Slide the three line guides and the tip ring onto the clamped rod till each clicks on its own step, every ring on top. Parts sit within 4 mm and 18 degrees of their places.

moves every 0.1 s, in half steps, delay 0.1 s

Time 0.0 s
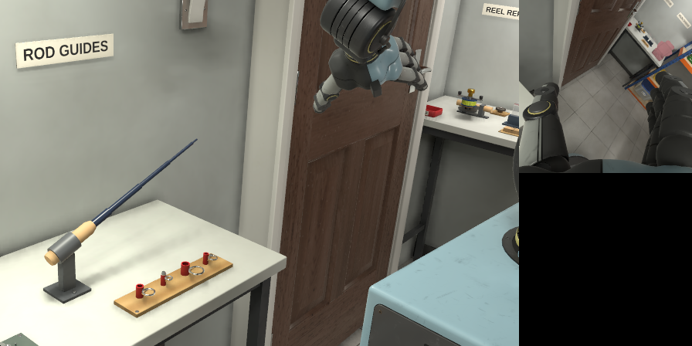C521 R551565538526553581590456499152t500408676i530590678m500590678r470590678e573430436

hold
Ri500503499r500503499
Ri500513494r500513494
Ri500520490r500520490
Ri500527483r500527483
Ri500521485r500521485
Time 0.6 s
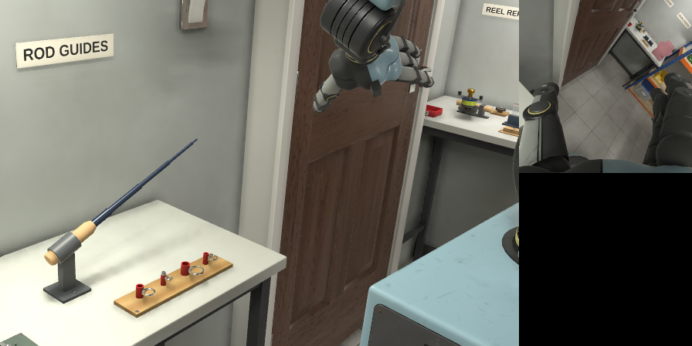C521 R551565538526553581590456499152t500408676i530606671m500590678r470606671e573430436

Ri500514489r500514489
Ri500507494r500507494
hold
hold
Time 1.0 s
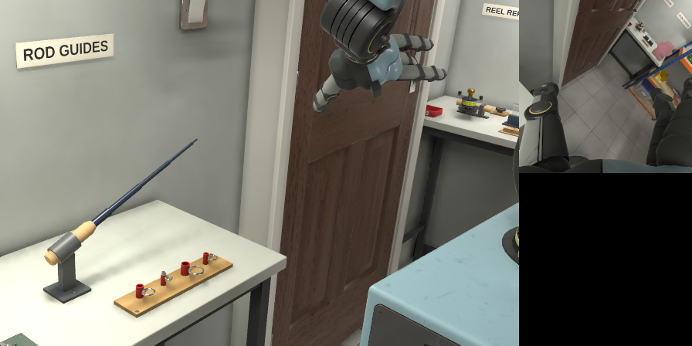C521 R551565538526553581590456499152t500407676i530624657m500590678r470624657e573430436

R498502500498498498500t500504500m500497500
R494506501496494496500t500507500m500493500
R486514503493488489500t500510500m500490500
R478524504490480481500t500510499m500490499
R467534505485472472500t500509499m500490499
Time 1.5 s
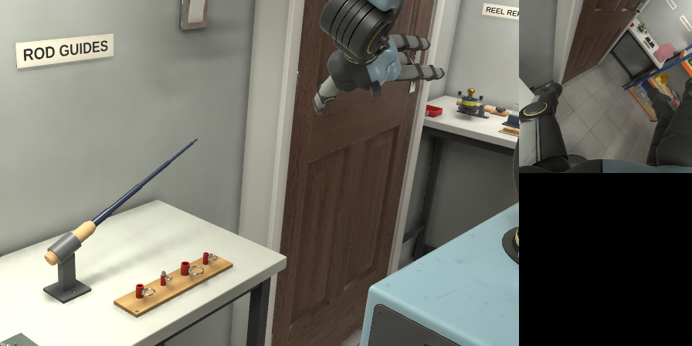C521 R549567538524554580587452506141t500416676i530624657m500581679r470624657e572430438

R459542506481464466500t500508500m500490500
R453546506479458464500t500507500m500490500
R451548503480454462500t500506500m500489500
R452548501480454462500t500507500m500489500
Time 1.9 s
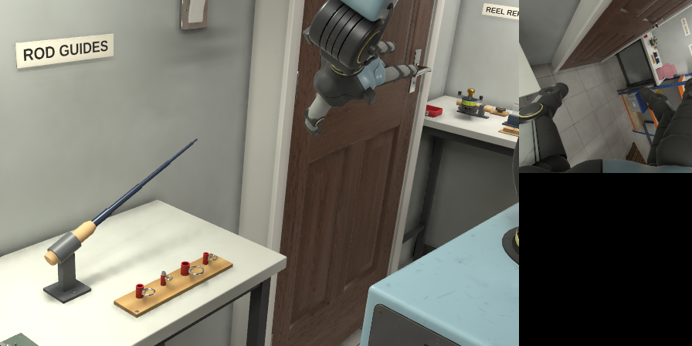C521 R542574539519559579572437530122t500425676i530624657m500570678r470624657e570433444

R450548499480452462500t500507500m500489500
R450546499482452462500t500508499m500489500
R454546498483450464500t500508499m500489500
R454544496485448464500t500509500m500489500
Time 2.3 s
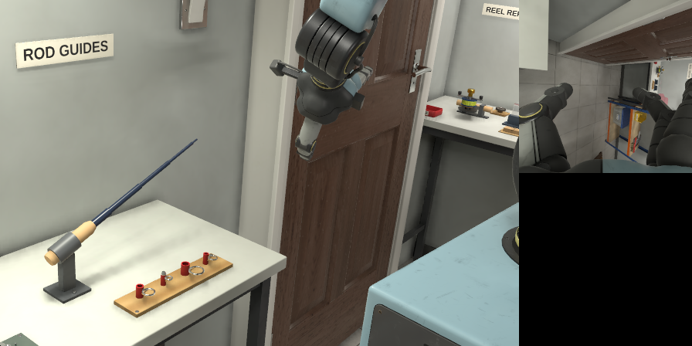C521 R532584539510566575538428558100t500433676i530624657m500556678r470624657e565436451

R454544494487448467500t500509500m500488500
R453544491487448467500t500510500m500488500
R455544490489446467500t500510500m500488500e481518528
R455542488491446467500t500509500m500488500e483518527
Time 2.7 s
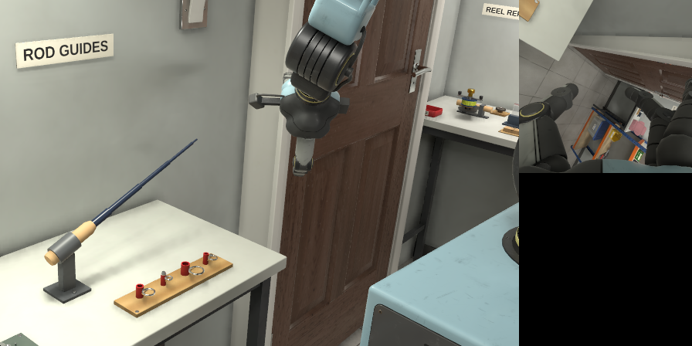C521 R522594538501571570496430571076t500443676i530624657m500542678r470624657e560440456

R457540488491446469500t500509500m500488500
R455540486493444469500t500510500m500489500
R457540484495444471500t500512500m500495500
R460540480497444472500t500512500m500495500
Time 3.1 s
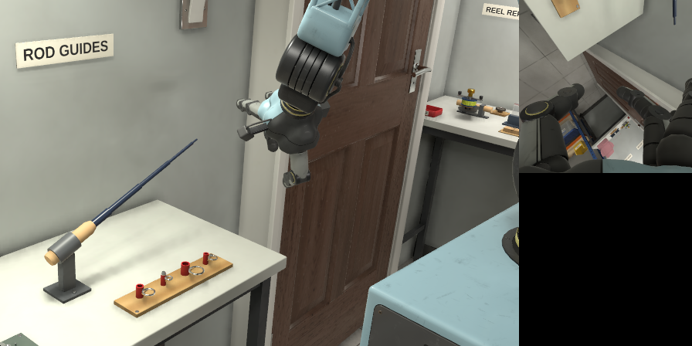C521 R512603535491577563449442563049t500455676i530624657m500527678r470624657e554444462

R460538480497444472500t500512500
R460536478498442474500t500512500
R462534478500442474500t500508500
R464534476500442476500t500510497i500497503m500483494r500497503e488518523
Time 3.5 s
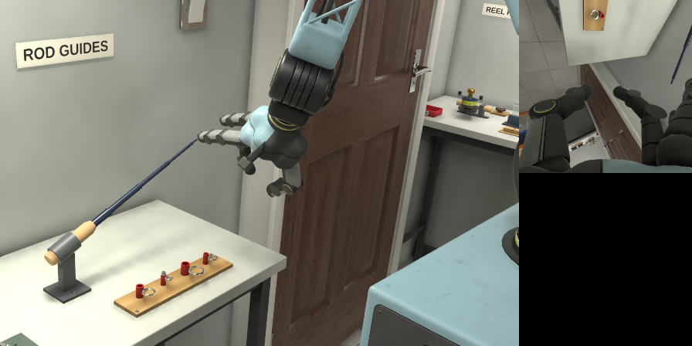C521 R504610531484580558421454541034t500467676i530624657m500523678r470624657e550447464

R462534474502440476500t500501500i500501500m500499500r500501500e488518525
R464534472504440478500t500503500m500503501e490520525
R465534470504440480500i500501499r500501499
R465532470506440480500m500504501
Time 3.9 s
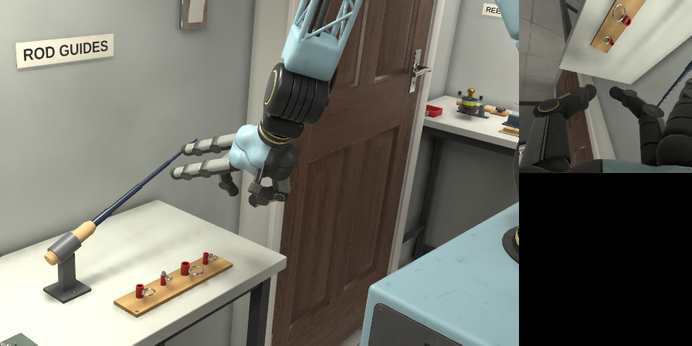C521 R497617526475583551405469503023t500472675i530625657m500519677r470625657e547451468

R467530471508440481500
R469530469510440483500i500502498r500502498
R471530467509440485500
R471530467511440485500
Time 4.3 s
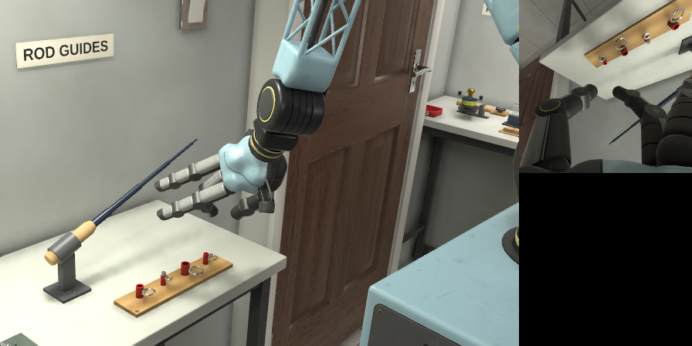C521 R489624519466584542411485457025t500474675i530623659m500523678r470623659e543456473

R471528469511442487500e496522526
R470532473511448489500
R471536485509458493500
R472538495507470495500
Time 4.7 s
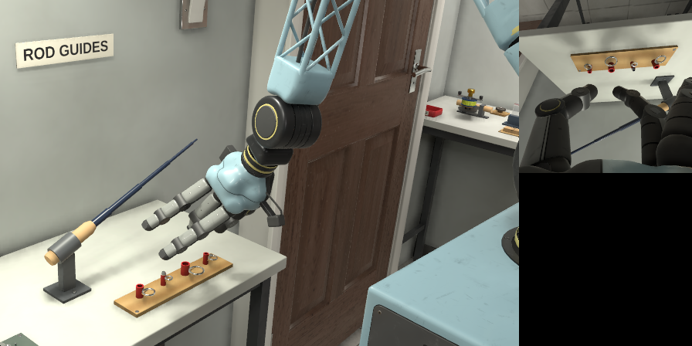C521 R484630513460585534430496428025t500474675i530623659m500523678r470623659e541459476

R476534502502482498500
R485528505500492500500
R491520507500498500500
R493512505
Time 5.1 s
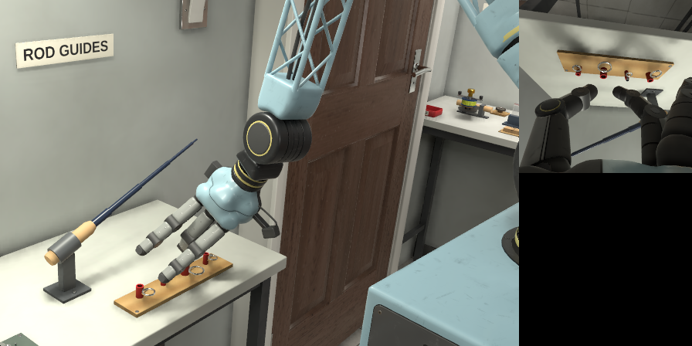C521 R479637513457585530442500419025t500474675i530623659m500523678r470623659e537466481

hold
hold
R502500500
R498510502
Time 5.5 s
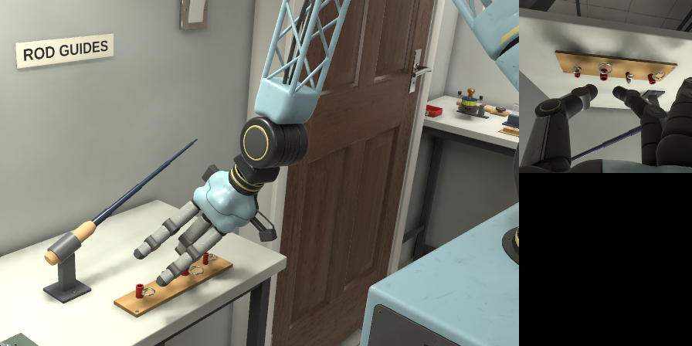C521 R478638514457585530442500419025t500474675i530623659m500523678r470623659e536467482

R495522506
R493538509
R491546511
R491542509
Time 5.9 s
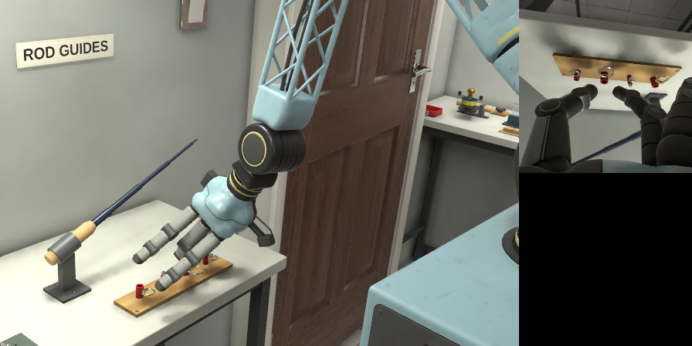C521 R477642515457585530442500419025t500474675i530623659m500523678r470623659e534471484

R493530509502502500500t500501500i500502498m500499500r500502498e484530517
R498520504t500504500m500495500
R498512502
R498506502t500504500m500495500
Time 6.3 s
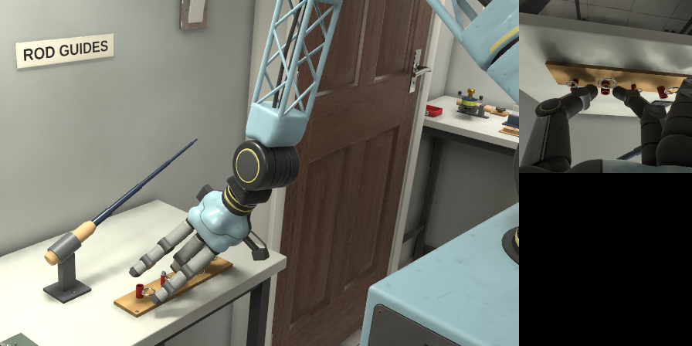C521 R476649516457585531441500419023t500475675i530622659m500521678r470622659e531477488

Rt500504500m500495500
Rt500504500m500495500
Rt500504500m500495500
Rt500504501m500500499
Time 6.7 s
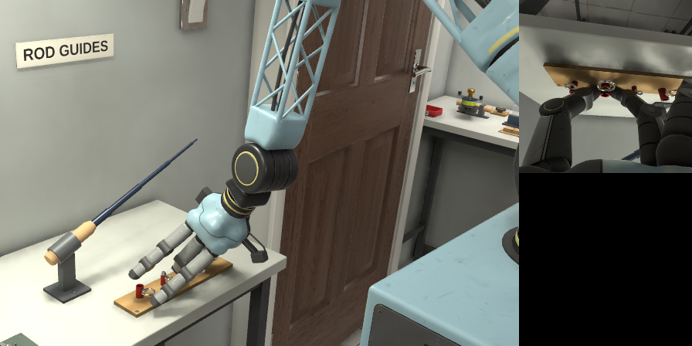C521 R476650516457585531441500419013t500480675i530622660m500516678r470622660e530478488

Rt500502499m500494497
Rt500509496i500499500m500483492r500499500
Rt500515493i500496504m500473488r500496504
Rt500516492i500493506m500472486r500493506
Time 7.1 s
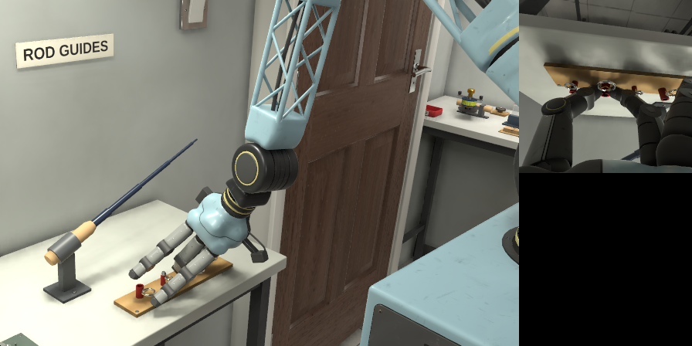C521 R476650516457585531441500419009t500482675i530621660m500514677r470621660e530478488

R502494500t500516493i500493505r500493505
R502484500i500493505m500473487r500493505
R508466499i500493505r500493505
R517444494i500493504r500493504
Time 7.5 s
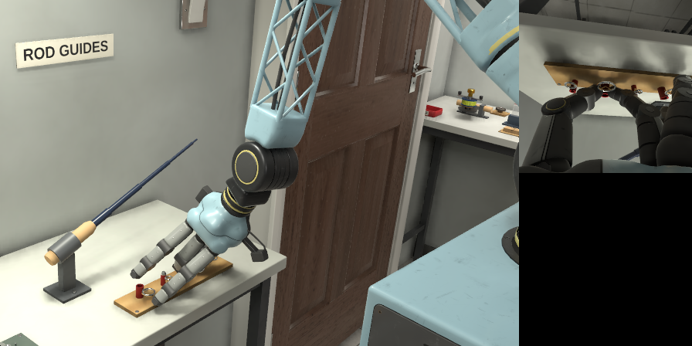C521 R476649516457585531441500419007t500483675i530612667m500513677r470612667e531477488

R533424495
R546412498
R555410513498500500500i500494503r500494503
R553412531494504499500
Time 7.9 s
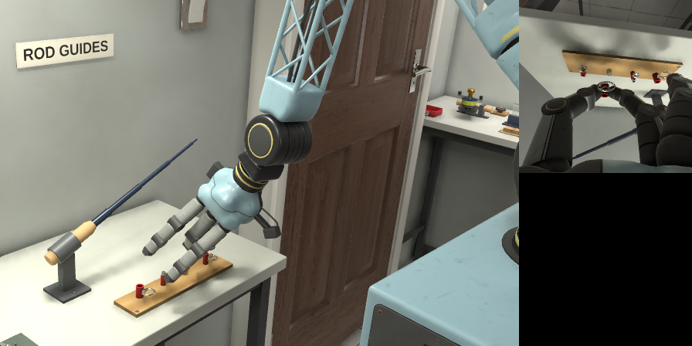C521 R481635516457585532441501419006t500483675i530605672m500513677r470605672e539464481

R546420547486514499500i500493503r500493503
R535432552478524498500
R527444555470532497500t500516493i500495502r500495502
R521452556464538499500
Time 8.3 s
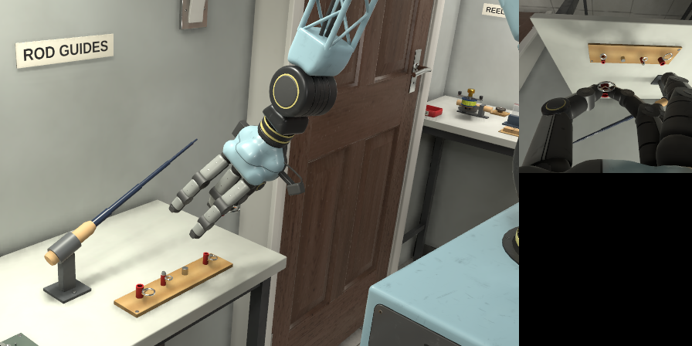C521 R492618524461588527432493427006t500483675i530597675m500513677r470597675e561452476

R517456558460540498500
R515458558460542498500e533504515
R511460557460542498500e515508513
R507462557460542498500
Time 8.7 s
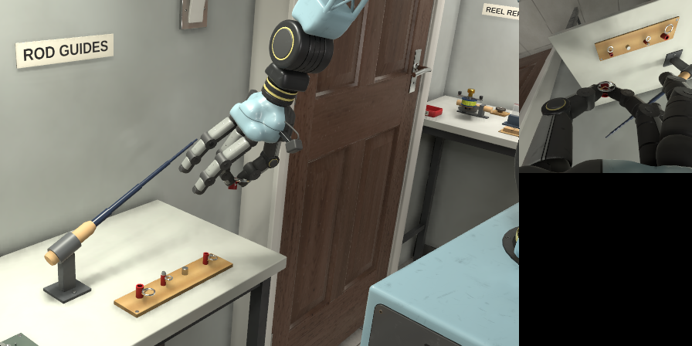C521 R495610534468594514417479449006t500483675i530595676m500513677r470595676e568451478

R508464561460540498500
R506466563460540498500
R502468562460542498500
R498470564462542496500
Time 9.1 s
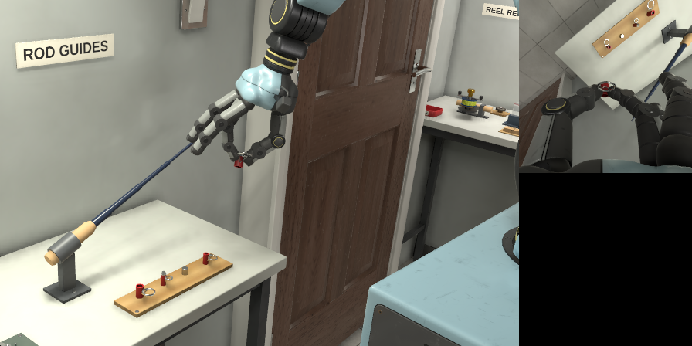C521 R497603546470595497406470482006t500483675i530595676m500513677r470595676e569455483

R494472566462542498500
R492476566462540498500
R486480565460542498500
R478482562460542498500
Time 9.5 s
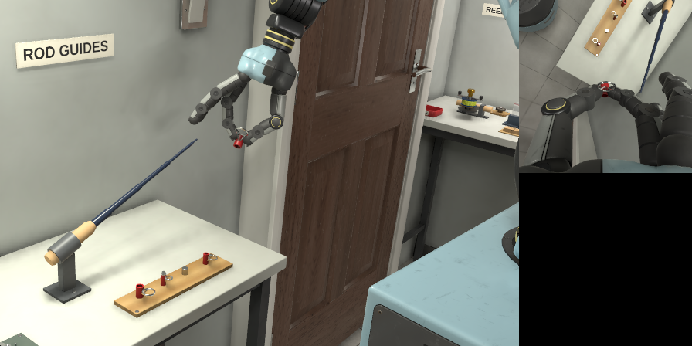C521 R496597558469593480406472518006t500483675i530595676m500513677r470595676e566464492

R468488557462542498500
R461494551462540498500
R454500538466538499500
R452508521470532499500
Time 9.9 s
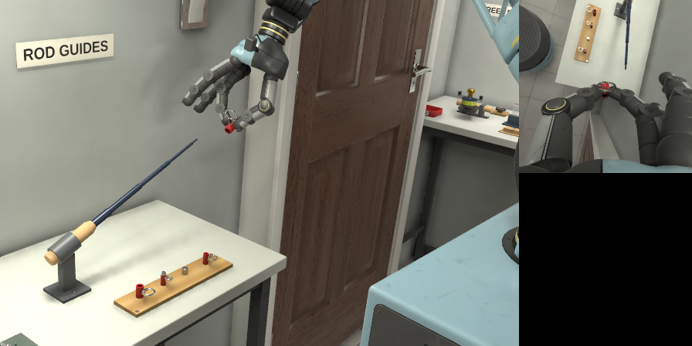C521 R490593570463586466415483550006t500483675i530595676m500513677r470595676e562478503

R461510506480522500500
R474510496490512501500
R486504495496506502500
hold
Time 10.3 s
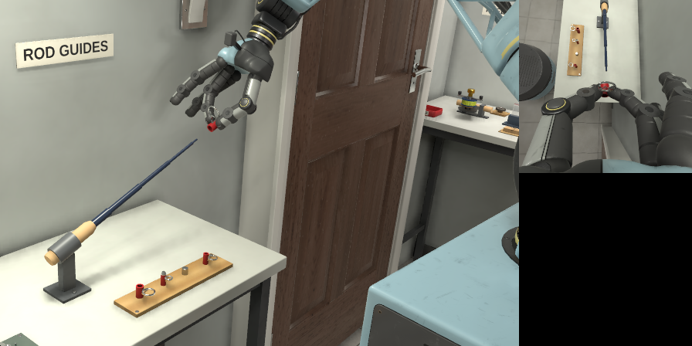C521 R482595572457581459425493566006t500483675i530595676m500513677r470595676e559487507

hold
hold
R496504498502498498500
R493506493
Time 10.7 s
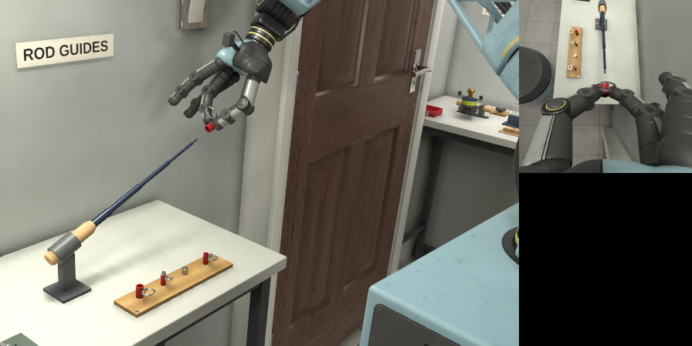C521 R481595572456580459426493566006t500483675i530595676m500513677r470595676e559487507

R485512487504498496500
R480514480
R475516471
R473518467
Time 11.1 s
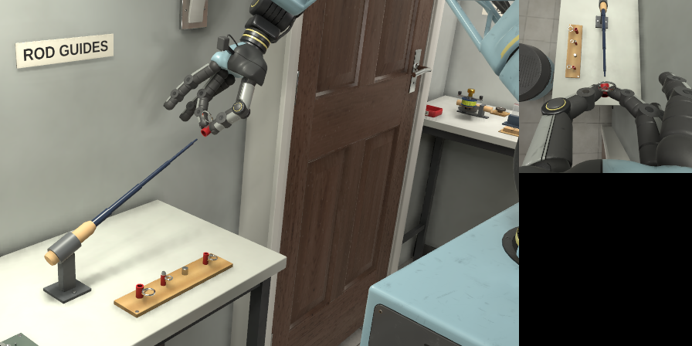C521 R479597569458582460425493565006t500483675i530595676m500513677r470595676e556486506

R471518463
R468520461
R464522456
R464524456
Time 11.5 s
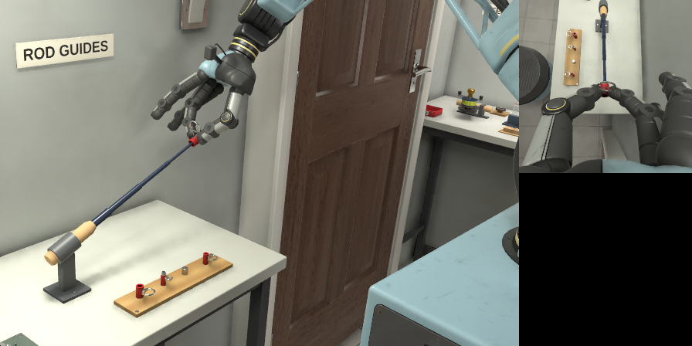C521 R473601562458582460425493565006t500483675i530595676m500513677r470595676e554485505

R471518463
R480512474
R489506487
hold
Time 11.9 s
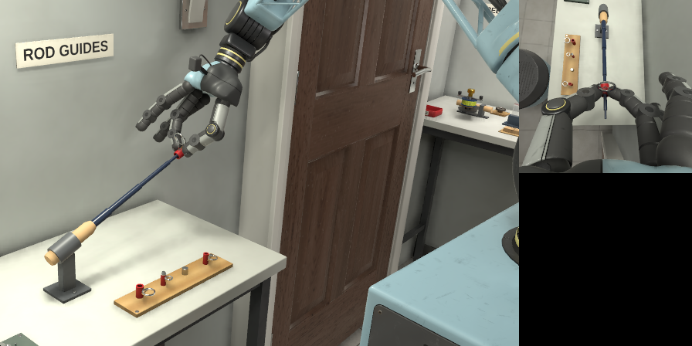C521 R467605555458582461425493565006t500483675i530595676m500513677r470595676e551484503

hold
hold
R496502496498500498500
R491506489
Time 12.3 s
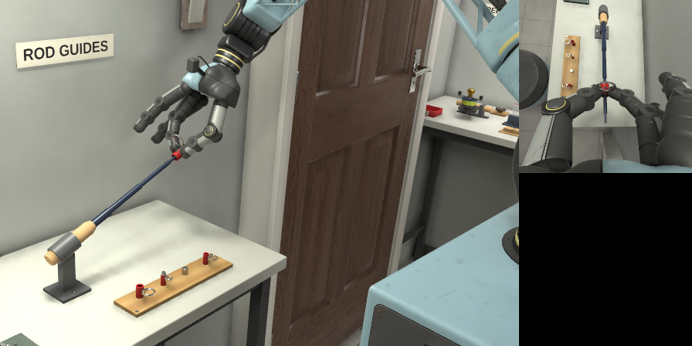C521 R466605554458582460425493565006t500483675i530595676m500513677r470595676e551484503

R480512478498500498500
R473516469
R468518461
R466520459
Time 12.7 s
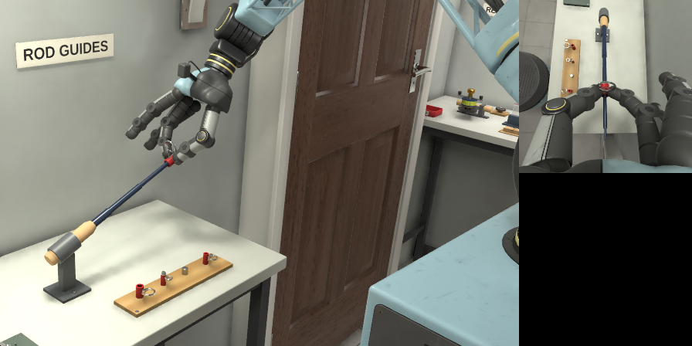C521 R462608550459582459425495566006t500483675i530595676m500513677r470595676e548484502

R466520459
R468520459m500474488
R471518465
R479514472
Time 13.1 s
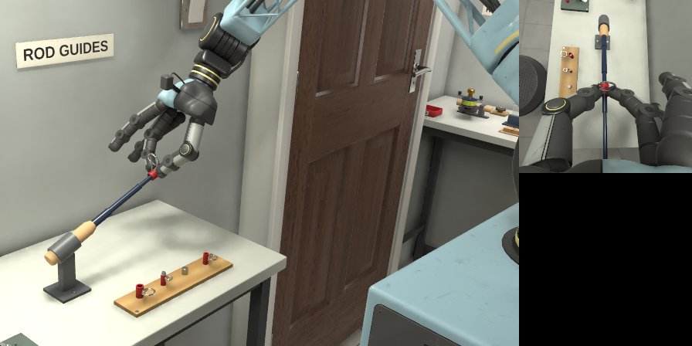C521 R455612541459582460425495566007t500483675i530595676m500513678r470595676e545484501

R486510481
R489504487
R493502491
R497504494
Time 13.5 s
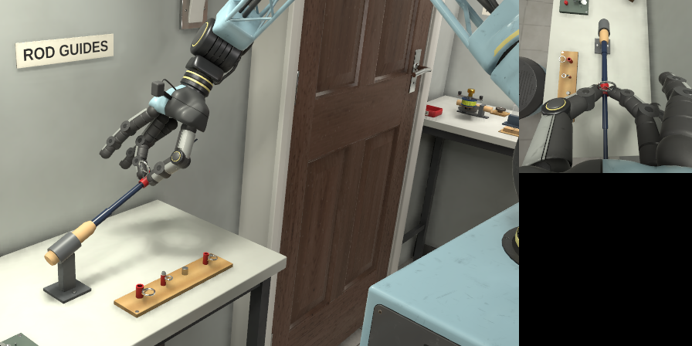C521 R453614538459582460425495566006t500483675i530595676m500513678r470595676e543484500

R498506496
R498506498
R494506495
R493506493
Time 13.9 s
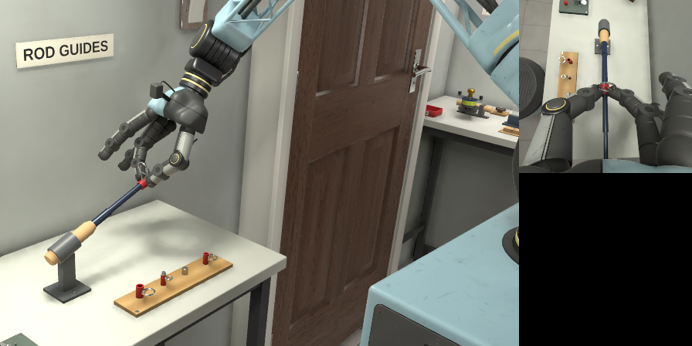C521 R452615537459582460425495566006t500483675i530595676m500513678r470595676e542484500

hold
R498502496
hold
hold
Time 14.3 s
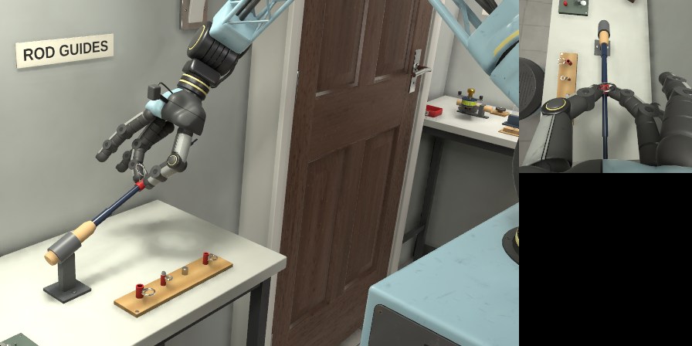C521 R451615536459582460425495566006t500483675i530595676m500513678r470595676e542484500

hold
R495506491t500522489m500466481
R486510483t500523489m500465480
R475518467t500523488m500464479e477502492
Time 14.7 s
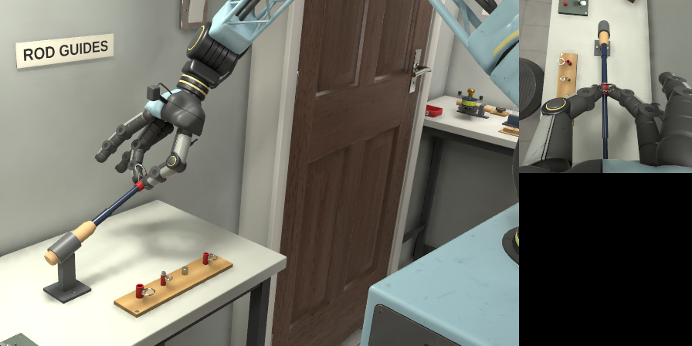C521 R451615535459582460425495566006t500484674i530595676m500513678r470595676e542484500

R468524461
R464526456
R464526456t500517492m500472486
R471520463t500506498m500490496
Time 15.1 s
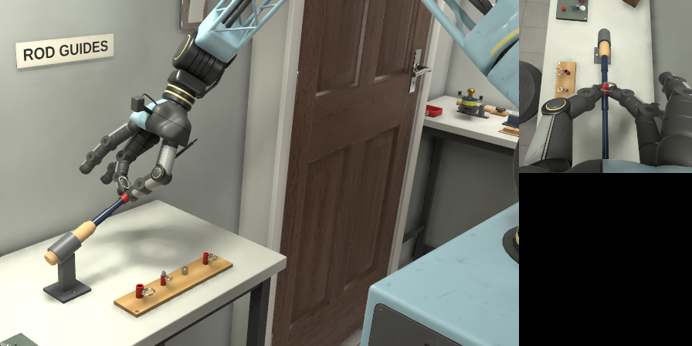C521 R444619528459582459425495565006t500484674i530595676m500513678r470595676e537485498

R479514472t500499500m500500501
R487508485m500500499
Rt500499500m500500499
Rm500500499
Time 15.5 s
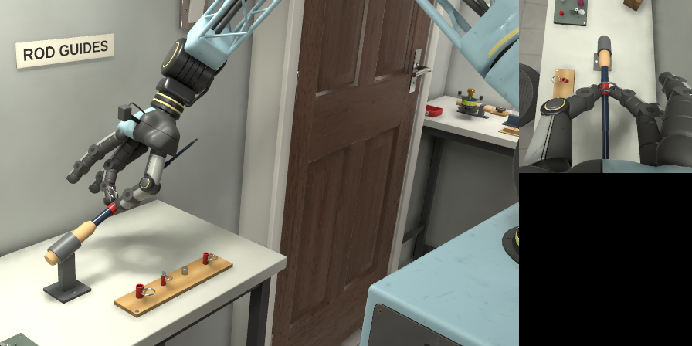C521 R441622523459582460425495566010t500482674i530595676m500515678r470595676e534486497

R500500502498500500500t500497500m500502500
R505496509494496497500t500492500i500510495m500508500r500510495
R511492515492494495500t500498501i500530481m500498499r500530481
R510486517494494495500t500506499i500524485m500488496r500524485
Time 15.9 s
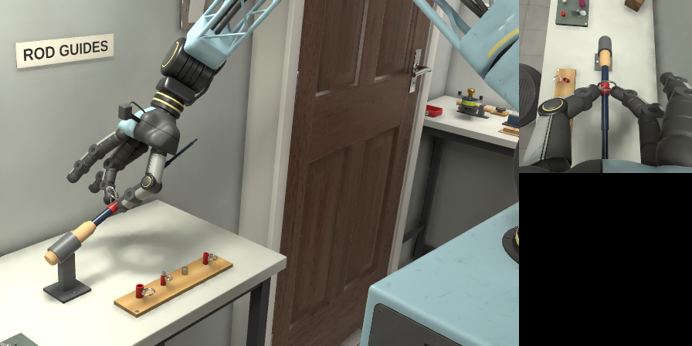C521 R441621524461581457424497564019t500478675i530600673m500520678r470600673e534487497

R507484513t500515496i500508494m500475491r500508494
R505488507t500499501i500507494m500502501r500507494
Rt500497502m500506503
Rm500510504
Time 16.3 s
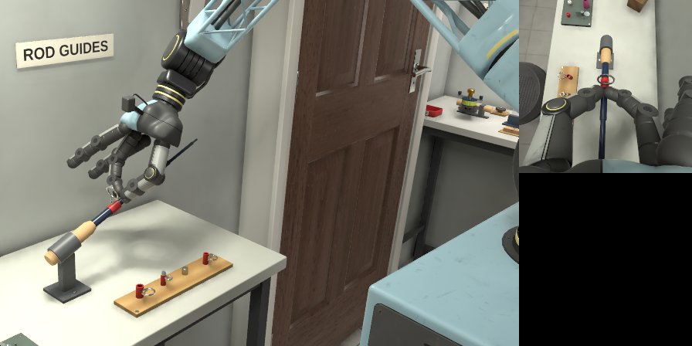C521 R443619526463581455422500563002t500484674i530621660m500509675r470621660e534487498

Rt500499501m500502502
Rt500504501m500497501
Rm500495500
Rt500505500m500494500
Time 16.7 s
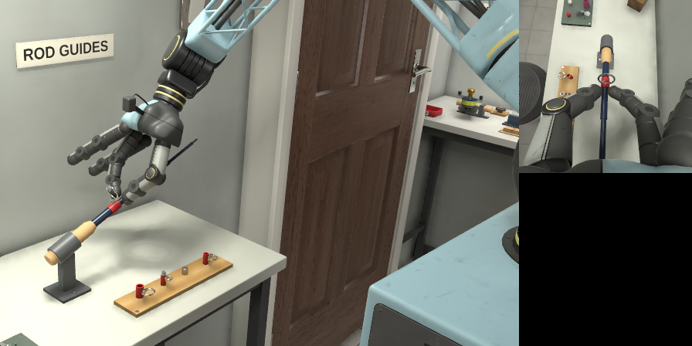C521 R443619526463581455422500563007t500483676i530625657m500513678r470625657e534487498

Rt500506500m500494500
Rt500506500
Rt500501500m500498499
R496502496t500507496i500497502m500487493r500498502
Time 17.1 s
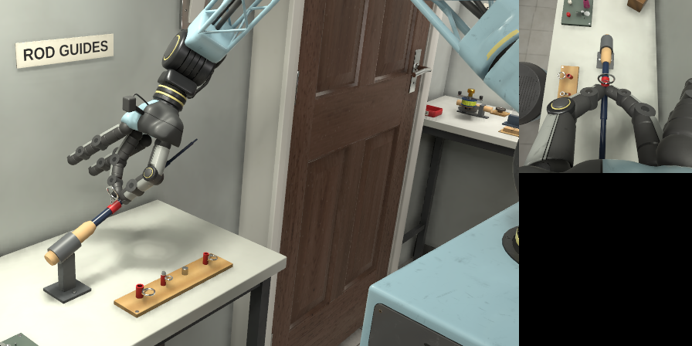C521 R443619526463581455422500563000t500488677i530625657m500509679r470625657e534487498

R493504491t500514492i500494505m500477487r500494505
R489508485t500518490i500493506m500472484r500492506
R486510481t500518490i500492506m500470482r500492506
R482514476t500516491i500492506m500471483r500492506
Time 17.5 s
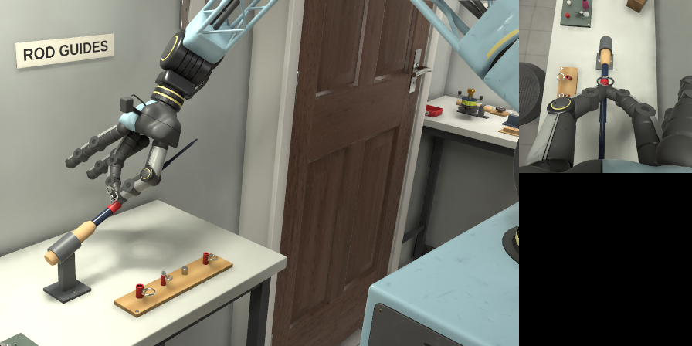C521 R442619525463581456423499563000t500491674i530619662m500506677r470618663e533487497

R479516470t500513494i500492506m500476487r500492505
R481518470t500510496i500492505m500482491r500492505
R477518468t500506498m500487495r500493504
R477518468496498500500t500502500i500498501m500492498r500499501
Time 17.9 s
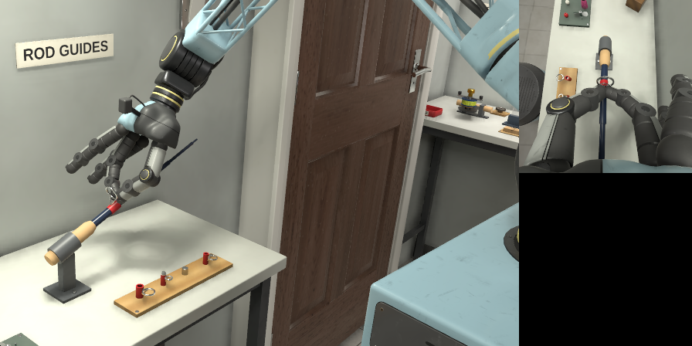C521 R441619525463582456423499564000t500490674i530608669m500507676r470608669e533487497

R477518466t500501500i500504497m500494499r500504498
R477518466i500507496r500507496
Rt500496502i500517488m500504502r500516488
Rt500500502
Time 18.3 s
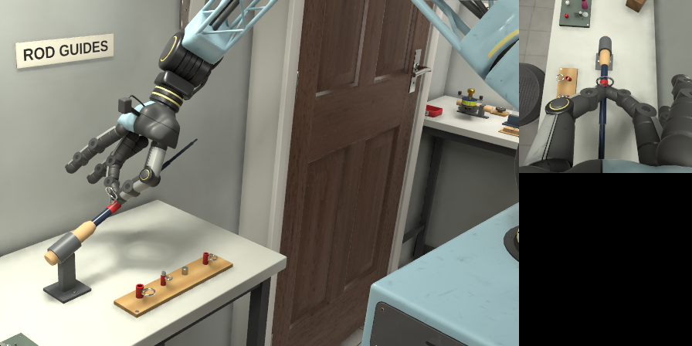C521 R441619525463582456423499564000t500490673i530613666m500506676r470612667e533487497

R477516468t500492503m500509503
R481514472t500487503m500514503
R486510481498498500500t500480504i500503497m500520504
R497502492t500481503m500523506
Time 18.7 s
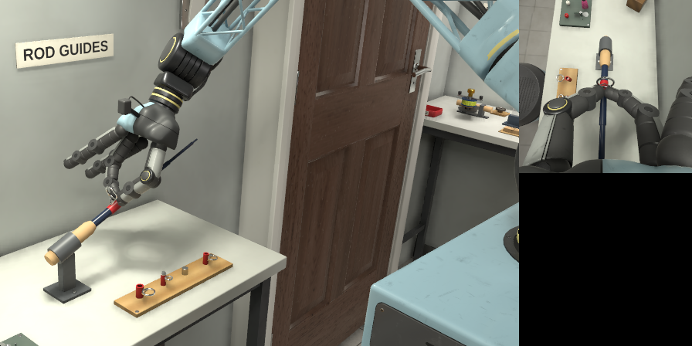C521 R441620525463581455423500564005t500480676i530622659m500508672r470624657e533488497

R508490503500498500500t500488501i500503497m500526507
R513478513502496500500t500499499m500527507
R528468523508490501500t500504499m500505501
R538460520518480504500t500505499m500493499
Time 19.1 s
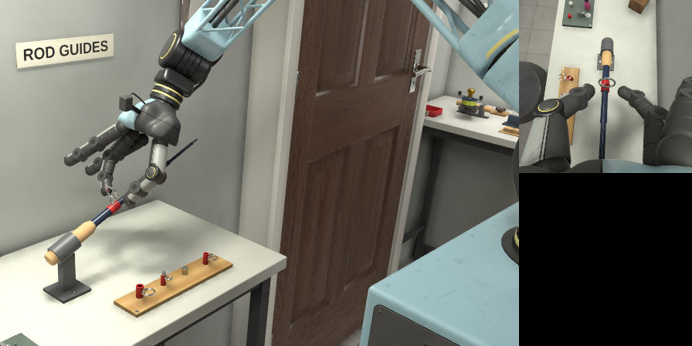C521 R442617525464582455421499562040t500471676i530622659m500533680r470624657e533487497

R542462506526472504500m500489499
R541466488532464503500m500492499
R539478472536460503500
R534492459538458504500t500501500
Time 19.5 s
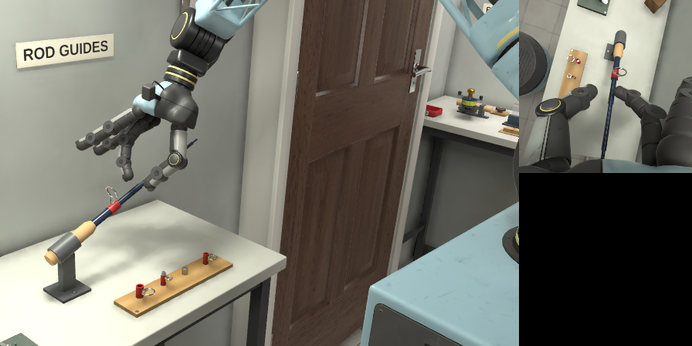C521 R451611527470588464411487543026t500474676i530622659m500524678r470624657e538477492

R531506451538458504500
R523516448538458504500
R519524448538458504500
R515528447536460503500
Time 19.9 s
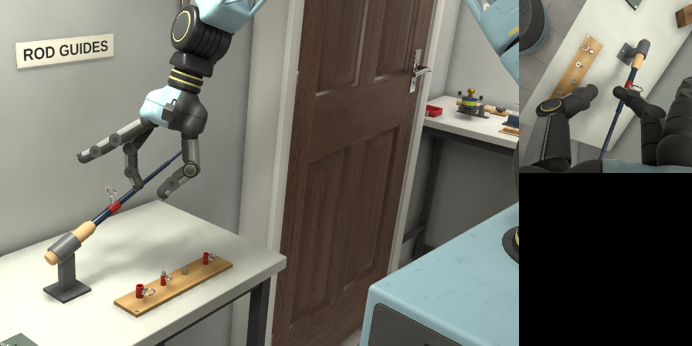C521 R457612517474595480404476511025t500475676i530622659m500523678r470624657e541465483

R513534449536460503500
R511536451536460505500
R509540453538458506500
R506542454538460506500
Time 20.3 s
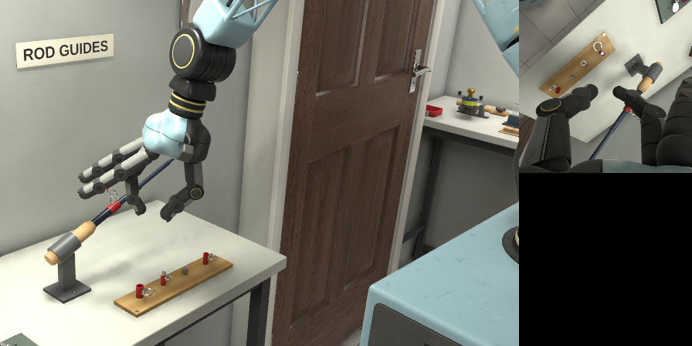C521 R460619508474597497406474477024t500475676i530622659m500523678r470624657e539460476

R504546454538460504500
R502548456538460504500
R500548460538460506500
R499550464536460505500e415520440
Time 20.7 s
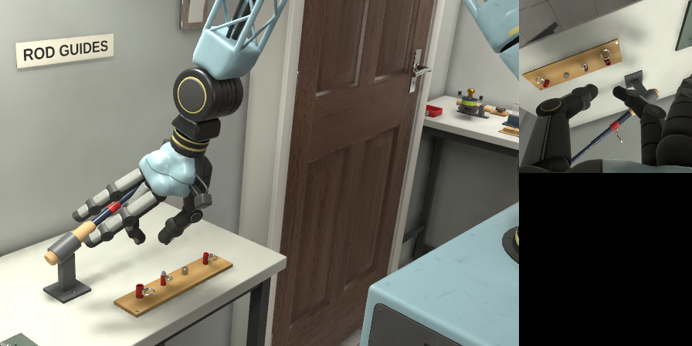C521 R460628499469594514418481445024t500475676i530622659m500523678r470624657e529459466

R499552472536460505500e411532443
R496552480536462503500e411542447
R495546485532468503500
R497534492524478502500
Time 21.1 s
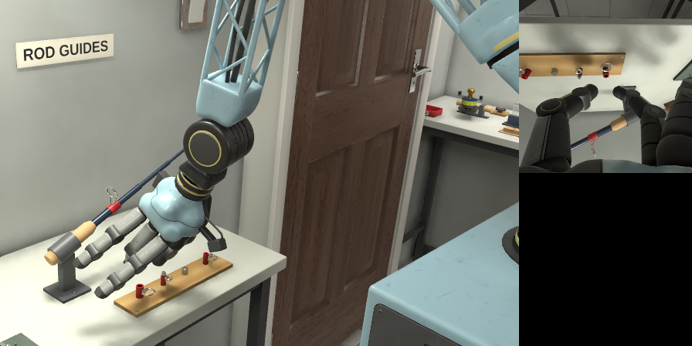C521 R459638494460588526438495422024t500475676i530622659m500523678r470624657e513464456

R498520498514488503500
hold
hold
hold
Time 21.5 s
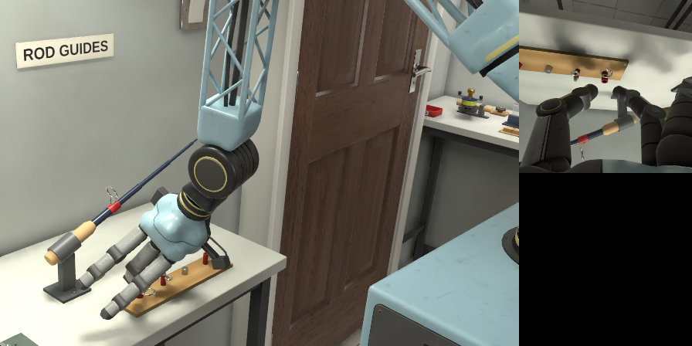C521 R459642494457585530444501417024t500475676i530622659m500523678r470624657e505469452

R498512502500502500500
R495526506500504500500
R493538507
R493538507500504500500t500501500i500503497m500498500
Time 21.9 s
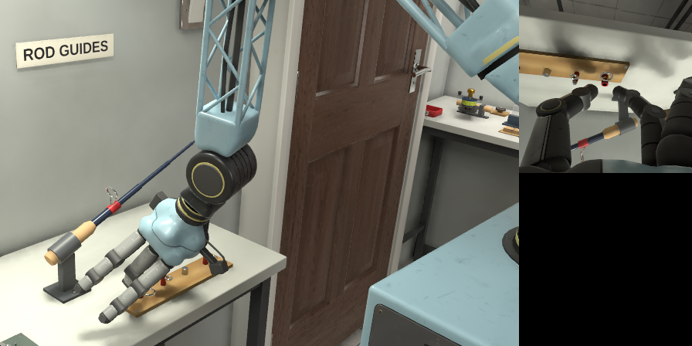C521 R458645494457585531443501418024t500475676i530622659m500523678r470624657e503471452

R495528506t500504500m500494500
R498518502
Rt500504500i500503497m500494499
R500502500t500504500m500494499
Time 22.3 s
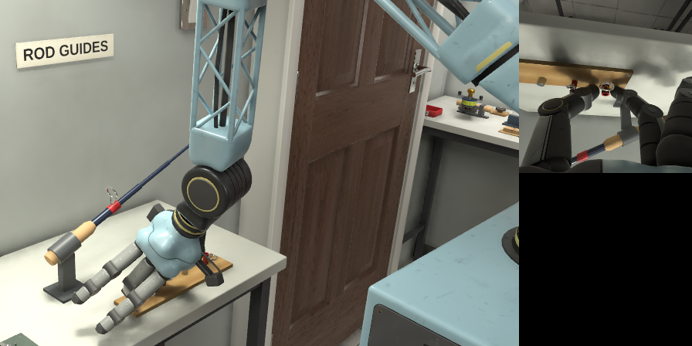C521 R457650495457585531442501419015t500479676i530621660m500517678r470624657e499477454

Rt500504500m500495500
Rt500504500m500499500
R500500500t500504500m500501500
Rt500502499m500494498
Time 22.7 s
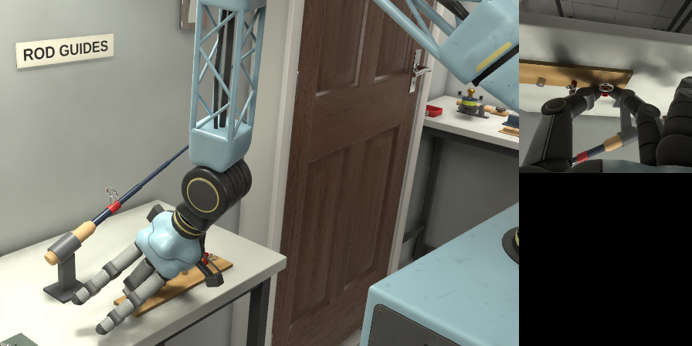C521 R457650495457585531442501419010t500482676i530621660m500516678r470624657e499477454

Rt500507497i500500499m500484494r500495504
Rt500508496i500495504m500481492r500493506
Rt500510496i500493506r500493506
R500494500i500494504m500482492r500492506
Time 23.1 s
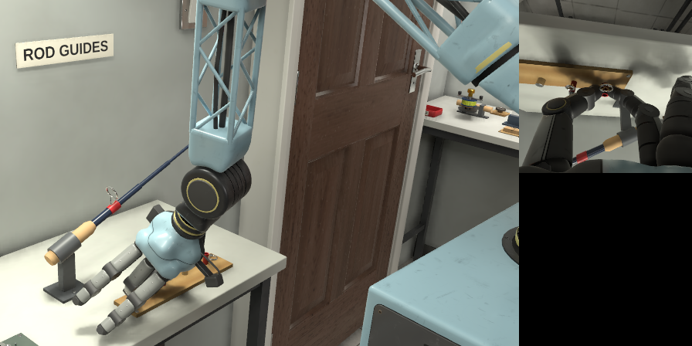C521 R457650495457585531442501419006t500483675i530615665m500513678r470619661e498477454

R502486500t500510496i500496503r500492506
R504466502496504500500i500496503r500492506
R510444505490510499500t500511496i500494504m500481492r500492505
R519430512484518498500t500512495i500498501m500480491r500492505
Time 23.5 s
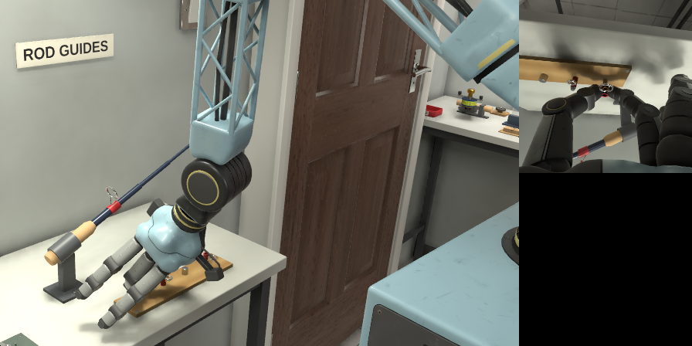C521 R457646495458585531440499420006t500483675i530610669m500512678r470610668e500475453

R526430521480522498500t500513495m500478490r500494504
R526436527476524498500t500515493i500499501m500476488r500494503
R525444533474524498500t500517492i500496502m500473486r500496502
R525454537476524498500i500496502
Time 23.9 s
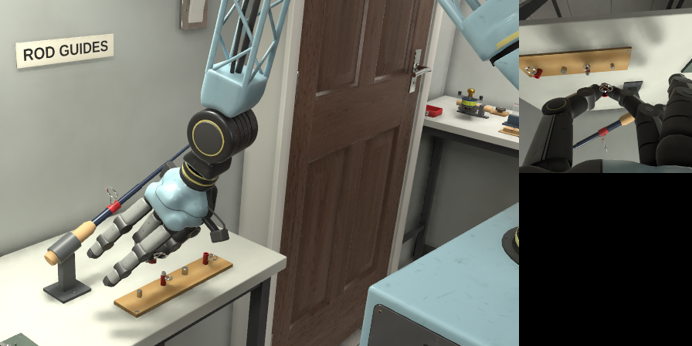C521 R462633499463590524429490431005t500483675i530607671m500512678r470602674e516462457

R524460539478524498500i500499501r500497501
R522462540478522498500i500497502
R526460547476524500500i500498501r500497501
R527460551476524500500i500502498r500496501e583494552
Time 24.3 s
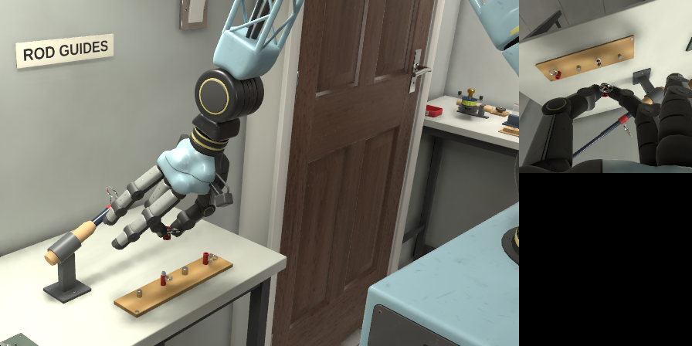C521 R467625506468593516418481446005t500484675i530603674m500512678r470598675e533457466

R527462553476526500500e570496541
R528460561470528499500e566502541
R533454577466534499500e566508545
R537452592462540498500
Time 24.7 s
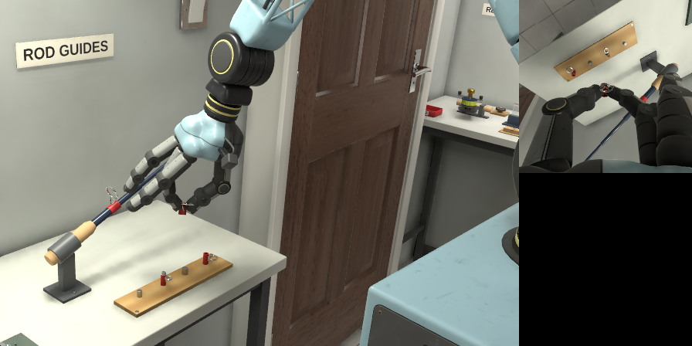C521 R473616518471595505409474467005t500484675i530601675m500512678r470594676e547455475

R537452594460542498500
R535456594460540498500
R535458596462540498500
R533460598462540498500
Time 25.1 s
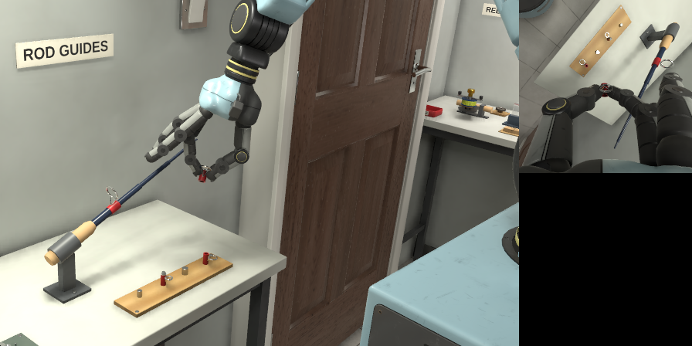C521 R480607536471595487404471501005t500484675i530601675m500512678r470594676e558459484

R531462599462540498500
R528466601462540498500
R522470603462540498500
R509476597462540498500
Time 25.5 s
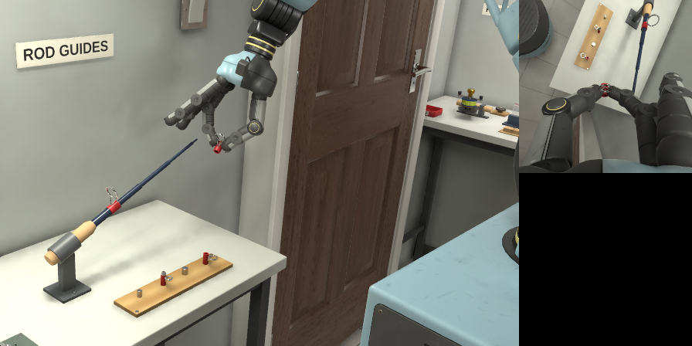C521 R486599555466590472409477535005t500484675i530601675m500512678r470594676e562468494

R492484588462540498500
R474498560466534497500
R461510530474528498500
R461514504486518499500
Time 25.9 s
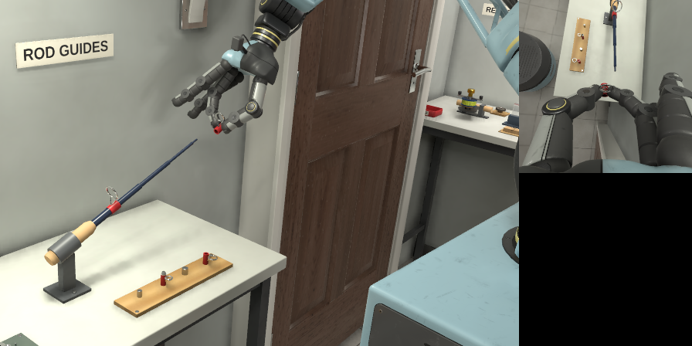C521 R483597571458581459422492562005t500484675i530601675m500512678r470594676e560486507

R474510496494508501500
R491504493
hold
hold
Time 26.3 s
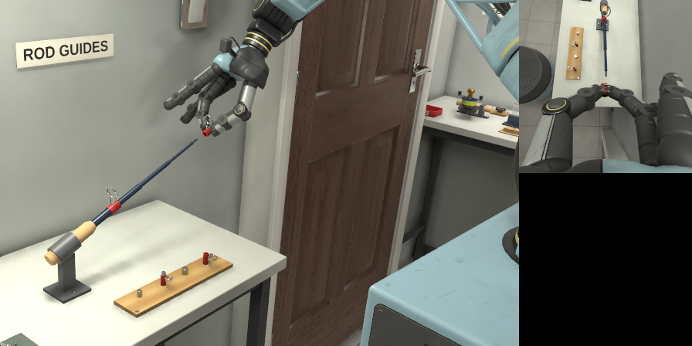C521 R480598570457580458424493565005t500484675i530601675m500512678r470594676e558488508

hold
hold
R492504495500502498500
R485506489502502496500
R476510478
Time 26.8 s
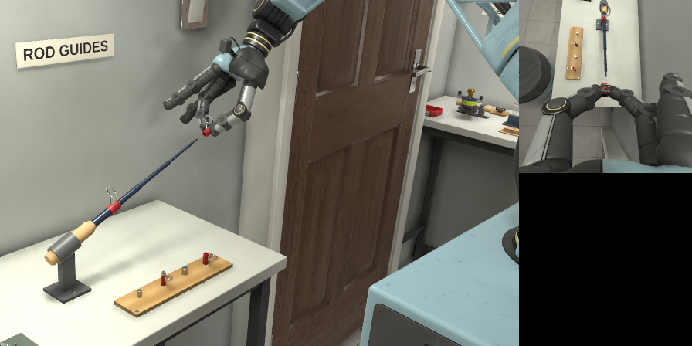C521 R480598570457580458425493566005t500484675i530601675m500512678r470594676e558488508

R473514471
R469520465
R468522461
R462522454
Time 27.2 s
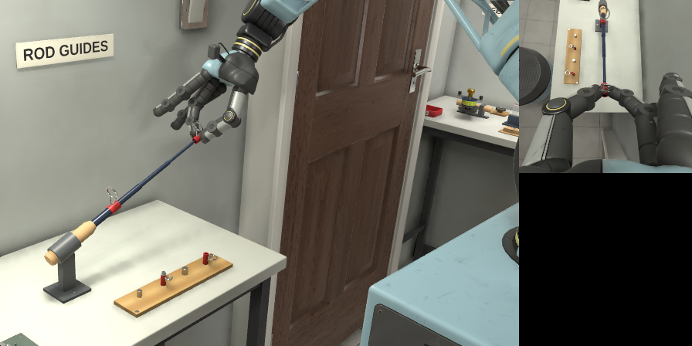C521 R474601564457581459425494566005t500484675i530601675m500512678r470594676e555486506

R462522452
R466520457
R473516465
R482512476
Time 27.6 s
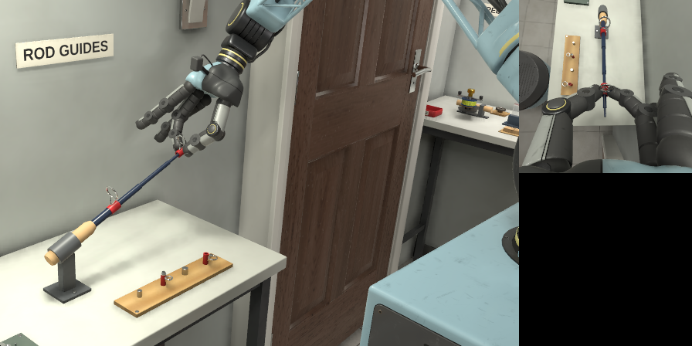C521 R467605555458581459425494566005t500484675i530601675m500512678r470594676e552485504

R487506485
R493504491
R496504496
R498506498
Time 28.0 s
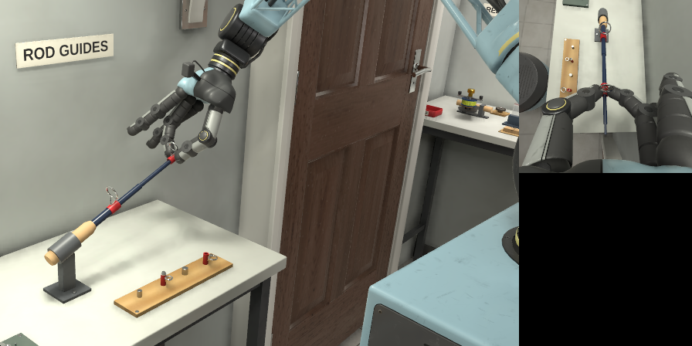C521 R464607552458581459425494566005t500484675i530601675m500512678r470594676e551484503

R498506498
R496504496
R495504493
hold
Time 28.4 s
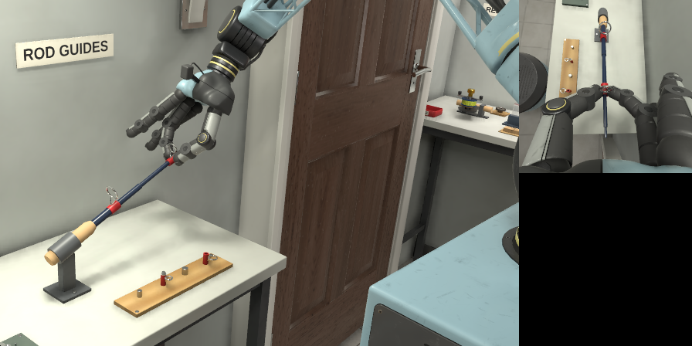C521 R463608551457581459425493566005t500484675i530601675m500512678r470594676e550485504

R498502498
hold
hold
R493506491t500522490m500465480r500501500
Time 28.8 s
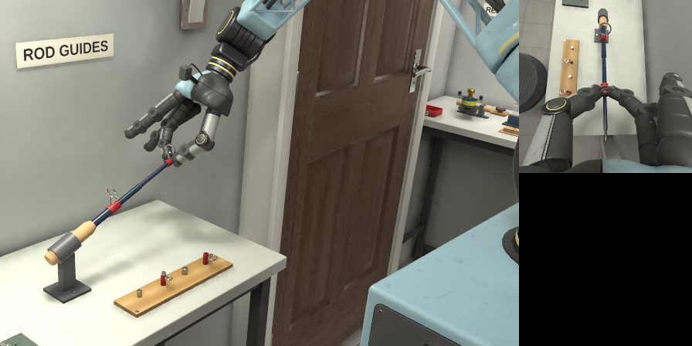C521 R463608551457581459425494566005t500484675i530601675m500512678r470594676e550485503

R486510483t500523489m500464479
R473518467m500463478
R466524459
R462528452
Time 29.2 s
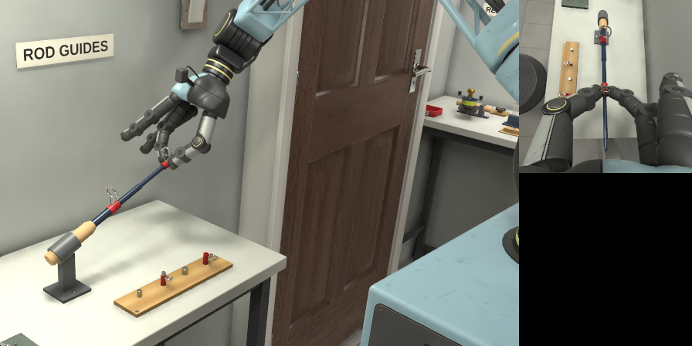C521 R461610548457581460425493566004t500484675i530601675m500512677r470595676e549485503

R464526456t500518492i500506497m500471485
R471520463t500506498i500502499m500490496
R478514474t500499500i500499500m500500501
R487508485i500497502m500501500
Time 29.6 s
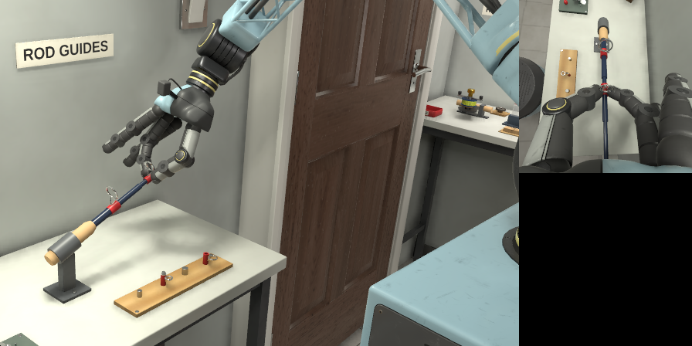C521 R453614539458581459425494566006t500484675i530604673m500513678r470595676e544485501

R495504493
Rt500499500m500500499
R500500500498500498500t500497500i500504498m500503499r500505497
R505498509495498493500t500492500i500510493m500509499r500513493
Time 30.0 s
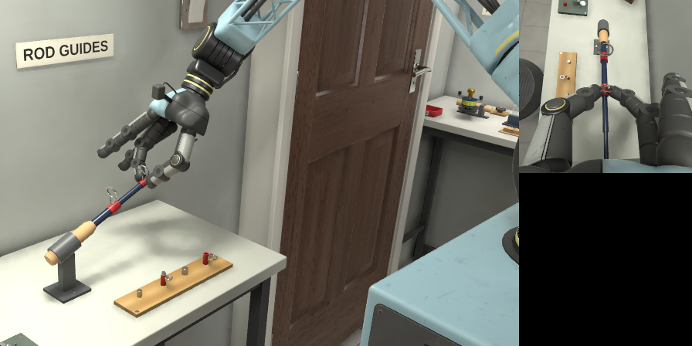C521 R452615537458581459425494566010t500482675i530602674m500515678r470595676e544485501

R510492517493494489500t500498500i500513491m500503500r500515492
R510486519t500501501i500510493m500499501r500514492
R507482513t500504501i500514489r500513491
R506486505498498500500i500510492r500512491
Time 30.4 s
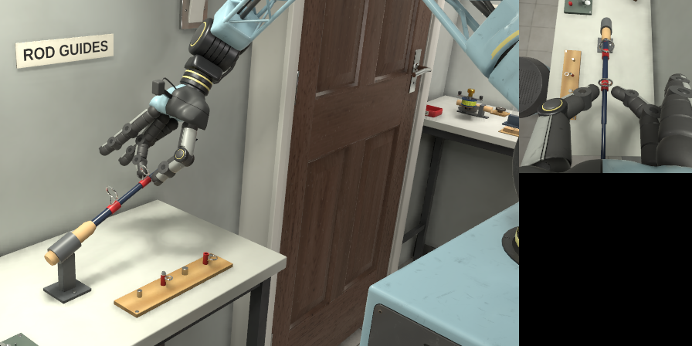C521 R454614540463582456423500564018t500478675i530609669m500519678r470610668e542487501

Ri500509493r500510492
hold
R498500500t500502500i500511491m500498500r500504497
Rt500505500m500494500
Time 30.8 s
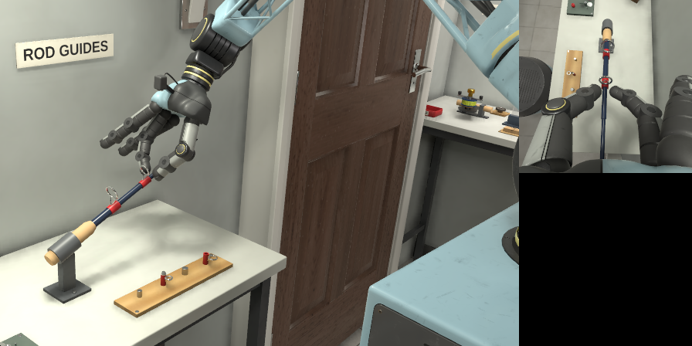C521 R455612541463581455423500563012t500481676i530615665m500517678r470623658e542487502

Rt500505500
Rt500505500m500494500
Rt500505500m500494500
Rt500503500m500498500
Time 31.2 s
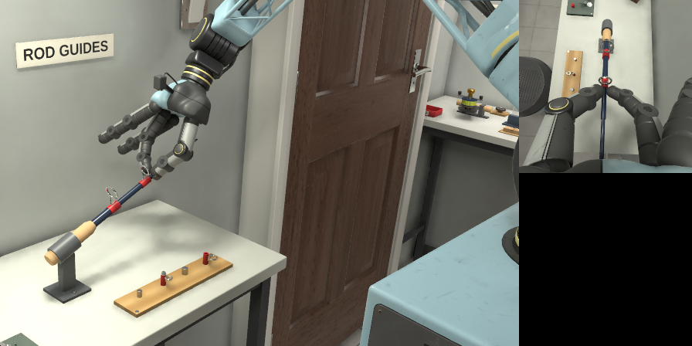C521 R454612541463581455423500563002t500486676i530624657m500511678r470625657e542487502

Rt500506497i500499501m500490495r500498501
R496502496t500513493i500495504m500480489r500495505
R493504493t500512494i500490508m500483491r500493506
R489508487m500485492r500492506
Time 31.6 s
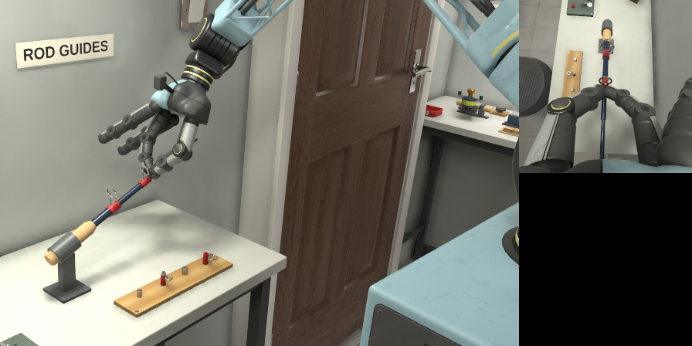C521 R454612540463581455423500563000t500490675i530623659m500505676r470622659e542487502

R486512483t500512494i500492506m500480489r500492506
R482514476i500492505m500481490r500492506e483498490
R479518472500500500500t500510496i500492505m500483492r500492505e483500490
R475518469t500507498i500493504m500488495r500493505
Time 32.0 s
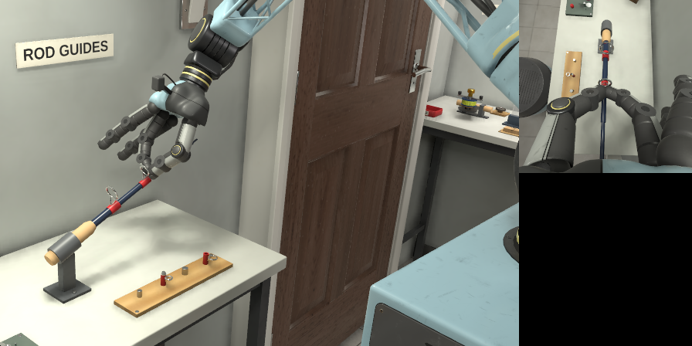C521 R454612540463581455423500564000t500490674i530612667m500506676r470613666e541487501

R477518470t500503499i500497502m500493498r500497502
R475518469t500502500i500503498m500496500r500502498
R475518469i500507496m500496500r500506496
Ri500508495r500507495
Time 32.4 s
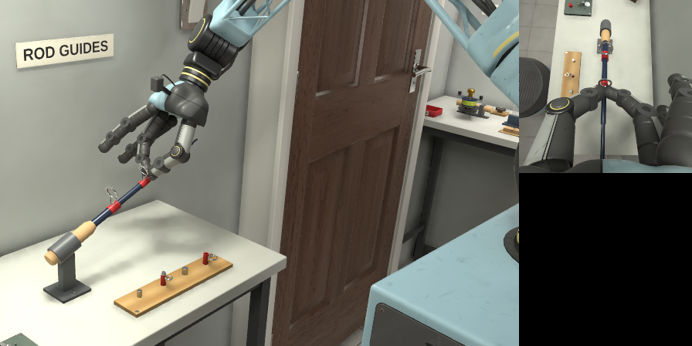C521 R453612539463582456424499564000t500489674i530607670m500506675r470608670e541486500

Ri500506496r500506496
hold
R477518470t500502500i500503498m500498500r500503498
R480516474t500496501i500505496m500505502r500505496
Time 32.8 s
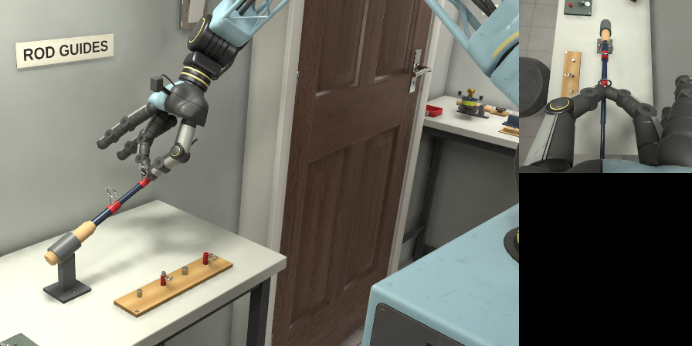C521 R453612539463582456423499564000t500489674i530615665m500506675r470615665e540486500

R486510481t500489502i500508494m500513503r500508494
R495504491t500487502i500507494m500515504r500508493
R504494504t500488502m500518505
R513480513502496500500m500520506
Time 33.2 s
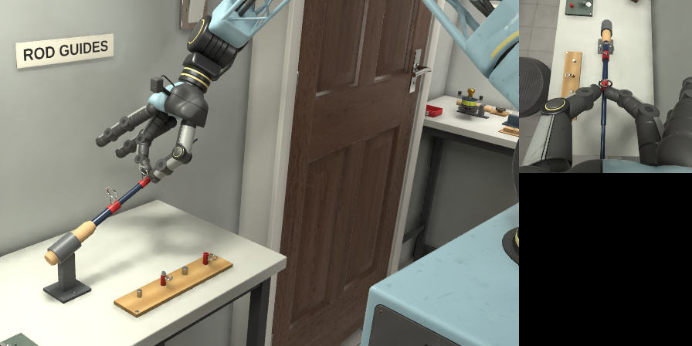C521 R453613539463582455423500564007t500479676i530623658m500509674r470623658e541486500

R528468521510488501500t500497500i500501499m500514503r500501499
R544458518520480502500t500500499m500502500
R551458509528472505500m500497499
R555466495532464503500t500501500
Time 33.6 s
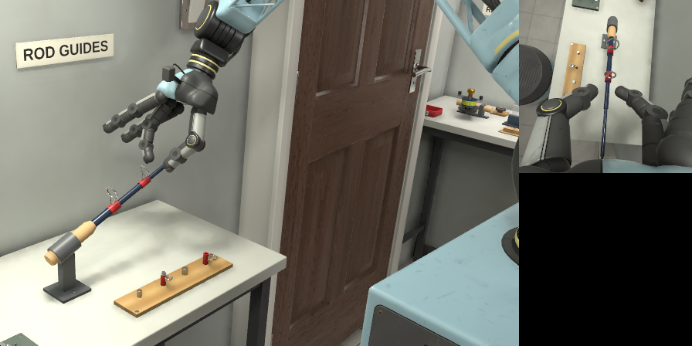C521 R459606542466585459417494556027t500475676i530624657m500526679r470625657e543482499

R556480485536460503500
R559492475536458503500m500498500
R557502469536460503500
R554514465536460503500
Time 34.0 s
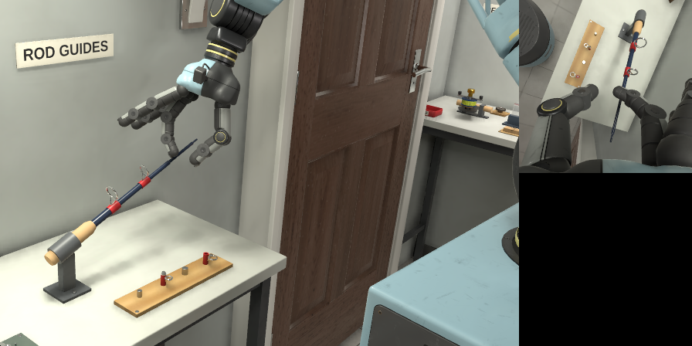C521 R473603539473593475405479524023t500476676i530624657m500522678r470625657e552466489

R550524465538460504500
R548534462538460504500
R544540464538460504500
R537546465536460503500
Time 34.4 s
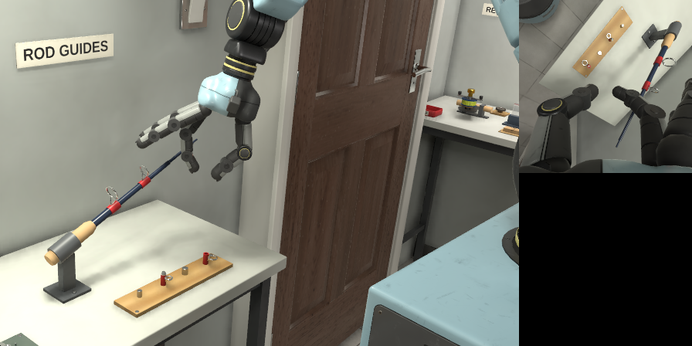C521 R481608533474596490404474495023t500476676i530624657m500522678r470625657e556459483

R533552471536460503500
R527556472538460504500
R521560474538460504500
R514562477538462504500
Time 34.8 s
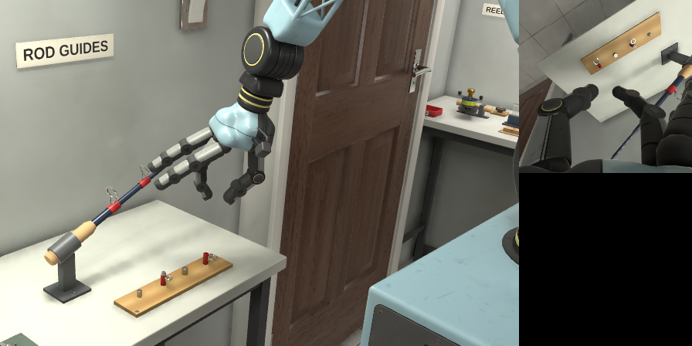C521 R488620527471595509412478458023t500476676i530624657m500522678r470625657e557457481

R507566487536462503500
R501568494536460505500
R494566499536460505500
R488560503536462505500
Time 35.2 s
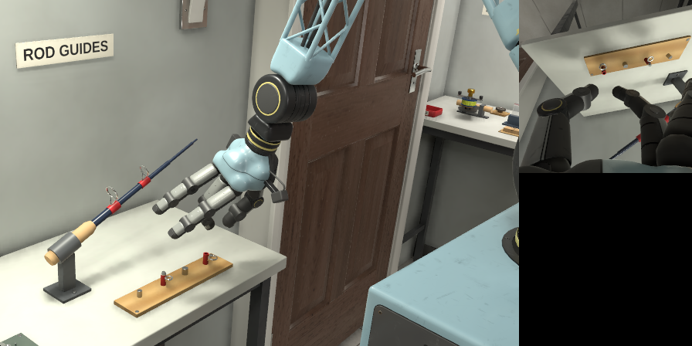C521 R488633525464590523428489431023t500476676i530624657m500522678r470625657e549463485

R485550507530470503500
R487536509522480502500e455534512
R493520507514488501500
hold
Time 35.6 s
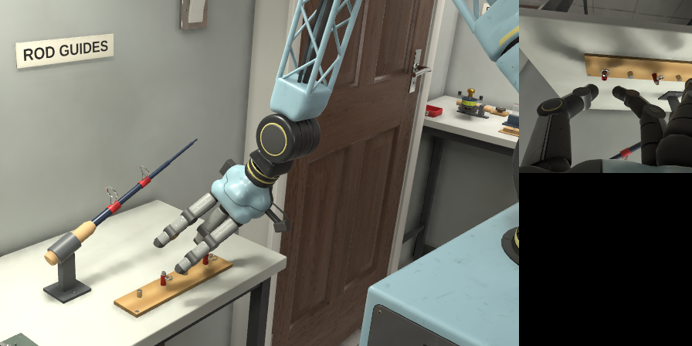C521 R485641527458585531441500419023t500476676i530624657m500522678r470625657e540470487

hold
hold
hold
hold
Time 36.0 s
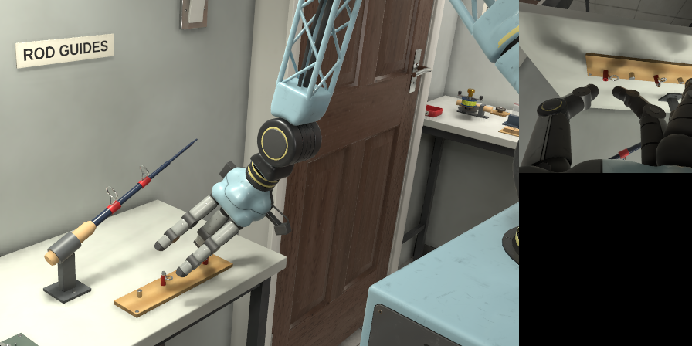C521 R485641527457585531442500419023t500476676i530624657m500522678r470625657e539470487

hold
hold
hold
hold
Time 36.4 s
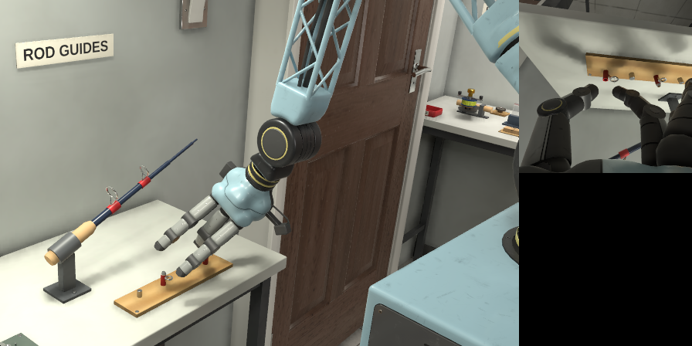C521 R485641527457585531441500419023t500476676i530624657m500522678r470625657e539470487

hold
R498500500500508500500
R496500500500518500500
R492502497500532500500
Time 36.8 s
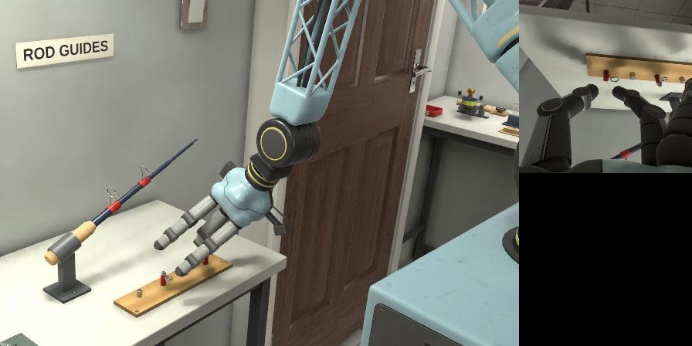C521 R485641527458585532439500421023t500476676i530624657m500522678r470625657e539470487

R492502495500544500500
R492500495500550500500
R490500495502552500500
R492502497502550498500
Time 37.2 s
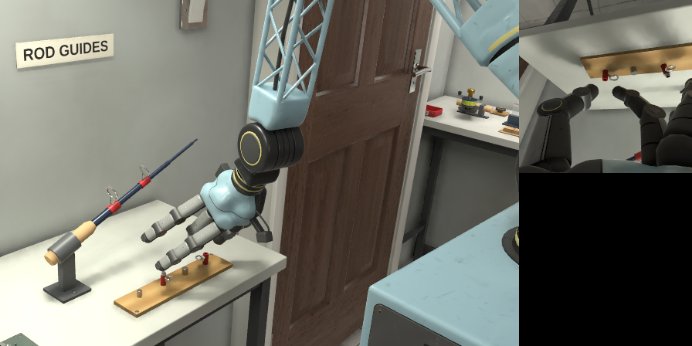C521 R484641527469585543419499442023t500476676i530624657m500522678r470625657e525470477

R492502497500548498500e413510417
R492500497500546498500e419512418
R494500497500544498500e425516419
R492502497500540498500
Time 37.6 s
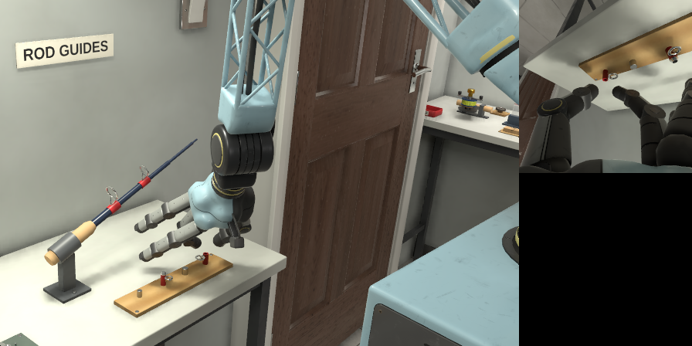C521 R483642526486585551403500475023t500476676i530624657m500522678r470625657e506472458

R492502497502536498500
R494500497502530498500
R496500498500524498500
R498502500500522498500e443534422
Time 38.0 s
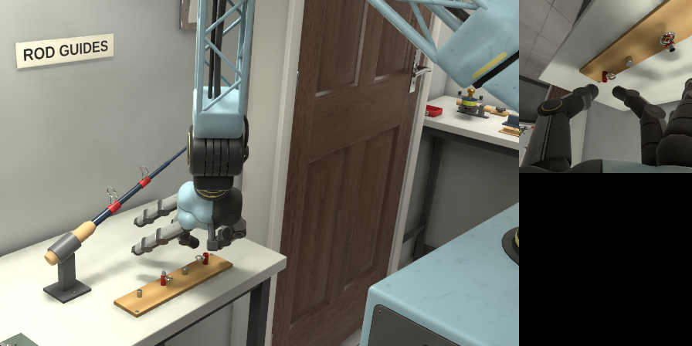C521 R482642526497585553400500494023t500476676i530624657m500522678r470625657e496476446

R498504500500524500500
R496504498500522500500
R496502498500520500500
R496502500502520498500e425590376
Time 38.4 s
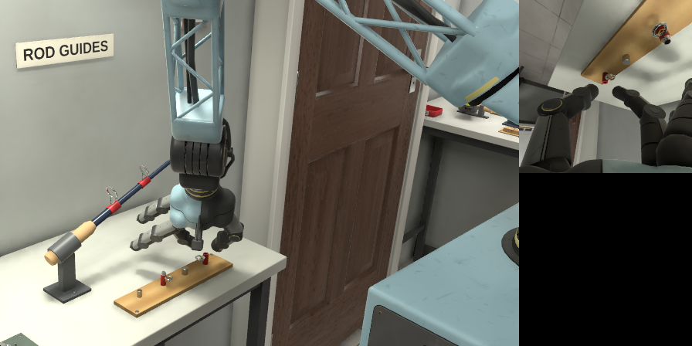C521 R481642526505585552400500509023t500476676i530624657m500522678r470625657e485483430

R496500500502520498500e433596381
R498500500500518498500
R498498502500520500500
R498502502500528500500e463594426
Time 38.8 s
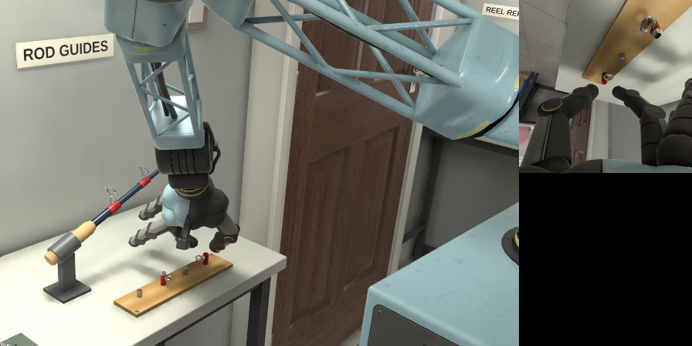C521 R481642526513585551403500524023t500476676i530624657m500522678r470625657e471503406

R492502499502536498500e465608426
R494502499502536498500
R498500502500530498500
R500500502500520500500
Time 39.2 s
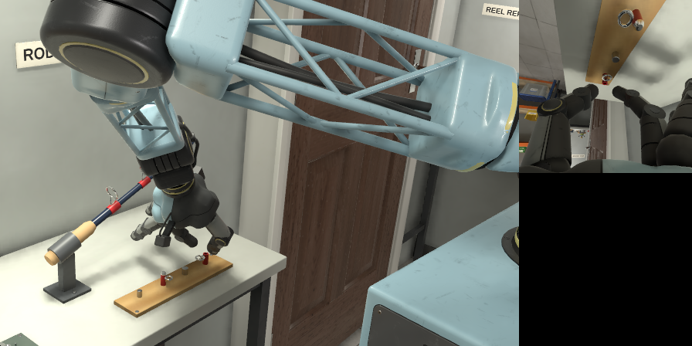C521 R479642526523584548410500544023t500476676i530624657m500522678r470625657e466518396

R500500500500510500500
hold
hold
hold
R502510504
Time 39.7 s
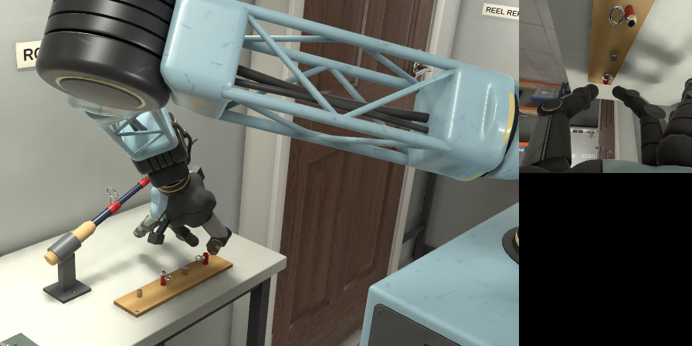C521 R480642526527585546413500550023t500476676i530624657m500522678r470625657e465524394

R503522508500502500500
R503532512500504500500
R503534512498504498500t500502500m500498500
R503526508t500505500m500495500e495528512
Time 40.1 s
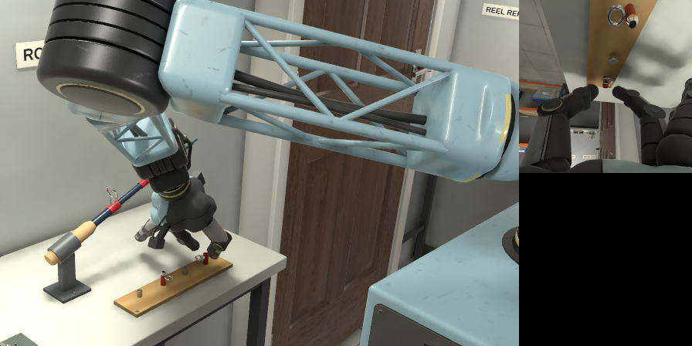C521 R480646527527585546414500551023t500476676i530624657m500522678r470625657e464527396

R503514506500502500500t500505500m500495500
R502504502t500505500m500495500
Rt500505500m500495500
Rt500505500m500495500
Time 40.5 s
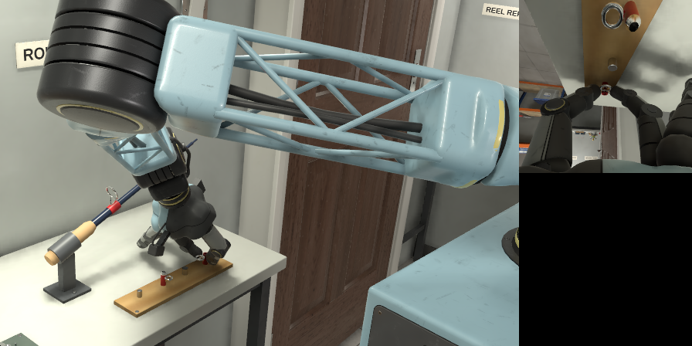C521 R480649528529584545415501552012t500481676i530624657m500516678r470625657e463531397

R500500500t500501500m500495500
Rt500503499m500495498
Rt500510496i500495504m500485493r500495505
Rt500517492i500493506m500475487r500493506
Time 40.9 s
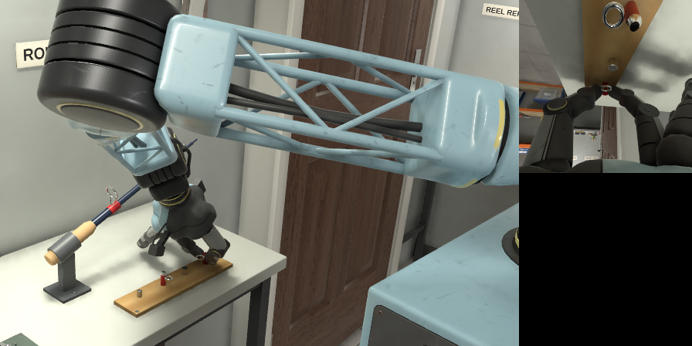C521 R480649528528585545415501552008t500483676i530624657m500514679r470625657e463531397

R500500500t500519491i500492506m500473486r500493506
Rt500519491i500492506m500473486r500492506
R500496500t500518492i500492506r500492506
R500488500i500492505r500492506
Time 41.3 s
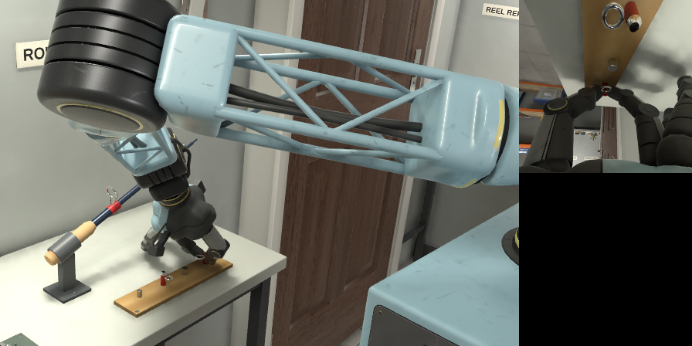C521 R480649528528585545415501552004t500485675i530615665m500512677r470616664e463531397

R504474504498500502500i500492505r500492505
R507458509496500504500i500492505r500492505
R520454522489502509500i500492505r500493504e512438543
R536458540481502514500i500492505r500493504e521416590
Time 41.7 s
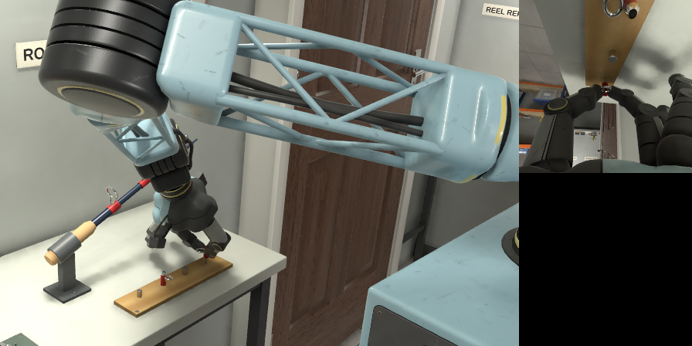C521 R481645529528585544415500552004t500485675i530606670m500512677r470607670e464525399

R547466557474502520500i500492504r500494503e534402630
R546470565472504523500e548400649
R542472564474504524500r500496502e556416646
R540472562474504524500e561432640
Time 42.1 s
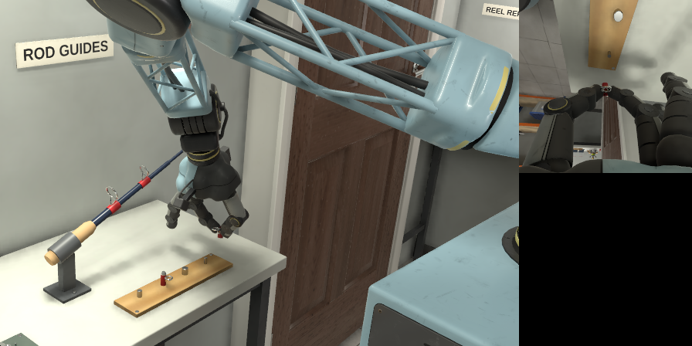C521 R489637540516595528416498554004t500485675i530596676m500512677r470599674e473504428

R538470564472504523500i500498501r500497501e565446637
R536466568471504525500e570458633
R532464569471502525500r500498501e574470630
R529460571469502525500e576484626
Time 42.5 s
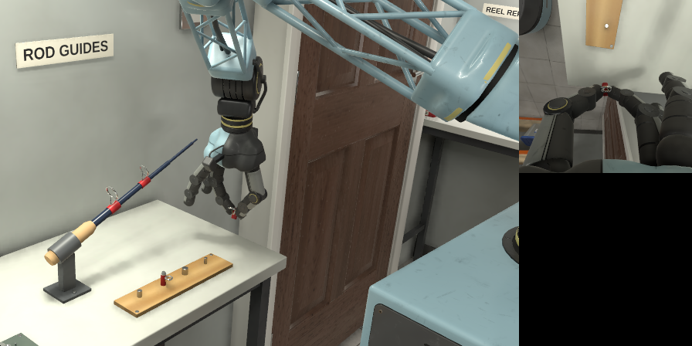C521 R496632550503599512418496556004t500485675i530595676m500512677r470596676e482497447

R523456573469504527500e579496624
R517450576467504527500
R507444573467504529500
R497438570465504529500
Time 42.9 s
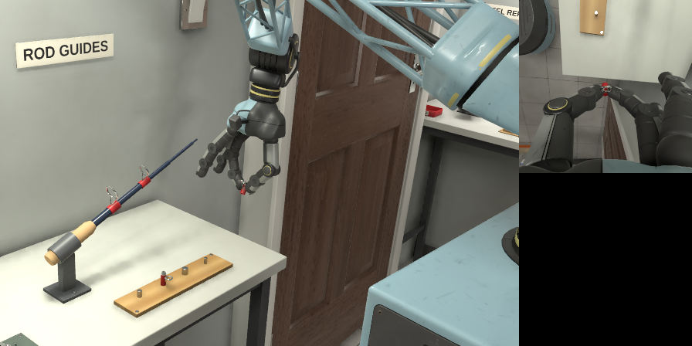C521 R500624564485599491420494559004t500485675i530594677m500512677r470595677e497495471

R480430562463506533500
R463422549461506532500e582534592
R444422523467504527500e557524560
R430430497476502522500e530508527
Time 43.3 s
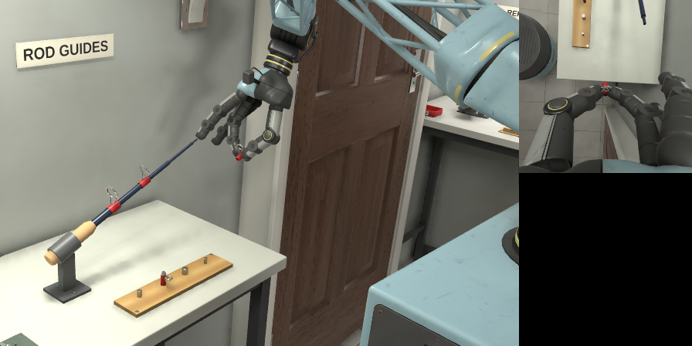C521 R495608577464587466423493564004t500485675i530594677m500512677r470595677e517501495

R428446477485502513500e502494498
R441464470
R460484474
R478496482500500502500
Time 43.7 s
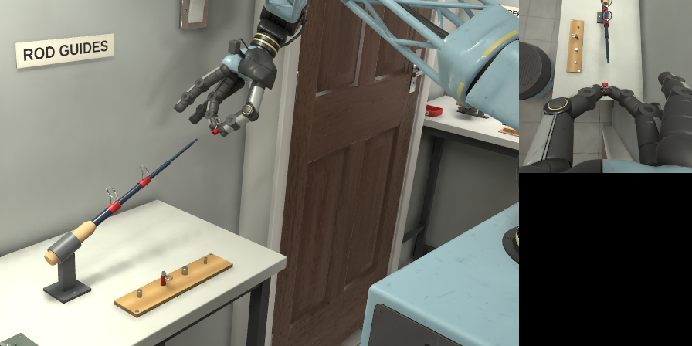C521 R482598573457581459425493565004t500485675i530594677m500512677r470595677e516498492

R493502491
hold
hold
hold
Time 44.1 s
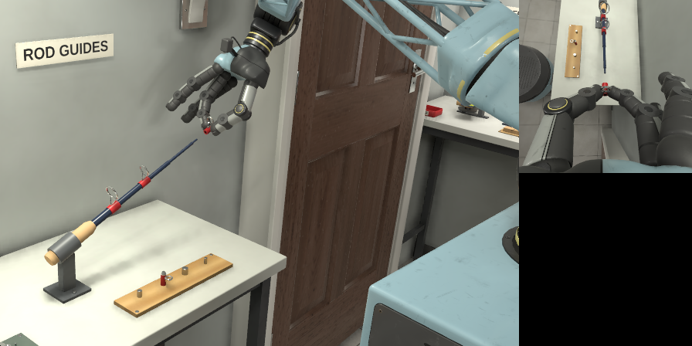C521 R480598571457580459425493565004t500485675i530594677m500512677r470595677e516498492

R500502498
R497504494
R489506487
R484510480
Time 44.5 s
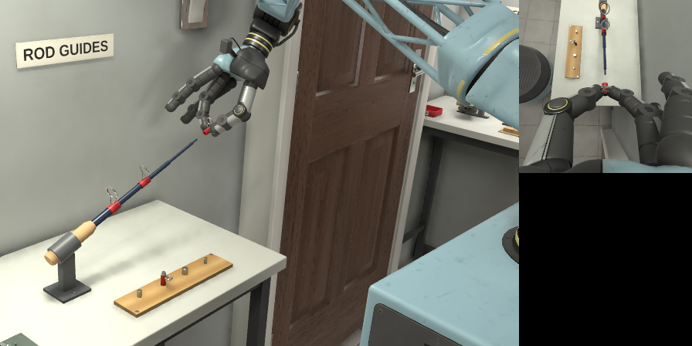C521 R479598570457580459425493565004t500485675i530594677m500512677r470595677e515497491

R480512476
R482512478
R486508483
R489506487
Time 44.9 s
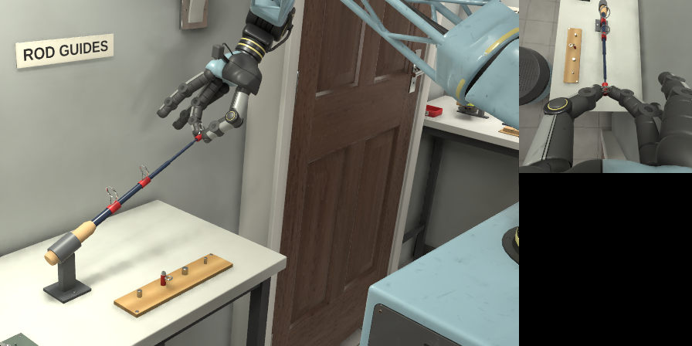C521 R476601566457580459425493565004t500485675i530594677m500512677r470595677e513497489

R491504489
R493504491e491502491
R497506494e491504493
R496506496
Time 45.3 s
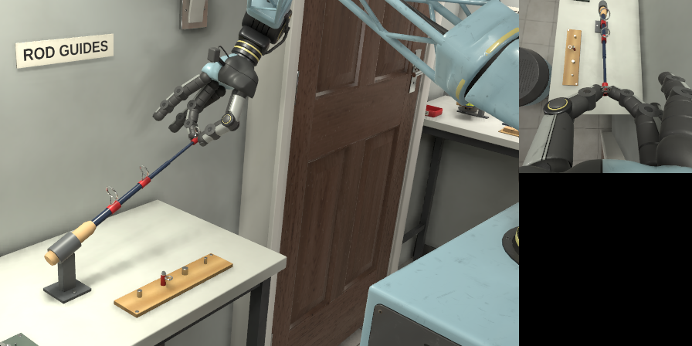C521 R474602564457580459425492565004t500485675i530594677m500512677r470595677e512496487

R498506498
R496506496
R495506493
hold
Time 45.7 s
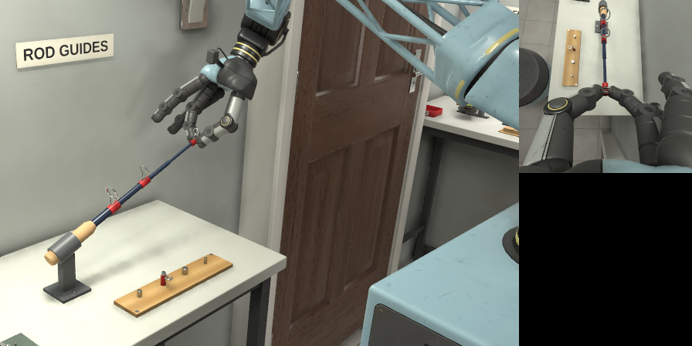C521 R474602564457580459425492565004t500485675i530594677m500512677r470595677e511497487

hold
hold
R495506491t500520490i500500499m500468482
R488512483t500523488m500464479
R477518472t500524488m500463478
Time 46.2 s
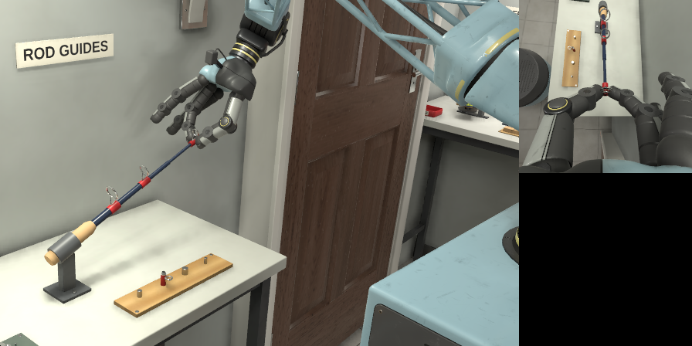C521 R473602563457580459425492565004t500485675i530594677m500512677r470595677e510496486

R469524463i500501500
R466528459e474498473
R468526461t500518492m500471485e474500473
R475522467t500506498i500499500m500489496e480500478
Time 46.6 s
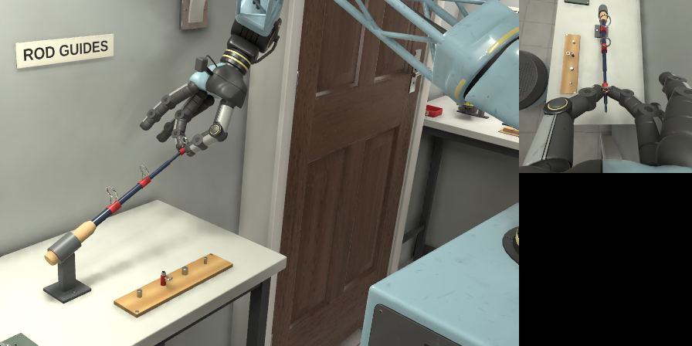C521 R468606557456580459425492565003t500486675i530595676m500512677r470595677e507495483

R482514476t500499500m500499500e487498485
R489510487m500501500
R495506493t500499500
Rm500500499
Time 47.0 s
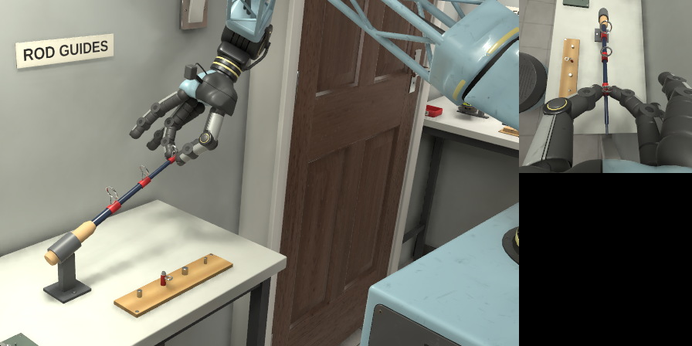C521 R464608552457580459425492565007t500484675i530594676m500514678r470595677e505495479

Rt500497500i500504498m500502500r500504498
R505496509495498493500t500492500i500513494m500507500r500512493
R508492517491494487500t500497500i500514493m500502500r500517491
R510486521493494489500t500501500i500514492m500499500r500515491
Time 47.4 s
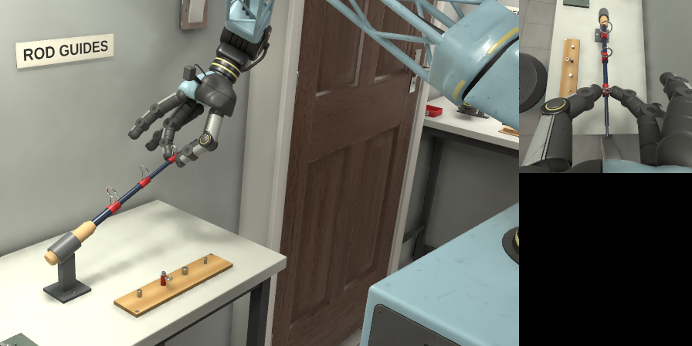C521 R465608552459581457424496565016t500480675i530602672m500519678r470602673e505497481

R507482515i500514491r500514490
R505484507i500514490r500505496
Rt500501501i500511492r500507495
Ri500507494
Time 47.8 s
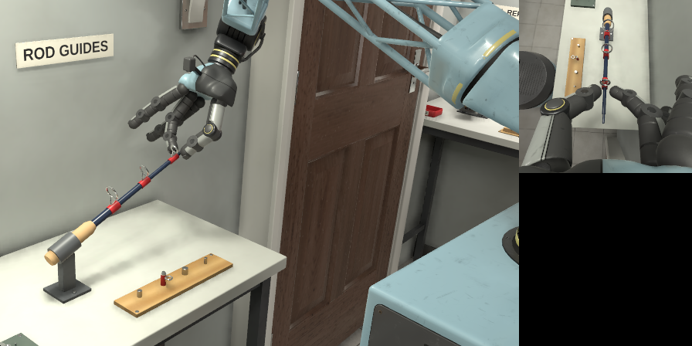C521 R466605555463581455422500563012t500482675i530619662m500517678r470614666e506498483

Rt500502500i500504497m500497500r500510491
Rt500505500m500495500
Rt500505500m500495500
Rt500505500m500495500
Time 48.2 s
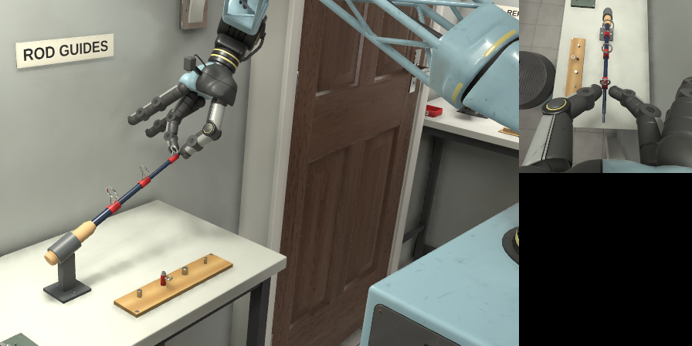C521 R466605555463581455422500563008t500483676i530622659m500514678r470622659e506498483

Rt500505500m500495500
Rt500501500m500498500
Rt500506497i500500499m500491495r500498502
R498502498t500512494i500496503m500482490r500494505
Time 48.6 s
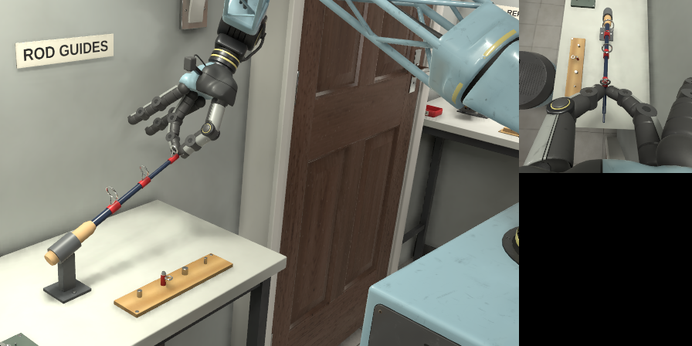C521 R466605555463581455422500563000t500487676i530623659m500510678r470624657e506498483

R496502496t500514493i500492506m500480489r500493506
R496504496t500514493i500493505m500481491r500492506
R493508491t500515493i500496503m500479489r500492506
R487512485t500516492i500499501m500476487r500492506
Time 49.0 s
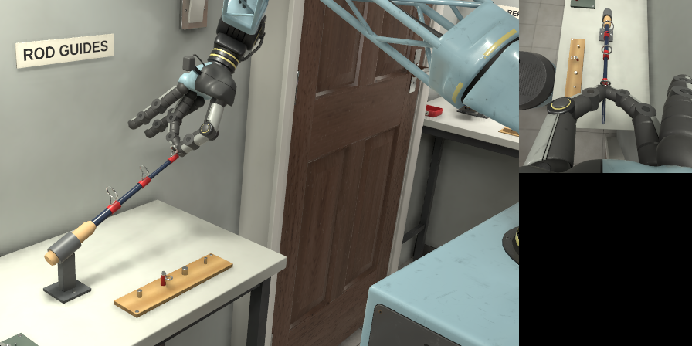C521 R466605554463581455423500563000t500491674i530609670m500505675r470616663e505497482

R482516476t500518491i500501500m500473484r500492505
R479520472t500519489m500470481r500492505e481506484
R475522467m500469481r500492505
R473522467i500497502m500468481r500492505
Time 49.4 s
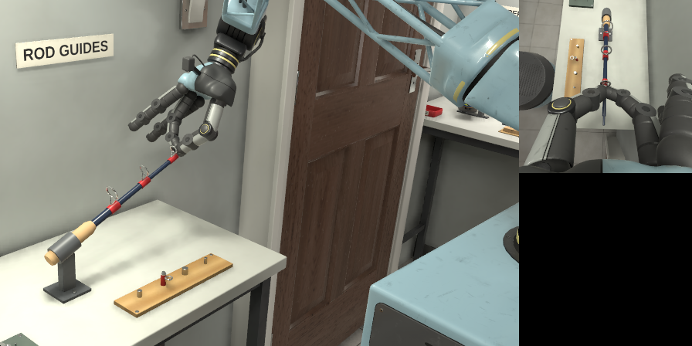C521 R465605554462582456423499564000t500493673i530608670m500506675r470607670e504497480

R471522467t500519490i500496502r500492504
R471522465r500493503
Ri500498501r500494503
Ri500496502
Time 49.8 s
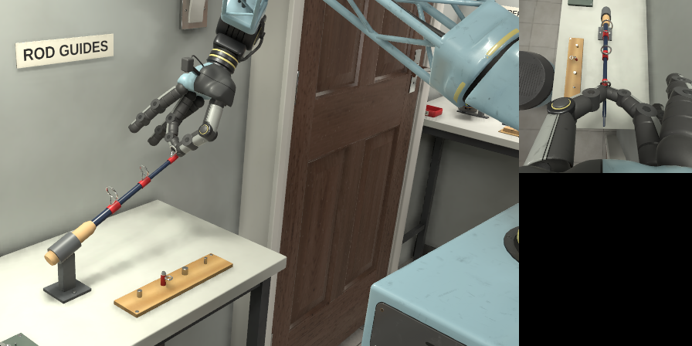C521 R465605554462582457424499564000t500493672i530604672m500506674r470598675e504496480

Ri500495502
R471522465t500518491i500497502m500469483
R475520469t500510495i500505497m500479490r500508496
R478518474t500495500i500516490m500499499r500517491
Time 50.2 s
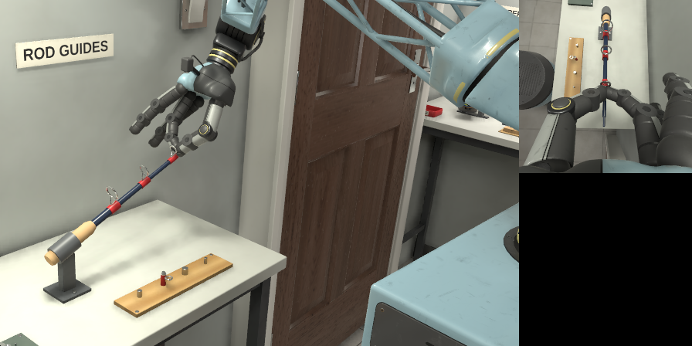C521 R465605554463582457423499564000t500493672i530600674m500506674r470595676e504496480

R485512485t500485503i500516489m500514503r500521488
R497504494t500483504i500515489m500517505r500518488
R508490505498496502500t500481505i500512490m500520506r500512491
R517476512502494502500t500489503m500522508r500508493
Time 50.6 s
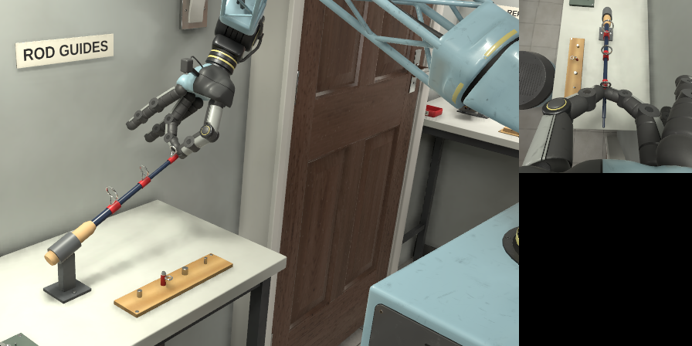C521 R465606554463582456423500563001t500483674i530617663m500507672r470616665e504497481

R535464511512484501500t500497501m500511503r500505495e507474489
R546460500522476504500t500501500m500499500r500504496e501454468
R545470472530466505500m500495499r500505496
R539488449534462505500r500503497
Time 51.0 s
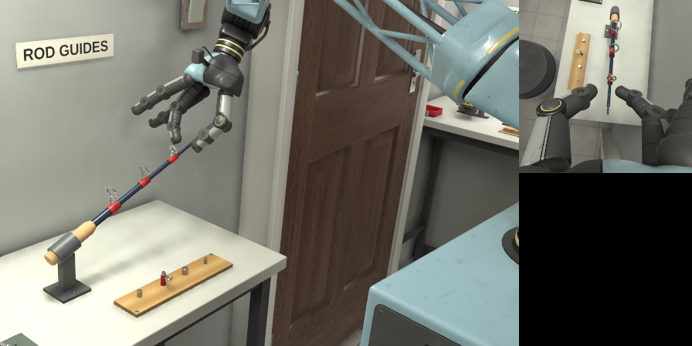C521 R471600555466584458417494555029t500474676i530625657m500527679r470620661e506492479

R529508432536458503500r500504497
R517522427538458504500t500501500
R507532424538456504500r500501499e485444410
R503538424538458504500e488450414
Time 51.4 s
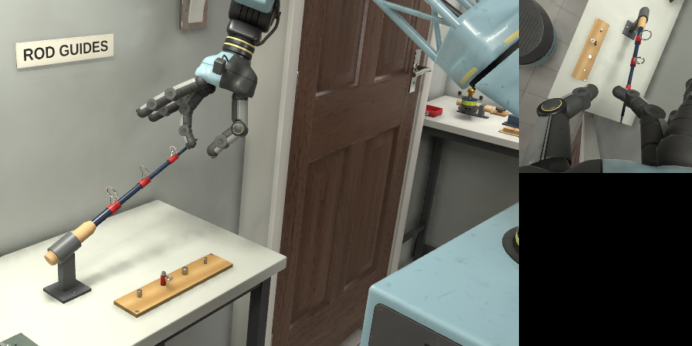C521 R477600544472591471406480528024t500475676i530625656m500522679r470625656e505478464

R499542426538458504500e494454421
R497544429538458504500r500503498e501458432
R497546431538458504500e506462442
R494550433536458505500r500502498e511466453
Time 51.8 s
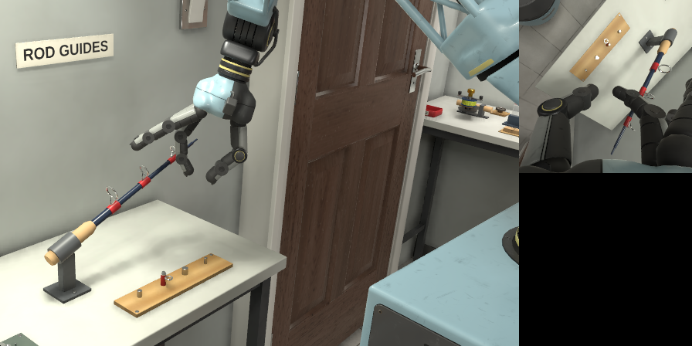C521 R478608530474596488404473493023t500476676i530625656m500522678r470623659e504468449

R492550435538458506500
R492552441536460505500e529470491
R491544451530468503500e531474507
R491536465524474504500e525484516
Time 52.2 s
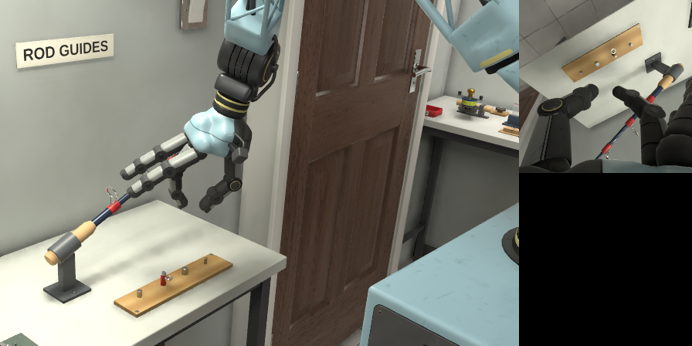C521 R476620516471596506413477456023t500476676i530625656m500522678r470625656e509460443

R493530471520478504500e511494509
R497534472516480502500e486510495
R506542475506488499500e445536469
R512544481e411562443
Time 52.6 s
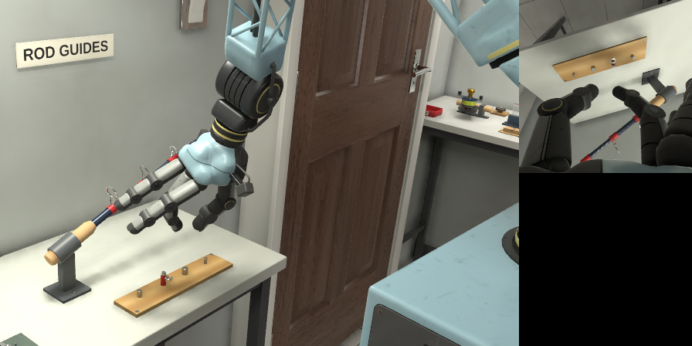C521 R475627510469594514421482441023t500476676i530625656m500522678r470625656e506462442

R511534489e399574424
R504516496502498500500e402578408
R496498502506496501500e409580397
R484482504510492503500e418582388
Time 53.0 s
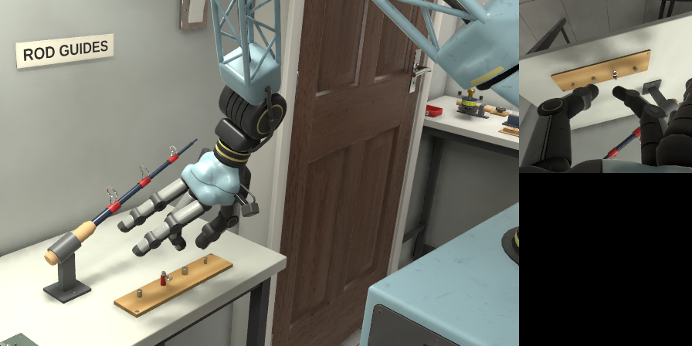C521 R477632508469594513422482440023t500476676i530625656m500522678r470625657e492473430

R480476502512492503500e437572400
R488488499510494503500e457556430
R496504496506496501500e472544459
R500510496504496500500e477540472
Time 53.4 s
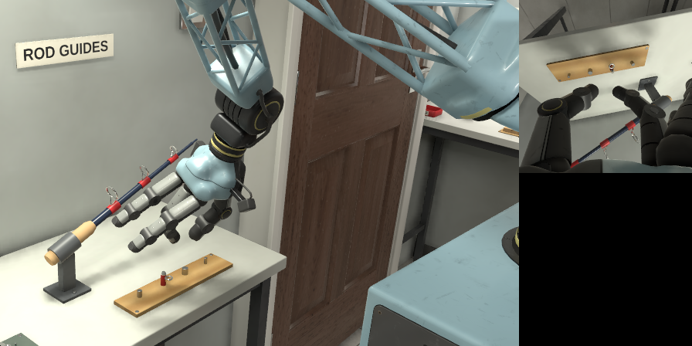C521 R474628509467593517425485435023t500476676i530625656m500522678r470625657e479487412

R498508496504496500500e479540472
R496506496504496502500e479540472
R498506498504496500500e481540472
R498506496504496500500e481542470
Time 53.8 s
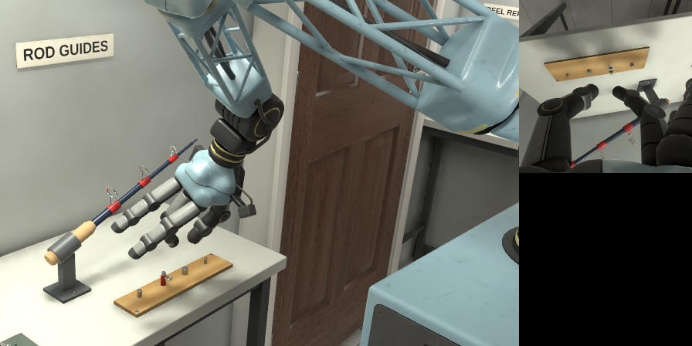C521 R473630508466592519427486433023t500476676i530625656m500522678r470625657e474495406

R500508496504496500500e477552468
R500510496e477558468
R498510496504498502500e479558466
R498508496504496502500e481558466
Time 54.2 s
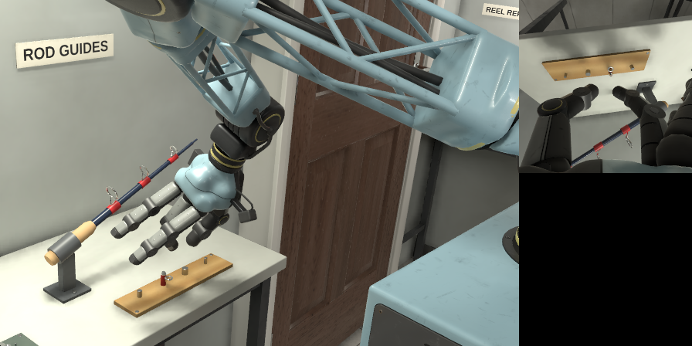C521 R473631507465592520429488431023t500476676i530625656m500522678r470625657e470505400

R496504496506494501500e483558464
R496506498506494501500e483568464
R494512497508492501500e480592454
R494518495510490503500e481618448
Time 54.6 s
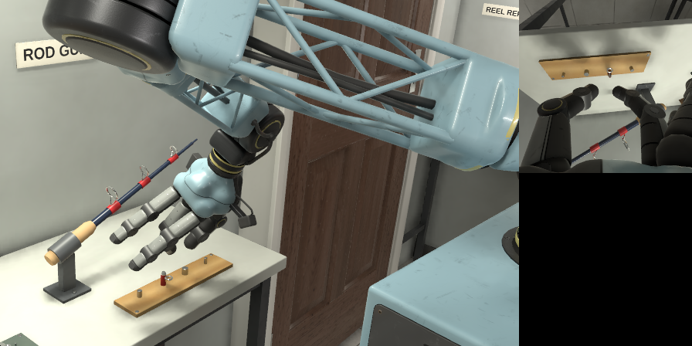C521 R472633506464591522431490428023t500476676i530625656m500522678r470625657e467517392

R490522495510488503500e485632446
R490520495510488503500e493634451
R490520497512488503500e498626456
R490522497512488503500e506620458
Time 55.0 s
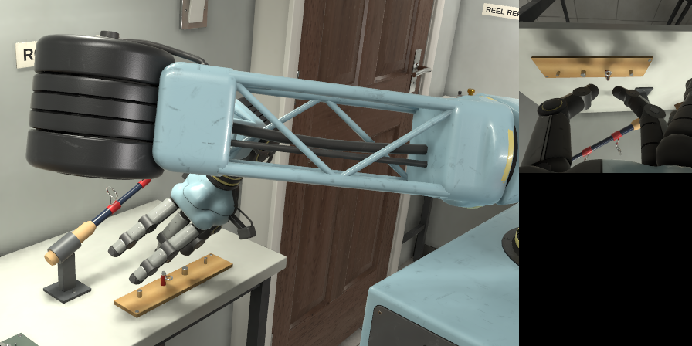C521 R470636506461589524437494423023t500476676i530625656m500522678r470625657e464541382

R490522499512488503500e512620463
R490520501512486503500e517618471
R494514501e513580485
Re507534495
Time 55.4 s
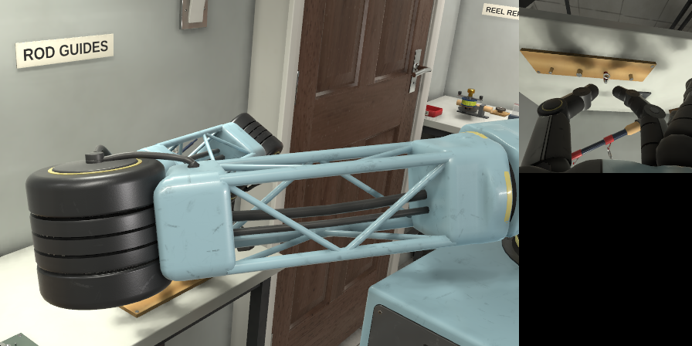C521 R468641505457586528445500416023t500476676i530625656m500522678r470625657e467569374

hold
hold
hold
R498512502502502500500
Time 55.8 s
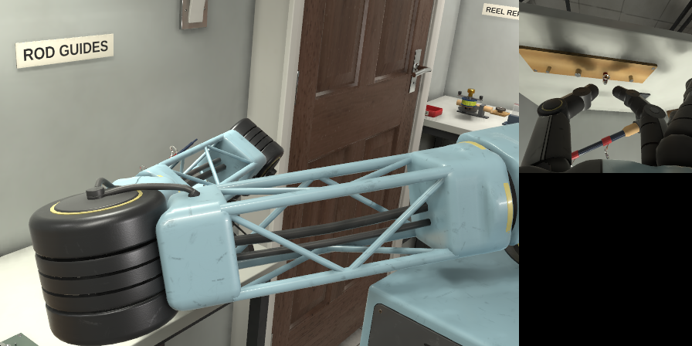C521 R468641505457586528446500416023t500476676i530625656m500522678r470625657e467570374

R494524503502504500500
R489536505502506500500
R489538507502506500500t500502500m500497500
R493530505t500506500m500494500e500502500
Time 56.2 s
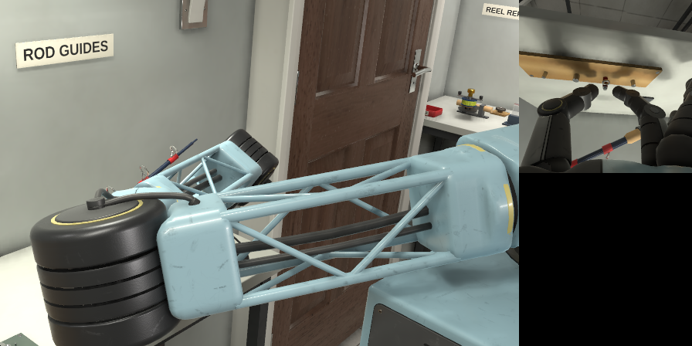C521 R466646506457585530443501418023t500476676i530625656m500522678r470625657e467572373

R496518504e496486504
Rt500506500m500494500e495484506
Rt500506500m500494500
Rt500506500m500494500
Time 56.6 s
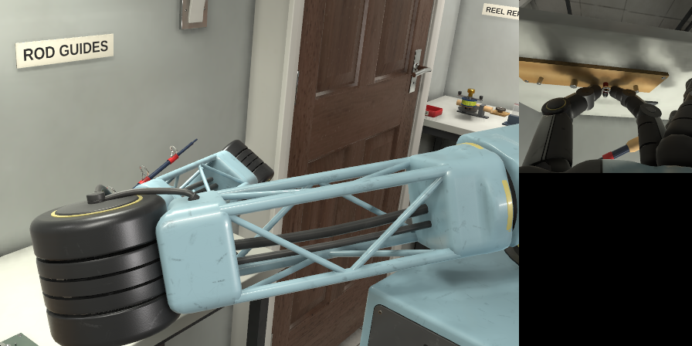C521 R465649507457585531442501418010t500482676i530625656m500515679r470625657e467571374

Rt500503500m500498500
Rt500506497i500497503m500488495r500497503
Rt500513494i500494505m500477489r500493506
Rt500518491i500493506m500470484r500493506
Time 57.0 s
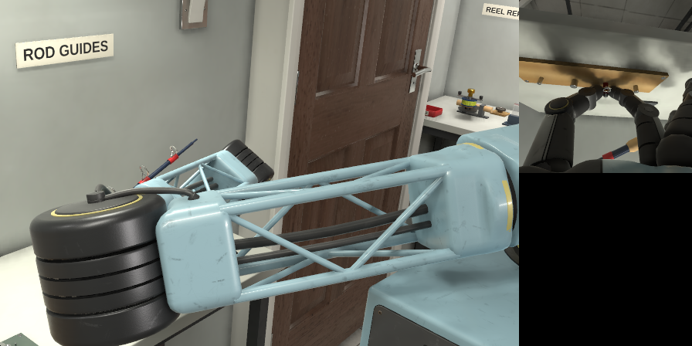C521 R465649507458585531442501418005t500485676i530624658m500513679r470624658e467571374

Ri500492506r500492506
R500500500t500518491i500492506m500471484r500492506
R500494500i500492506m500471485r500492506
R502484500i500492505r500492505e503508494
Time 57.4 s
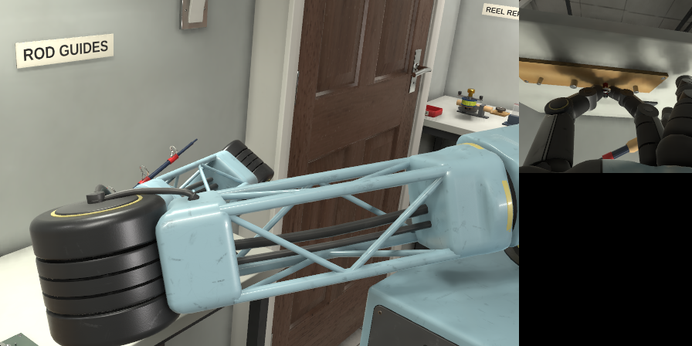C521 R465649507458585531442501418003t500486675i530614665m500512678r470614666e467571374

R508464499t500518492i500492505r500492505e503508490
R518444496i500492505r500492505e505512490
R536424499i500492505r500492505e498492502
R552414507i500492504r500493504e494494518
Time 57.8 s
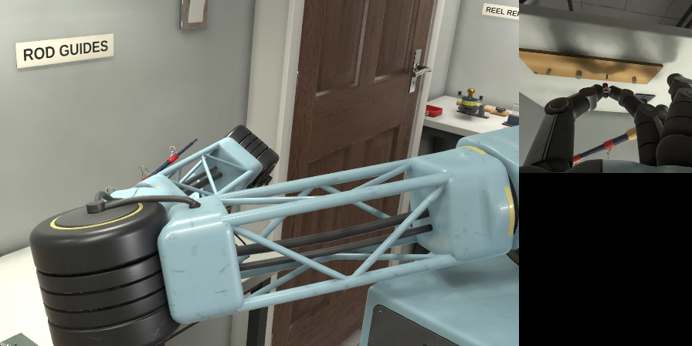C521 R468641506458585532442502418003t500486675i530604672m500512678r470604672e467572373

R562414524i500493503r500496502e487488547
R564418544496504500500i500494502e481474575
R557426558488510501500e476452600
R548436565480520500500i500498501r500498500
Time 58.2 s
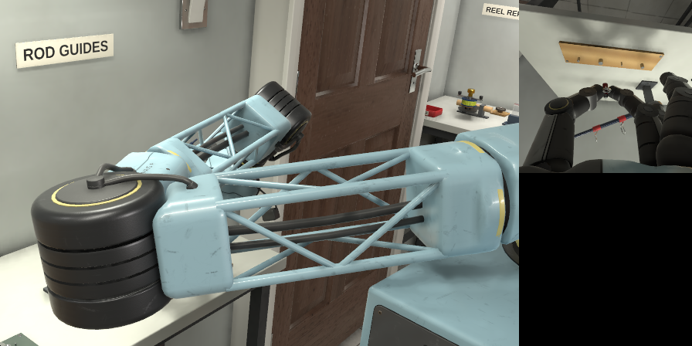C521 R479624512458585531441501419003t500486675i530595675m500512678r470599675e465569380

R540446564472530499500
R532452563464538497500r500497501
R528456563460540496500e497426612
R526460565460542496500
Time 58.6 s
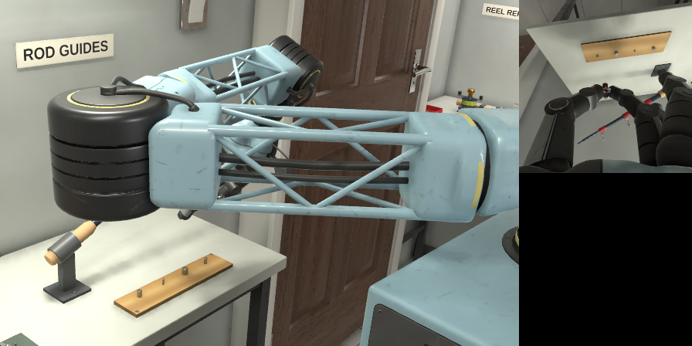C521 R487614524465591521425486435003t500486675i530594676m500512678r470596675e462554402

R524462567460542498500
R522462568460542498500e521444621
R519466570460542496500
R517470572460542496500e537428616
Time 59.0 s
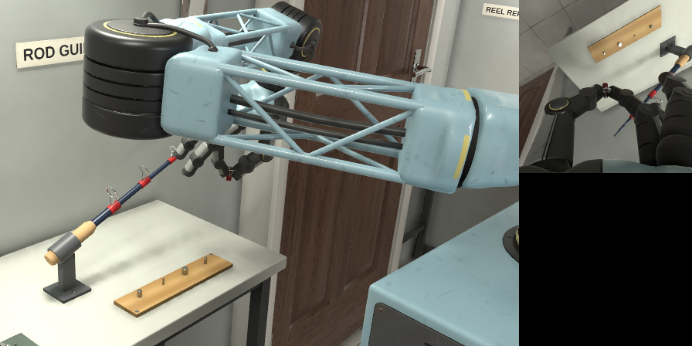C521 R493606539471596502408473470003t500486675i530594676m500512678r470595676e465539431

R513468572460542498500e551398617
R513466574462542498500e563390617
R507470575462542498500e573404618
R499474574462542498500e581416616
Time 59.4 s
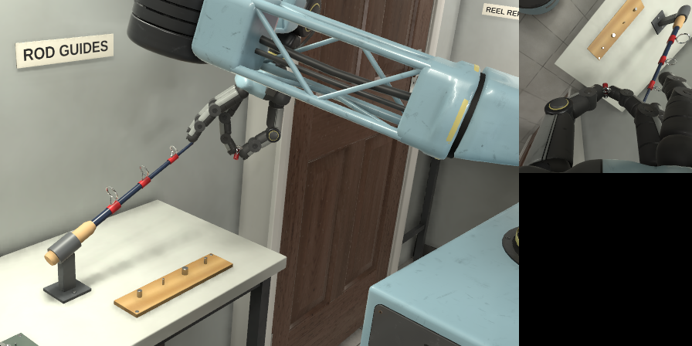C521 R495601551471595486404471502003t500486675i530594676m500512678r470595676e474524449

R493478574460542498500e589432615
R483482573460542498500e592450609
R470490563462542498500e589468601
R455496552462544498500e578484586
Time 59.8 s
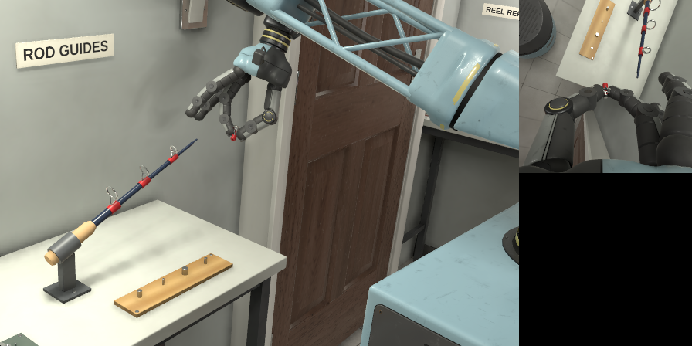C521 R493597566466589469410479537003t500486675i530594676m500512678r470595676e491510473

R447504533466540499500e558500566
R446512515472534499500e540502544
R454514498480522502500e522500522
R469510489490512503500e506498505
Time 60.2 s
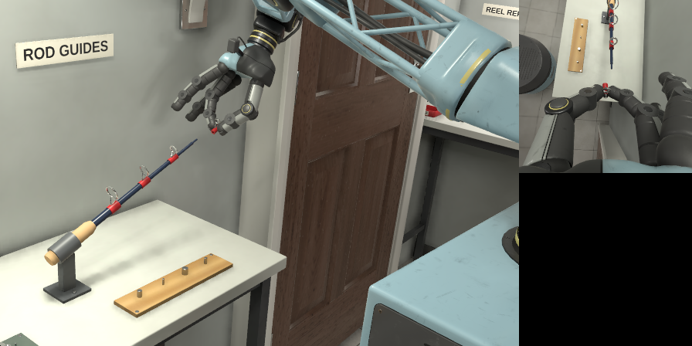C521 R483598571459582459422492562003t500486675i530594676m500512678r470595676e504509487

R485506491e496498496
R495504493500502500500
R500502498
hold
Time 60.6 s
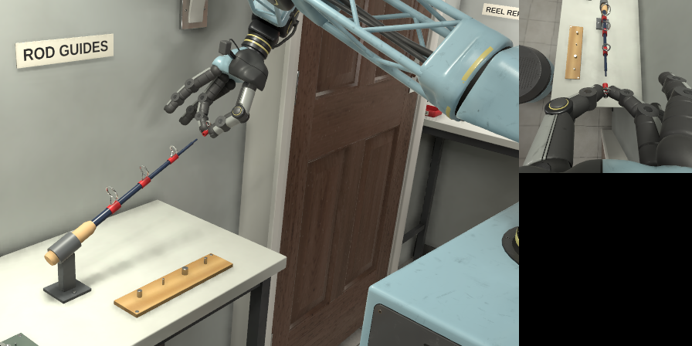C521 R480598570457580458424493565003t500486675i530594676m500512678r470595676e504509488

hold
R494502495
R491504491
R487506489
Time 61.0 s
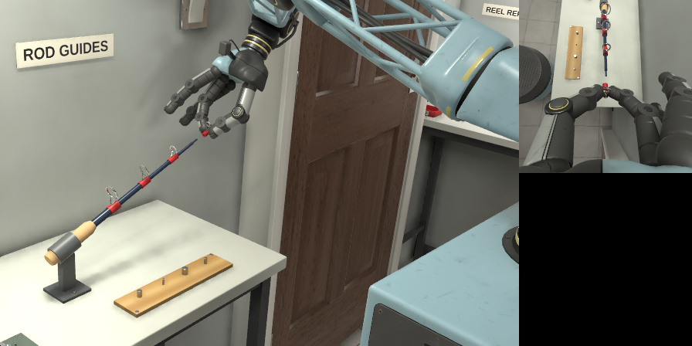C521 R479599569457580459424493565003t500486675i530594676m500512678r470595676e504509487

R489506489500502502500
R489504489
R491504489
R493504491
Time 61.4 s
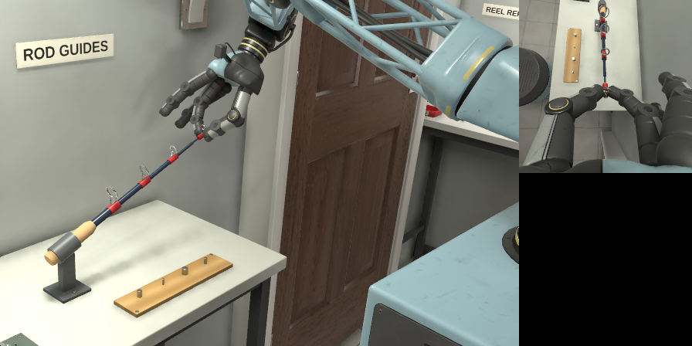C521 R477600567456580459425492566003t500486675i530594676m500512678r470595676e502508485

R497504494
R498504498
R496504498
R494506495
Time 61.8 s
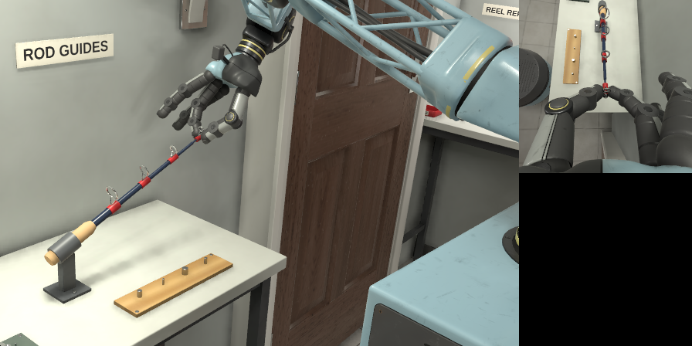C521 R476601566456580459425492566003t500486675i530594676m500512678r470595676e502508485

R495504493
R497504494
R498502498
hold
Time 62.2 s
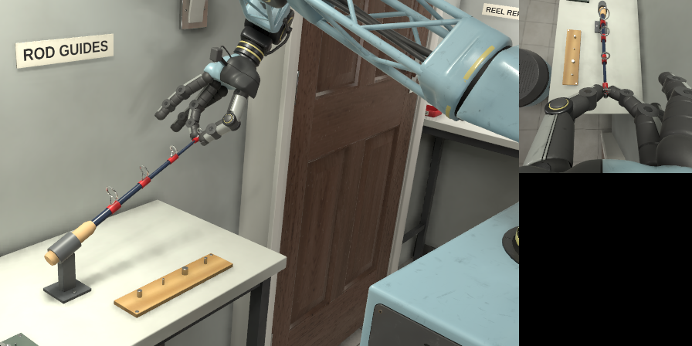C521 R475601565456580459425492566003t500486675i530594676m500512678r470595676e501508484

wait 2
R498504498t500523489m500463478
R496504496t500518492m500470484
R495504493t500506498m500489496
R493506493t500499500m500500501
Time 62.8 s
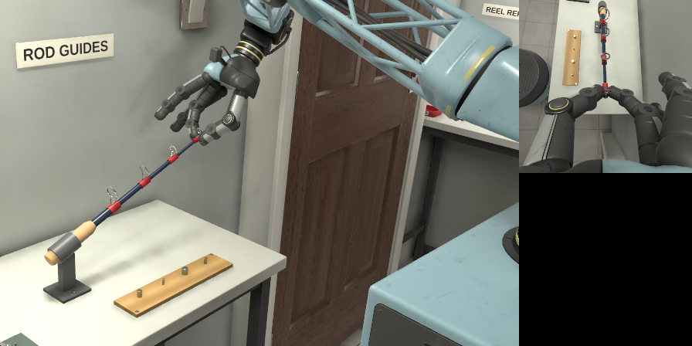C521 R475601565456580459425492566002t500487675i530594676m500512678r470595676e501508484

Rm500501500
Rt500499500
Rm500500499
R500500500500498498500t500498499m500502499
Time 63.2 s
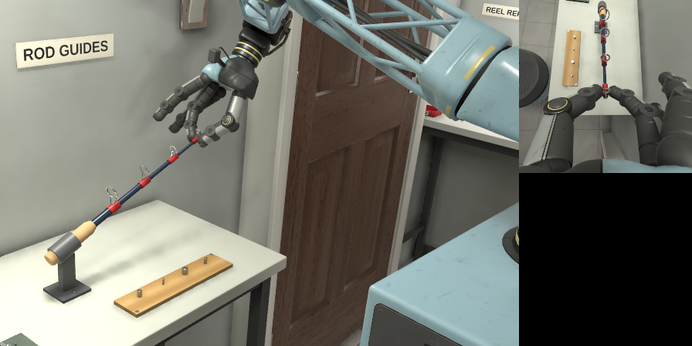C521 R474602564456580459425492566007t500484676i530594676m500514679r470595676e501507483

R505496507497496492500t500493499i500510495m500507499r500510495
R509490515493494487500t500497500i500515492m500503500r500515492
R510486519493496489500t500499500i500516491m500501500r500516491e510524521
R508484517i500514491m500498500r500515490
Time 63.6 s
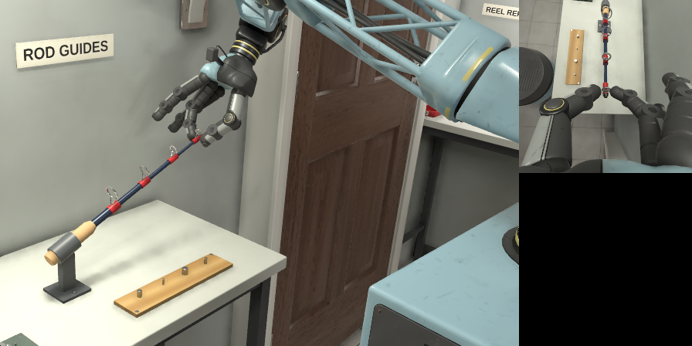C521 R475601565461581456423497564016t500480675i530602672m500519678r470603672e501509485

Rt500502500i500512492r500513490
R502496502i500510492r500511492
Ri500508493r500507494
Rt500502500i500506495m500498500r500504496
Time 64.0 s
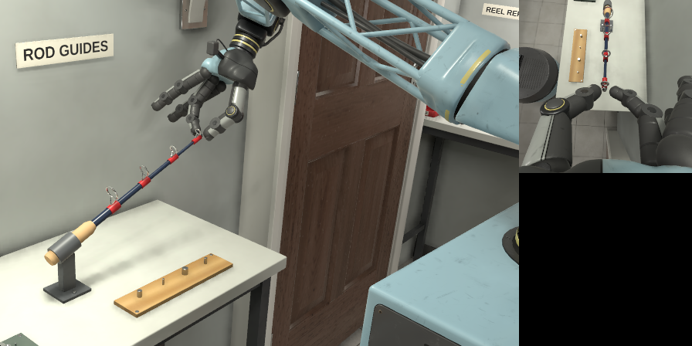C521 R476599567463581455423500563012t500481675i530618662m500517678r470620660e502511487

Rt500504500m500496500r500502498
hold
Rt500504500m500496500
Rt500504500m500496500
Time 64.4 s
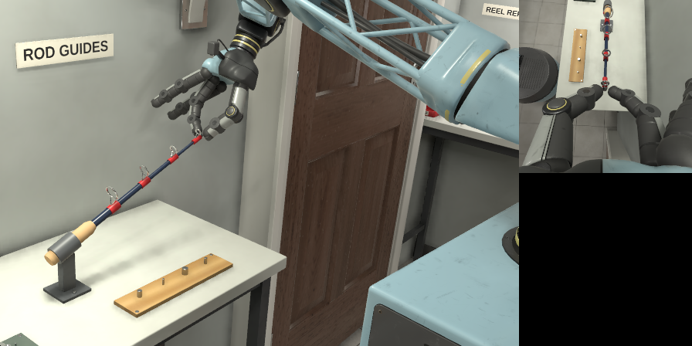C521 R476599567463581455423500563006t500484675i530625657m500514678r470625657e503511487

Rm500496500
Rt500504500m500496500
Rm500496500
Rt500503499m500494498r500499501
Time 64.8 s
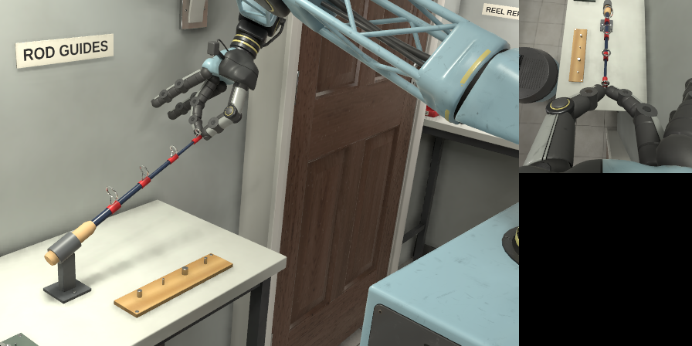C521 R476599567463581455423500563000t500488676i530625657m500510678r470625657e503511487

R498500500i500497503m500493496r500496503
Rt500505498i500495504m500492496r500495504
R498502498i500494505m500495498r500496504
R498502496m500495499
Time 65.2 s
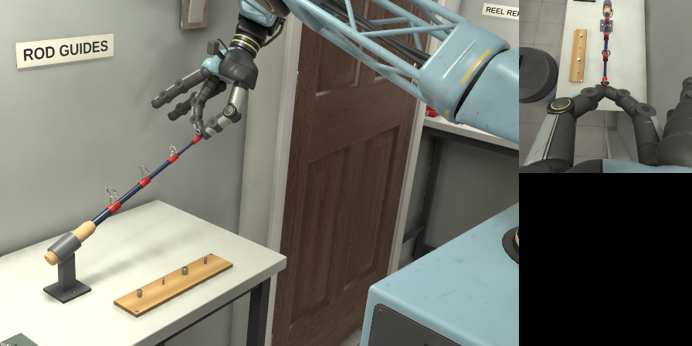C521 R476599568463581455423500563000t500489675i530621660m500506676r470621660e503511487

R495504493i500497502r500497503
R491506489
R486510483i500499501r500499500
R480514476
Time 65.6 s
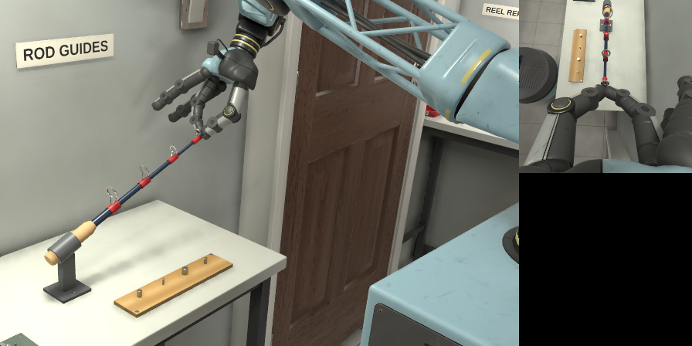C521 R476599567463581455423500564000t500490675i530617663m500506677r470618663e502511487

R477518472t500503499r500499500
R475520469r500499501
R473520469
R471520471
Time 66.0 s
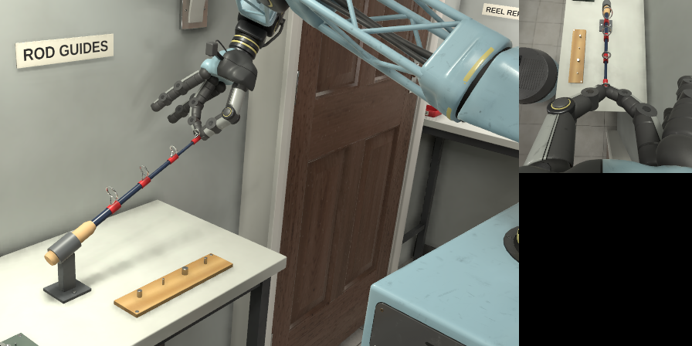C521 R476599566462582456424500564000t500490674i530617663m500508676r470617663e501509485

R471520471
R471520471498496502500
hold
hold
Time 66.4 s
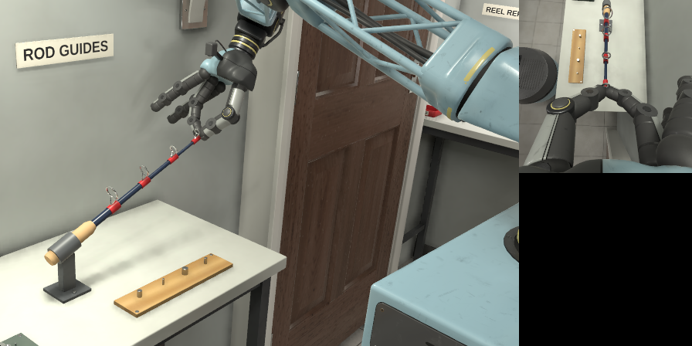C521 R476599566462582456423499564000t500490674i530617663m500508676r470617663e501509485

R474518473t500502500m500495500
R478516478t500501500m500498500
R485510489t500499500m500500501e492512495
R494504497m500501500
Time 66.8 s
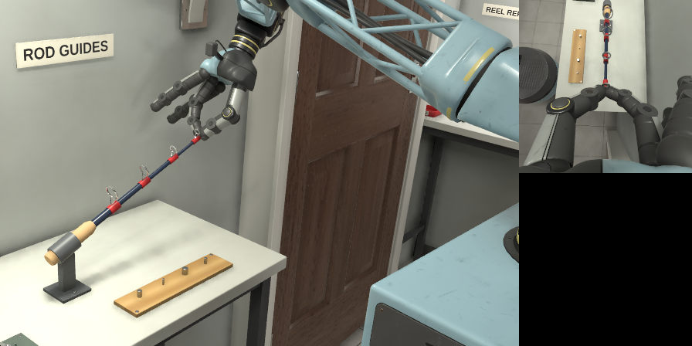C521 R476599566463581456423499564000t500489674i530617663m500508676r470617663e501509485

R503492508t500499500
R512476517t500499500m500502500e526486519
R522454526500500500500t500497500m500504500e540468524
R531436533t500492501i500502498m500508501r500503498e546464526
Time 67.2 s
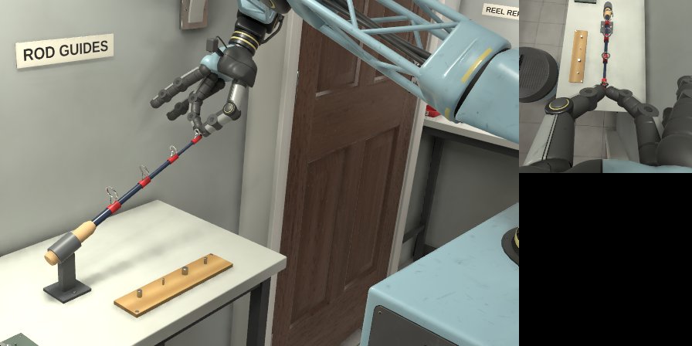C521 R476597568463581454422500563000t500488674i530617663m500510676r470617663e503510487

R529430533500502500500t500488501i500505496m500512502r500505496e550460525
R523434528t500488501i500506495m500512502r500505495e546464521
R516446520i500505496m500509501r500504496
R511464511t500495501r500504497
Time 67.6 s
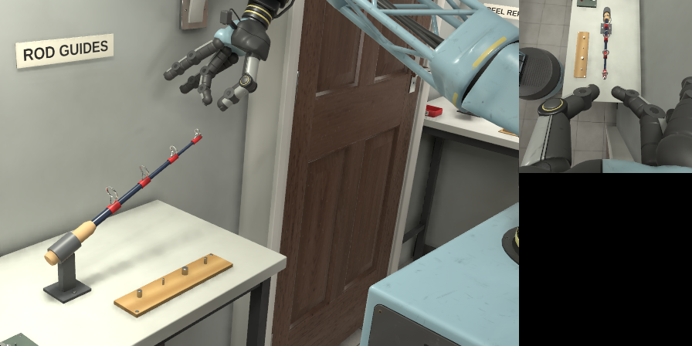C521 R482583574463581455423500564022t500476675i530622659m500522678r470621660e513502492

R502484504t500497500
R498494500500498500500i500501499
hold
hold
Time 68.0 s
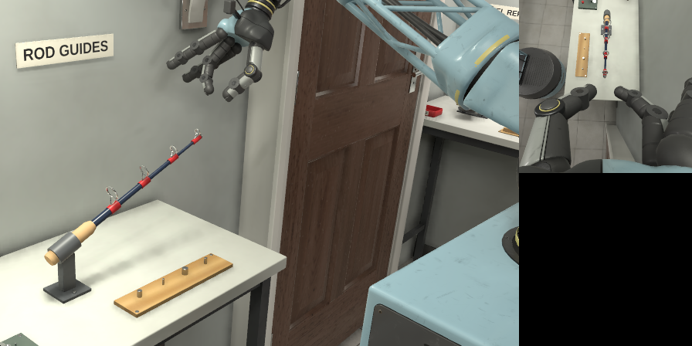C521 R483580575463581455423500563029t500473676i530624657m500525678r470625657e515500493

R498502500
hold
hold
hold
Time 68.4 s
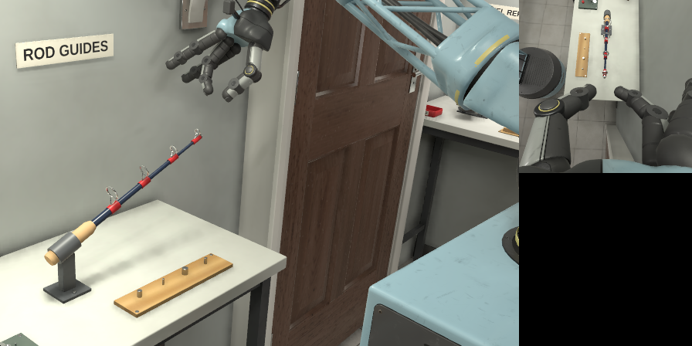C521 R483580575463581455422500563029t500472676i530625657m500525678r470625657e515501493

R500500500
hold
hold
hold
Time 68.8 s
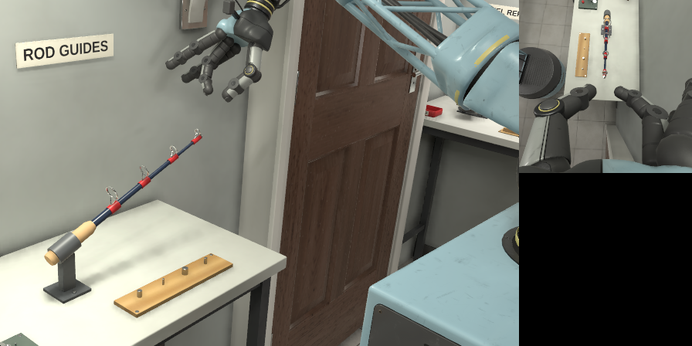C521 R483580575463581455422500563030t500472676i530625657m500525678r470625657e515501493

hold
hold
hold
hold
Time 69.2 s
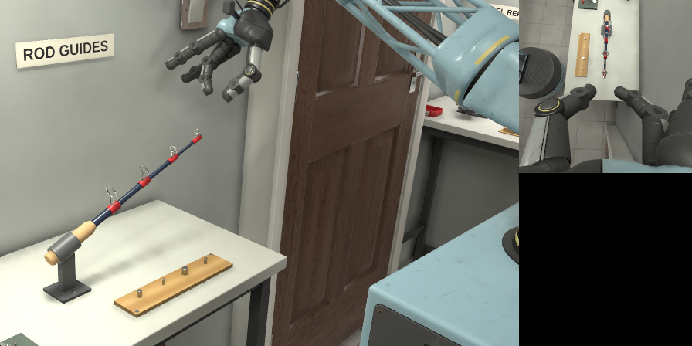C521 R483580575463581455422500563030t500472676i530625657m500525678r470625657e515501493

done
